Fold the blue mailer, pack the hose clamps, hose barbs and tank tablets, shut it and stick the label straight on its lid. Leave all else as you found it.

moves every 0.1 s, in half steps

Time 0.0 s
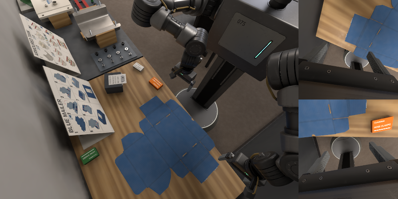C563 R550669365500600500428500569110e500579390 L597666256500600500428500569110e594564310

hold
R500496500 L500496500
R500486500e500486500 L500486500e500486500
R500470500e500470500 L500470500e500470500
R501456502e500456500 L501456502e500456500
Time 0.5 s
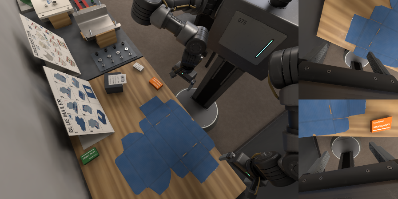C563 R550666365500600500428500569110e500576390 L596663256500600500428500569110e594561310

R501446502e501448502 L503444501e501450502
R501444502e501446502 L503444501e501448502
R500448500e501450502 L500448500e501450502
R500454500e500454500 L498454501e500454500
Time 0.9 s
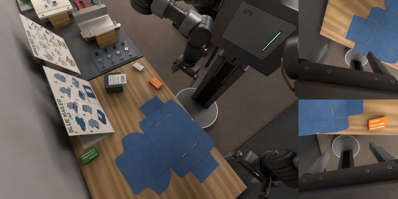C563 R550656366500600500428500569110e500566391 L597652256500600500428500569110e594551310

R499456498e500456500 L500456500e500456500
R500456500e500456500 L500456500e500456500
R500454500e500456500 L500456500e500456500
R501454502e500456500 L500454500e500454500
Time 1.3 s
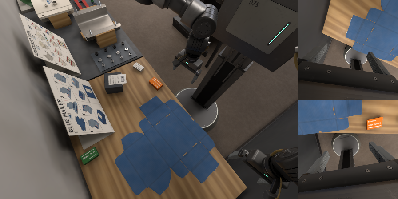C563 R550647365500600500428500569110e500557391 L597643256500600500428500569110e594542310

R502456499e501456497 L500456500e500456500
R502458499e501458497 L500458500e500458500
R500464500e501462497 L500464500e499462498
R500476500e499474498 L500476500e498470497
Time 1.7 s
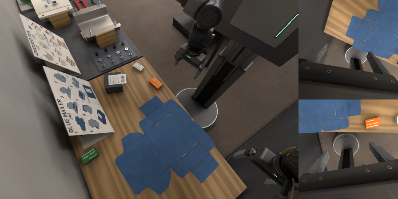C563 R550639365500600500428500569110e500548391 L597635256500600500428500569110e594534310

hold
hold
hold
hold
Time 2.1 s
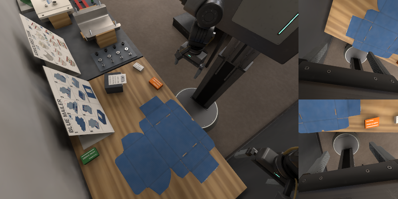C563 R550638365500600500428500569110e500547390 L596634256500600500428500569110e594532310

hold
L503498501
Le507488496
Le517476490
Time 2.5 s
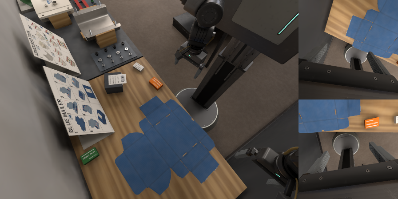C563 R550637365500600500428500569110e500547390 L597634256500600500428500569110e594531310

Le524468486
Le522470487
hold
hold
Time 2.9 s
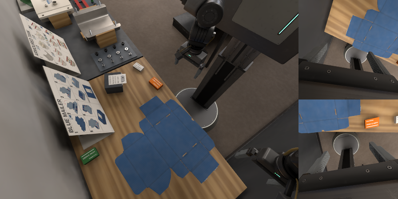C563 R551637365500600500428500569110e500547390 L597634256500600500428500569110e598526307

hold
hold
B500500498
B500500492
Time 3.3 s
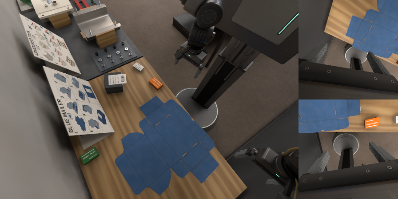C563 R550637366500600500428500569110e500547390 L596634256500600500428500569110e598526307

B500500484
B500500475
R498500504 L495498503 B500500468
B500500460
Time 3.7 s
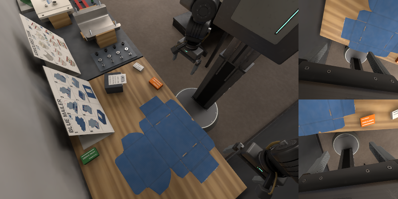C563 R547637373500600500434500575110e499547400 L584634260500600500434500575110e591526310

B500500453
R499500503 B500500447
B500500442
L499500503 B500500436
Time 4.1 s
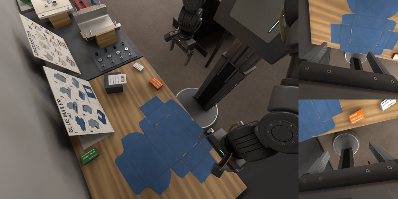C563 R542637389500600500447500585110e499547422 L559634271500600500447500585110e576526319

B500500431
B500500427
B500500424
L500498500 B500500421
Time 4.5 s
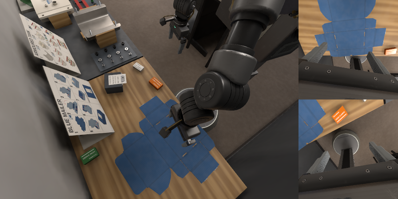C563 R540638411500600500468500595110e505547452 L530634292500600500468500595110e557526335

R501498502 B500500420
B500500418
B500500417
B500500418
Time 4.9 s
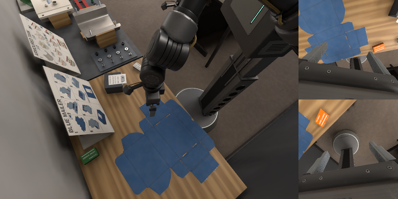C563 R543637435500600500492500600110e520547483 L504634323500600500492500600110e541526357

B500500420
B500500422
B500500425
B500500428
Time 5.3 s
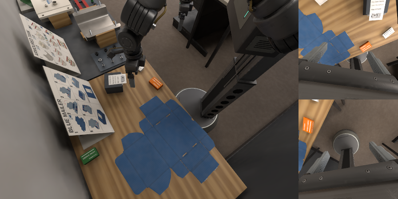C563 R552637456500600500516500599110e541547509 L488634356500600500516500599110e531526381

L502500499 B500500431
B500500437
B500500442
R501500497 B500500449
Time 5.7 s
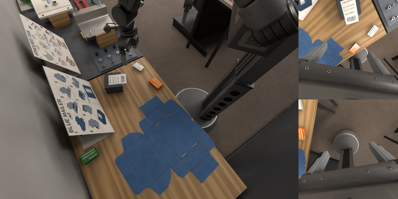C563 R562637471500600500534500594110e562547526 L480634385500600500534500594110e528526402

L501500497 B500500456
L500500496 B500500463
B500500470
B500500477
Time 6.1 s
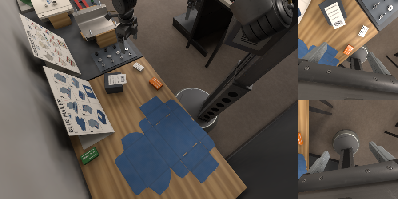C563 R569637479500600500544500590110e576547534 L479634402500600500544500590110e528526415

L501500497 B500500486
R499500498 L500500496 B500500494
L500500496
hold
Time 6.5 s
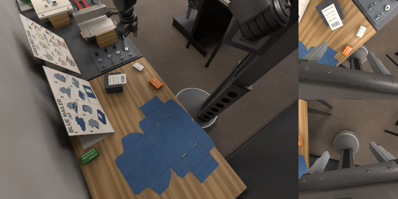C563 R570637480500600500546500589110e580547535 L479634404500600500546500589110e528526418

hold
hold
hold
R500500500
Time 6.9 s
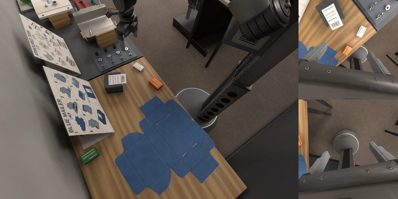C563 R570637480500600500546500589110e580547535 L479634404500600500546500589110e528526418

R497500495498504501500
R494504485494510501500
R489506474489516502500
R482508462486524504500
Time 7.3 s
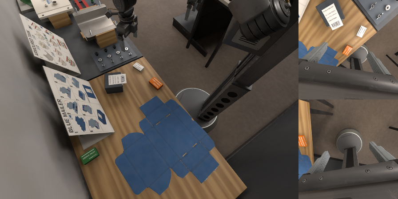C563 R569638476499600495552505585110e580549535 L479634404500600500546500589110e528526418

R473508451480534505500
R467510440474544504500e498548508
R460508433469552499500e499558510
R455506427464560498500e502564511
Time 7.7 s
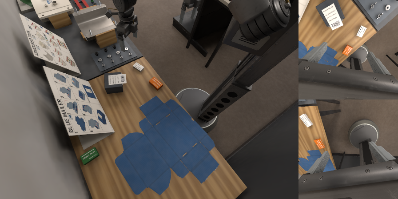C563 R562640464494597479576519563110e579557536 L479634404500600500546500589110e528526417

R445502423459570497500e502568511
R440500422455578494500e505576509
R431494422451586487500e506582503
R423492429445590481500e513588506
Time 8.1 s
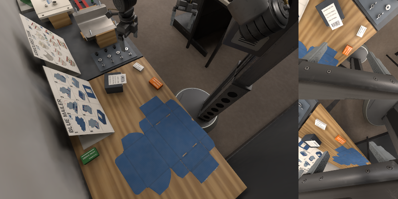C563 R549640449482588456597524506110e579571537 L479634404500600500546500589110e528527417

R412486441442598476500e518592503
R406492455436604470500
R400490473433608465500
R399496494429610458500
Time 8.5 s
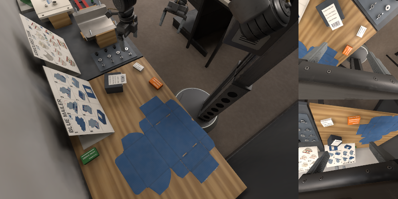C563 R531638441462572442577490437110e583589537 L479634404500600500546500589110e528526418

R395504515424612454500e541604494
R397516538420616452500e548608490
R402524558420616452500e550602487
R405528575419616453500e548592479
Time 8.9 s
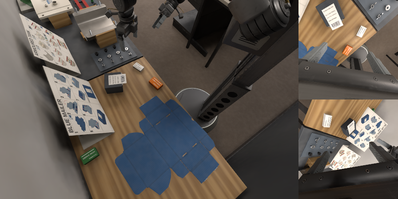C563 R510641449438558447504435425110e591608535 L479634404500600500546500589110e528526417

R410528583419612457500e543586470
R414528590418612460500e535580461
R425528593418610463500
R439536597417610465500
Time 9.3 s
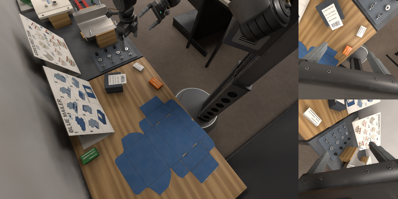C563 R494647466421554470446416491110e597623528 L479634404500600500546500589110e528526418

R456546598420608466500
R474558597423604469500
R492568593427600471500
R510578587433596472500e524548451
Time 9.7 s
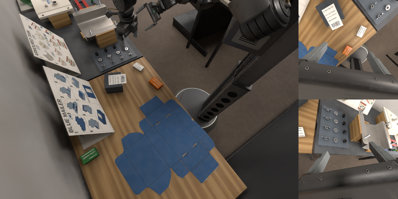C563 R490659485422562496452445568110e602635518 L479634404500600500546500589110e528526418

R523584579439590476500e523540456
R533584569446584476500e522534459
R541582557452576477500e522530462
R545574545460568479500e517526467
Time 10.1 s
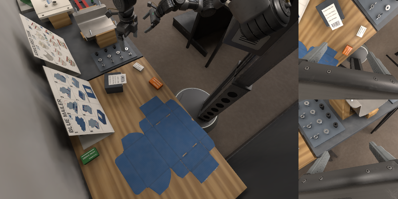C563 R497675498435575510494481598110e606642509 L479634404500600500546500589110e528526418

R544568535467560483500e518522471
R540558525473550486500e514518476
R533546517480538489500e510512482
R526534513485528490500
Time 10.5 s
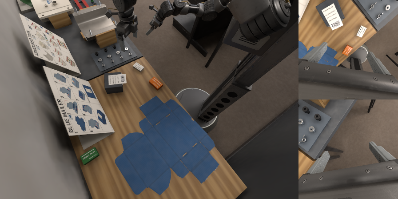C563 R504687503447583515524498597110e609646504 L479634404500600500546500589110e528526418

R516520507491516493500
R508508505
R503502501500502500500
hold
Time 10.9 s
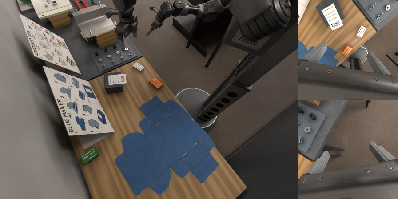C563 R506688504449585516530500596110e610647503 L479634404500600500546500589110e528526418

R502500499
hold
L499500498
L492504495499496503500
L481510488500490507500e495514503
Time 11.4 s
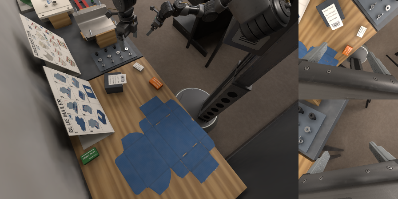C563 R506688504449585516530500596110e610647503 L478634404500600500545500589110e528526417

L465518476500482512500e490528506
L447524466499472517500e483542507
L431530455498464524500e480554509
L420534447499460531500e478568510
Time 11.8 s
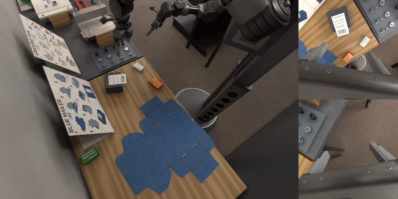C563 R506688504449585516529500596110e610647503 L469638397489599498528505596110e524534419

L412534441502458536500e478578510
L403530439506456541500e481588511
L397524440510458545500e483604510
L398522449514462547500e486612508
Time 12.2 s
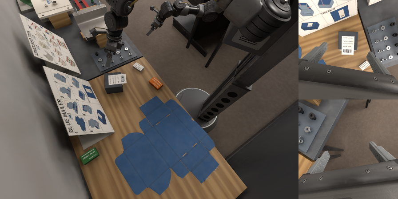C563 R506688504449585516529500596110e610647503 L450644386465593494498505600110e520551420

L403518465520468546500e492620507
L411516487526476545500e502628503
L426516513535486540500e509632499
L446520539543494530500e515630494
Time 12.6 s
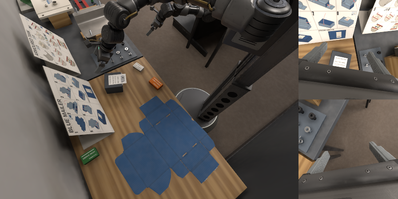C563 R506688504449585516529500596110e610647503 L432648382440580501481485597110e519575420

L468524556552500518500e517624485
L490528562557502506500e516614476
L508524558561502497500e514598469
R500500500 L522518550561502489500e509582464
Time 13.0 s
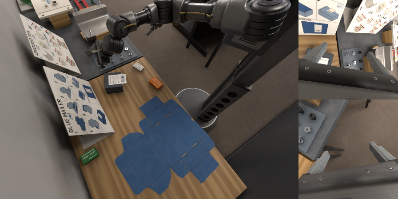C563 R506688504449585516529500596110e610647503 L429653393436571528482450585110e522597416

L529510541560502483500e506572459
L532500530557500478500e502562457
L533494520551500477500e500554456
L531490514545498478500e502544460
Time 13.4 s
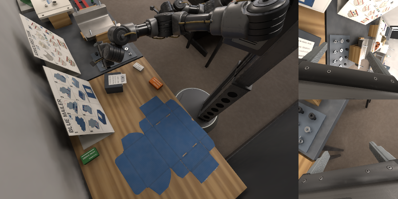C563 R506688504449585516529500596110e610647503 L435654399445564554473425560110e523610408

L528490512541498478500e500536465
L524488509534500480500
L520488507528500484500
L515490503521500488500
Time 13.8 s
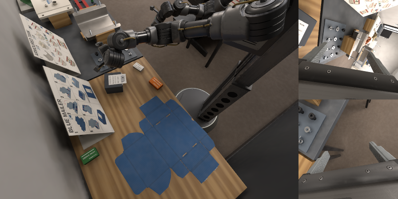C563 R506688504449585516529500596110e610647503 L439652401452556568461418541110e523616402

L513494502514500492500
hold
hold
hold
hold
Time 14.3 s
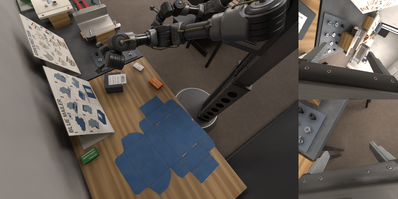C563 R506688504449585516529500596110e610647503 L441651402454554571458417536110e523617400

L499500498498500501500
L497500495494502501500
L493500492487504501500
L490502487478506502500e507514491
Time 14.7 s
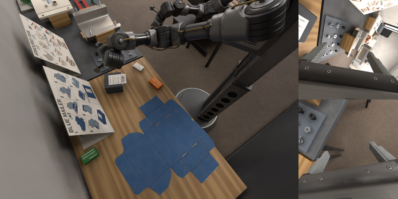C563 R506688504449585516529500596110e610647503 L440651400455558568459419542110e523618400

L486502485472508503500e509520492
L482500485465510507500e512522488
L480496489458512508500e511524484
L476494495455512510500e513528483
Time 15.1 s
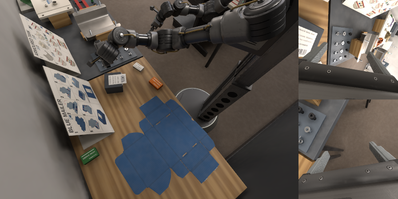C563 R506688504449585516529500596110e610647503 L436651398457572555466431564110e525622397

L476492507453514514500e517530481
L475490521450516518500e518534480
L480492542450520522500e522536478
L491498563451524524500e526538478
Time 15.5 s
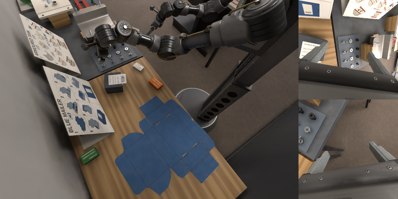C563 R506688504449585516529500596110e610647503 L432650403454582533483455587110e528628392

L503506584455528526500e528538477
L519516603460534526500e531538475
L540532618465538523500e534538475
L561550627470540520500e534538475
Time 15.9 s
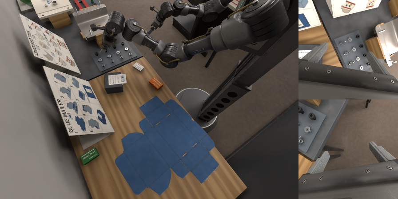C563 R506688504449585516529500596110e610647503 L437654424446581522510480598110e533636387

L582566631475542517500e536538474
L599578625481544511500e536536474
L614586611485544506500e535532477
L620590594487542501500e533528478
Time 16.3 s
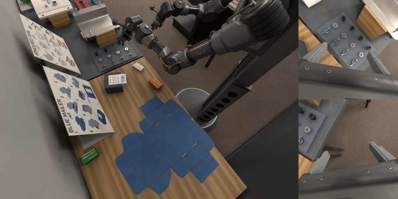C563 R506688504449585516529500596110e610647503 L457670448447581526538496592110e539642381

L621586575489538497500e530524480
L613580558492534495500e528520484
L599568542494528494500e524516486
L579554528494520494500e517512490
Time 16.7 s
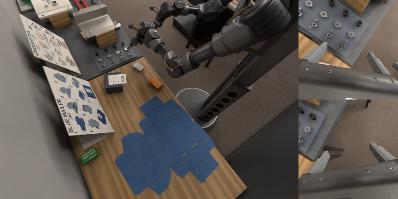C563 R506688504449585516529500596110e610647503 L478685458455584531557500582110e544646377

L553534515497512495500e512508493
L526516508499506498500
L508504502
hold
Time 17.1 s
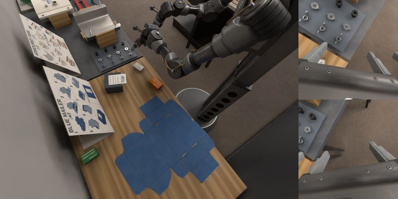C563 R506688504449585516529500596110e610647503 L483688460457585532560500580110e546647376

hold
B498500502
B493500511
B485500523
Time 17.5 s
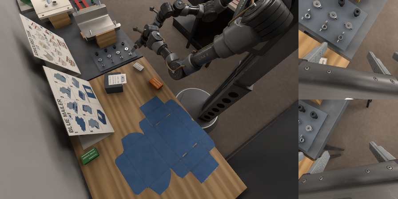C563 R505689501449585514527500596110e610647502 L484689456457585531558500581110e547647375

R501496495 B477499536
L503496494 B470499547
B464498556
R502498499 L501498497 B459498564
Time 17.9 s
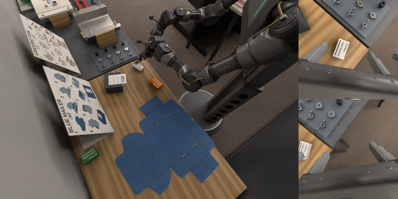C563 R506688473447585507512500599110e609647493 L491689426453585524545500589110e564647358

R501500497 B456497569
L502498499 B453497573
B451496575
B451496576
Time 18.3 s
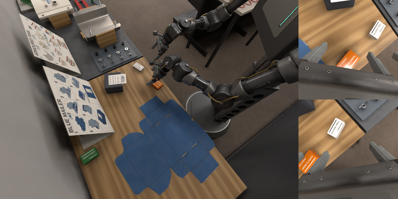C563 R514689434447585495490500599110e610646477 L511688385448585513524500597110e596647336

B452497573
B454497568
B458497564
R499500503 B464498556
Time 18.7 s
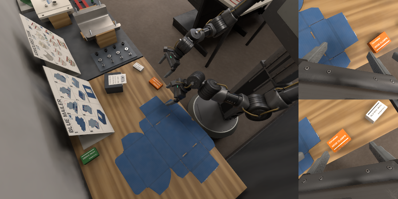C563 R530688402449585484470500595110e614646463 L537688353447585502504500600110e632647321

B470498546
R498502504 L497502502 B477499536
B484499524
L496502505 B492499511
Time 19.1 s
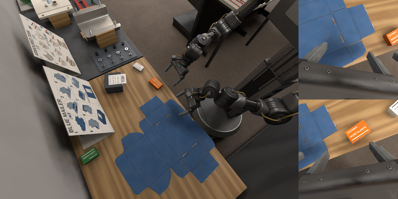C563 R540688388451585479461500592110e618647456 L551688340447584497494500600110e652647317

R496502505 L496502505 B501499508
L495502503 B511500519
R495504499 B521500537
R498504492 L498504492 B530501553
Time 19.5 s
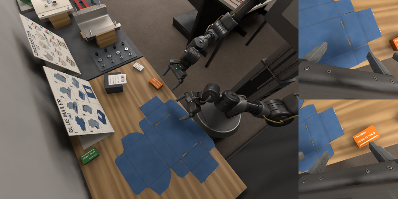C563 R535688377452584475454500589110e612647451 L549688330447584493487501599110e652647314

L499504491502500499500 B536502564
R500502493 B539502568
B538502566
B534502561
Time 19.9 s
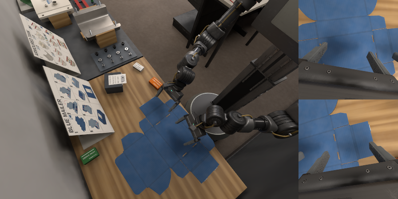C563 R527689339458585467438500578110e589647427 L550689295450585483468500595110e654647302

B527501549
R502496503 B519501533
L502496503 B509500516
R501496506 L500496504
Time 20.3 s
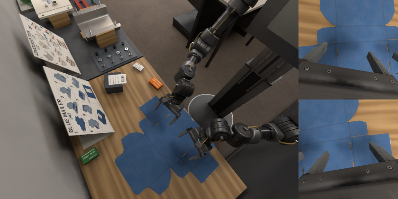C563 R526689322461585464432500573110e578646413 L553689281451585479460500592110e657647295

L500496507
R500498504
hold
hold
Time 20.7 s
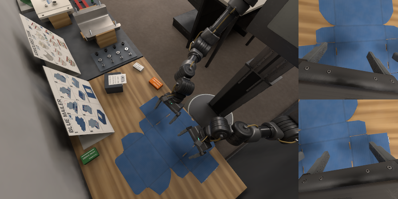C563 R526688324461585464432500573110e579647414 L553688282451585479460500592110e657647295

hold
R501498502
hold
hold
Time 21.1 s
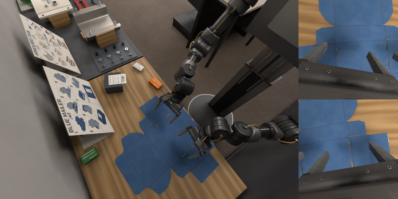C563 R526688324461585464432500573110e579647414 L553688283451585479461500592110e657647295

hold
R500508493500498500478 L502510496500498500478
R501516490500496500460 L507516496500496500460
R502522487500494500460 L510522494500494500460
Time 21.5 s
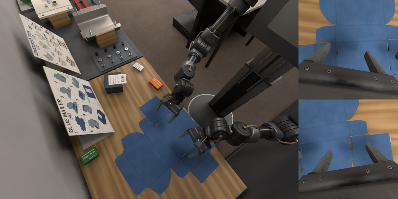C563 R526690323462585463431500572084e578646413 L554690282452585478459500591087e657647295

R502522487500494500460 L510522494500494500460
R501522486500492500467 L509522492500494500464
R500522488500494500460 L510522494500494500460
R500522488500494500500 L510524494500494500471
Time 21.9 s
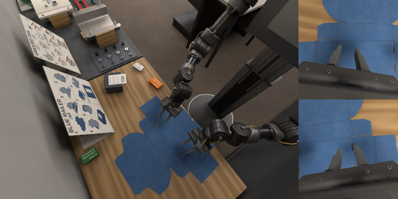C563 R526695320463585462428500569027e577645412 L556695280453585476455500589029e659648294

R502522487500494500466 L510524494500494500463
R502522487500494500500 L510522494500494500500
R503520489500494500500 L510520494500494500500
R500512493 L507514496
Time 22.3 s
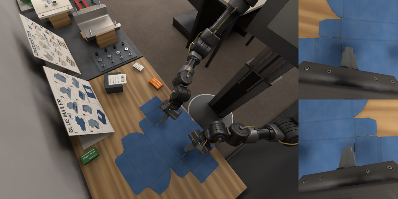C563 R527699318465585460425500566000e577644410 L557699279454585474452500587000e660648293

hold
hold
hold
R501534502 L500532500
R501562502 L500562500
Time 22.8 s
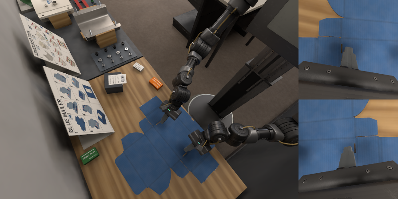C563 R526701318465585460425500566000e577644409 L558701279454585474451500587000e660648293

R501560502 L500560500
R499534498 L500534500
R500520500 L501518502
R505516504 L504516507
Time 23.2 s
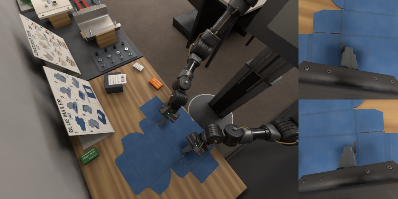C563 R526710317465585460425500566000e577644407 L557710279453585474451500587000e659648294

R527514521500502500500 L520514518500504500500
R549514540502506499500 L539514535501508497500
R565514555502508496500 L553516547501510497500
R571514561502508496500 L557516550502510496500
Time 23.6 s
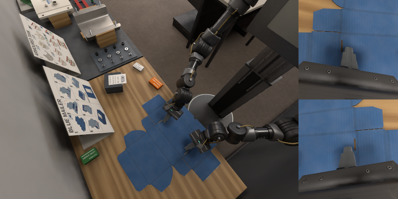C563 R533710323463584461427500568000e582648415 L563710284451584475454500589000e666650294

R571514561502510499500 L557514550502510496500
R568514555503510498500e528522563 L556516548501510495500e553514499
R563514551504508495500e523514554 L551516544501510495500e543510498
R559514549504506495500 L548516542503508494500e540508502
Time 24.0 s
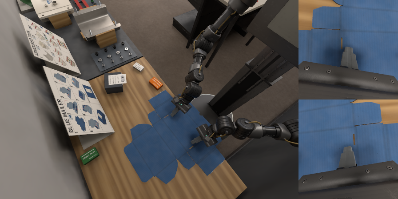C563 R545710333460583462432500573000e587653429 L573710292449583477460501592000e676653293

R553514543504506495500 L543516537503508494500
R545514536504506495500 L536516534504508495500
R530514524 L523516523
hold
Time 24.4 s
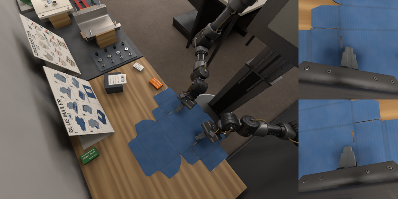C563 R553710340459584464434500575000e589654435 L578710297449584480463500593000e682654293

hold
R506514503
L506514506
R503494505502496499511 L506498515501502495500
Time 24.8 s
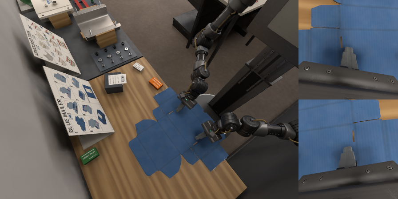C563 R553710340459584464434500576000e589654435 L579710297449584480463500593000e682654293

R497458506502490499500 L511468531502502492500
R479428508499486503531 L517454557503506489500
R460424512498480508500 L531464584503508489500
R448436514496476514531 L549490603504512491500
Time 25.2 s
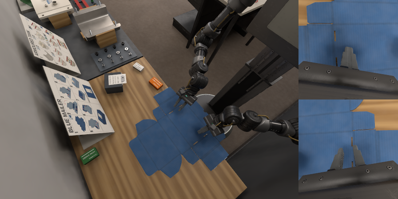C563 R550699342461583461428498569031e589654439 L583704308454587483467501594000e683655297

R443444513497478515500 L560506606505516492500
R454460509498484513500 L552508581504514495500
R474480504 L530506543
L509502511
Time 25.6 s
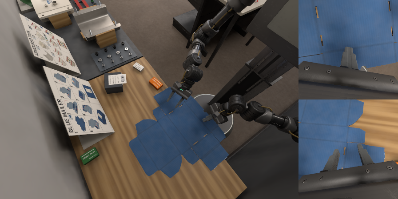C563 R541691344459579455421493560050e586653442 L592705324456589489475500597000e687656297

hold
R500500500
hold
R500500496500496500500
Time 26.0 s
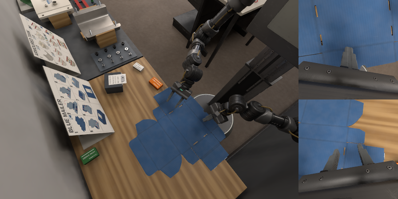C563 R541691344459579455421493560050e586653442 L592705324456589489475499597000e687656298

R500498484499488505500
R500496465497478511500
R500496449496466516500e459482494
R498498438495456524500e448474491
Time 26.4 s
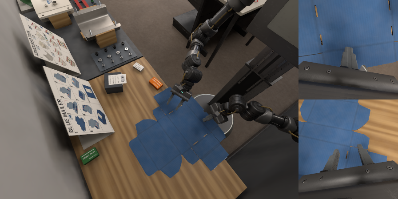C563 R541691338460576448414489549050e582651441 L592705324456589489475499597000e687656298

R497496432493446532500e438468490
R499498431494438536500e436462489
R496500438495432542500e428454489
R491502450494428550500e424446489
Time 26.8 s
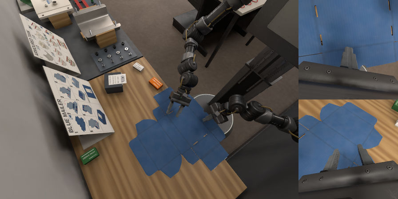C563 R540690324468565431406467513050e570644438 L592705324456589489475499597000e687656298

R483504468495426554500e424440494
R473504486497424558500e425434495
R464502505497426558500e427430499
R455502526497430558500e432428503
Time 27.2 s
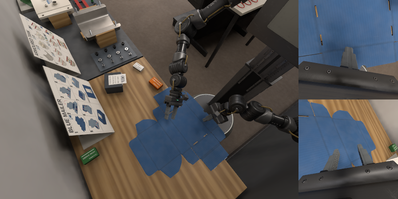C563 R535691320484553417430435471050e555631437 L592705324456589489475499597000e687656298

R448498542496434556500e439428506
R444492554497438553500e447430505
R443488561498446548500e456436508
R444486563499454542500e463442508
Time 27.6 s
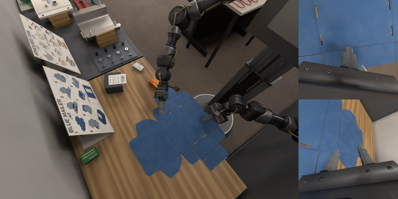C563 R525690330502549413475416452050e544618438 L592705324456589489475499597000e687656298

R451486559500460535500e470450508
R461486551500468528500e476460507
R471488541500476519500e485472506
R482490525500486512500e490482503
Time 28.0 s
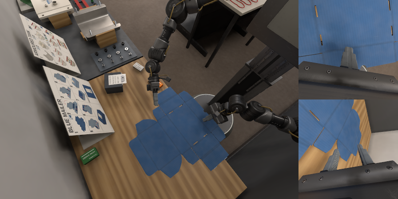C563 R516687340512550414504413450050e539610440 L592705324456589489475499597000e687656298

R493496511
hold
R502500499500500500500
hold
hold
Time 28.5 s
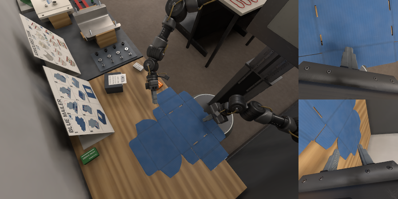C563 R515687342513550414508414450050e539609440 L592705324456589489475499597000e687656298

R500516500500500500521 L500502500
R500532500500500500540 L500506500
R500540500500500500540 L500510500
R500534500500500500540 L500514500
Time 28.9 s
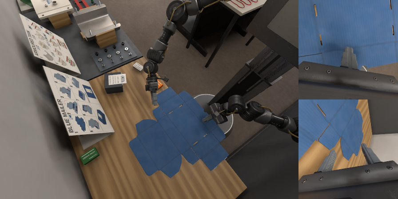C563 R515692342513550415508414450077e541612437 L592706324456589489475499597000e687656297

R500530500500500500534 L500516500
R500524500 L500520500
R500520500 L500524500
R500516500 L500526500
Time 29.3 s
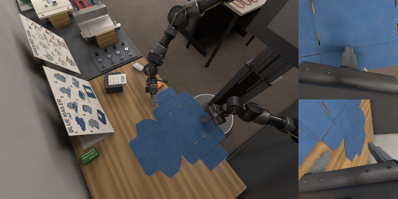C563 R515697342513550414508413450104e543616434 L592710324456589489475499597000e687656297

L500520500
hold
hold
hold
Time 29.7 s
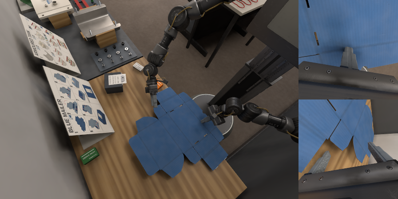C563 R515698342513550414508413450104e543617433 L592712324456589489475499597000e686656297

hold
R512500465
R521500437
R521500434 L502498499500500500500
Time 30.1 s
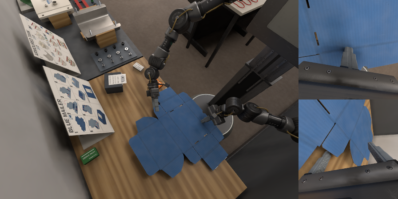C563 R518698334513550414508413451104e544618429 L592712324456589489475500597000e686656297

R512500461 L502490499500500500510
R505500485500500500500 L502472499499500498506
L495458499499498498523
L476464491501494495500
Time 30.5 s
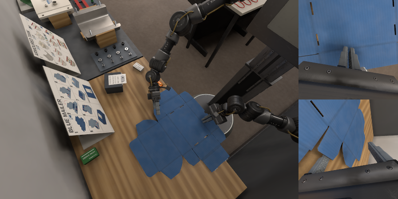C563 R519698331513550414508413451104e545618425 L591706323457589488474500597002e687656297

L456482477501490490538
L440494466501490486500
L429496458501488486540
L426500458505490485527
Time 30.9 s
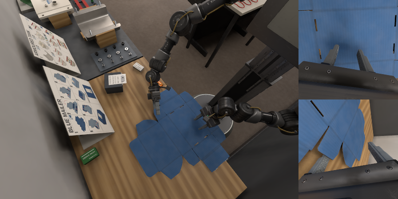C563 R519698331513550414508413451104e545618425 L579705316466593487467501594058e676657307

L426502458507490484533
L436506463507492484500
L447508469507492484508
L468518482506494490500
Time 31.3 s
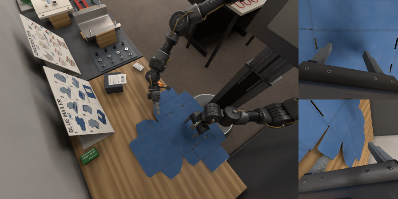C563 R519698331513550414507413451104e545618425 L567707309477597490462500592086e659653314

L486524492
L499526498
R502498499 L503520498
L502520499
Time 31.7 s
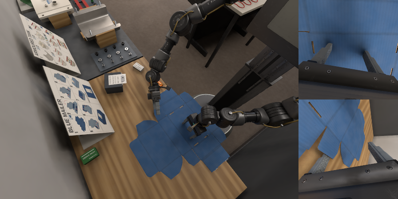C563 R519698331513550414508413451104e545618425 L566711309477597491461500592086e656652314

R501496497499502498491 L502520499
R503480494500510488500 L502522499
R507462484498522478479
R516458465497530472500
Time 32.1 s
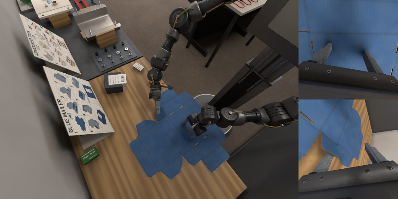C563 R521692329509548413495413451084e544617429 L566711309477597490461500592086e656651314

R527470447497532472486
R537498436499532470500
R539524435498532473497
R536554446500534477500e542550461
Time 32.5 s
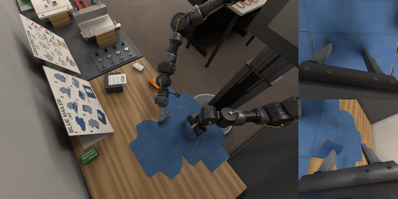C563 R528693318498546411468416457070e547622428 L566711309477597490461500592086e656652314

R527566463502534480500
R515550482504522486500
R506526494
hold
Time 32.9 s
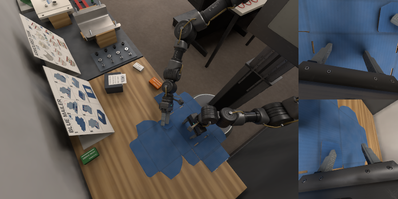C563 R531700314491548413456419460070e553628422 L566711309477597490461500592086e656652314

R497500499500500500495
R494464501498502497500
R487424505496502493491
R481398507495502491500
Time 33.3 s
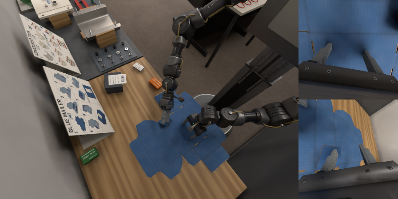C563 R530690315491547412454420462060e550626427 L566711309477597490461500592086e656652314

R483404507495502491500
R489436504
R493474500498500497500
hold
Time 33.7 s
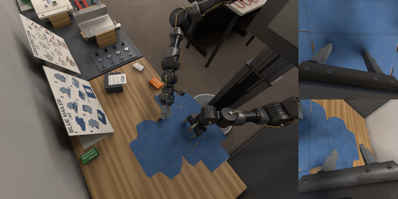C563 R528679316491545411451420465060e545620433 L566711309477597490461500592086e656652314

hold
hold
hold
hold
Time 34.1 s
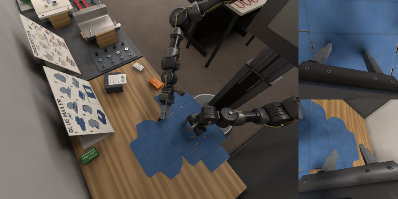C563 R528679316492545411451420465060e545620433 L566711309477597490461500592086e656652314

R495506496
hold
R495506499
hold
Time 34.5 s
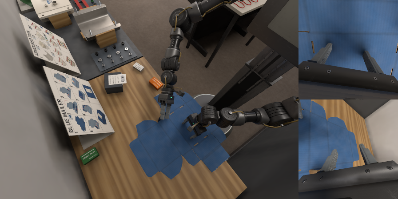C563 R528680316492545411451420465060e545620432 L566711309477597490461500592086e656652314

hold
hold
R530516524496508489490
R562530550492516479481e528536563
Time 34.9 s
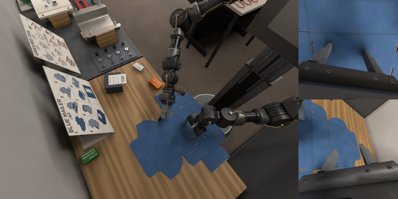C563 R532682319491544411446422467060e546621434 L566711309477597491461500592086e656652314

R582540568489518474500e540544579
R578534570489520474477e545542576
R582534572489518474500e550542577
R582530572490518476491e551536574
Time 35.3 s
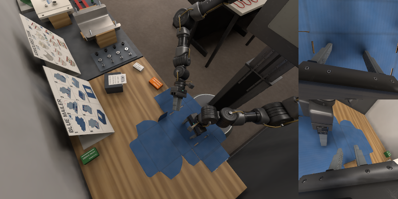C563 R548688333486540409430431481025e555629450 L566711309477597490461500592086e656651314

R579526574491518477500
R578524577493518476492
R576520578493516476500
R575522579492514479494
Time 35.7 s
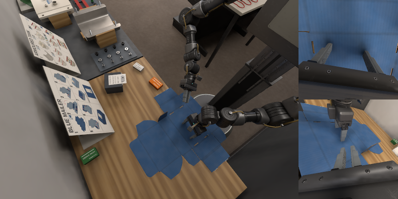C563 R564692349482538409418443493008e565635464 L566711309477597490461500592086e656651314

R575524579493514481500
R575530576496514481493
R576544566497512483500e557520538
R574562551497512483500
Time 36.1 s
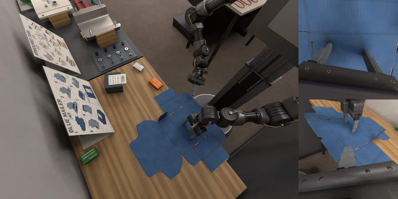C563 R580699364478537410412453502000e577638476 L566711309477597490461500592086e656651314

R566580526501512486500
R558594503503510489500
R537596476504510491500
R512586458504510491500
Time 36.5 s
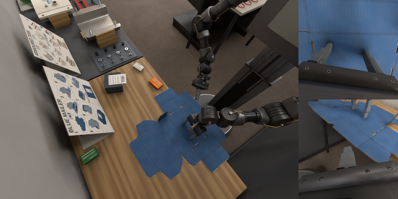C563 R590716363475540412409460508000e590647471 L566711309477597490461500592086e656652314

R482546446504510491500
R463504445502508492500
R466458458501506490500e465490488
R479428473500502488500e455478510
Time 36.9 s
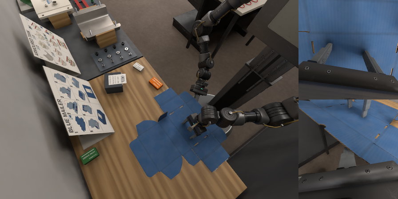C563 R585715355473543414407465512000e590650463 L566711309477597490461500592086e656652314

R478416478498502489500e453472519
R469420472498500489500
R453438463499502491500
R438456453499502494500
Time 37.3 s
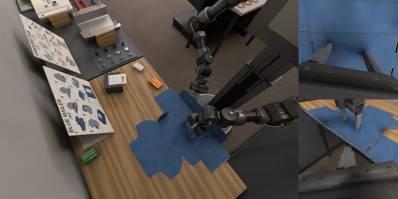C563 R579702350475545414405472513000e582645465 L566710309477597491461499592086e656652314

R427478448500504496500
R427496448501504497500
R448504463
R473502481500502500500 L507522500501502497500
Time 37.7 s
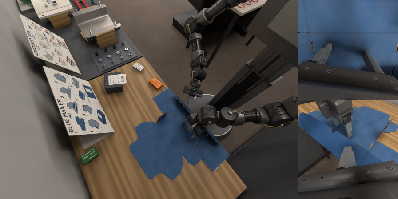C563 R568701342474546415405474515000e576644459 L565711309477597490460500592086e655651313

hold
R498500501
R521498516499498498500
R548496534500498496500
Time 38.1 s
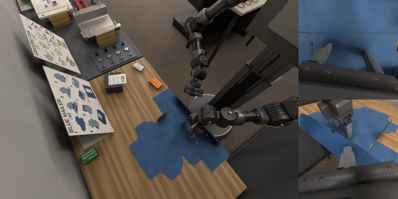C563 R571700344475545415404475515000e576644459 L565711309477597490460500592086e655651313

R570506547503496494500e520498542
R569512545503496494500e521500536
R542510528
R519508512
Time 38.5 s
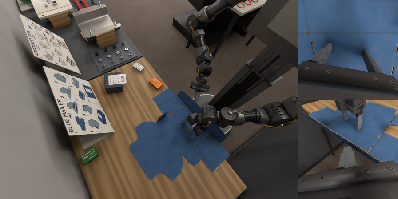C563 R582701351478547415403478513000e580644466 L565711309476597490460500592086e655651313

hold
hold
hold
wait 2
R502500499
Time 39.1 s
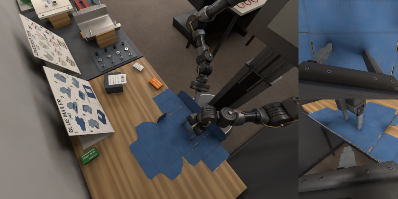C563 R582701351478547415403478513000e580644467 L565711309477597490460500592086e655651313

hold
hold
R499500498
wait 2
R502514522512498500522
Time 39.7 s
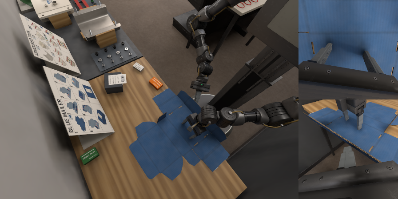C563 R582701352478548415403478512000e580644467 L565711309477597490460500592086e655651313

R505528544522494498540
R503534556530492499540
R498530552528492500540
R493526551529492502536
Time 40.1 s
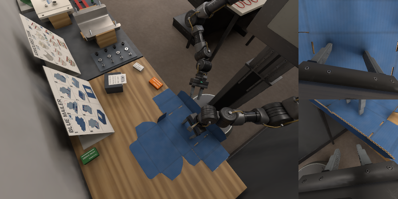C563 R583707362482563424403476503052e577640471 L565711309476597490460500592086e655651313

R490520546526492501540
R482512536526492501529
R474504527525490504516
R455488503526486508500e443466478
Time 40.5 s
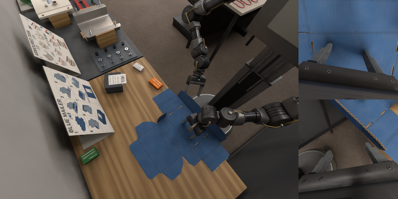C563 R579709369485575435404474493090e571635473 L565711309476597490460500592086e655651313

R439476480526482513500e431464457
R444468452526478513500
R465468433526474513500
R498478422524468509500
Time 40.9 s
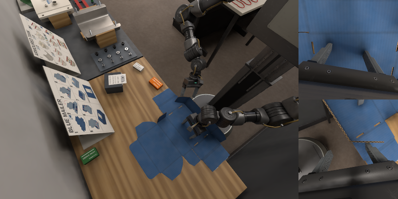C563 R570703360487584447409469473090e559630461 L565711309477597490460500592086e655651313

R523490421520466507484
R528500437515472503500
R517500455510480501462
R504502472506488499500
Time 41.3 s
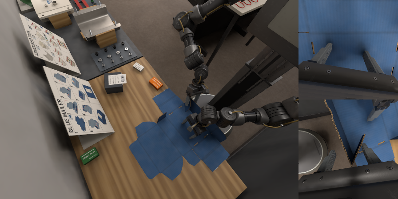C563 R575702350494588453416470455064e554630443 L565711309477597490460500592086e655651313

R495500480503492498460 L507522500
R494500485503494498472
R493500488503494501466
R495500491503496498500
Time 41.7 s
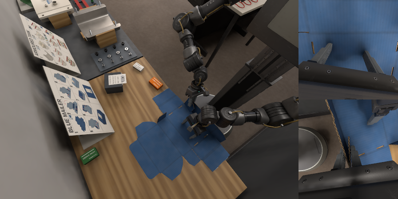C563 R574702347496589455418471451011e553629439 L565711309476597490460500592086e655651313

hold
hold
R494500494500502500500
R495500496500502500497
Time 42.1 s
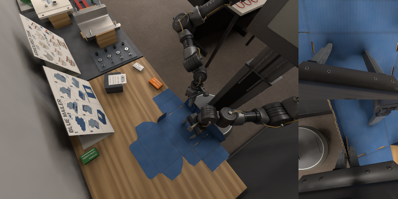C563 R574702347498590456417474450009e552629437 L565711309476597490460500592086e655651313

hold
R494500494
R495496496499502503512
R499470498497500502500
R505442501493498500519e479476512
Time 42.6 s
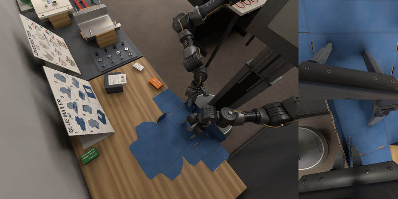C563 R574700347498589455418473450021e552628437 L565711309477597490460500592086e655651313

R511428507492498498500
R511430507494498497500
R505454504
hold
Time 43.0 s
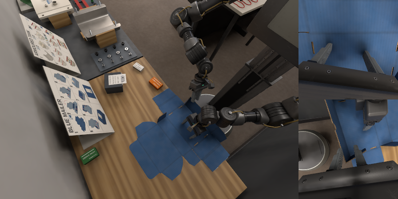C563 R576687349499587451418472451030e548623440 L565711309476597490460500592086e655651313

R499500498500500500500
hold
hold
hold
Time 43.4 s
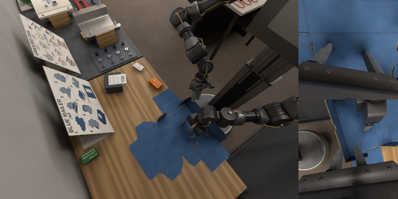C563 R576687349499587451418471451030e548623440 L565711309477597490460500592086e655651313

hold
R457498479495506487514
R418494460489512474528
R390492451484516465500
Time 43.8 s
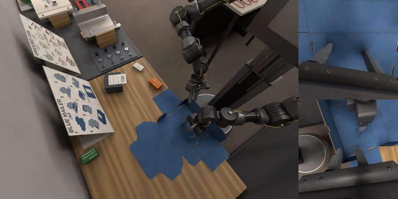C563 R569687345504586448414476455042e547621441 L565711309476597490460500592086e655651313

R389496454483518464531
R389500461481518465500
R391506465481518467517
R396516469481516467500
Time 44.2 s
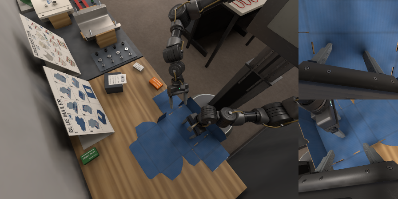C563 R548686338517576437406494467087e545619440 L565711309477597490460500592086e655651313

R405524468479516468515
R419536464479516468500
R439544455480516470509
R467554440485514474500
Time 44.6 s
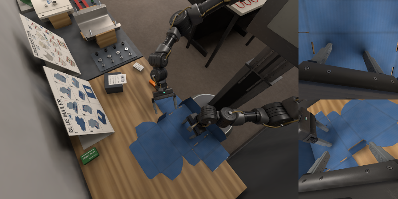C563 R531693331525561425403511476110e547622428 L565711309477597490460500592086e655652313

R496560430489508481500e534508369
R519546442491496489500e534500380
R530518464492486495500e526492418
R534486499492478498500e503490477
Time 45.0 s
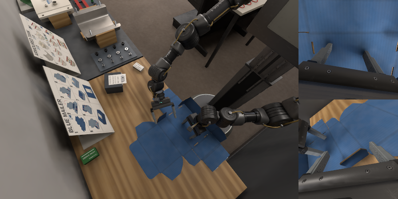C563 R534700320532553421405519474110e553622405 L565711309477597490460500592086e655652313

R538466524488472495500e483488522
R537456539483474494500e475494552
R542458540481480491500e479502563
R549466540480486489500e491516575
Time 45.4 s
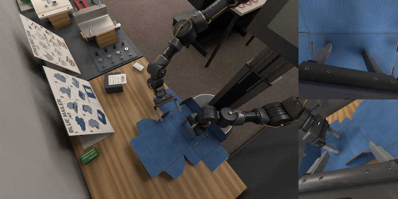C563 R541692326546543423411518457110e549621413 L566711309477597490461500592085e656651314

R553476543481492488500e497526581
R557490545487494489500
R558504547490494492500
R555520542494496497500
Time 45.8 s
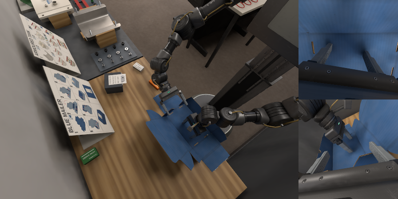C563 R551688334552532420414516451110e550625429 L566711309477597490461500592085e655651314

R548530534495498499480
R527534519497500502500
R505532504500498504460
R490524492501496509500
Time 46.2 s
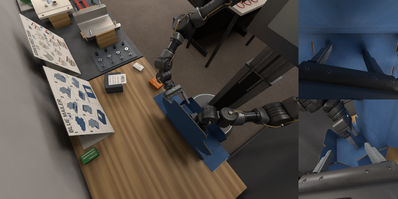C563 R557692338551529419414511449080e553629434 L566711309477597490461500592085e655651313

R488522491502496511469
R489524493500496512500
R491524493499496510479
R492526495498498508500
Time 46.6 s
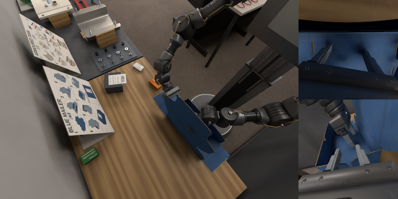C563 R554695337551532420415503447035e552628430 L566711309477597490461500592085e655651313

R498524497499498505500
R498526497500498504504
R497526495502500503508
R496528493
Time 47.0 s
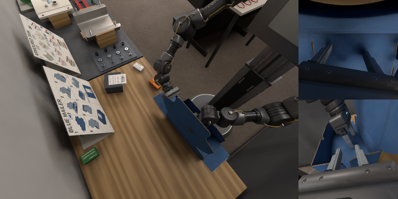C563 R554695336551531420416497445038e552628428 L566711309476597490461500592085e655651313

R492534498504500500500
R490534499
hold
hold
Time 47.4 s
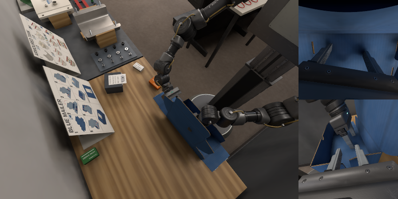C563 R555695336552530420417496444037e552628427 L566711309475596490461500592085e655651313

L504506500501500495479
L504488500501500495460
L501466497502500496460
L496446493502500499460
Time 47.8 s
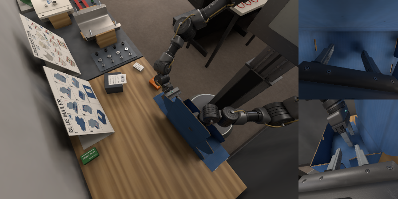C563 R555695336552530420417496444037e552628427 L567707309477597490461500592068e656652314

L511438480499504510460
L526432461494510522460
L542434438489514529460
L546440420488514530500
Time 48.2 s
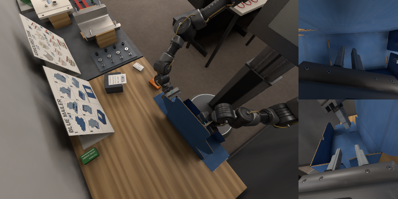C563 R555695336552530420417496444037e552628427 L573693303464593489466499594011e667656314

L540464402485514530500e584520490
L531486391483516531500e574512487
L515504384486518531500e558506477
L498514383489518532500e539498463
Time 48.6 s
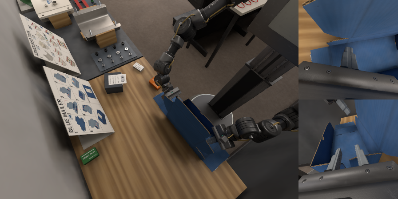C563 R555695336552530420417496444037e552628427 L581688284444581485477502597000e682659312

L478524388492520530500
L462534397494522529500
L451548420498526529500
L449562449504528526500
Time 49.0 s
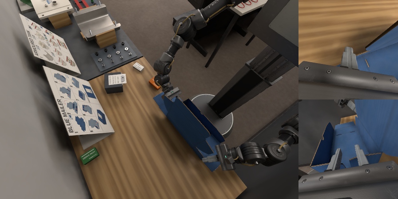C563 R555695336552530420417496444037e552628427 L575693264426567492491503600000e683656300

L456560484507524517500
L470550513508516505500
L508532537503506498500
L542516547499496491500
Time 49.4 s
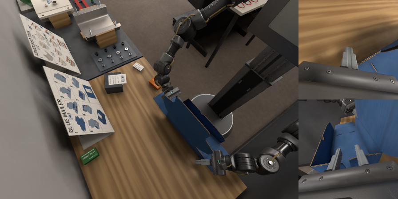C563 R555695335552530420417496444037e552628427 L572702265422562503503499600000e679654295

R489534502507504500500 L559506556499490487500
L552500560500488484500
L534500566502486480500
L516500570504484479500
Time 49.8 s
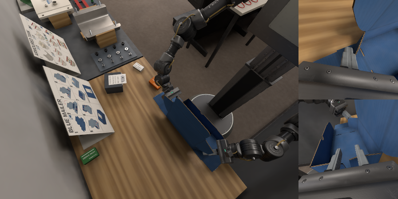C563 R555695335552530420417496444037e552628427 L583701277428569497495499600000e691659307

L493502571507480477500
L473504569510476478500
L449502560513474478500
L432502547513474483500
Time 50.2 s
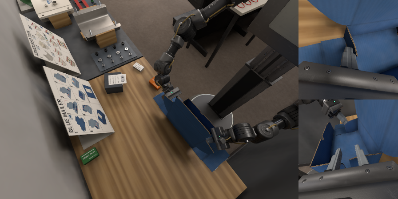C563 R555695335552530420417496444037e552628427 L580701291440579492480495598000e686660318

L420504526510476489500
L419508508509478495500
L442508500505484497500
hold
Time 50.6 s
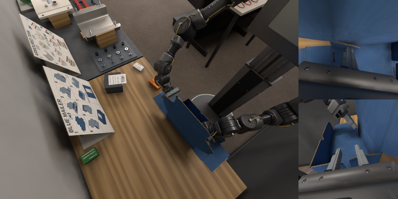C563 R555695335552530420417496444037e552628427 L567701295445583488465490593000e673658317

hold
L497502499
L519492512501498502500
L545476525501496502500
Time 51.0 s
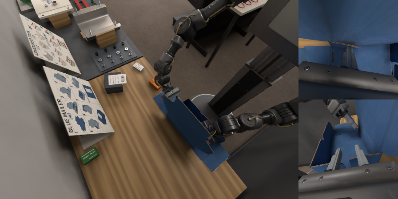C563 R555695335552530420417496444037e552628427 L569700296445582487464490593000e674658318

L566452526501494502500
L567436516501494502500
L544454507
L514482501502498499500
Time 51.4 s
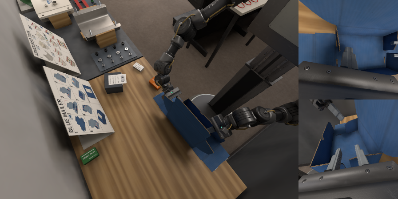C563 R555695335552530420417496444037e552628427 L582689300444581486461489592000e687660320

hold
hold
hold
hold
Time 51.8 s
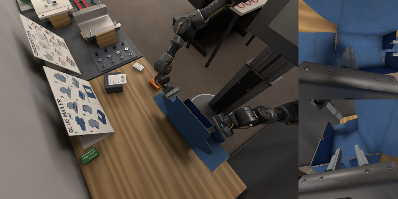C563 R555695335552530420417496444037e552628427 L582688301444582486461489591000e687660320

hold
L490508494
L486510492
hold
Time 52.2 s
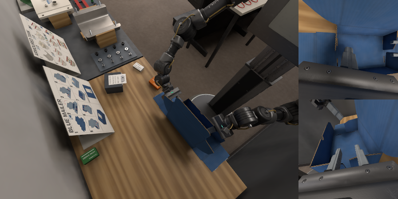C563 R555695335552530420417496444037e552628427 L582689300444582486461489591000e687660320

L488506495
hold
hold
hold
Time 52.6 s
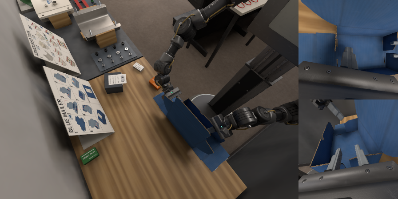C563 R555695335552530420417496444037e552628427 L581689300444582486461489591000e686660320

L537500497500498500500
L582496498501496497500
L611496499501494497500
L609500500501494497500
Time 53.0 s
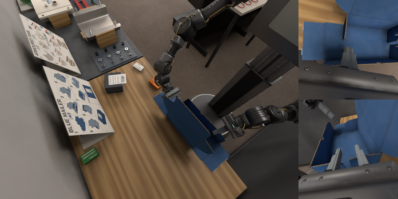C563 R555695335552530420417496444037e552628427 L598688300445582484458489590000e699660322

L607512500501492495500
L599524499501492495500
L575544497503492494500
L544560488503492494500
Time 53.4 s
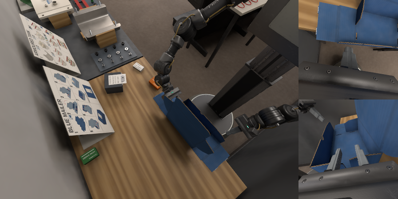C563 R555695335552530420417496444037e552628427 L617693301448584483453489588000e719657325

L494554471501492495500
L456534456499492498500
L427516455
L420508463
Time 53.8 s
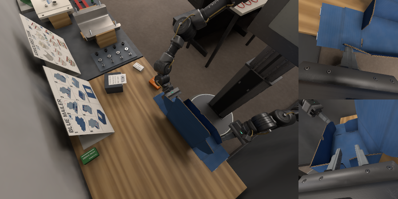C563 R555695335552530420417496444037e552628427 L609699294449584480449490586000e713659323

L418502479500498500500
L416500496501500502500
L421498519504502502500
L427500538506504503500
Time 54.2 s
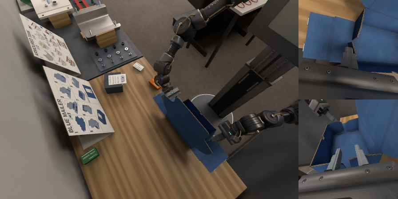C563 R554695335552531420417496445037e552628427 L595698294448584482450488586000e699660320

L445502556508504502500
L461504565510506501500
L484504572512506500500
L502504571511506498500
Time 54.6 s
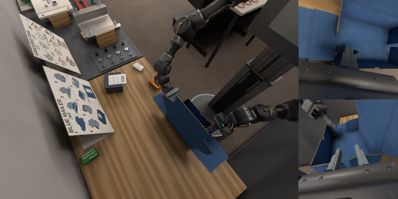C563 R554695335552530420417496445037e552628427 L589698308447584489453481586000e694661325

L509504546
L501504518
hold
L491504496
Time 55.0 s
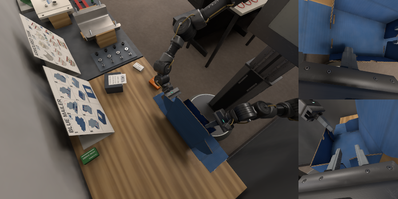C563 R554695335552531420417496445037e552628427 L591698312447584491454480587000e696661326

L476494484
L461482470499498498500
L465462465499496498500
L479450468
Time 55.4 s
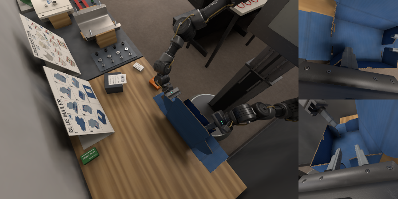C563 R554695335552530420417496444037e552628427 L586692307447584490453481586000e690660325

L490462478500498500500
hold
L494502497
hold
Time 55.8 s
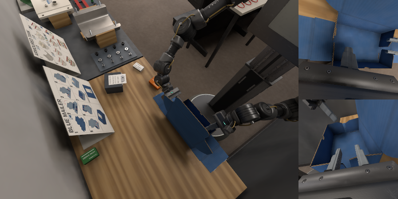C563 R554695335552531420417496444037e552628427 L586688306447584489452481586000e688660325

hold
hold
hold
hold
L493504500
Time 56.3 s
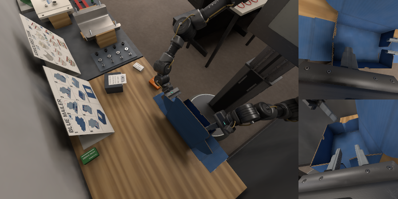C563 R554695335552531420417496444037e552628427 L586688306447584489452481586000e688660325

hold
hold
hold
L511502484500492512510
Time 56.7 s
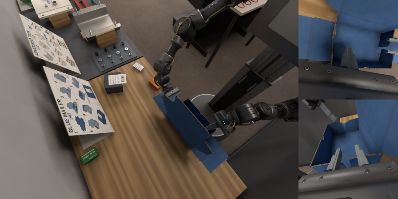C563 R554695335552531420417496444037e552628427 L586688306447584489452481586000e688660324

L532502472501484525500
L547506465500480532500
L549510464501478534514
L548520467501478534500e596488525
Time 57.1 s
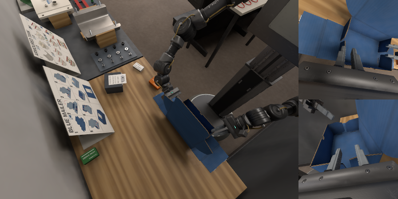C563 R554695335552531420417496444037e552628426 L596689299432571481446469578016e704660331

L549530469501480534505
L551542472503480533500
L552552474503480533506
L552558478504480535500
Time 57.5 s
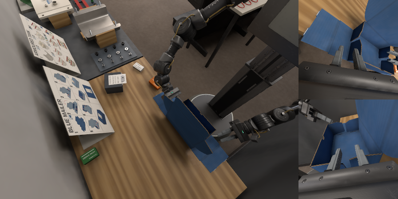C563 R554695335552531420417496444037e552628427 L607697294421554472445455570027e721656335

L550560482506480534506
L545562483506480534500
L540564481506480534506
L533562478506480534500
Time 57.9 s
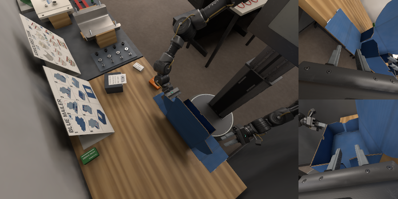C563 R554695335552531420417496444037e552628427 L617709291414536463448439560039e727654339

L528560477506480534505
L519558473506480534500
L512552472506482534506
L502544468505482532500
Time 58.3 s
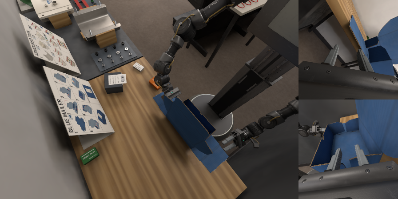C563 R554695335552531420417496444037e552628427 L622719286414517453457426551050e720656339

L491536466506482529500
L473522462506488522500
L462502462505494513500
L461464470506500506500
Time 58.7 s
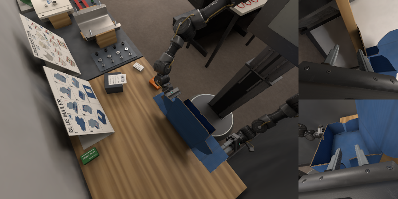C563 R554695335552531420417496444037e552628427 L617721280415506447465418546050e707659335

L467428480506504503500
L470408492505510501500
L462404499506514499500
L450408506506518494500
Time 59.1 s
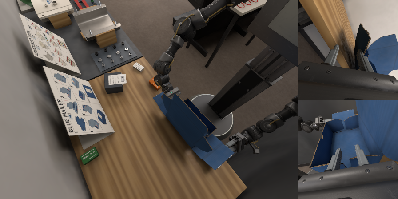C563 R554695335552531420417496445038e552628427 L612703279412508453469416545050e715658337

L438416513507520491500
L426428520509524488500
L417436528510528485500
L411450534509530483500
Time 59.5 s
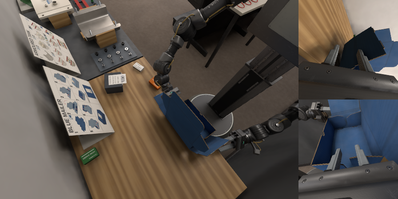C563 R554695335551531420417496445038e552628427 L598689283407518469469416545050e717658333

L409468542508528482509
L416490547503524477500
L429510549497522476517
L445524541491520473500
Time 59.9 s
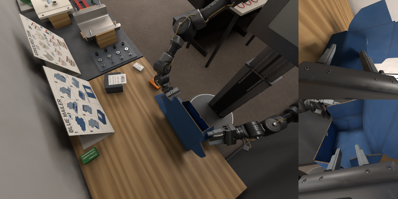C563 R554695335552531420417496445038e552628427 L584686293406532485465421550067e708660327

L460534531487516470504
L474538520483514468500
L479542519482516466500
L481544518481516465500
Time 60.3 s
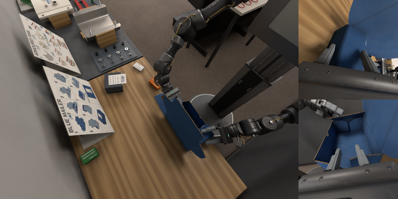C563 R554695335551531420417495445039e552628427 L581691295414548486454437563071e703660324

R496530505 L482544517483516464493
L485544514485514462500
L486546511488514463486
L487546513489514462500
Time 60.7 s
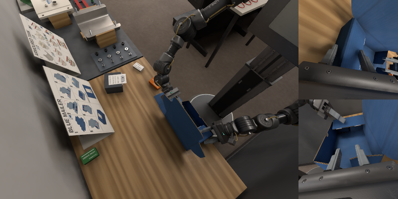C563 R554695335551531420417495445039e552628426 L580696296427566485447458574058e696660321

L489544509491512461490e458498472
L493546504491510461500
R500530504 L495546503491508461490
L497546499493508460500
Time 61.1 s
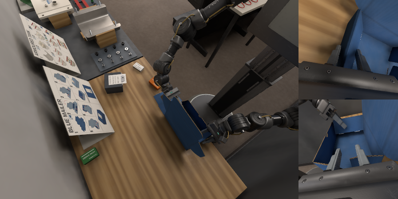C563 R553695335551531420417495445039e552628427 L581702295445582481443480580041e689660313

L496544500495508461490
L498536497499504466487
L496532498498504473481
L496526498499502482500
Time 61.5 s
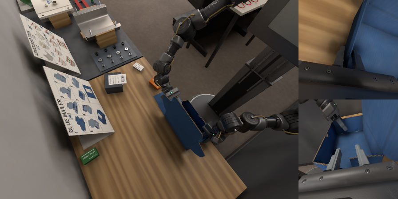C563 R553695335551531420417495445039e552628427 L582706293463591479443496582019e679658307

R500530504 L496524498500502488490
L494522494500500488491
L495522491498498489492
L486520488498502492493
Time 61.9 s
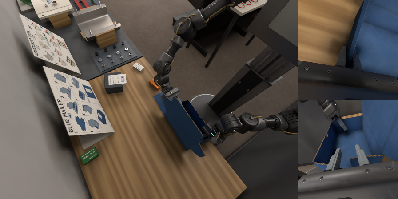C563 R553695335551531420417495445039e552628426 L582706293466592479445498583012e678657307

L477518485498506497494
L476518486498502497495
L483518491498498497495
L490518494498494497495
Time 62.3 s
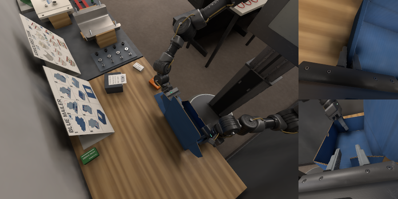C563 R553695335550531420416495445040e552628427 L581706291465592481449499586009e676657308

L490518494
hold
hold
hold
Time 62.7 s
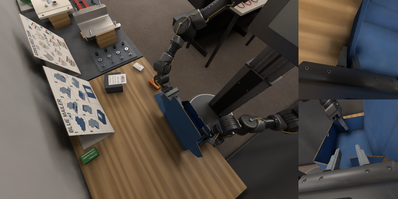C563 R553695335550531419416495445040e552628427 L581706291466592481449499586009e676657308

L481516488494498501508
L475516482487502505500
L470516476484504509500
L472514477481506511508
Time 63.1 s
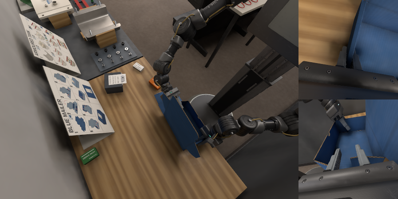C563 R553695335550531419416494446040e552628427 L578707290461589478454502589011e676656305

L479510480476504514500
L486510485473500518508
L493514488479498515500
L497520490487496510508
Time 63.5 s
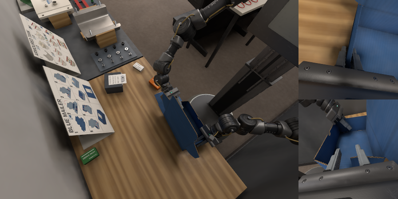C563 R553695335550531419416494446040e552628427 L576706288452582469456508589014e678654296

L498526492
L498532492
L498536492
L498540492
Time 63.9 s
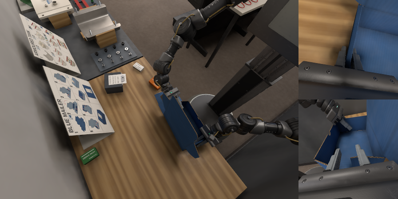C563 R553695335550531419416494445041e552628427 L576707288451581468455508589014e678654295

L498544492496496500508
L498544492
L498544492494496501500
L498542492
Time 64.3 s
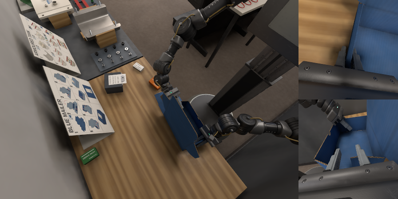C563 R553695335550531419416494445041e552628426 L576707288452582468455509589015e678654295

L498532492
L498522492
L498520492
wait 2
L496510493495498503511
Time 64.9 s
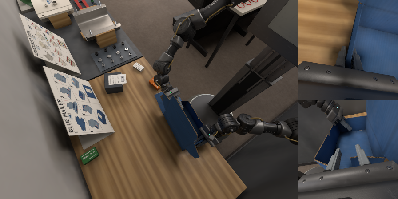C563 R553695335550531419416493446041e552628427 L576707288452582468456509589015e678654295

L493502492496498500500
L482504490505498492500
L470508488516500484500
L463514489523502477500
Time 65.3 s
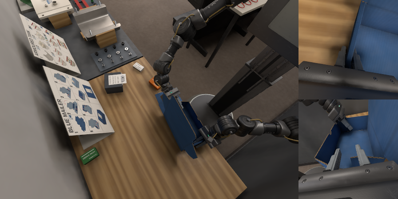C563 R553695335550531419416493446041e552628427 L575707287456585473457506590015e676655299

L463516496525504476503
L475512501517502481500
hold
L495504499501498497497
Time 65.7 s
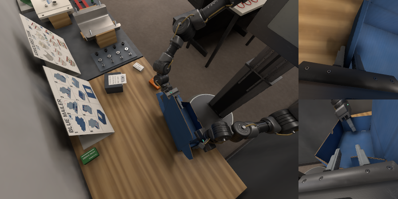C563 R552695335550531419416493446041e552628427 L570709287465593485459500591019e666654306

hold
hold
hold
L495504499499500498491
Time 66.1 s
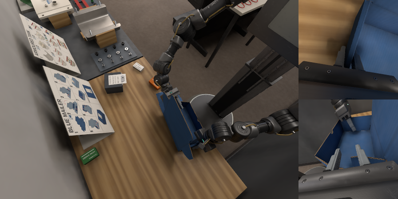C563 R552695335550531419416493446041e552628427 L570709286465593485459500591017e665654306

hold
hold
L494504501499496498500
L494504501499496498495
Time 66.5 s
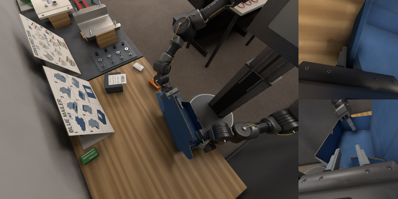C563 R552695335550531419416493446041e552628427 L571709286465593486460499592010e665654307

hold
hold
hold
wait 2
L493504492490504503508e511496471
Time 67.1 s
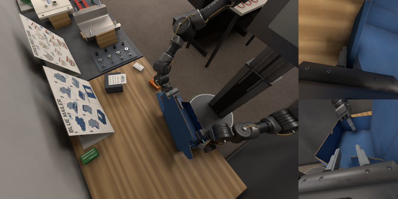C563 R552695335550531419416493446041e552628427 L571709286465593486462499592009e665654307

L493502488482512508500e523496456
L491502484474508515500
L494502485473504518500
L496508489480500514508
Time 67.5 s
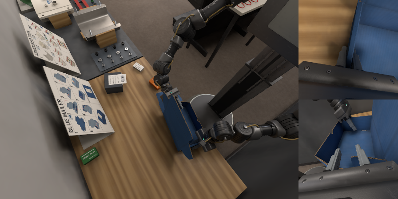C563 R552695335550531419416493445041e552628427 L570708285457588479468507595013e669654300

L496516489486498508508
L497522490491496505508
L497528490
L498534489493496504500
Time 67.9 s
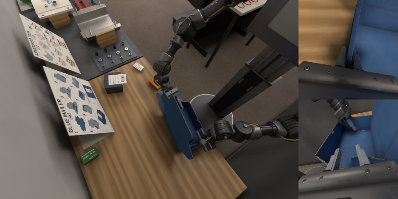C563 R552695335550531419416493446041e552628427 L569708285456587478468508595013e670653299

L498538489
L499542491
L499544491
hold
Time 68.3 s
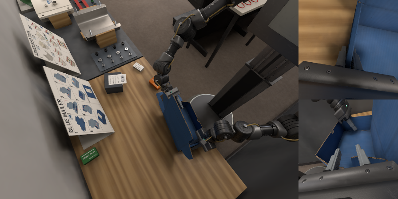C563 R553695335550531419416493446041e552628426 L569709285455587478468508595013e670653298

L499542491
L499530491
L499520491
L499516491
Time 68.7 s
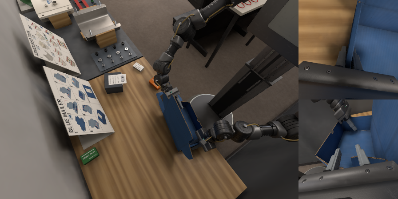C563 R552695335550531419416493446041e552628427 L569709285455587477468508594013e670653298

hold
hold
R506528503508500498500 L491512489492498507500
R506530503505500504500 L486508488490500515500
R506530503504498507500 L480504486487500522500
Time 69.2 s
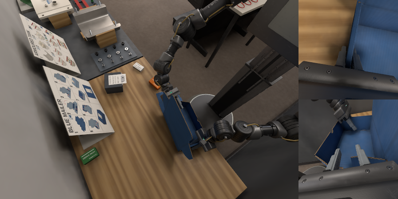C563 R552696335549532419416490446041e552628428 L569708285454586477469508595014e671653298

R506530503504498507500 L480506486488500523508
R505528501505500501500 L485512486490500518500
L490522487
L491528489492498510500
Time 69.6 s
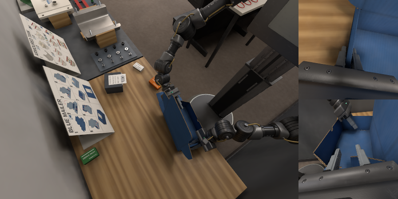C563 R553696335547534418417485446041e552628430 L568707284448581475469509595014e673653296

L493534488
L493536488
L494540490
hold
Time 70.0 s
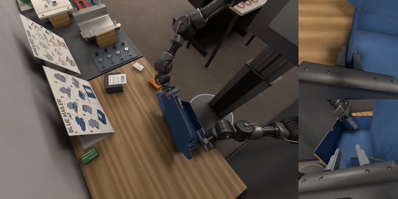C563 R553696336547534418417485446041e552628429 L567707284447581475469509595014e673653296

L494542490
hold
L494540490
L494530490
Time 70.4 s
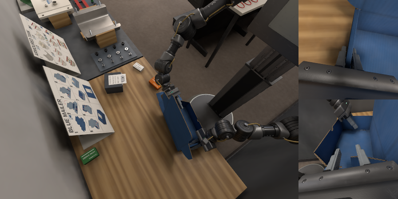C563 R553696336547534418417485446041e552628429 L567707284447581475469509595014e673653296

L494518490
L494516490
hold
hold
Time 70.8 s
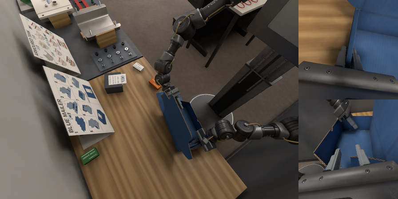C563 R553696335547533418417485446041e552629430 L567707284447581475469509595014e673653296

R505524504510500485500 L493510488497498502506
R506522503512500477500 L495504487
R506520503515498470500 L495502487497498499500
R506520503516498472500 L495500487
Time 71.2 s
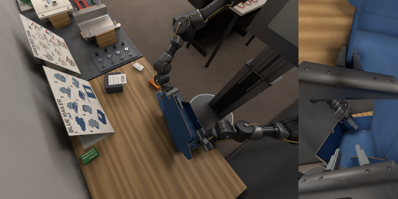C563 R553695335550531419416494446040e552628427 L567707284447581475469509595013e673653296

R506524503516500479500 L496500489496498500506
R506526503511500487500 L497504490
L498510489
L498518489
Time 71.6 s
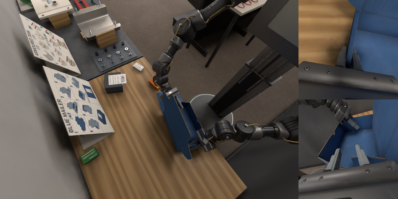C563 R553695335552529420416501445040e552628425 L567707284447581476469508595013e673653296

L498522489
L498528489
L498534489
L498540489
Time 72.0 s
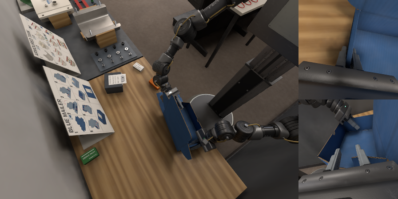C563 R553695335552529420416500445041e552627424 L567707284447581476469508595013e672653296

L498544489
L498546489
hold
hold
L500534488
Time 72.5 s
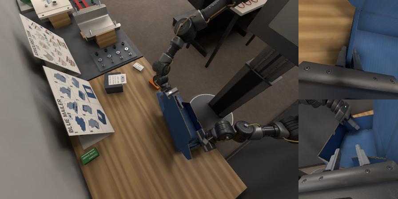C563 R553695335552529420416500445041e552627423 L567707284447581476469508595013e672653296

L500524488
L498522489
L498522489
hold
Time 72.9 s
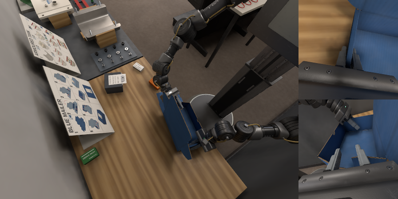C563 R553695335552529420416500445041e552628424 L567707284447581476469508595013e673653296

hold
L496526489493498504508
L493530488491500505500
L492534486
L492540486
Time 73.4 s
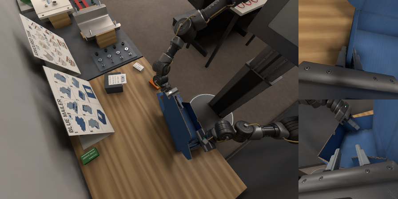C563 R553695335552529420416500445041e552627424 L567707284447581475470509595013e672653296

L492544486494498506508
L492546486
L493548488496498505500
hold
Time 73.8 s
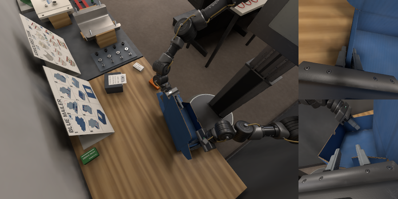C563 R553695336552529420416500445041e552627423 L567707284446580475470509595013e672653296

L493550488
hold
hold
R507526500514502485500 L493538488
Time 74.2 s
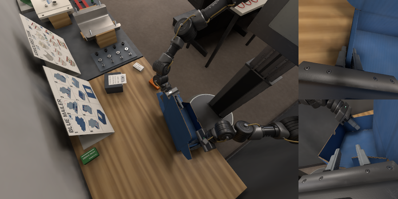C563 R553695336552529420416500445041e552627423 L567707284446580475470509595013e672653296

R506524499519506477500 L496526489497498502500
R507522500521508473500 L496516489
R511522503521506473503 L494508490
R513522506517504481500 L494502490
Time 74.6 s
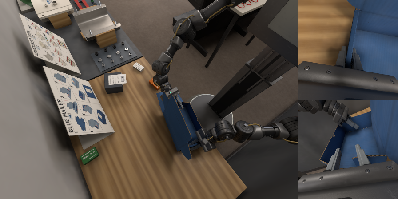C563 R552694335552530420415514450041e552628425 L567707284447581475470509595014e673653296

R517522506511502487510 L494500490
R521522508508500493500 L494500490
R515524510506498494510 L494500490
R519524509
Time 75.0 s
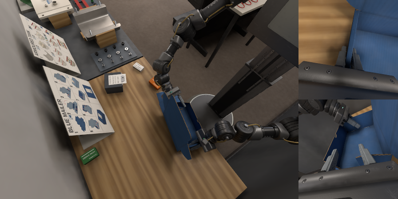C563 R555694336552529420415516450060e553629428 L567707284447581476470509595013e673653296

R512526509505498497507
R514528508503496501500
R507530508500494504500
R506530506500494504500
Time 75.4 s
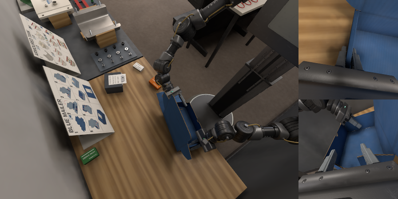C563 R555694337552529420415510448066e553629429 L567706284446581476470509595013e673653296

R504530502503496505496
R503530501503496505500
R502530499502496503496
R502530499502496503500
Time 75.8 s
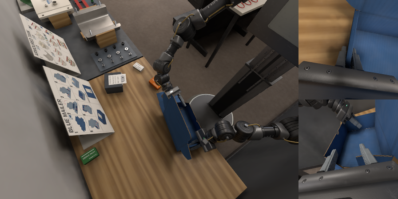C563 R555695337553529420416505446060e553628428 L566706284446581476470509595013e673653296

R504530500504498502500
hold
hold
hold
R505528501504500500497
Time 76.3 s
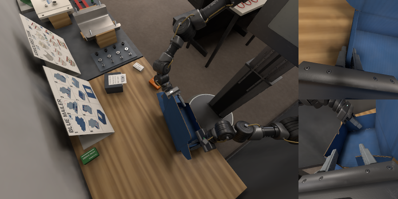C563 R555695337553529421416503445059e552628427 L566706284446581475470509595013e673653296

hold
hold
hold
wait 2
L497510490
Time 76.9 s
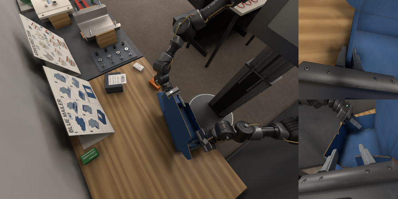C563 R555695337553529420416503446057e553628427 L566706284446581476470509595013e673653296

L497518490
L498524489e500496488
L497530488e501498490
L497536488
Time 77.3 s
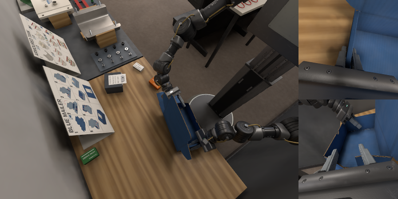C563 R555695337553529420416503446057e553628427 L566706284446580475470509595013e673653295

L498540489
L498544489
L498546489
hold
L498542489
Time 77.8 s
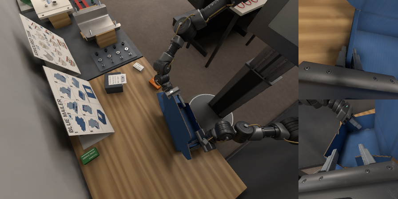C563 R555695337552529420416503446057e553628427 L566707284446580476470509595013e672653295

L498532489
L498522489
L498520489
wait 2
R506528503505498497503 L496524489495498503500
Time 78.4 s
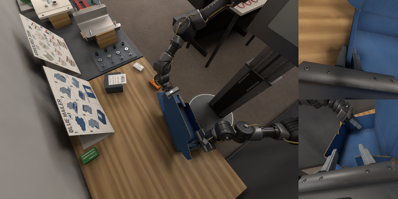C563 R555695337552529420416503446057e553629428 L566707284446581476470509595013e673653295

R509528504507498496500 L496530489
L496536489
L496542489
L498546489
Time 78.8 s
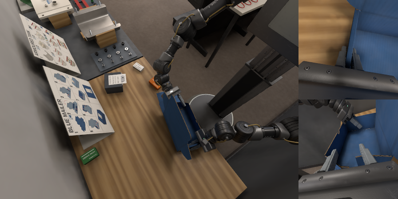C563 R555695337553530420416503445060e552628427 L566707284446581476470509595013e672653295

L498550489
L500552488
L500552488
L500554488
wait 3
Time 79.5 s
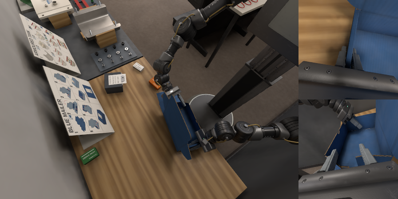C563 R555695337553530420416503446060e552628427 L566707284446581476470509595013e672653295

hold
L500540488497498502506
L500528488497498499500
L497518488
L496508486496498500500
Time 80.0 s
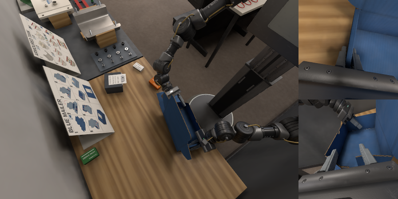C563 R555695337553529420416503445060e552628428 L567707284447581476470508595013e672653295

L496502486
L494498485
hold
hold
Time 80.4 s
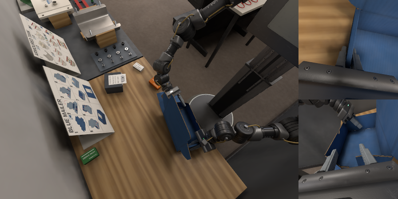C563 R555695337553529420416503445060e553629428 L566706283447582476471509595013e672653295

L497508488
L499516487495498503506
L499522487
L499526487
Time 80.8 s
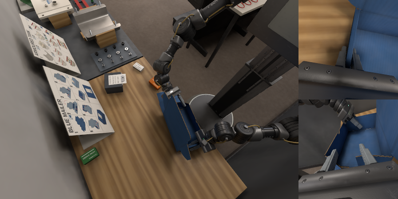C563 R555695337553529420416503445060e553628428 L566707283447582477471508595013e672653296

L501534486
L502540487
L502544487
L504548486
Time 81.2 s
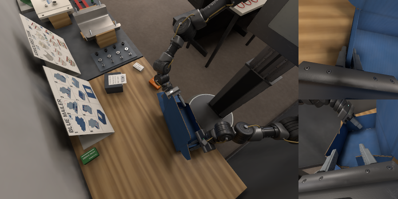C563 R555695337553529420416503445060e553628427 L566707283447582477471508595013e671653296

L504550486
L505552488
hold
L505550488
L503536489
L499524491
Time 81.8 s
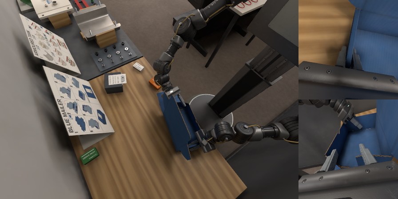C563 R555695337553529420416503446060e553628427 L566707283447582477471508595013e672653296

L499520491
hold
hold
L497512490494496501509
R507526500507500496500 L497504490
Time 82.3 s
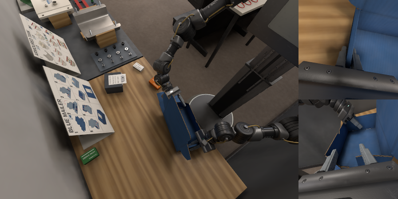C563 R555695337553529420416503445060e553628428 L566707283447582477471508595013e672653296

R507526500509500495500 L497500490
R507526500508500493503 L497498490494496501509
R508526502508500493500
R509526504509502492500
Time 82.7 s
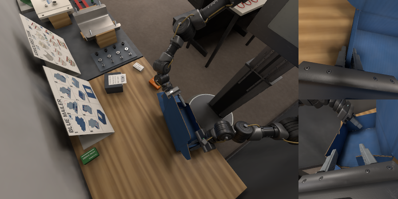C563 R555695337553529420416505446062e553629428 L566706283448582475470510595014e672653295

L497504490498498504500
hold
hold
hold
L498500492497498502510
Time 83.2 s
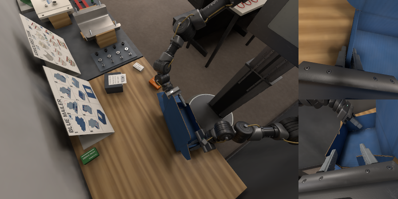C563 R555695337552529420416505446063e553629429 L566706283447581475470510595014e672653295

L498500492499498503512
L495500496509498504500
L494504501519500505500
L495504503515500503500
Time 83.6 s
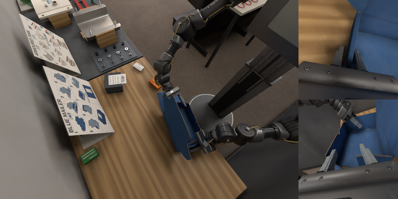C563 R555695337552529420416505447063e553629429 L566706283445582481470502595026e672653297

L496504500507500500500
hold
hold
hold
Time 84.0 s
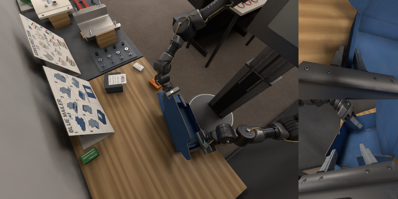C563 R555695337552529420416505447063e553629429 L566706283445582483470500595026e672654298

hold
hold
L500502500
hold
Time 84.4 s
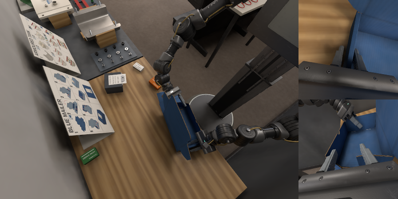C563 R555695337552529420416505447063e553629429 L566706284445582483470500595026e672654298

hold
L499504498
hold
hold
R506524503511500491500 L494510497505500488500
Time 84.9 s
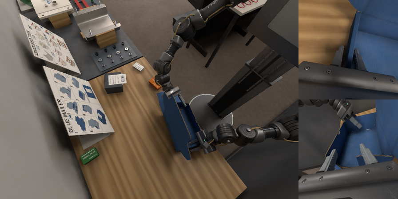C563 R555695337552529420416505447063e553629429 L566706284445582483470500595026e673654298

R506522503513502487500 L491516496509500476500
L489516497509498469500
R506524503510500489500 L490514499509498469500
L493510500507500480500
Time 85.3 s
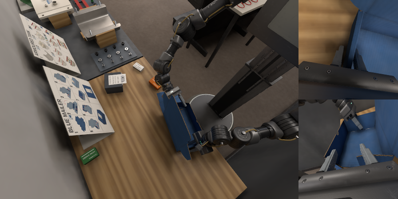C563 R555694337552530420415508448063e553629429 L565708283461591487469500595026e662651300

hold
L499504498501500497500
L499502498499500498491
hold
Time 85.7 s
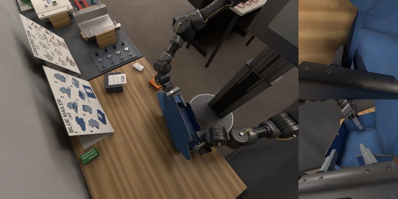C563 R555694337552529420415508448063e553629429 L565708284464593488469500595026e660650301

L498504497
hold
L497504495502500499492
hold
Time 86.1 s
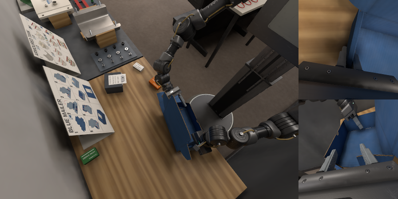C563 R555694337552529420415508448063e553629429 L565709283464593489470500595009e659650301

L496504498500500500497
hold
hold
hold
L497504495
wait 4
L498500492490500511500
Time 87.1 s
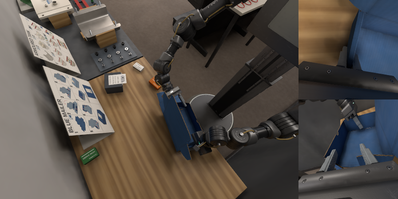C563 R555694337552529420415508448063e553629429 L565709283464593489470500595009e659650301

L498498489481500523500
L500496488475500529500
L502498487472500528508
L500504488475500521500
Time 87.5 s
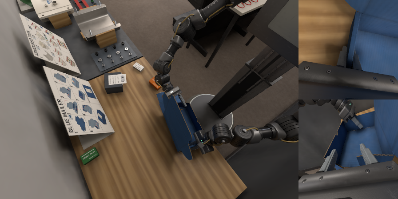C563 R555694336553529420415508447063e553629428 L566708283453586481470505595010e668652297

L497510490481500516508
L493514492487500513508
L496522493
L496528493
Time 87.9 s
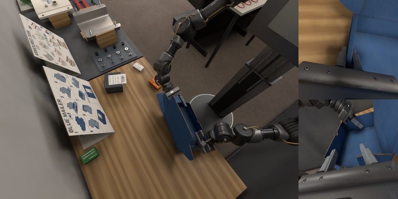C563 R555694336553529420416509447063e553629428 L565707283449583478471508595012e670652294

L496532493e505498488
L496536493
L498538492
hold
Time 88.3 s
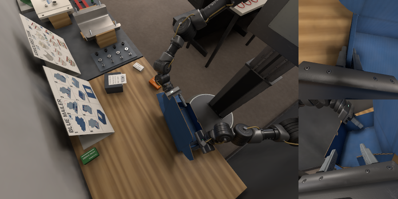C563 R555694337553529420415509447063e553629428 L565707283448583478471508595012e670651293

hold
L499528494
L499518494
hold
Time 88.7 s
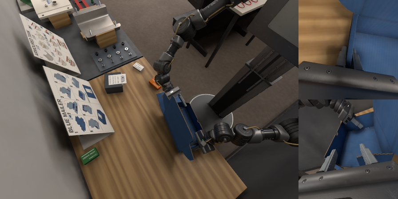C563 R555694337553529420415509447063e553629428 L565707283448583478471508595012e670652293

L497516495
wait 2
L497506495497494506510
L495498496500492507508
L493494500506492510500
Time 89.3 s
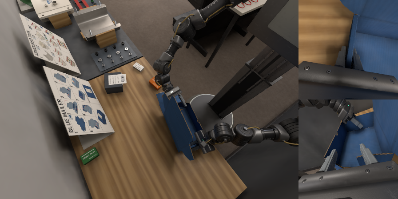C563 R555694337553529420415509448063e553629429 L565707282448583478469506595022e670652294

L491496505509496511500
L491500505507498508500
hold
L497510499
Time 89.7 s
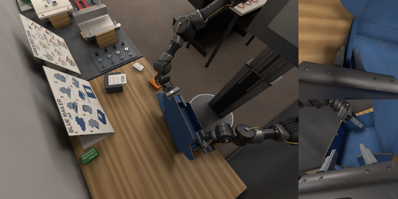C563 R555694337553529420415509448063e553629429 L565706283445581480467500594020e672653295

L499518498
L499526498
L498530497497500499500
L500532496494500497500
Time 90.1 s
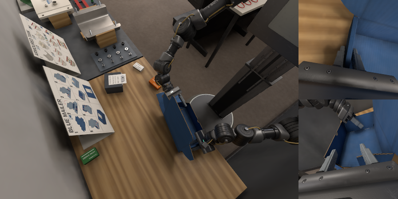C563 R555694337553529420415509448063e553629428 L565707283445581480467501594020e671652295

L500534493491500496500
L500532493489500497500
L499530494488500500500
L498530492488500500500
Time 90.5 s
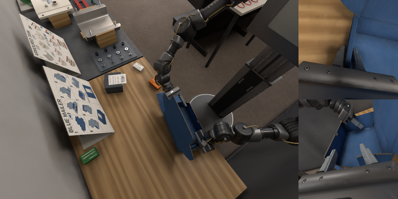C563 R555694337553529420415509448063e553629428 L565707283447582476468507594021e670652294

L499530491488498500500
L499530491486496499500
L500530488486496499500
L500530488486496499500
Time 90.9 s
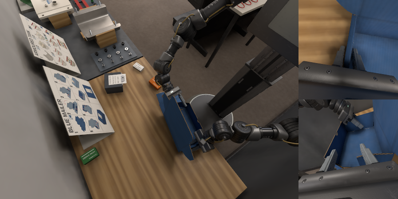C563 R555694337553529420415509448063e553629428 L565707283449581473470513594022e669651293

L501530486486496499500
L501530486483496499500
L501530483483494499500
L501530483483494499496
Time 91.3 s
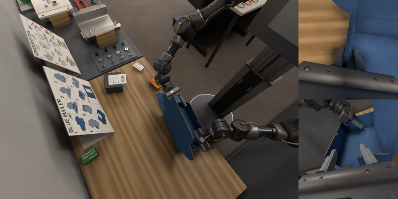C563 R555694337553529420415509447063e553629428 L565707282450581468471519594023e668651292

L501530483484494500500
L501534486
L500538488495498503500
L499542491498498504500
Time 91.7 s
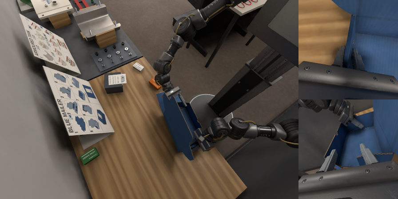C563 R555694337553529420415509447063e553629428 L565707282452580465469522592022e667650292

L499544491500498504500
L499546494503498505500
hold
L499534494503500505500
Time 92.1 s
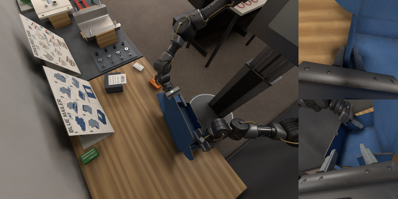C563 R555694337553529420415509448064e553629428 L565707282451581466468519593021e667650292

L499524494
L499520494
hold
hold
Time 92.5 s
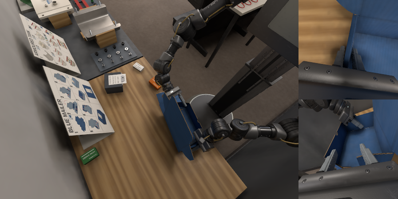C563 R555694337552529420415509448063e553629429 L565707282451581468467517593020e668651293

L497510495501502506490
L497500495505502509490
L495496496508502509490
L496498498508502509491
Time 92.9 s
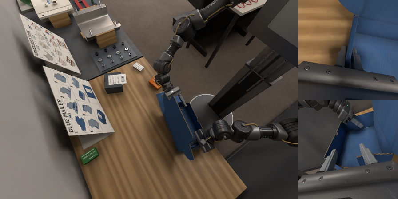C563 R555694337552529420415509448062e553629429 L565707282450582473467511594014e670652294

L495498496505502509492
R505524501 L495498496504502507493
R512520488 L497500495500500504494
R515514475 L496504493495500503495
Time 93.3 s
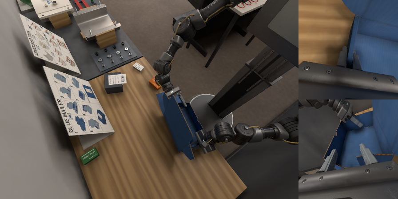C563 R556694336552530420415509448063e553629429 L565706283447582478467504594009e671653296

R517498474 L496504493492500502495
R514480485 L496502493492500502495
R510460497
R500450507
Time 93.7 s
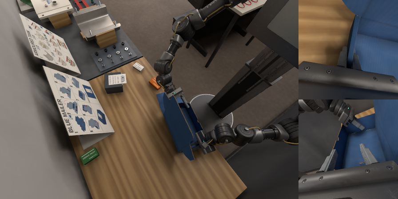C563 R558689333553531421416513448063e552629430 L565706282446582479468503595009e672653296

R498466508
R499486505
hold
L500506496
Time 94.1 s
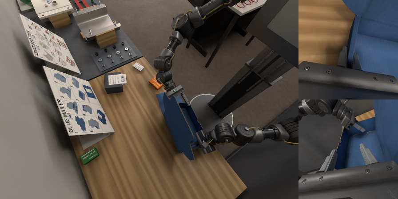C563 R557686334554531421416513448063e551627434 L565706282446582479468503595009e672653295

hold
R500502500
L499506498493498500510
L497506499497500502508
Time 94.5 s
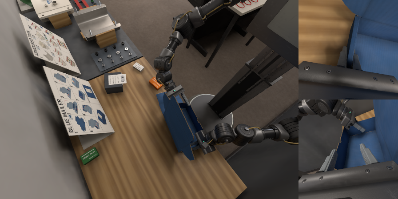C563 R557686334554531421416513448063e551627434 L565706282446582479467503595011e672653296

L498506501499500503510
L498504501
L498504501501498502500
hold
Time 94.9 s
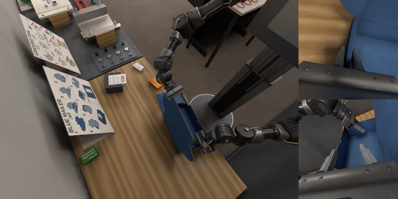C563 R557686334554531421416513448063e551627434 L565706283445581480467501594019e672653296

L500504500500500500491
hold
L499504498498500501481
hold
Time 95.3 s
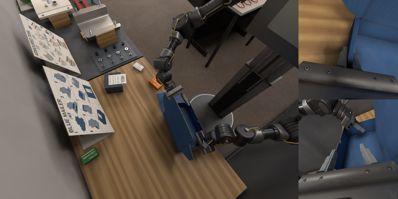C563 R557686334554531421416513448063e551627434 L565706283445581481468501595009e672653296

L501502497
hold
hold
hold
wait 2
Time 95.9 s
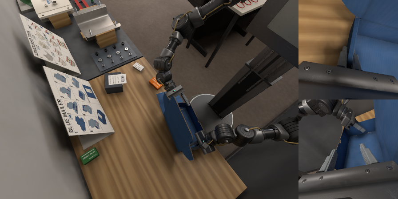C563 R557686334554531421416513448063e551627433 L565706283445581481468501595008e672653296

L500504496493498500508
L499506491489498497500
L499508491486498496500
L501510490486498496508
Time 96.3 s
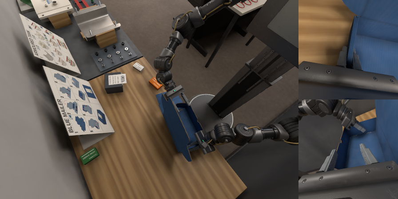C563 R557686334554531421416513448063e551627433 L565706282446581477467505594010e671653295

L500516493489498497508
L501520495492498498508
L501526495
L501532495495498499508
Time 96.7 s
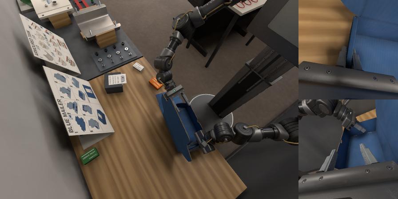C563 R558686334553531421416513448063e551627433 L565706282446581476468507594012e671652295

L501536495
L501540495496498498508
L501544495
L500544496
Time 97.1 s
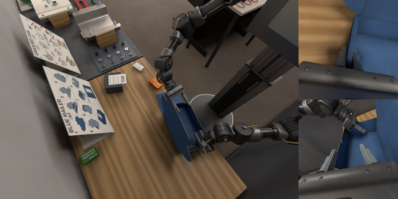C563 R558686334553531421416513448063e551627433 L565707282447581476467507594012e670652295

L500546496
hold
hold
hold
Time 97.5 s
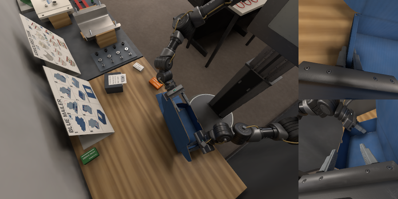C563 R558686334553531421416513448063e551627433 L565708282448582476467507594012e670652295

L500530496497498502500
L498520497498498504500
L498516497
L498516497498500504500
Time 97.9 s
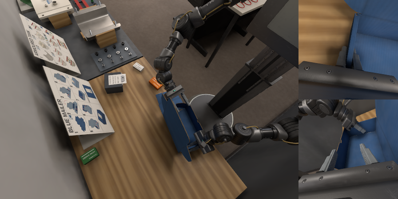C563 R557686334554531421416513448063e551628433 L565708282448582476467506594012e670652295

hold
hold
hold
R490476511503504501497 L500508500501496506500
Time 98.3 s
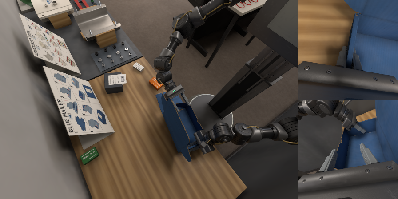C563 R557685334553531421416513448063e551627434 L565708282448582477467506594012e670652295

R485454523503508501500 L506502503507492508500
R487458526505516504500 L524502514505488509500
R499480522505522504487 L543502526500486504500
R502496520509526504500 L551504531498484504508e546508499
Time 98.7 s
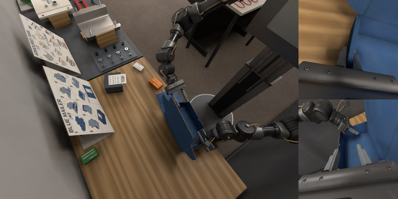C563 R556679339543535417410513459047e552628447 L570707285448582475459502591011e675654297

R500504516512526505494 L550504529499484503500e538504494
R495510515512526505500 L549506527498484501500e535502493
R495514515512526505493 L547506528498484501500
R494516517512528505500e521508543 L541506527498486501508
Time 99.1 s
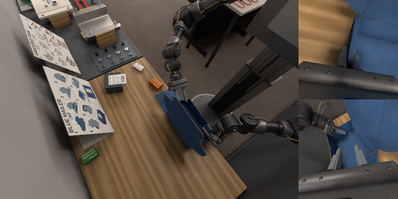C563 R555681342526544414404513477034e557630457 L579707290450581470449501586010e682655297

R496516521513530506491 L531508521498488501500
R495518524515532505500 L518512510
R493518527516534504492 L509516504
R491518531517534506500 L504516500
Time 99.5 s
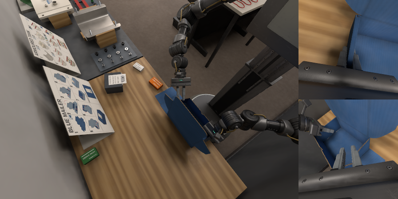C563 R554684347505553416401510500017e562632465 L582707293451581468446501584010e684655296

R492518533517534506492
R492516537517534506500
R491514540516534504492
R490512543516534504500
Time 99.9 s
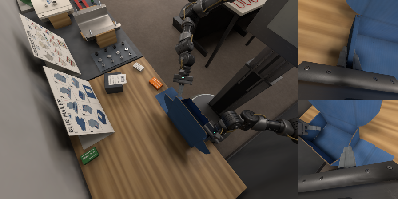C563 R552687355485563424403505524000e567634471 L582707293451581468446501584009e684655296

R492512542516532504500
R496508528513520502500
R497504511
hold
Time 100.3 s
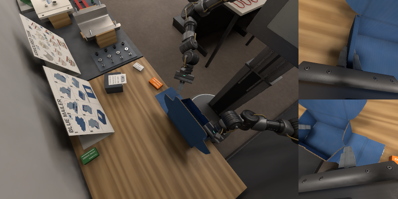C563 R551688360475568431407502536000e570635473 L582707293452581468446501584009e684655296

hold
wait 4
R501498497
hold
hold
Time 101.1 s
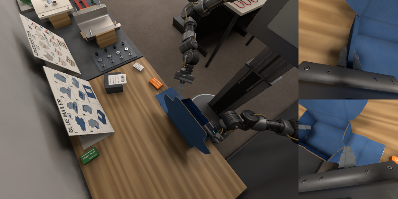C563 R551688360475568431407502535000e570635473 L582707293452581468446501584009e684655296

hold
R502530508503502501500
R507558512504502500500
R516556488504500500500
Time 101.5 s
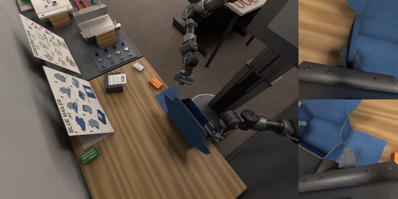C563 R552695361475569432407502536000e572636473 L582707293452581468446501584009e684655296

R522534455
R525514432
R528508430502500499500e507526440
R536502439501498497500
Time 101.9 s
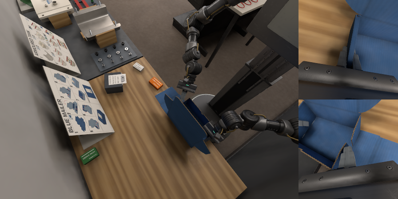C563 R558698349475570432407502536000e575643463 L582707293452581468446501584009e684655296

R546500448
R558500461500498496500
R563500477500498496500
R544498488500498496500
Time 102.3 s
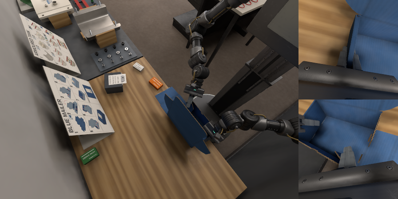C563 R569698342478570432406504534000e579647456 L582707293451581468446501584009e684655296

hold
hold
R496500498
R478492487499500503500
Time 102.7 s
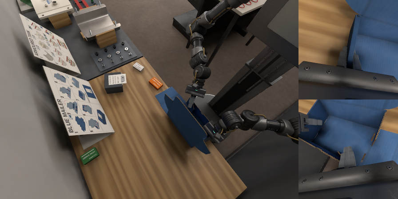C563 R569697342479570432406505534000e580647456 L582707293452581468446501584009e684655296

R458478476499500505500
R452458482497502506500
R456446496497502506500
R474460504
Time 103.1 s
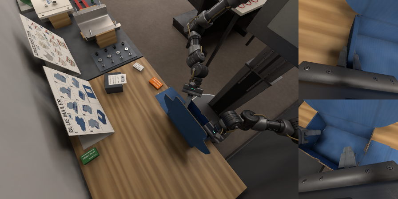C563 R561689339475568431406501535000e575645454 L582707293452581468446501584009e684655296

R489480502
hold
R499500498
hold
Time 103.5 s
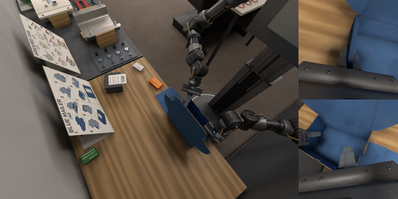C563 R560688340475568431406501535000e574644455 L582707293452581468446501584009e684655296

hold
hold
R498500520487508494510 L504516500498500501490
R495498542476516486500
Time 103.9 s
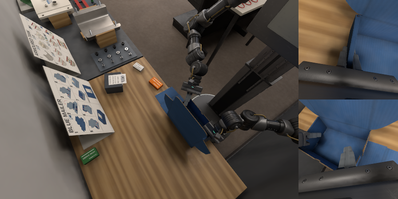C563 R560688342475565428407506538000e575644457 L582707293452581468446501584009e684655296

R495500559470520485500e538496580
R495504559469522486508e544496574
R499514557469524486500
R501522557469524486505
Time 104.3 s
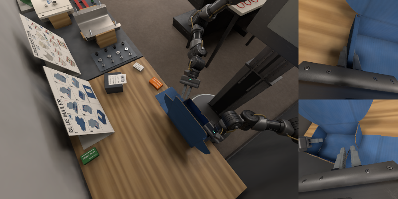C563 R560689354469552420416524548019e584644471 L582707293452581468446501584009e684655296

R501530557468526489500
R504536558469526491505
R509540555471526489500
R511544554471528489506
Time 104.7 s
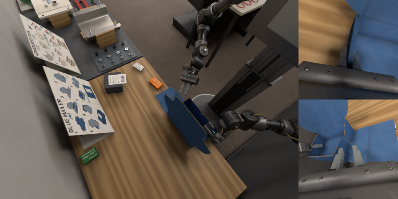C563 R561696365459537417427541555030e597645480 L582707293452581468446501584009e684655296

R510546552472528491500
R510548552472530491505
R507552547472530491500
R502554543473530493505
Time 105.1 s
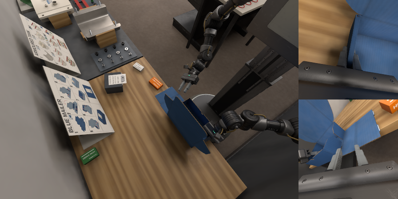C563 R563706375444524421442557558040e612649479 L582707293452581468446501584009e684655296

R496556537474530492500
R491556531474530492505
R486554524474530492500
R483550519474530492505
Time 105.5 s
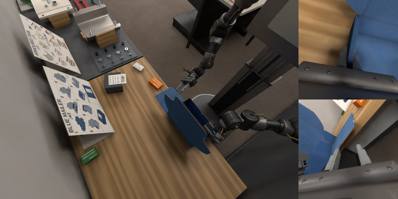C563 R561717381430514430457570557050e624655468 L582707293452581468446501584009e684655296

R478542513474530492500
R474534506474528492500
R464520494480522493500
R455502483487514494500
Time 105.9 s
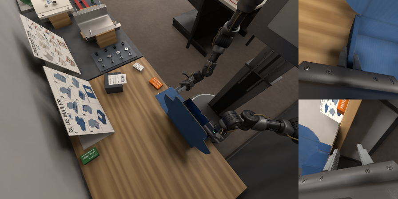C563 R555722382420507441469580551050e630659451 L582707293451581468446501584009e684655296

R457464479491504496500
R471426482492498495500e486490559
R485404479495492496500e485484585
R491400468499488494500e476482581
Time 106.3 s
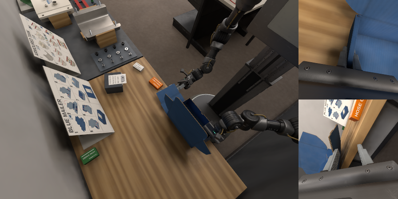C563 R550708378421507439471583547050e627658458 L582707293451581468445500584009e684655297

R491406454502482492500
R493412441506478490500 L503516501495502499500
R495422429507476489500
R498434418508472486500
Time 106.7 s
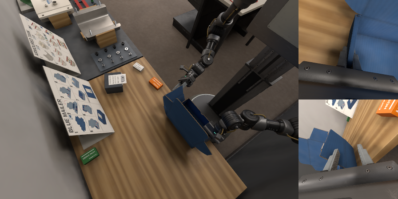C563 R549692366432516429471584546050e619655468 L582707292452581467443500582009e684655297

R499448408510470485500
R503462403514472485509
R514486406519474489500
R521506418522478494517
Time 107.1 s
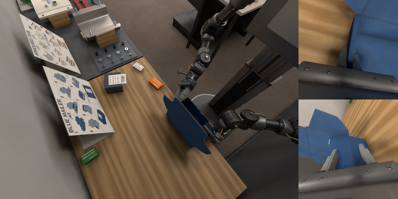C563 R551686348448529420469581549065e607654464 L582707293452581467445501583009e683655296

R520522439528482500500e459502459
R516530456532484502503
R510532473537484504500
R508532482538486505500
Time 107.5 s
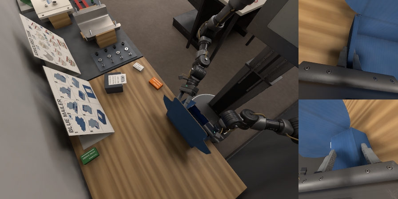C563 R553690341455545423462568562070e600655458 L582707293452581467445501583009e683655296

R506534487541486506500
R505534488540486504493
R502534492539488503500
R500534496540490502487
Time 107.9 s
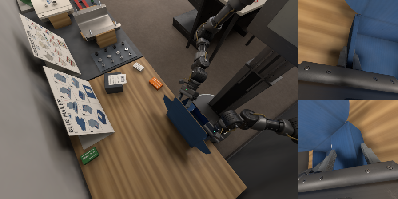C563 R554696340458563434454548575062e594654452 L582707293452581467445501583009e683655296

R499532498540490502500
R501532495539490500490
R498534497540492497500
R501536497539492495490
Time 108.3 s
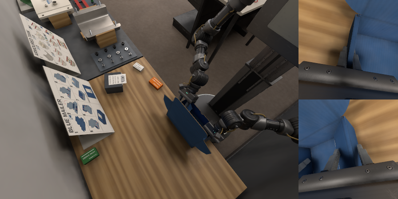C563 R553701341461579452449525582043e589654445 L582707293452582467445501583009e683655296

R498538501540494493500
R499536498537494492490
R496532500533496492487
R497526499525496492490
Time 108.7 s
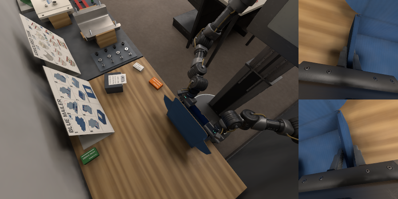C563 R553705342465589472447506585026e588654434 L582707293452582467445501583009e683655296

R496522500517498493490
R491522505511498496490
R488522507510498497490
R481522507511498498490 L495514496
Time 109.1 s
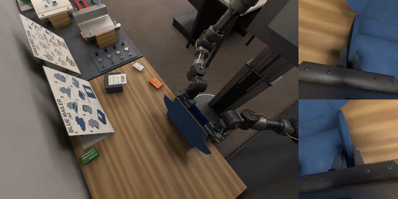C563 R552705342469592476446504584024e591654429 L582707293452582467445501583009e683655297

R458522495 L472514484
R432522480508502502490 L444512468
R415522466508502502490 L424510454
R410522462506502503490 L419510450
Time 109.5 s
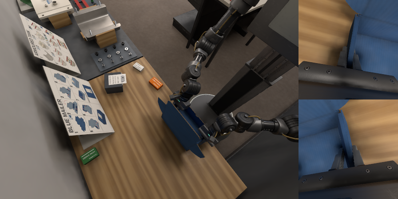C563 R542705337469592476445504584023e588653422 L572707288452582467444501583009e676655299

R413522463e439462448 L419508450
R421520468508502505500 L427508455
R445520481 L449508469
R470520497
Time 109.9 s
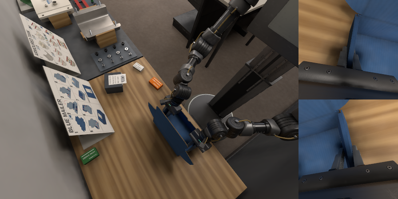C563 R531705331469592476445503584023e580647413 L561707281452582467445501583009e664652300

hold
hold
R488524500508500502510
R486526496508498502497
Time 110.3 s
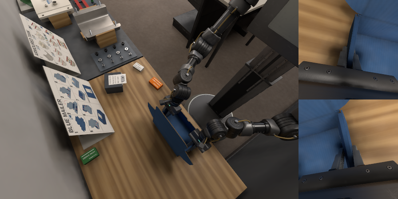C563 R530705331469592476445503583023e579646412 L561707281452582467444501583009e663651300

R485526497507498500500
R487522501507500500490
R488520507505502501490 L498506497
R487520510506502503490
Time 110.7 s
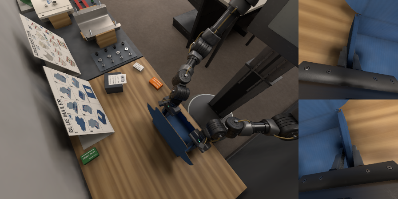C563 R529706330470593477444503583022e578646411 L561707281453582467444501583009e663651300

R487520510506502503490
R487520513506502503490
R487520510506502503490
R487520510506502503490
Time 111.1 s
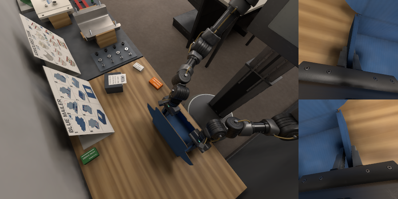C563 R529706331470593477444503583017e578646411 L561707281453582467444501583009e663651300

R489520509506502503491
R491520508506502503492
R491520505503502501494
R493518504502502499495
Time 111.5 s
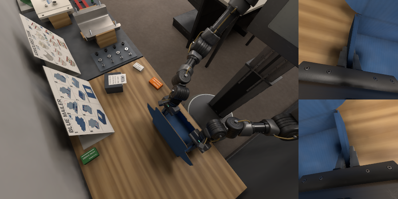C563 R529706331469593478444500583009e578645411 L561707281453582467444501583009e663651299

R493518504502502499495
hold
R490516503500502507508
R488512503496500521500
R486508504493498535500
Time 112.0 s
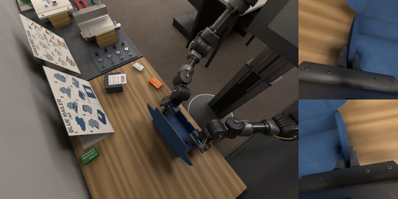C563 R528707331463590477443498582010e577645413 L560707280452582467444501583009e663651299

R487506505493498539508
R491506508496500533508
R492512507499502522508
R494518506500502512508
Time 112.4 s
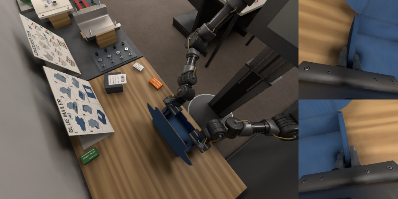C563 R527707331449581472443491581013e573645420 L560707281452582467445501583009e663651299

R494524506
R494528506502502503508
R494532506
R494534506
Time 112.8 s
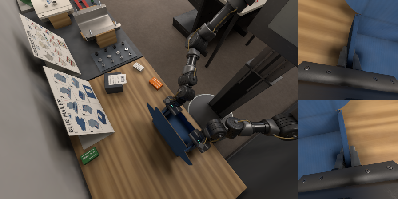C563 R527707331448581472443492581013e573644420 L560707281452582467445501583009e663651300

R494536506
R494538506
R494538506
R494538506
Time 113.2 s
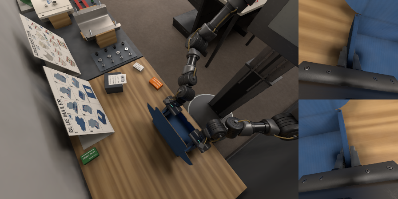C563 R527708331449582472442492581013e573644419 L560707281452582467444501583009e663651300

R494538506
R494532506
R494520506
R494514506
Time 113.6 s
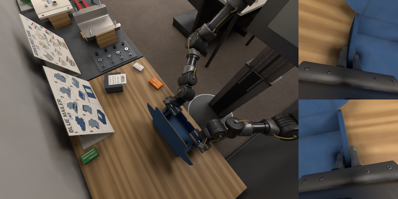C563 R528708331449582473442491581013e573645420 L560707281452582467444501583009e663651300

R494512506
hold
hold
R495508503498502504490 L500506496496502500510
R497502502494504501513 L498504497496502500517
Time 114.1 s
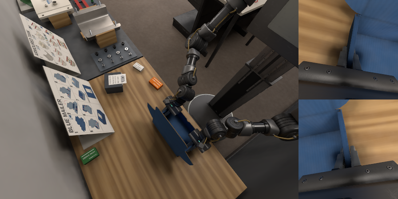C563 R528708331450582472442492581013e573645420 L560707281453581467444502583012e663651299

R497498502491504501500 L498502497496500500500
R500490500491502501500 L500498500497498499500
R514466508492500502500 L513472511
R530436519 L527440521501500502500
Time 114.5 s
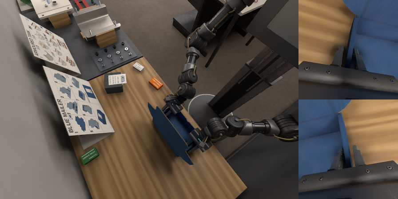C563 R529703333450581469443496582026e574646423 L562703282453581465444503583026e664651299

R541420527 L538420529
R542422524497500502500 L538422529501502502500
R527448514 L526450517501502502500
L510480506
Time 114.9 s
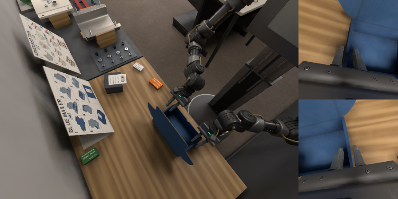C563 R536690337449580468443497582026e574647431 L568691286452581467445501583026e671652295

hold
R497502499
hold
hold
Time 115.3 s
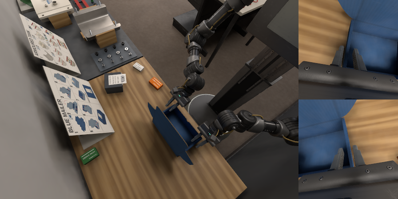C563 R536690337449580468443497582026e574647431 L568691286452581467445501583026e671652295

hold
R501500502 L501498502
L503498501
L503498501
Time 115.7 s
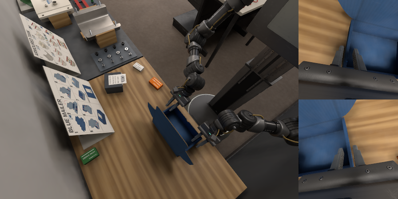C563 R536690337449580468443497582026e574647432 L568690286452581467445501583026e671652295

hold
hold
hold
R487498529499514494506 L513490506502502499497
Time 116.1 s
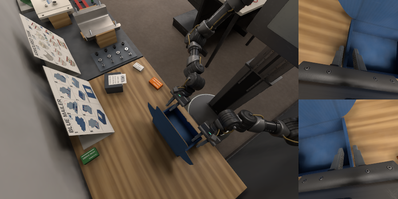C563 R536690337449580468444497583026e574647432 L568690286452581467445501583026e671652295

R472494556496530489513 L530482515502506496500
R466496571496538486500 L541478518504508495500
R469498569496540486519 L542482520504508495495
R470504564496540486500 L541486518505508497500
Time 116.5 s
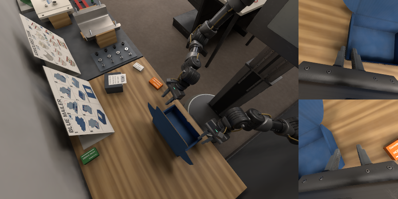C563 R529690351450584479466504594045e580650435 L576686290452583472449500586018e677654296

R471508561496540489507 L540490516504508495497
R473510560498540489500 L541490518504508495500
R476510558498540489506 L541490518504508495500
R478512557498540489500 L542490517504508495500
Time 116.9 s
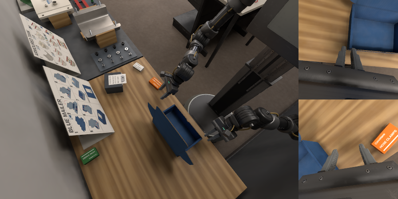C563 R524692362453588490494508599058e584652437 L584684293453585477454499589015e684657302

R481514555497540490506 L544492516502506496495
R483514554497540490500 L544492516502506496500
R484512551498540492507 L543494514502506496500
R486512550499540491500 L542494517503508494500
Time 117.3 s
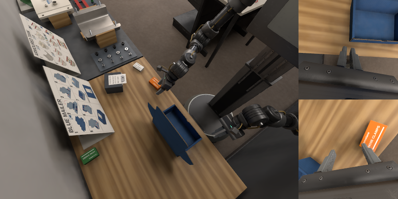C563 R521694373458591500522510597071e585652438 L593683296455587481458499591010e691659307

R487512552499540491506 L542492517503508494500
R487512552499540494500 L542492517504508495500
R488512551499540494506 L544494516502506496496
R492510549501540495500 L544494516502506496500e528504539
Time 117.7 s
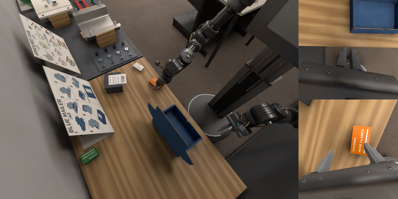C563 R518697383464593510548509587083e585652439 L602681300457589485463498593010e697660316

R493506548505542492506 L543494514502506496490
R494504545505540492500 L540494513504506495500
R497502541504538491500 L536494514503506494500
R499502526503524494500 L522496510
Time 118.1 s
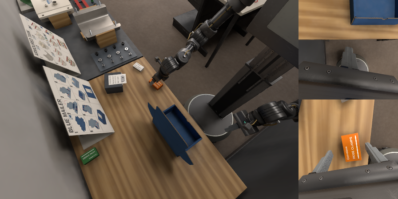C563 R517698392473594521570504572089e582651439 L609680303459590489467497594000e701660324

hold
R500500500
hold
hold
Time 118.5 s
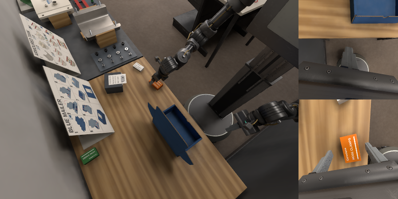C563 R518698392474594522571503571089e581651439 L610680303459591489467497594000e702660324

hold
hold
R498500501
hold
hold
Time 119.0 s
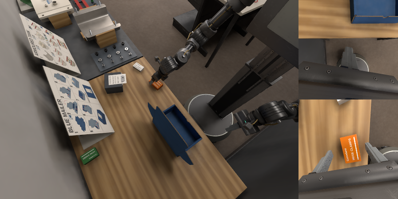C563 R517698392474594522571503571089e581651439 L610680303459591489467497594000e702660324

hold
R502524499500502500500
R503546501
R505560501500502500500
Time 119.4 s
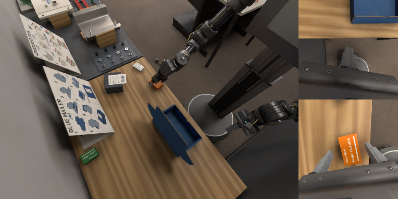C563 R518704392474594523571503570089e582651438 L610680303459591489467497594000e702660324

R504556502
R504538502
hold
hold
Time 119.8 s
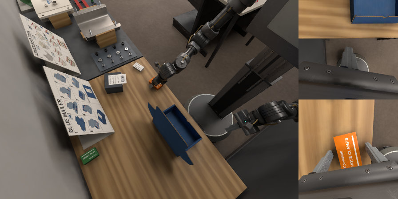C563 R518710393474594523572503570089e584652436 L610680303459591489467497594000e702660324

R500500500500500500477
hold
hold
hold
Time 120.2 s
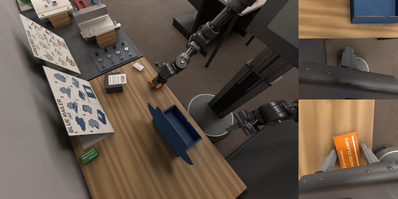C563 R518710392474594523572503570066e584652436 L610680303459591489467497594000e702660324

R500498500500500500477
hold
hold
R500500500
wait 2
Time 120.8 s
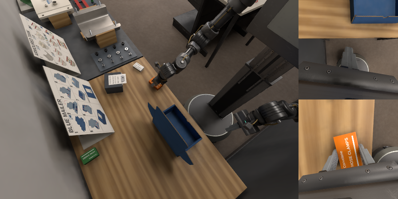C563 R518710392474594523572503570054e584652436 L610680303459591489467497594000e702660324

R495464496
R488430491499498503500
R479418480496492505500
R479434468495484508500
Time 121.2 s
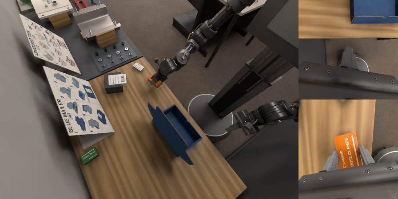C563 R515698390472594520569505572054e581651437 L610680303459591489467497594000e702660324

R480454454494474510500
R487468443495468512500
R497476432496462509500
R505476423499462505500
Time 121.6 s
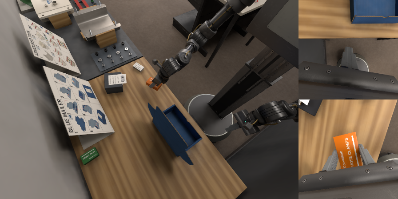C563 R513692378462592510551511585054e580650435 L610680303459591489467497594000e702660324

R512476414501462502500
R518474408503462501500
R523474410503462501500
R528476409504462500500
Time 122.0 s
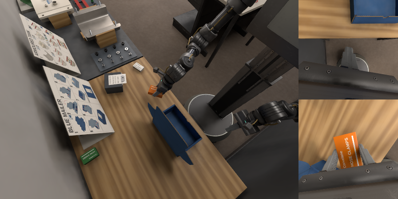C563 R517687360460592502527510596054e579649426 L610680303459591489467497594000e702660324

R531476410504462500500
R535476410504462500500
R539480409504462500500
R544484409506460499500
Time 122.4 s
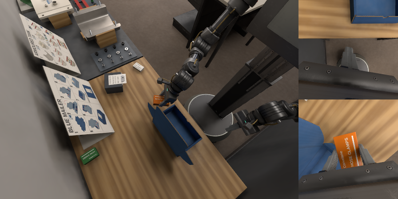C563 R524683342461592495501506600054e579647415 L610680303459591489467497594000e702660324

R545492411506462499500
R546500413504462500500
R546506417504462500500
R547510421505462497500
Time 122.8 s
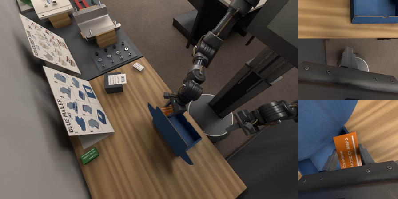C563 R533683325463592488475502597054e581645404 L610680303459591489467497594000e702660324

R548514423505462497500
R546516424503462498500e513482451
R545518427502460496500e511480452
R539516433501464495500
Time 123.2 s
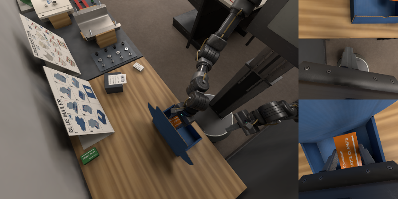C563 R542687310469594482450500587054e584642394 L610680303459591489467497594000e702660324

R526510457502476496500
hold
hold
hold
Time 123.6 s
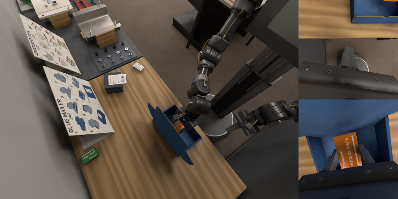C563 R544688306472594481444500583054e585640390 L610680303459591489467497594000e702660324

hold
hold
R503532494
R505564488
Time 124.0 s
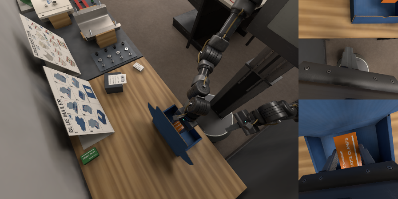C563 R544692306472594481444500583054e585639390 L610680303459591489467497594000e702660324

R505586488
R501584495
R500570500
R501548502
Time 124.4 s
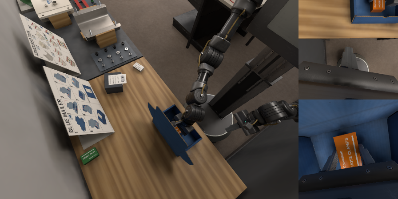C563 R544707305472594481444499583054e585638387 L610680303459591489467497594000e702660324

R503524501
hold
R500500500
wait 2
R500500500500500500508
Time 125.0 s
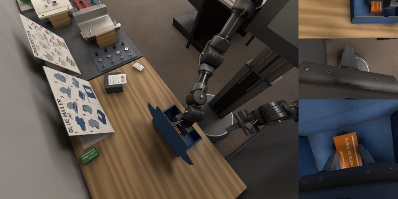C563 R545709305472594481444500583054e585637386 L610680303459591489467497594000e702660324

hold
R500500500500500500510
R500500500500500500507
hold
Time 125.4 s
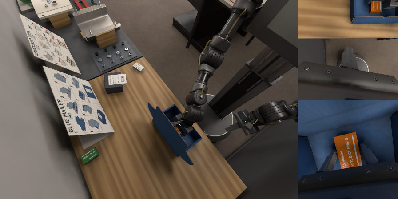C563 R545709305472594481444500583064e585637386 L610680303459591489467497594000e702660324

hold
R500476500
R500434500
R501400502
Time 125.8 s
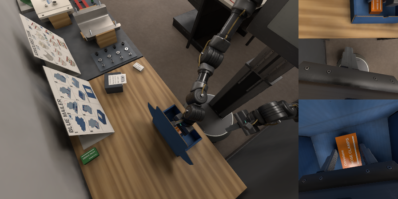C563 R545704305472594481444500583062e585638387 L610680303459591489467497594000e702660324

R501388502
R490398518499502503506
R470414543499502505500
R452438572501504506512
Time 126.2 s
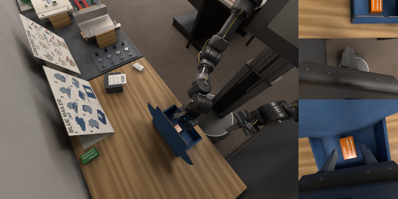C563 R543683308470593480444500583066e585641392 L610680303459591489467497594000e702660324

R443462589502504508500
R440480596504506507505
R441490600503506505500
R442492599505506504505
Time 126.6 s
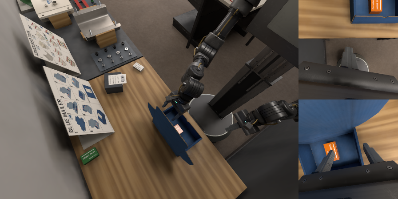C563 R531678326465592482447496585079e583645403 L610680303459591489467497594000e702660325

R445496600506504506500 L502500499
R447496599504504507505
R448498600504506507500
R449496602506506506505
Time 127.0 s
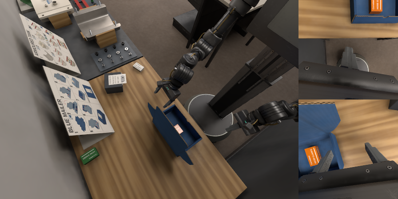C563 R521677346461591486450492586089e583649415 L610680303459591489467497594000e702660325

R449494602507506508500
R462496581
R480498544502504503500
R494498513501502502500
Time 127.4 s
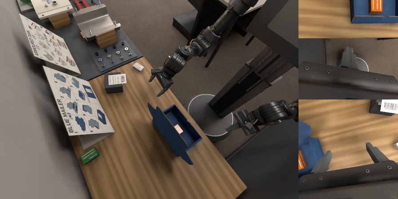C563 R513676362458590489453488587094e583651423 L610680303459591489467497594000e702660325

hold
hold
R499500498
R491490493498502501500
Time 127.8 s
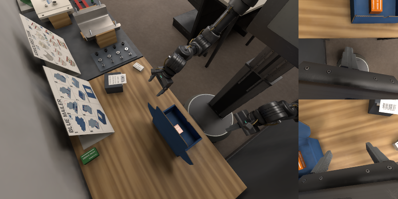C563 R513676362457590490453487587094e583651423 L610680303459591489467497594000e702660324

R469466483495504508500
R441432467490510515500
R416400457485514523500
R399372451480518528500
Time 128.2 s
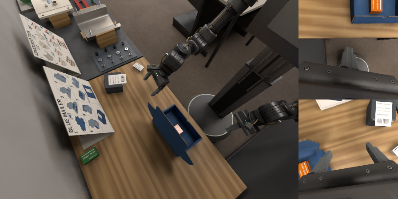C563 R503664356449585488460489591094e573645421 L610680303459591489467497594000e702660324

R395356455478518529500
R403354462478518529500e409418479
R420368471479516524500e421422484
R441396483483512519500
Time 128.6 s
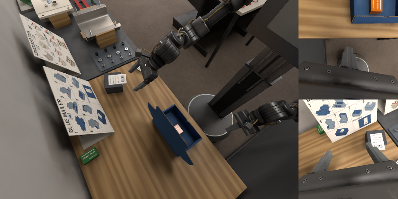C563 R483637348432571484473496596094e556630417 L610680303459591489467497594000e702660324

R466436490490508511500
R487474498496504505500
hold
R500500500
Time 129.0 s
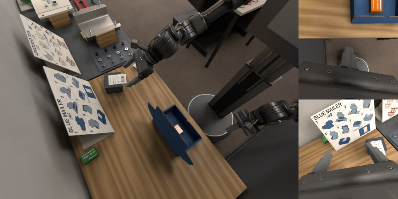C563 R479628347428567484477499597094e552625417 L610680303459591489467497594000e702660324

hold
R500500500
B505500495
B517500483
B532499467
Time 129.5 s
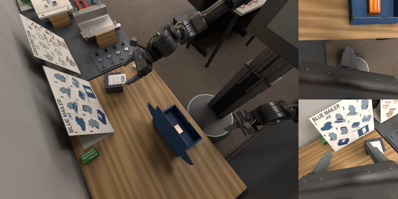C563 R477627351427567485479499598094e550625418 L606679303458590490469497595000e698660322

R488510500 L489504497500502500500 B544498455
L487504498 B551498449
R492506502 B554498447
B550498449
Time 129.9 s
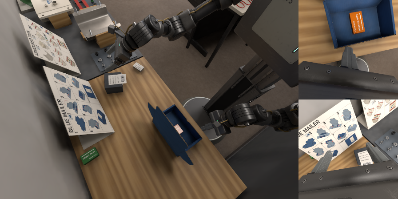C563 R452629371426567497494499600094e537625427 L573680304458590497485497599000e669660310

B540499457
B526499472
R509494499 B512500488
R510492497 L509496499 B505500504
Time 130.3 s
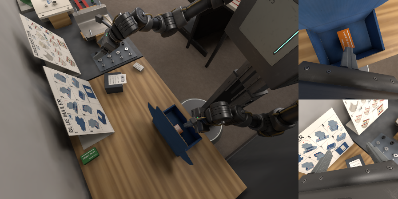C563 R440629385426568503503499600094e530625432 L555680307458591500494497600000e651660304

R509492495 B506500517
L502500496 B512500530
R494506494 B518501542
R491508493 L492504495 B523501554
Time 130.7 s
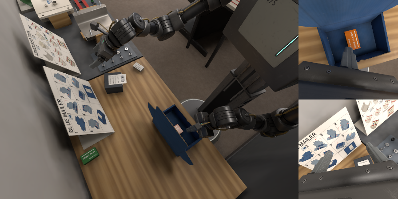C563 R437628366426567497495499600094e521625421 L558679299457590497486497599000e652660304

L498502497502498499500 B526501562
R502496496 B529502569
R505496497 B531502574
R502498496500498500500 B532502576
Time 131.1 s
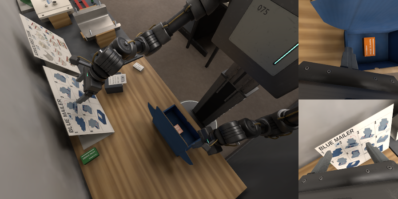C563 R431628320428567482475499597094e502625391 L563679278459590488465496594000e654660303

B532502576
L500500500 B532502576
B530502571
B527502565
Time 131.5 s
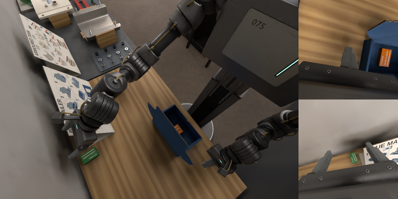C563 R436629269434567466453499588094e490625354 L574680258463591480445496584000e658660303

B523502555
B519501545
R499498505 L499498503 B515501533
B510501521
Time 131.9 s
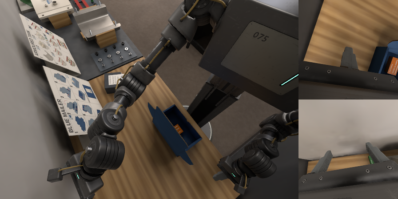C563 R445629237440567457441499581094e486625330 L583680246466591475434496575000e660660303

R499498505
R500498507 L499500503
hold
hold
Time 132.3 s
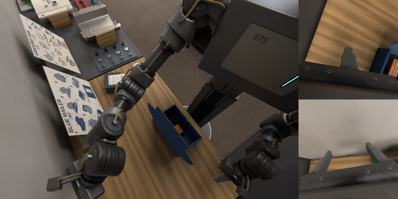C563 R446628235440567456440499580094e486625327 L584680245466590474433496574000e660660302

R499500498500502500500
R500502496
hold
hold
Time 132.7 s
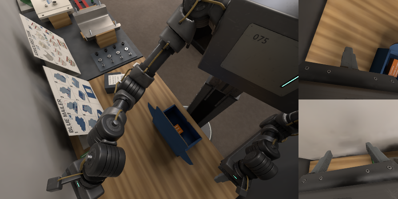C563 R446629235440567457441499581094e486625327 L584680245466591474433496574000e660660302

hold
R498506504502500499500
R486536511506504494500
R469588530512512486500
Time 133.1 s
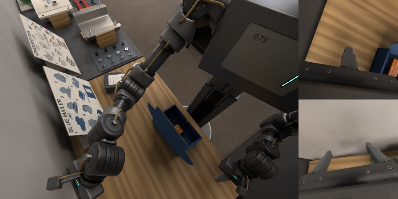C563 R445631236441569458441499581094e486626328 L584680245466590474433496574000e660660302

R455644557521520476500
R451686587527524470500
R457706609531526466500
R472700618530526468500e511530535
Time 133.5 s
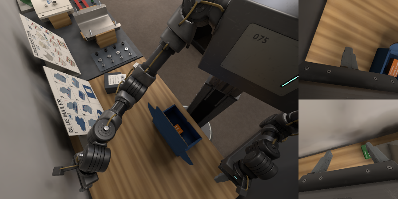C563 R436664251451584479454494588094e489632333 L584680245466590474433496574000e660660302

R490664608526522473500
R500610579518516483500
R503552540508508490500
hold
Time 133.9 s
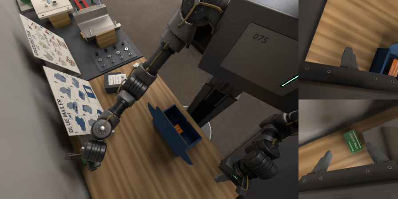C563 R435689267461592496463488592094e490635338 L584680245466590474433496574000e660660302

R501500502
hold
hold
R486532504503500501494
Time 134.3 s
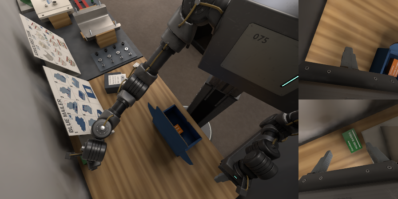C563 R435689267461592496463488592094e490635338 L584680245466590474433496574000e660660302

R473562509503500501490
R466578518
R467572519497498499500
R475562513
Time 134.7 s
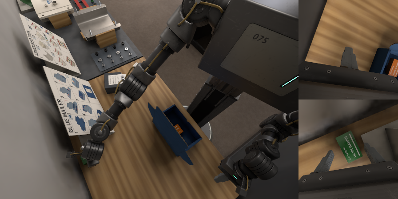C563 R428704270462592497462488592084e488633336 L584680245466591474433496574000e660660302

R480550505
R489528497
R496510498
hold
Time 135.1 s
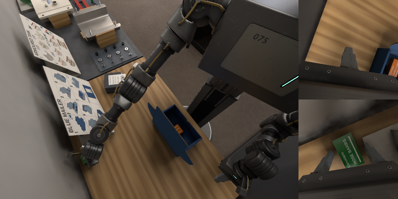C563 R426709270462592496462488592084e487630332 L584680245466591474433496574000e660660302

R501500502500500500479
hold
hold
hold
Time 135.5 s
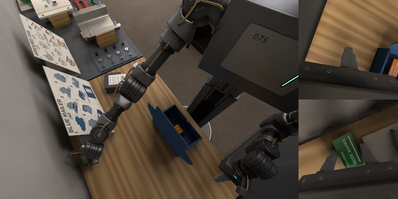C563 R426709271462592496462488592063e488630332 L584680245466590474433496574000e660660302

R499498498500500500479
hold
R500500500
hold
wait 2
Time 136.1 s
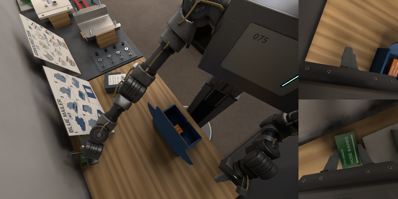C563 R426709270462592496462488592050e487630332 L584680245466590474433496574000e660660302

R503480501500500500490
R504458500
R512440497
R523434496
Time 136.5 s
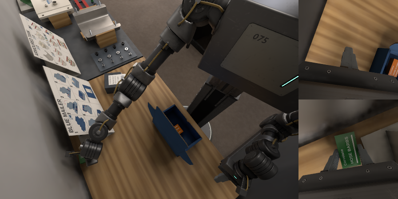C563 R427702270462592496462488592049e487632336 L584680245466591474433496574000e660660302

R539428491
R547428489
R536450490
hold
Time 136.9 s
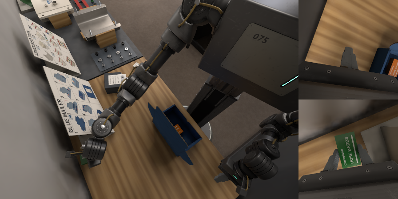C563 R435689268461592496462489592049e491636339 L584680245466590474433496574000e660660302

hold
hold
hold
hold
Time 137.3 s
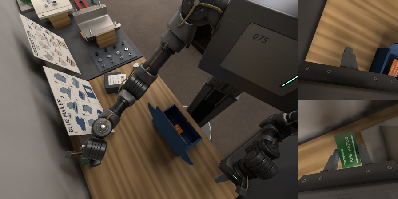C563 R435689268462592496462488592049e491636339 L583680245466591474433496574000e660660302

R502498499
R503498498
hold
hold
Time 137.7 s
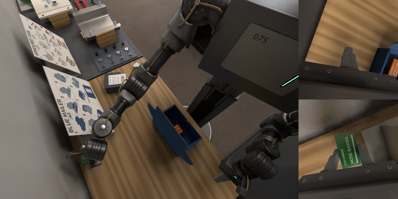C563 R435689268462592496462488592049e491636339 L584680245466591474433496574000e660660302

hold
R499492494498498501500
R497466467492490507500e485488495
R497422428480478517500e475478494
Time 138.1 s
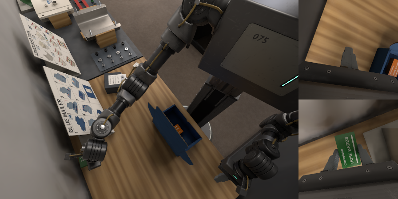C563 R435685264459591491459490590049e490635338 L584680245466591474433496574000e660660302

R509380397467464522500e472474496
R538360387458454523500e473478505
R567358393454446520500e470480516
R593372413454444516500e467482527
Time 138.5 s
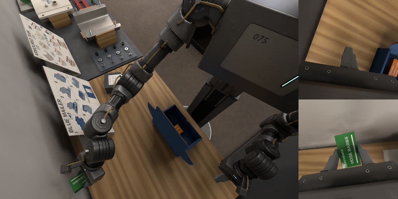C563 R444658243455576453433505574049e484631339 L584680245466591474433496574000e660660302

R603394435457448509500e466484534
R600420457465456504500e472490535
R581446476473466502500e481494530
R551470488484478500500e487496522
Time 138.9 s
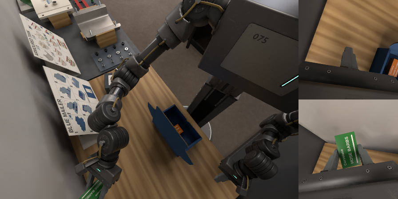C563 R461643235469561428415516550049e479628345 L584680245466591474433496574000e660660302

hold
R506498499
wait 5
R498500501
hold
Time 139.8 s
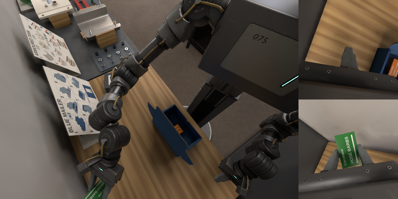C563 R463643235471560426414517548049e478628346 L584680245466590474433496574000e660660302

hold
hold
B500500499
B496500492
B491500480
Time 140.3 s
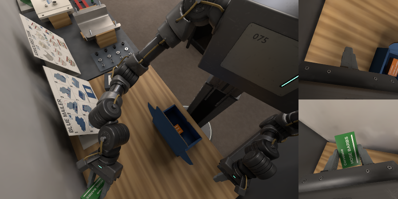C563 R460643239469561427415517550049e478628349 L582680246466591475435496576000e659660302

R500496507 B485500470
B479501462
R500496507 L500498504 B474501453
B471501447
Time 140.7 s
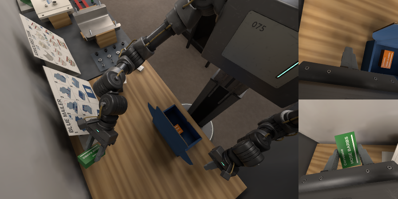C563 R451643270459560432423517562049e485628374 L573680260463591480446496584000e658660303

B468501440
L500500500 B465501434
R502498503 B464502430
B464502426
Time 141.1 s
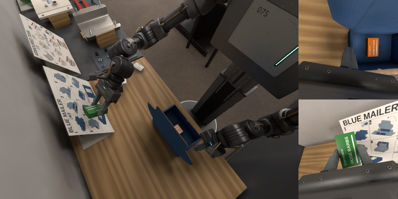C563 R448643318445560443439517577049e502628410 L564680281459591489466496594000e656660304

B464502428
B466501432
B469501437
B473501443
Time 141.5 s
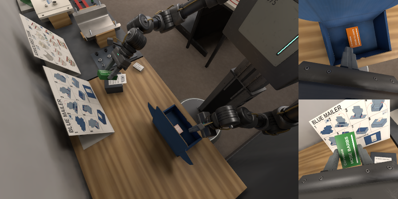C563 R455643363434560455456517588049e527628443 L560680303457590497486496599000e655660306

B477501451
R498502497 L499500498 B482500462
B487500474
B493500483
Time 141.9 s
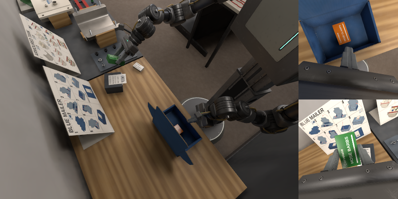C563 R461643384430560462465517592049e544628459 L561680314457590501496497600000e655660308

R498500492 L500502496 B495500496
B487500512
B473499531
R509492499 L509496499 B459498550
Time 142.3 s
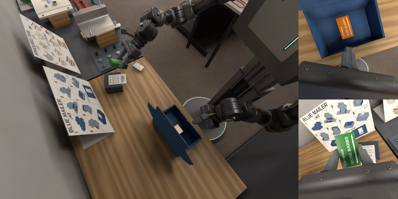C563 R467644375433561458460518590049e548628457 L571680311458591499491496599000e664660310

B450497561
R512490497 B446496565
B447496564
B453497555
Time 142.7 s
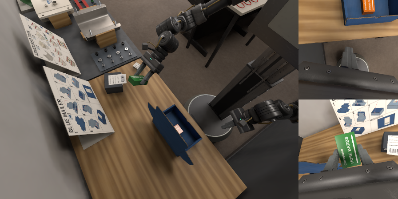C563 R495642349441560446444517581049e556628444 L608680306458590491472496596000e697660323

B464498541
B478499525
R496504500
R491506501 L492504498
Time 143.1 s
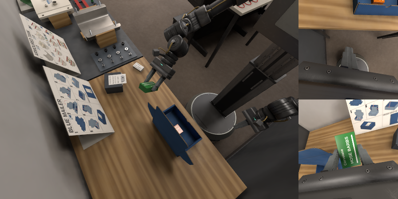C563 R505642342444560443439517577049e561628440 L621679306459590489466496594000e712660331

hold
hold
hold
hold
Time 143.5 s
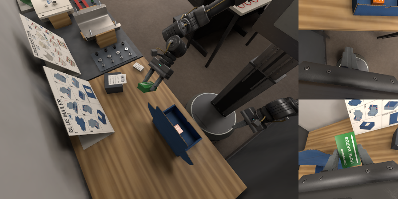C563 R504643343445560443439517577049e560628440 L620680306459590489466496594000e711660330

hold
hold
hold
hold
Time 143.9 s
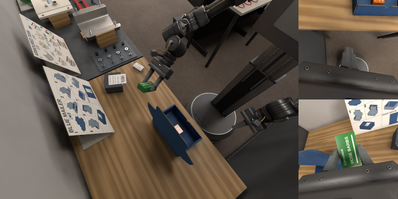C563 R503643343445560443439517577049e560628440 L619680306459591489466496594000e711660330

hold
R530532487509500495500
R557570475518500487500
R575590465522500482500
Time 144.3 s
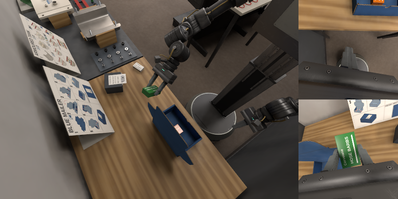C563 R510651340448567447440515578049e562630437 L619680306459591489466496594000e711660330

R575590465524502481500
R574590461525502483500
R571590458527500482500
R564588451527500479500
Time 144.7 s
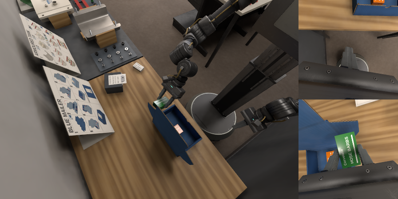C563 R525669332457581460441508581049e568635424 L619680306459590489466496594000e711660330

R556588446531502477500
R551586437532504476500
R543576440531504477500
R528546460520502486500
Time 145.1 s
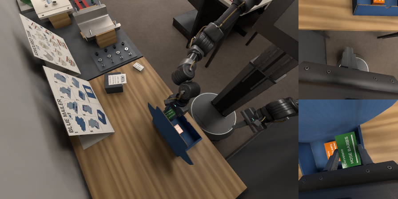C563 R534686320470593479444500583049e573630402 L619680306459591489466496594000e711660330

R512516486508500493500
R503500501
hold
hold
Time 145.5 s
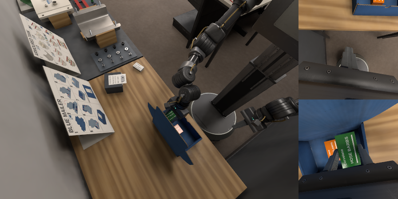C563 R535687320472594481444500583049e574629398 L619680307459590489466496594000e711660330

R501532495
R503566494
R502586496
R500586500
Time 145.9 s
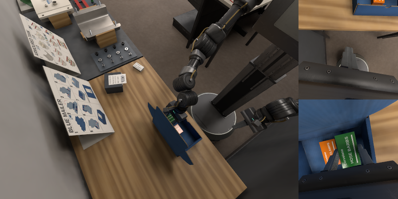C563 R535699319472594481444500583049e574629397 L619680306459591489466496594000e711660330

R498568501
R498546501
R500524500
R501510502e498496497
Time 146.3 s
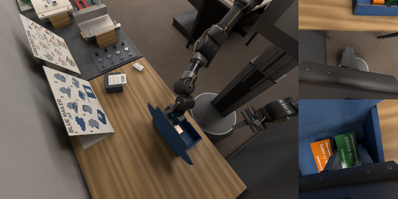C563 R535707319471594481444500583049e576629395 L619680306459590489466496594000e711660330

hold
hold
hold
R501502502502500499510
hold
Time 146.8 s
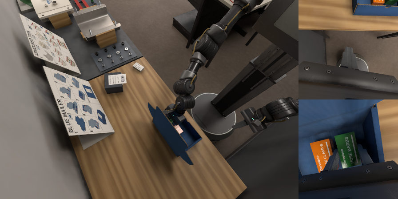C563 R535707319471594480444500583049e576629395 L619680306459590489466496594000e711660330

R501502502502500499509
R500500500
R500476500
R502434499499500498500
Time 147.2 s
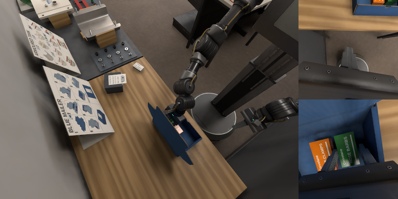C563 R535707319471594481444500583058e575628395 L619680306459591489466496594000e711660330

R500400500
R497390502500504500500 L500500500
R484410516499512503503 L496500486497498502500
R464438537498524504500 L489502465493498504500
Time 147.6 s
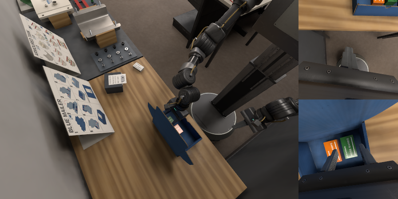C563 R534687320471594481446500584059e574629398 L619680306459590488466497594000e711660329

R447472564498534504504e486510536 L485506451491496505500
R438496580497538502500 L481506448491496505500
R438512592498538501503 L482506450490496503500
R441518597500536500500 L483504452490498503500
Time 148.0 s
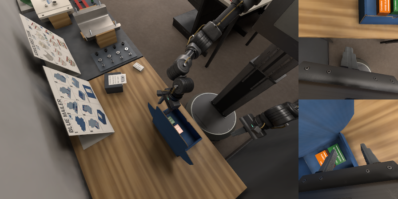C563 R523685334465593487468501595066e571632407 L616681296456588482464501593000e709660327

R446520597500534500500 L486504453491498505500
R449522598500532500500 L485504455493498504500
R451522601500532500504 L486504457493496504500
R451520601499532498500e490508554 L486504457493496504500
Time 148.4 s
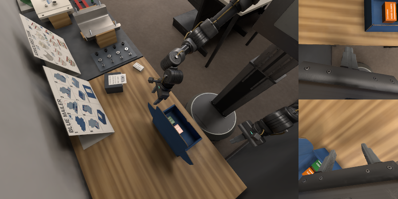C563 R513689354463593495490502599070e570635418 L613682287454586477462505592000e706661325

R453520602499532498500e490504554 L488502456493498504500
R455518601502530499500 L488502456495498503500
R459518603502530499504 L489502458495498503500
R459516603502530499500 L489502458495498503500
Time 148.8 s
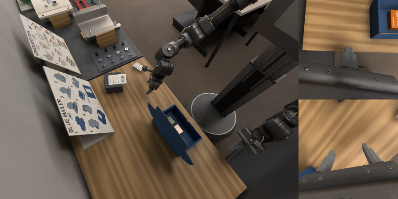C563 R504693374464593503512502599074e569636429 L610683278453584473461508592000e702661327

R460516605500530500500 L489500458496498505500
R461516607502530499500 L488500456496498505500
R463514606502530499504 L489500458495498503500
R464510605502530499500e489490544 L491500457495498503500
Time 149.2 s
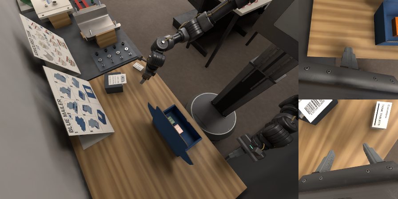C563 R496696395466594510532501595078e568636438 L608683270451582470459509591000e696660329

R466510608502530499500e488488547 L491500454496498505500
R468508607500530500500e489486544 L491500457498500504500
R467508610499530498504 L492498458498500504500
R469506609499530498500 L493496457498500504500
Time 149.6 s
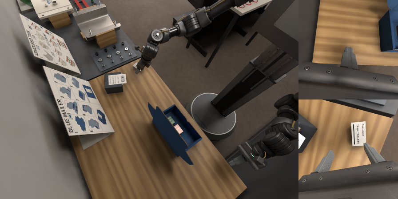C563 R489698417470594517551501586082e566633447 L606683261449580468459510591000e688659330

R476504586502522499500 L494498466498500504500
R490502546501512502500 L498498480
R498500513501504502500
hold
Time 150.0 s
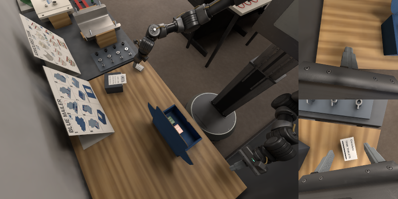C563 R486698428472594520560500580082e565632451 L605682257448579467459510590000e684659330

hold
R499522498
R499544498500502500500
R500558500
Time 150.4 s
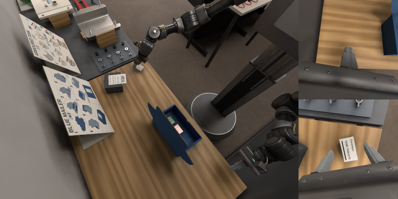C563 R486703428472594521560500580082e564632450 L605682257448579467459510590000e685659330

R500554500500504500500
R500534500
hold
hold
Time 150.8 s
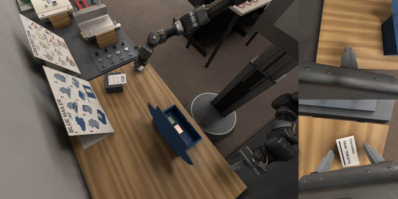C563 R486710428473594521562500579082e564631448 L605682256448579467459510590000e685659330

R503500501500500500477
hold
hold
hold
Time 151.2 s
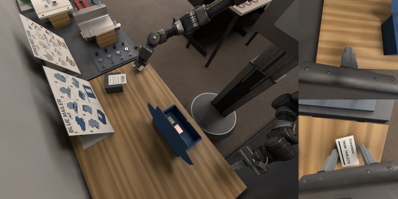C563 R486710428473594521562500579059e564631448 L605682257448579467459510590000e685659330

R500500500500500500477
hold
hold
hold
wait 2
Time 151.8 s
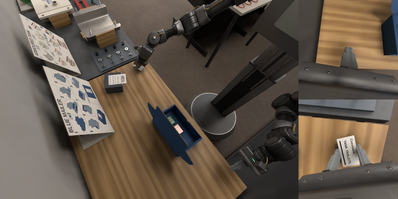C563 R486710428473594521562500579043e564631448 L605682257448579467459510590000e685659330

R499466494500498500490
R497432483
R494412462501492502500
R498420438504484502500
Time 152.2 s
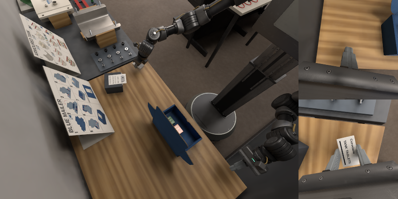C563 R486700425472594520560500580043e564632448 L605682257448579467459510590000e685659330

R506440413504474502500e491496466
R515462396504466502500
R523478393501466502500
R532486393501466502500
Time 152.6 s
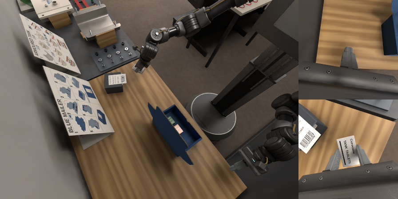C563 R488691406466593516542499591043e564632441 L605683256448579467459510590000e685659330

R536490395501466502500
R540492395501466502500
R543492396500466500500
R547492398500468500500
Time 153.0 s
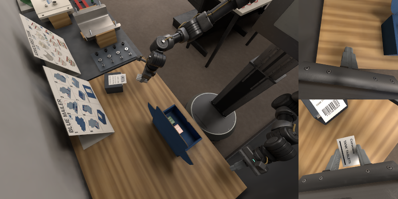C563 R496689385463592509520499598043e566634433 L605682257448579467459510590000e685659330

R549490399500468500500e508502454
R552488400500468500500e508500454
R553486401500466500500e509498453
R557486404499466498500e513500451
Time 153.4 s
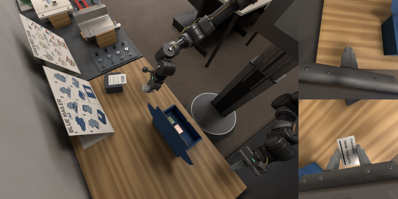C563 R506687365461592500497498600043e568634424 L605682257448579467459510590000e685659330

R558484405499466498500
R561484406501466497500
R561484406502466499500
R562486408501466497500
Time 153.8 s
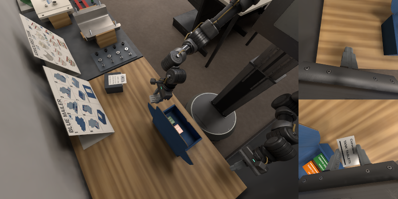C563 R518684346463593492474498597043e571634413 L605682257448579467459510590000e685659330

R562490408501466497500
R563498407500466496500
R562506405500466496500e503474447
R556514414500466496500
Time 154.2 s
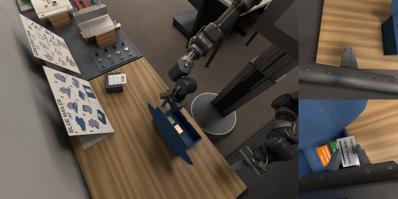C563 R530683327468594484452499588043e573631402 L605682256448579467459510590000e685659330

R535510445498478497500
R515506477
R502500496499498498500
hold
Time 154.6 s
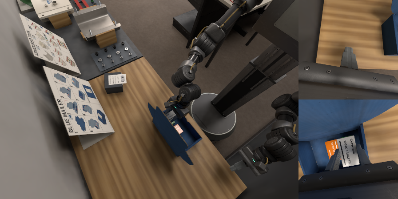C563 R535685320472594481444500583043e573628398 L605682256448579467459510590000e685659330

hold
hold
R502528496
R505556492
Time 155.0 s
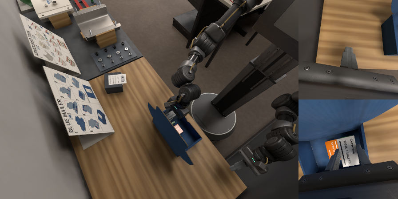C563 R535686320472594481444500583043e573628398 L605682256448579467459510590000e685659330

R503574494
R501570497
R500556500
R501538502
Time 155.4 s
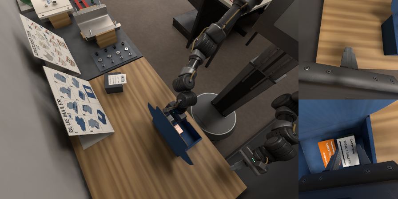C563 R535700319472594481444500583043e574629397 L605682256448579467459510590000e685659330

R500518500
R500508500
hold
R501500502
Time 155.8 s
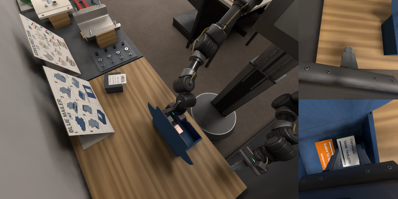C563 R535702319472594481444500583043e575629397 L605682256448579467459510590000e685659330

hold
hold
R500500500500500500510
hold
R500498500500500500509
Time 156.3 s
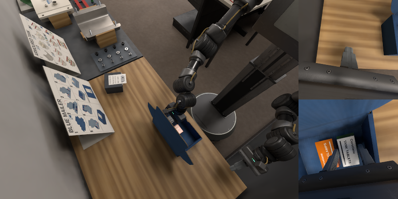C563 R535702319472594481444500583053e575629397 L605682256448579467459510590000e685659330

hold
R500476500
R502434499
R498406501499496503500 L496498500497502499510
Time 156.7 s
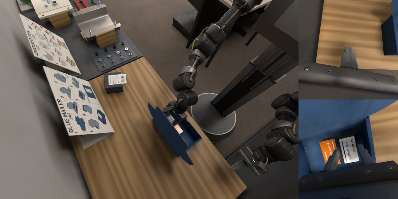C563 R535694319472594480443500582052e574629398 L605682256448579467459510590000e685659330

R494410506500488504500e485490506 L490496499496510498507
R487434510501478506503 L477492497492518495510
R479458515501470509500 L457486498490526494500
R471478526501464509504 L445486498487530494513
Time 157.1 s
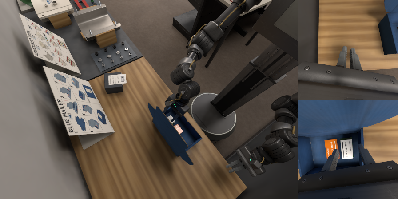C563 R533682321470592476431497572056e571628401 L599681256446578470471517594016e682658327

R469482530502462511500 L443484499487530494500
R466482534502460511500 L448484498487530494507
R466482534502462511500 L451482499487530494500
R463480536502462511504 L451482499487532494507
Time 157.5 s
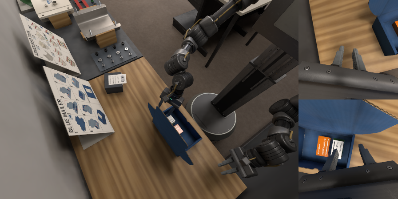C563 R526679328471590469415490552060e565626410 L589677256444578474492527596030e675656321

R464480537502462511500 L449482500487532494500
R464482537503462512500 L450482502488532495507
R464482537501462513500 L453480502490532494500
R464480533500462512503 L455480503490532494506
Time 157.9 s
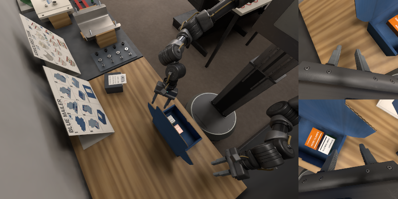C563 R519675335472588462406482528063e559623419 L579674256442579480515534593044e667652315

R464476530500462512500 L455478503487532494500
R465474523503462512500 L455478503487530494507
R466476518503462512500 L459478501490530494500
R468474512501462513504 L460478503490530494506
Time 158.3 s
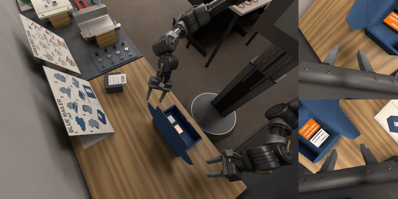C563 R512670340475587457404473502067e554618426 L570670256441580486535540584057e659647310

R469474507501462513500 L461478505490532494500
R475472501501462513500 L465476507490530494507
R479470496501464513500 L466474506491530496500
R483472491501462513503 L466474506491530496506
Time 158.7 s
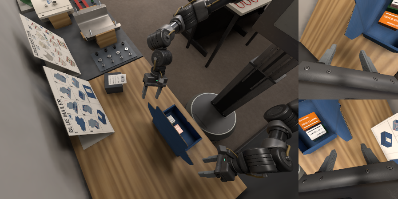C563 R507665340479585451409465477070e550612428 L563665258442581493553545572070e651641305

R484472489501462513500 L469474507490530494500
R488476491502470511500 L476478507492524495500
R494488497501486506500 L488488503
L497496502500504500500
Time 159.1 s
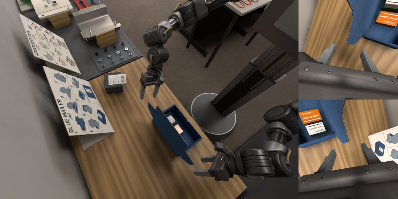C563 R505661338483584449417460462070e547607426 L559662258443582497564546562070e646636302

hold
hold
R510516473494492497500 L478514518501506495500
R518530448488486495487 L458526534503512489487
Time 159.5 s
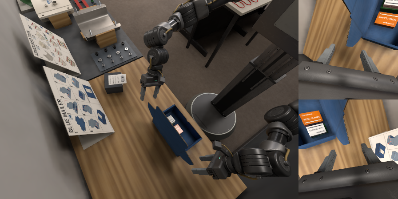C563 R506663335485583446418459460070e548608426 L556663261445583499566544560070e645635301

R521532448488486495500 L462530530502512487500
R516524468492490498469 L481524516500508493469
R517516485494492497500 L502516511500504496500
R519510496496494498473 L511510514499502498476
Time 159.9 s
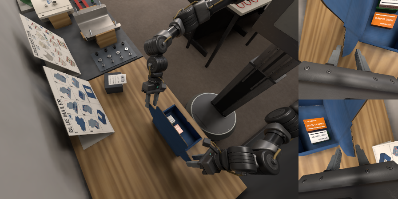C563 R509668329491580441419459457032e550610421 L553668264450586502572540557032e643632299

R522506506496494498500 L517508518499502498500
R524508514498494497475 L521510520499504498475
R529508525497494495500 L528508523
R532504530495498496500 L531504526499500498500
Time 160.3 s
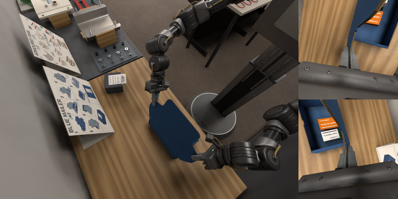C563 R514669332495579439420460455002e551613425 L558669269450587503573540556002e645635303

R531504526489508493500 L529506522503486501500
R524502516480520489500 L521504516509472504500
R517500506476526486500 L515508510513462506500
R514500504473528486500 L511508507513460506500
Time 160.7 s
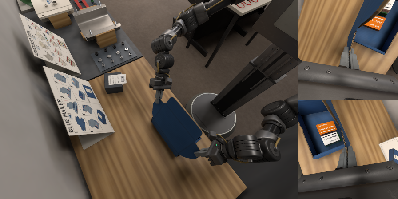C563 R518670335490573433412461471002e555621434 L561670272447585499560539570002e649641310

R512498500470528485500 L510508508513460506500
R513498502470530485500 L510506508515458505500
R513496502471532487500 L508504509516458507500
R513498502471532489500 L508504509515460510500
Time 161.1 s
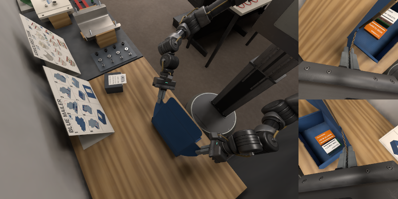C563 R521670335480563425406467497002e562630441 L563671274443582492537534586002e655646314

R512498497472532491500 L506504510516462511500
R512498497472534491500 L503504510517462513500
R510496497472534491500 L501502509518462515500
R509498495472534491500 L497500511518462515500e526516517
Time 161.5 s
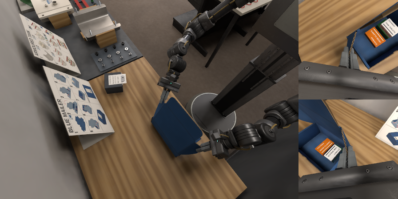C563 R523670334465553423407473523002e573640445 L564671277440578485512528595002e663650316

R508498493474534492500 L497498511517462518500
R508498493475536494500 L495498512516464523500
R509500492477536493500e561538485 L494498513514464527500
R509500492479536492500 L494496513514466527500
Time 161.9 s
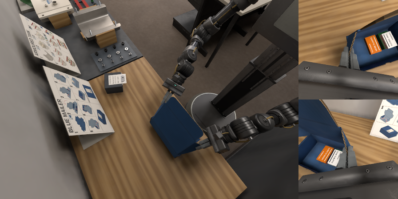C563 R525670333448544427415481549002e586649443 L563671279436572475485520597002e669653315

R508500490481536491500 L492496514514466527500
R508500490482534490500 L490496515512466528500
R508500490481536488500 L489496516510466529500
R511502491485536486500 L490498515509468527500
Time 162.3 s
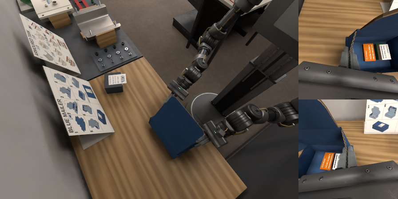C563 R527670331433539437429492570002e597654436 L561671282433565464460509591002e671654316

R512502488485536486500 L490498515507466528500
R512504488486536485500 L490498515506466529500
R511504487486536485500 L490496515505466527500
R514506489489532486500 L491498517503470528500
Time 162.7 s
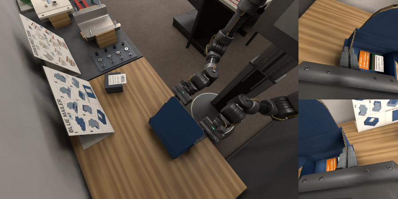C563 R528670329421538452449504586002e608656422 L560671284434557451438497579002e668653323

R520514498495520487500 L500508516495482531500e521510527
R527526510 L513518518484496532500e553520511
R528534516505496492500 L522524517477504532500
R526534517506494494500 L524526516475508533500
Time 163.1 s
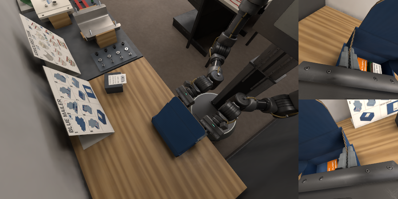C563 R533675331420539455454507589002e613657419 L563675287428540443435492576003e674656328

R522536517506494494500 L521528516476510530500
R518538515506494494500 L518530515476512530500
R514540512508494493500 L516532511476512526500
R510538513510496494500 L513532511480512521500
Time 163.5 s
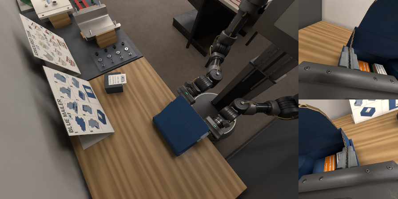C563 R536681334422540453450506587003e615658425 L566680289419514443441494581002e683658326

R505528509 L508522509488508512500
L504514507
hold
hold
R499506503506502494510
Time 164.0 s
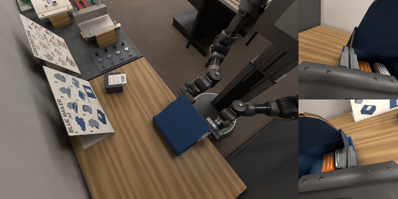C563 R537683335422541452449504586002e616658426 L567681289418508443443496582002e684658326

R506504506506502494517
R524492521
R541472534503500498506
R544460544510494501500e516506546
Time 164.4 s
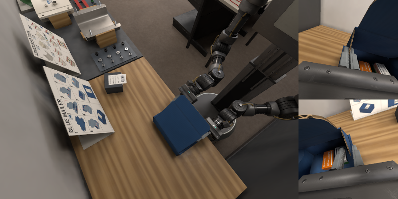C563 R541681338423543454450503586022e619659429 L567681289418508443443496582002e684659326

R535456544518486503500
R517456541524482505500
R503456533529478506505
R493454527530476508500
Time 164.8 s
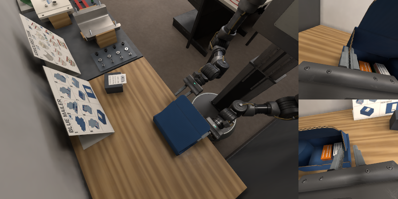C563 R546673346427548452440489580027e617659438 L567681289418508444443495582002e684658326

R488452523530476508500
R488452519530476508500
R491452512530476508508
R498450501527474507500
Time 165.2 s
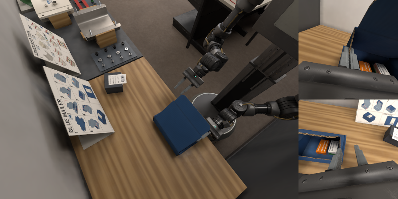C563 R544663350432555450429471564035e608657441 L567681289418508444443495582002e684658326

R504452491526472505505
R507452480524470505500e433476477
R508452470524470505505e411464471
R507456461525470506500e406458463
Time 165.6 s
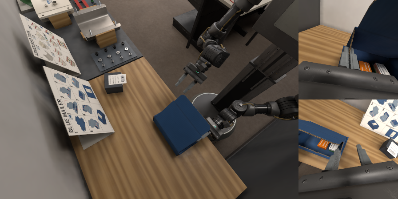C563 R546653347440561448420458543045e595653437 L567681289418508444443496582002e684659326

R507460452526470505505e428462449
R507466445526470505500e464474435
R506472439525472504500
R504480435524472505500
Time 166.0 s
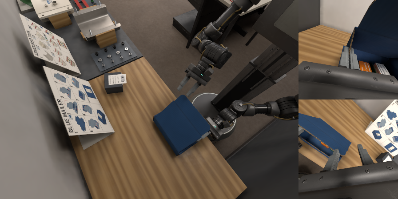C563 R547646337448568448415450518050e585647425 L567681289418508444443496582002e684659326

R502486436526472505503
R505494437526470505500
R506500439526470505500
R510508438524472505500
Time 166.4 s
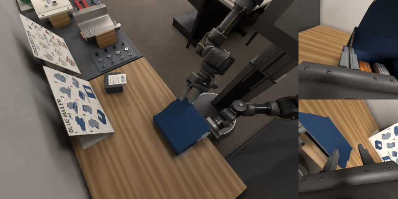C563 R548645324456576451416446491053e588645409 L567681289418508444443496582002e684659326

R511512440525472504503
R513520444525472504500
R513520451523472503500
R509516469515482503500
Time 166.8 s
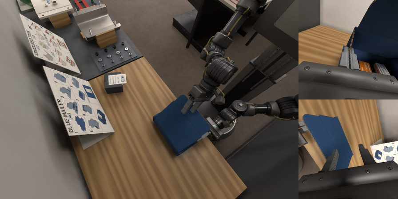C563 R550648313463583457422448466056e592641397 L567681289418508444443496582002e684659326

hold
hold
hold
hold
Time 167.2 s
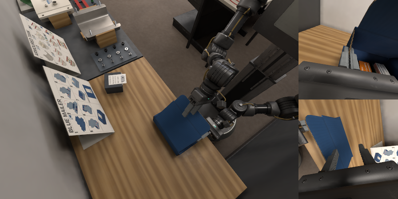C563 R551649311464583458423448462056e592640395 L567681289418508444443495582002e684659326

R520524507503500494500
R539548512505500488500
R539566514509502488500
R520572511512504493503
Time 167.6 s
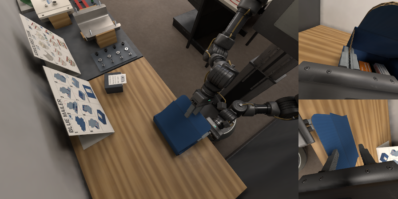C563 R556656313468587461421453461056e596643397 L567682289418508444443495582002e684659326

R497580506520506495500
R479580503523508496500 L497504502
R477552504
R486524504507502496508 L497504499505502497510
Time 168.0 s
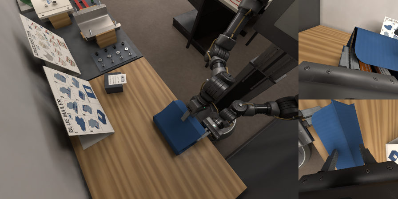C563 R555669314470592473418461459059e597642395 L567682290417508444444496583002e684659326

R494490506508500486500 L499504498505502497508
R500468504514500476500 L504502502
R501470502510500482500 L535500524
R502486499505500492500 L564498546
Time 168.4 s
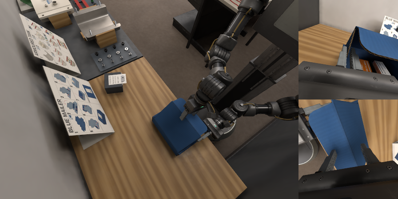C563 R554665315481596479414474457067e595638390 L569682291417510445444495583010e687659326

L568496544501500495500
R501496502500500500500 L549494527499500491500
L526502505501500483503
L511508491503500477500
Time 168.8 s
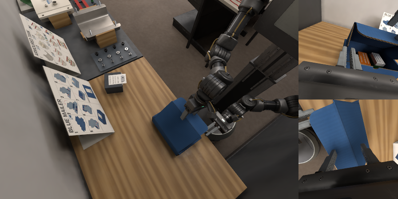C563 R555664315482596480413475457067e595638389 L580682297418515445444498583010e698660329

L503510482504506475500e507500468
L497508479503514477496
L488510472503520482500
L480512466504524486487
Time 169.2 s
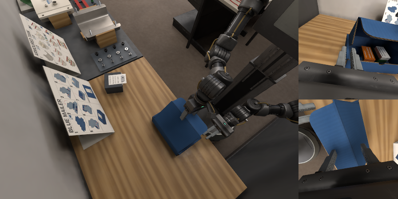C563 R554664315482596480413475457067e595638389 L579683293417529452451504587009e699660321

L473510467502526496500
L473510474503528505500
L476510484503528510500
L480510489503528510500
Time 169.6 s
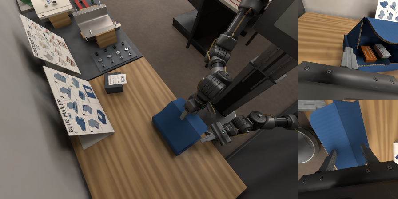C563 R554664315482596480413475457067e595638389 L574685288410529468467503594000e700658307

L482518501504522507500
L484524509503514505500
L490528511
L496526505
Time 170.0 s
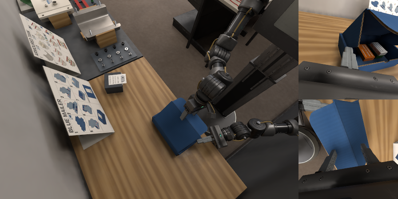C563 R554664315482596480413475457067e595638389 L571690288406526478477500597000e698656303

L501526502
L501528502
L501528502
hold
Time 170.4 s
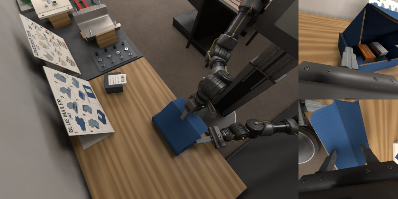C563 R555664315482596480414474457067e595638389 L571691288405523478477500597000e697656303

hold
R494526497496498509496
R492546498492496518478
R500558500486496524500
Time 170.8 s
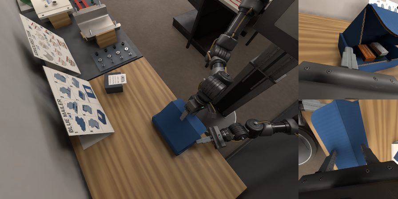C563 R555668315477595477416469456062e597640392 L571691288405522478477500597000e697657304

R507552500484496524500
R509536499489498516500
R501520495493498509497
R494512490489498513500e516514516
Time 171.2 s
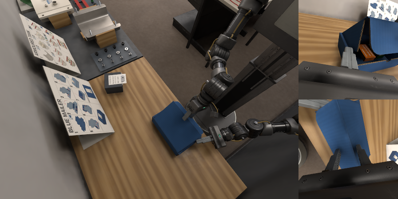C563 R557674316466589470421456458044e600646399 L571691288405522478477500597000e697657304

R495516487481496523495
R494516485476496530500
R493514483474496531495
R490514483474496531500
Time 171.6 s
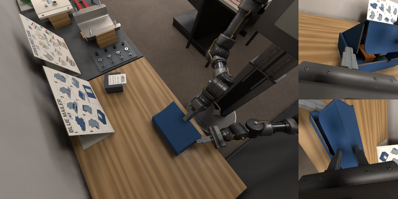C563 R556676314452577457431437464035e604650406 L571691288405522478477500597000e697657304

R490514483478494529500
R490510487484496521500
hold
hold
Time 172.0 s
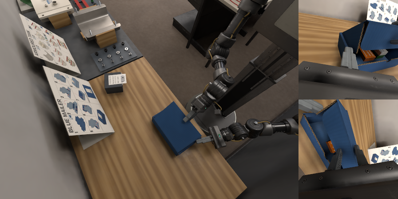C563 R556677313443564449442424470035e606653411 L571691288405522478477500597000e697657304

hold
R501522497492498507497
R505538501487498513500
R510550506488498512500
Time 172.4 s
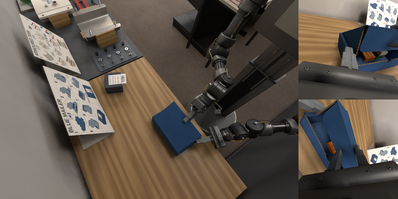C563 R557680313441559446445421473036e608655415 L571691288405522478477500597000e697657304

R510546506494498506504
R505534504
R500518500501500497505
R501508497508500486510
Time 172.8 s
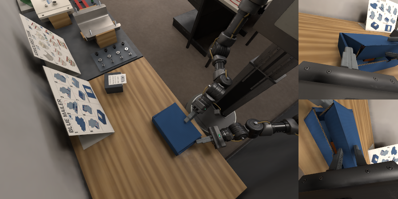C563 R559685315440556443448418475031e611656418 L571691288405522478477500597000e697657304

R507506496516500472500
R508502493521500464500
R510504494522502466510e506488455 L503524501
R513516499517500474500e512494470 L503512501
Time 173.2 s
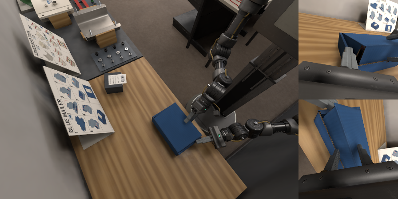C563 R561686315452573452433434466052e611654412 L571691288405522478477500597000e697657304

R517526506508500486505e517502493 L504496500500500493500
R516534511504498495500 L506482494500496496500
R512536512 L507468489499490498500
R508536509502500499500 L508464486498488501500
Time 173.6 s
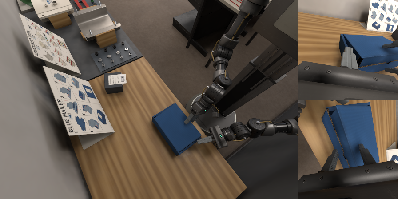C563 R563691316457578455429440463057e614655412 L572688287406525475475500597000e699657303

R507534508 L509468488499490503500
R505536504503500498500 L507474489499490503500
R504532502503500498500 L506480490
R501522502 L503488494500496500500
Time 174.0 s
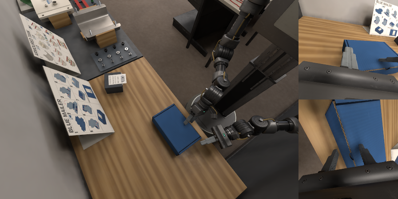C563 R564698317458579456429441462057e615655412 L573682285408523469469500595000e700657305

hold
hold
hold
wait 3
L497502499
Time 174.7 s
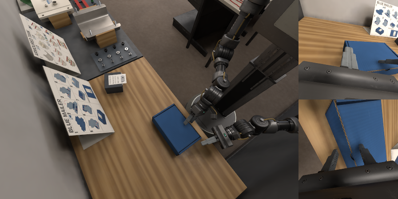C563 R564698317457579455429440463057e615655412 L574682285408523469468500595000e700657305

hold
hold
hold
R507476508501500497500 L506468506500498500500
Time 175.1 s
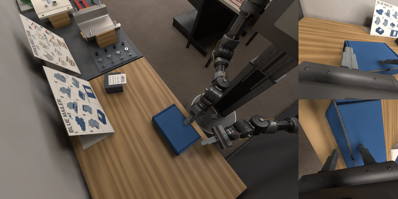C563 R564698317457579456429440463057e615656412 L573682285408523469468500595000e700657305

R508448521497500499496 L507440512e511498496
R486444548491500505500 L497440518502496499500e497500502
R460470577487500513494 L482460520503494498500
R440494591486502515500e515518593 L473480518504496495500
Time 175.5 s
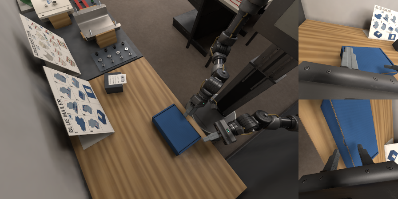C563 R561690328453574451432435466051e615658422 L572671288409525466465499594000e699657306

R433504591487502517497e513512590 L472494512504498495500
R432508586491504517500e504506581 L477502504503502494500
R432510582492506518500 L482506501503504494500
R427512578493508520500 L483506499501504495500
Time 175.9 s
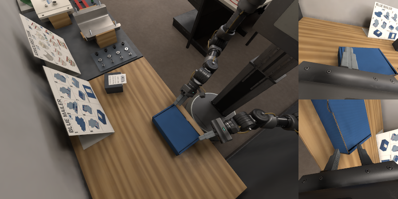C563 R547692345444564448439425473048e616659439 L568671289410529468466499594000e694657306

R421512575493508520495 L482508501503504494500
R413510570493508520500 L482506501503504494500
R409508563493508520497 L484506500502504492500
R406506558494510522500 L486510499502502492500
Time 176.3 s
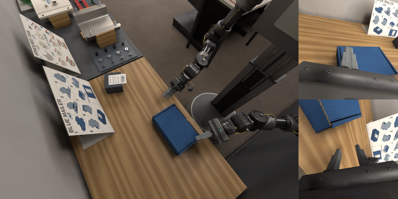C563 R530694358432554449449416479040e611658449 L564673289411534471469499595000e691656304

R405504556494510522497 L484508500503502494500
R408502557493510520500 L484508500501504495500
R406502558493510520497 L484508500500504493500
R406500558494512522500 L484508500502504492500
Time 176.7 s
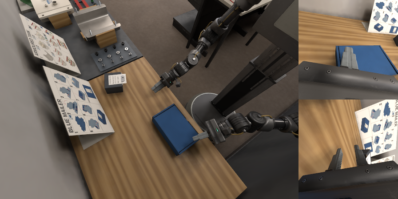C563 R511694369422541452461409486034e604656452 L561675289412539473470499596000e687655303

R405498556494512522497 L482506501502502492500
R410496556494510522500 L484508500502502492500
R409494558494512522497 L483508503502504492500
R409494563496512521500 L483508503502504492500
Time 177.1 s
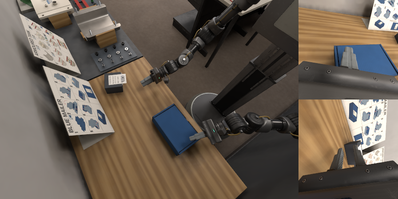C563 R492693381413527457474404493028e597653451 L557676289413544475472499596000e683654303

R411494562495512519497 L483508503502502492500
R412492563495514519500 L485508502502502492500
R419492559495514519500 L485506502502502492500
R449494539496508514500 L489504502
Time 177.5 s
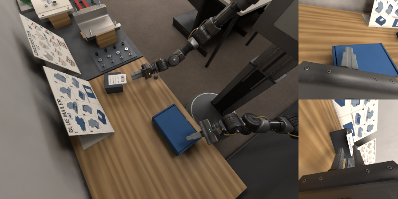C563 R476692393408513464487401498025e588650445 L554678290416549477474500596000e679653302

hold
L500500500
hold
hold
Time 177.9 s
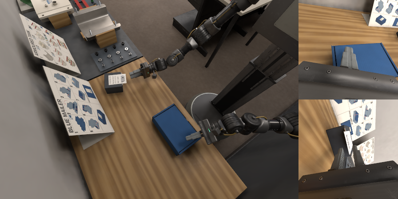C563 R475692394407512465488401498025e586649444 L554678290416549477474500596000e678653302

hold
hold
R499502498
hold
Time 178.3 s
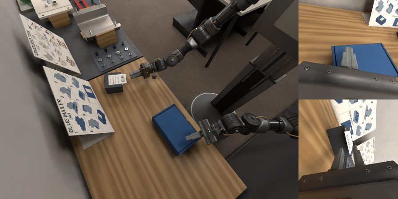C563 R475692393407512465488401498025e586649443 L554678290416549477474500596000e678653302

hold
hold
R478502494500502500500
R458504488500504500500
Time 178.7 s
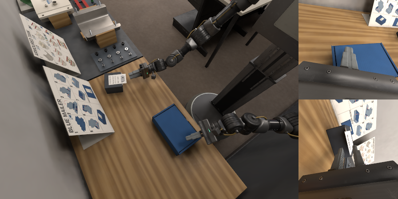C563 R472692393407512465488401498025e585648442 L554678290416549477474500596000e678653302

R444502480501504502500
R450504478500504500500
R469500486
R490500494
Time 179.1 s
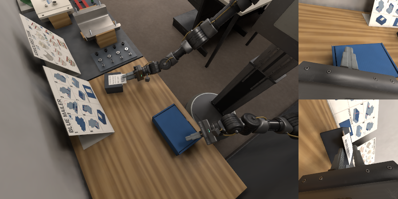C563 R464693389406512467488401498025e575641427 L554678289416549477474499596000e678653302

R501500502502500499500
R501500502502500499491
hold
R499500498500500500500
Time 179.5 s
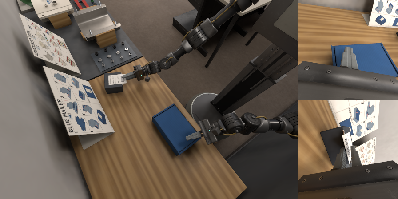C563 R464693390406512467488401498016e575641427 L554678290416549477474500596000e678653302

hold
R500498500500500500494
R501500502
hold
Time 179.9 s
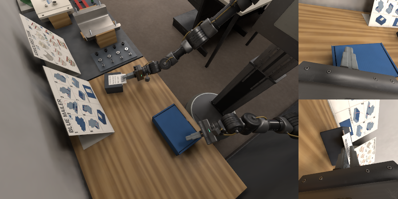C563 R464693390406512467488401498009e575641427 L554678290416549477474500596000e678653302

R500500500500500500491
hold
hold
hold
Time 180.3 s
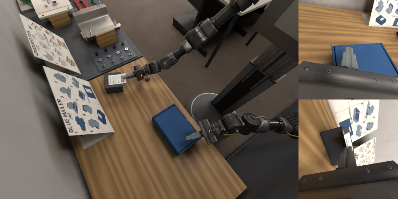C563 R464693390406512467488401498000e575641427 L554678290416549477474500596000e678653302

R507498500
R515492503
R524486505
R525474506
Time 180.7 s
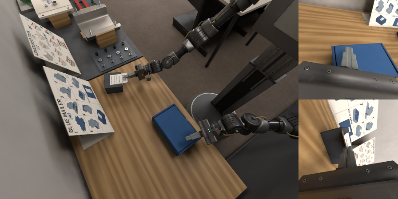C563 R467691390406513467487401498000e579644433 L554678290416549477474499596000e678653302

R525466504
R525454504
R523436503
R522426498
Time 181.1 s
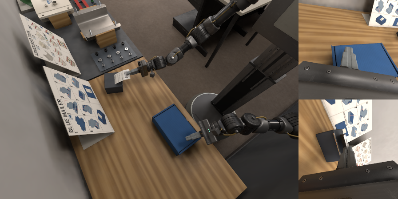C563 R472681391406513468487401498000e585648445 L554678290416549477474499596000e678653302

R541440471500496504500 L498500501501502497500
R563466442502494508500 L495502499502504496500
R578486424502492508500 L491502496503504494500
R582492419503490505500 L492504495503504494500
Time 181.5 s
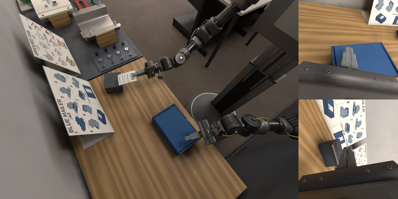C563 R484674380407510464491400496000e591651448 L553678289417552480476499597000e677652301

R585498424502490503500 L492502498503506494500
R587498428501488502500 L493502500503506494500
R587500430499488503500 L492500498502504492500
R587500430499488503500 L492502498502504492500
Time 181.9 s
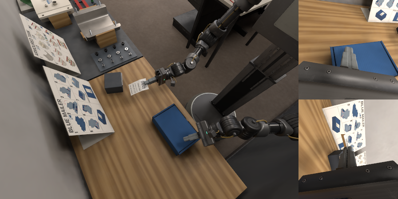C563 R501674365410509457493400494000e600655445 L551679289419556483479499598000e674651300

R588502429498486501500 L492504498502506492500
R589502431500484500500 L492502498503506494500
R588502432499484498500 L492500498503504494500
R587500430497484499500 L493500500502504492500
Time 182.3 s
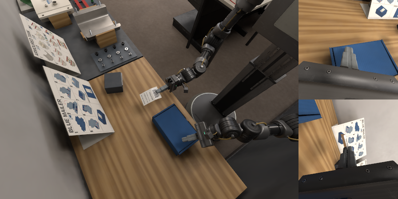C563 R519674352415509448493400494000e608657442 L549679289421560487482498598000e671649299

R585498427497484499500 L493500500502504492500
R582498422497486499500 L492500498502506492500
R577498418498486497500 L495500499502506492500
R575500414498486497500 L495498499502504492500
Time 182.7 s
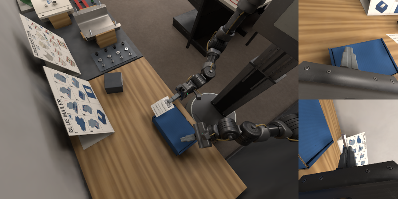C563 R535674336421509440492400495000e614659436 L548679288424565491485497599000e667647298

R572500413499486498500 L495498499504504491500
R572502413501486497500 L493498500504504491500
R573506415502486496500 L495498499502506492500
R568510423502488496500 L495498499503506494500
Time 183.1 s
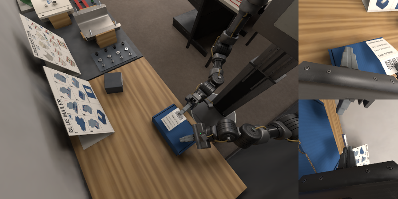C563 R549675319427511433491401494000e619659426 L547679288428569494489496599000e663645297

R546508448501492497500
L498498501501500497500
hold
R499500503
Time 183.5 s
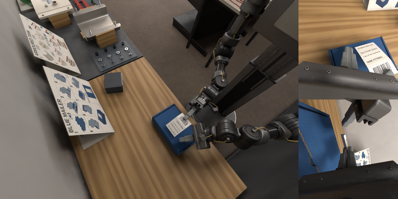C563 R553676314429512431490401493000e621658422 L546679288429570495489496599000e661644297

L500500500
hold
hold
L502500496
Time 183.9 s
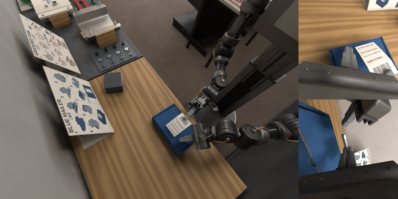C563 R553676314429512431490401493000e621658422 L547679288429570495489496599000e661644297

R501498502
hold
hold
hold
R499530503500498500500 L489506516503502498500
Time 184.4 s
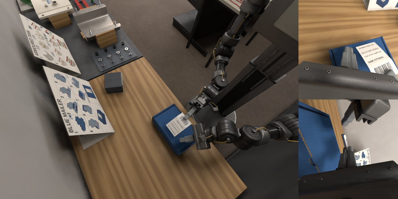C563 R553675314429512431490401493000e621658422 L547679288429570495489496599000e661644297

R498556504500496500500 L476512535504504495500
R499558505 L466516548506504494500
R500540504 L464520554508504493500
R504528502 L465524551508504493500
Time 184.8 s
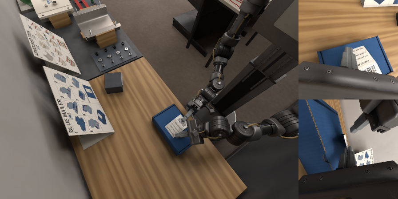C563 R553685315430512430490401493000e620658421 L541682296432573500491492599000e655642301

R505524501 L470528548508506493500
R504518502 L478534534507504491500
R501512502 L487538522507502491500
L493536509507498491500
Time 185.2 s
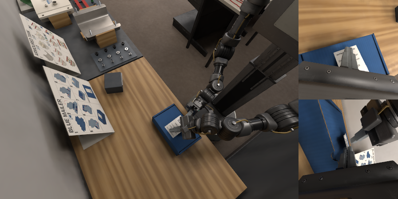C563 R554689316430512430490401493000e621658420 L536688303436576505493488599000e647638305

R499500498500500500510 L498530504505496492500
R499498498500500500507 L500518500501498495500
R502496499500500500509
hold
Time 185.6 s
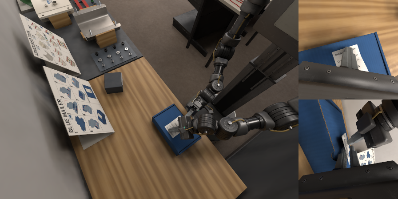C563 R554689316430512430490401493009e621658420 L536691304438578506492486599000e645636305

R503496501
R515496517
R530494531
R539494542
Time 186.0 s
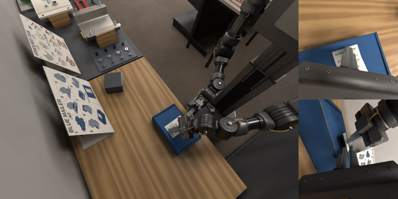C563 R557688318430512430490401493008e623659424 L536691304438578506492486599000e645636305

R542490543500500500509 L502506499
R545484548 L505496501501498497500
R548474546500500500512 L512486505500496496500
R534476534 L530484519499494494500
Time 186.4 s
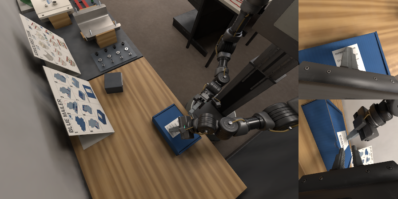C563 R566685328430513430490401492020e629661435 L537691304439579505490486599000e646637306

R519486517 L546490531499494491500
L542512528501494490500
L525524515501492490500
L516510511503490489500
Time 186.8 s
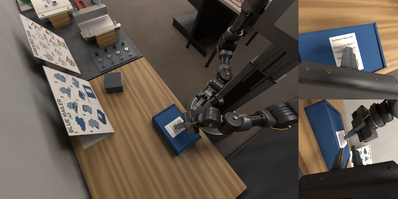C563 R568683330430512430490401493020e631661438 L544691309444583503485487598000e651642309

L521484516503490489500
L536482525504492486500
L546496531505492485500
L538518524508490486500
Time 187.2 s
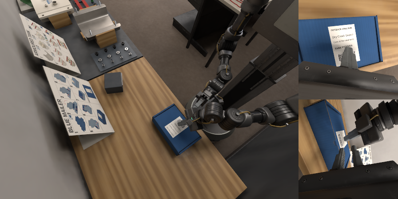C563 R568683330430512430490401493020e631661438 L550690313451587502478486596000e653644313

L519526512507492489500
L508506505502500496500e501500497
L505480504498508504500e509504495
L505478504497510506500
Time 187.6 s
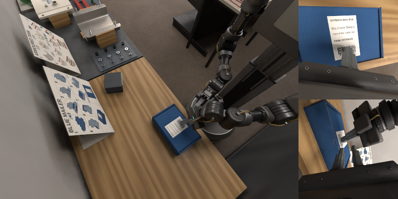C563 R568683330430512430490401493020e631661438 L553691315454589503476485596000e654645314

hold
hold
hold
hold
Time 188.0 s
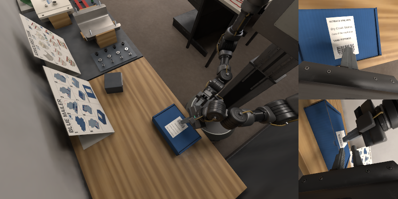C563 R568683330430512430490401493020e631661438 L553689315453588503479485597000e655646314

hold
hold
L499498503
L499498503
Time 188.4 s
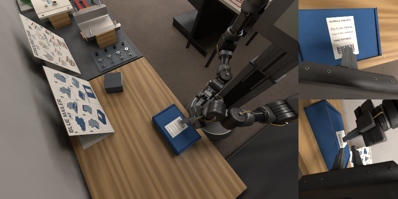C563 R568683330430512430490401493020e631661438 L553689315453588504479485597000e655646314

hold
hold
R482496525495506491518 L522484482495494503522
R464494549487512482537 L546470459491490508540
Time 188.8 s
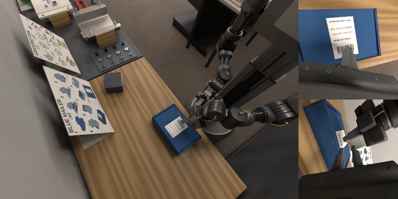C563 R567683331429513430488401494020e631661439 L554688314452588502478486596002e656646314

R452488563485516479500 L566466438487488510540
R453484562485516479540 L576472428486488508540
R449482560485518479535 L582478419488486507537
R451482559483518480538 L585482415488486507540
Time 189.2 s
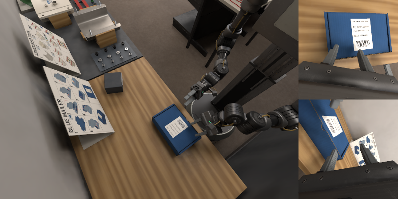C563 R557680343424517437473404506069e631660445 L569682301447584490470492595059e671653310

R451482559483518480500 L586482414487486505529
R456482559484518481527 L589480415487488505536
R456482559486518480500 L590480417487488505500
R460484554487518482500 L584482422488488503500
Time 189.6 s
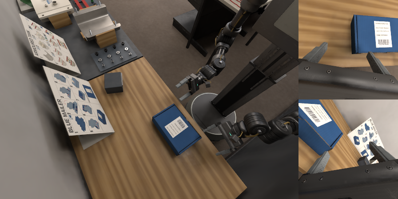C563 R548677355420521444462410521110e631660450 L586678284445581478462499593110e687656307

R474488534491512489500 L556488449492492502500
L523494477496496500500
hold
R498500501
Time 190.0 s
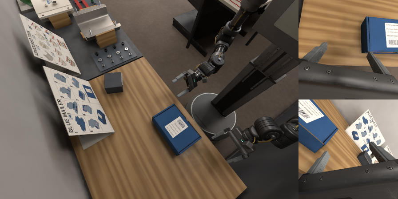C563 R545675359418523448459413526110e631660451 L594677277445579473459502591110e693657306

hold
hold
hold
hold
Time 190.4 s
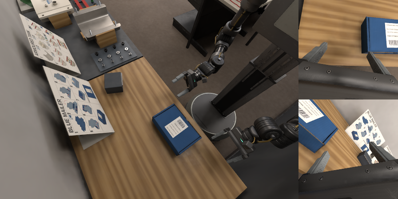C563 R545675359418523448459413526110e631660451 L594677277445579473458502591110e693657306

hold
hold
hold
hold
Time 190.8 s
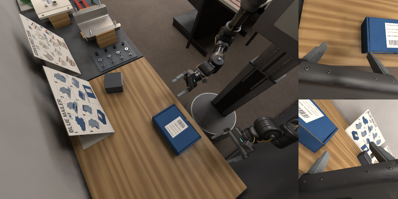C563 R545675359418523448459413526110e631660451 L593677277445579473459502591110e693657306

hold
hold
hold
hold
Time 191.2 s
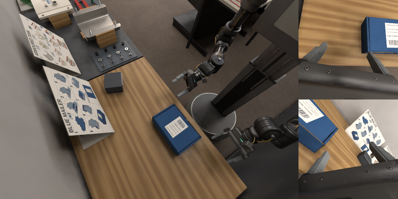C563 R545675359418523448459413526110e631660451 L593677277445579473459502591110e693657306

done
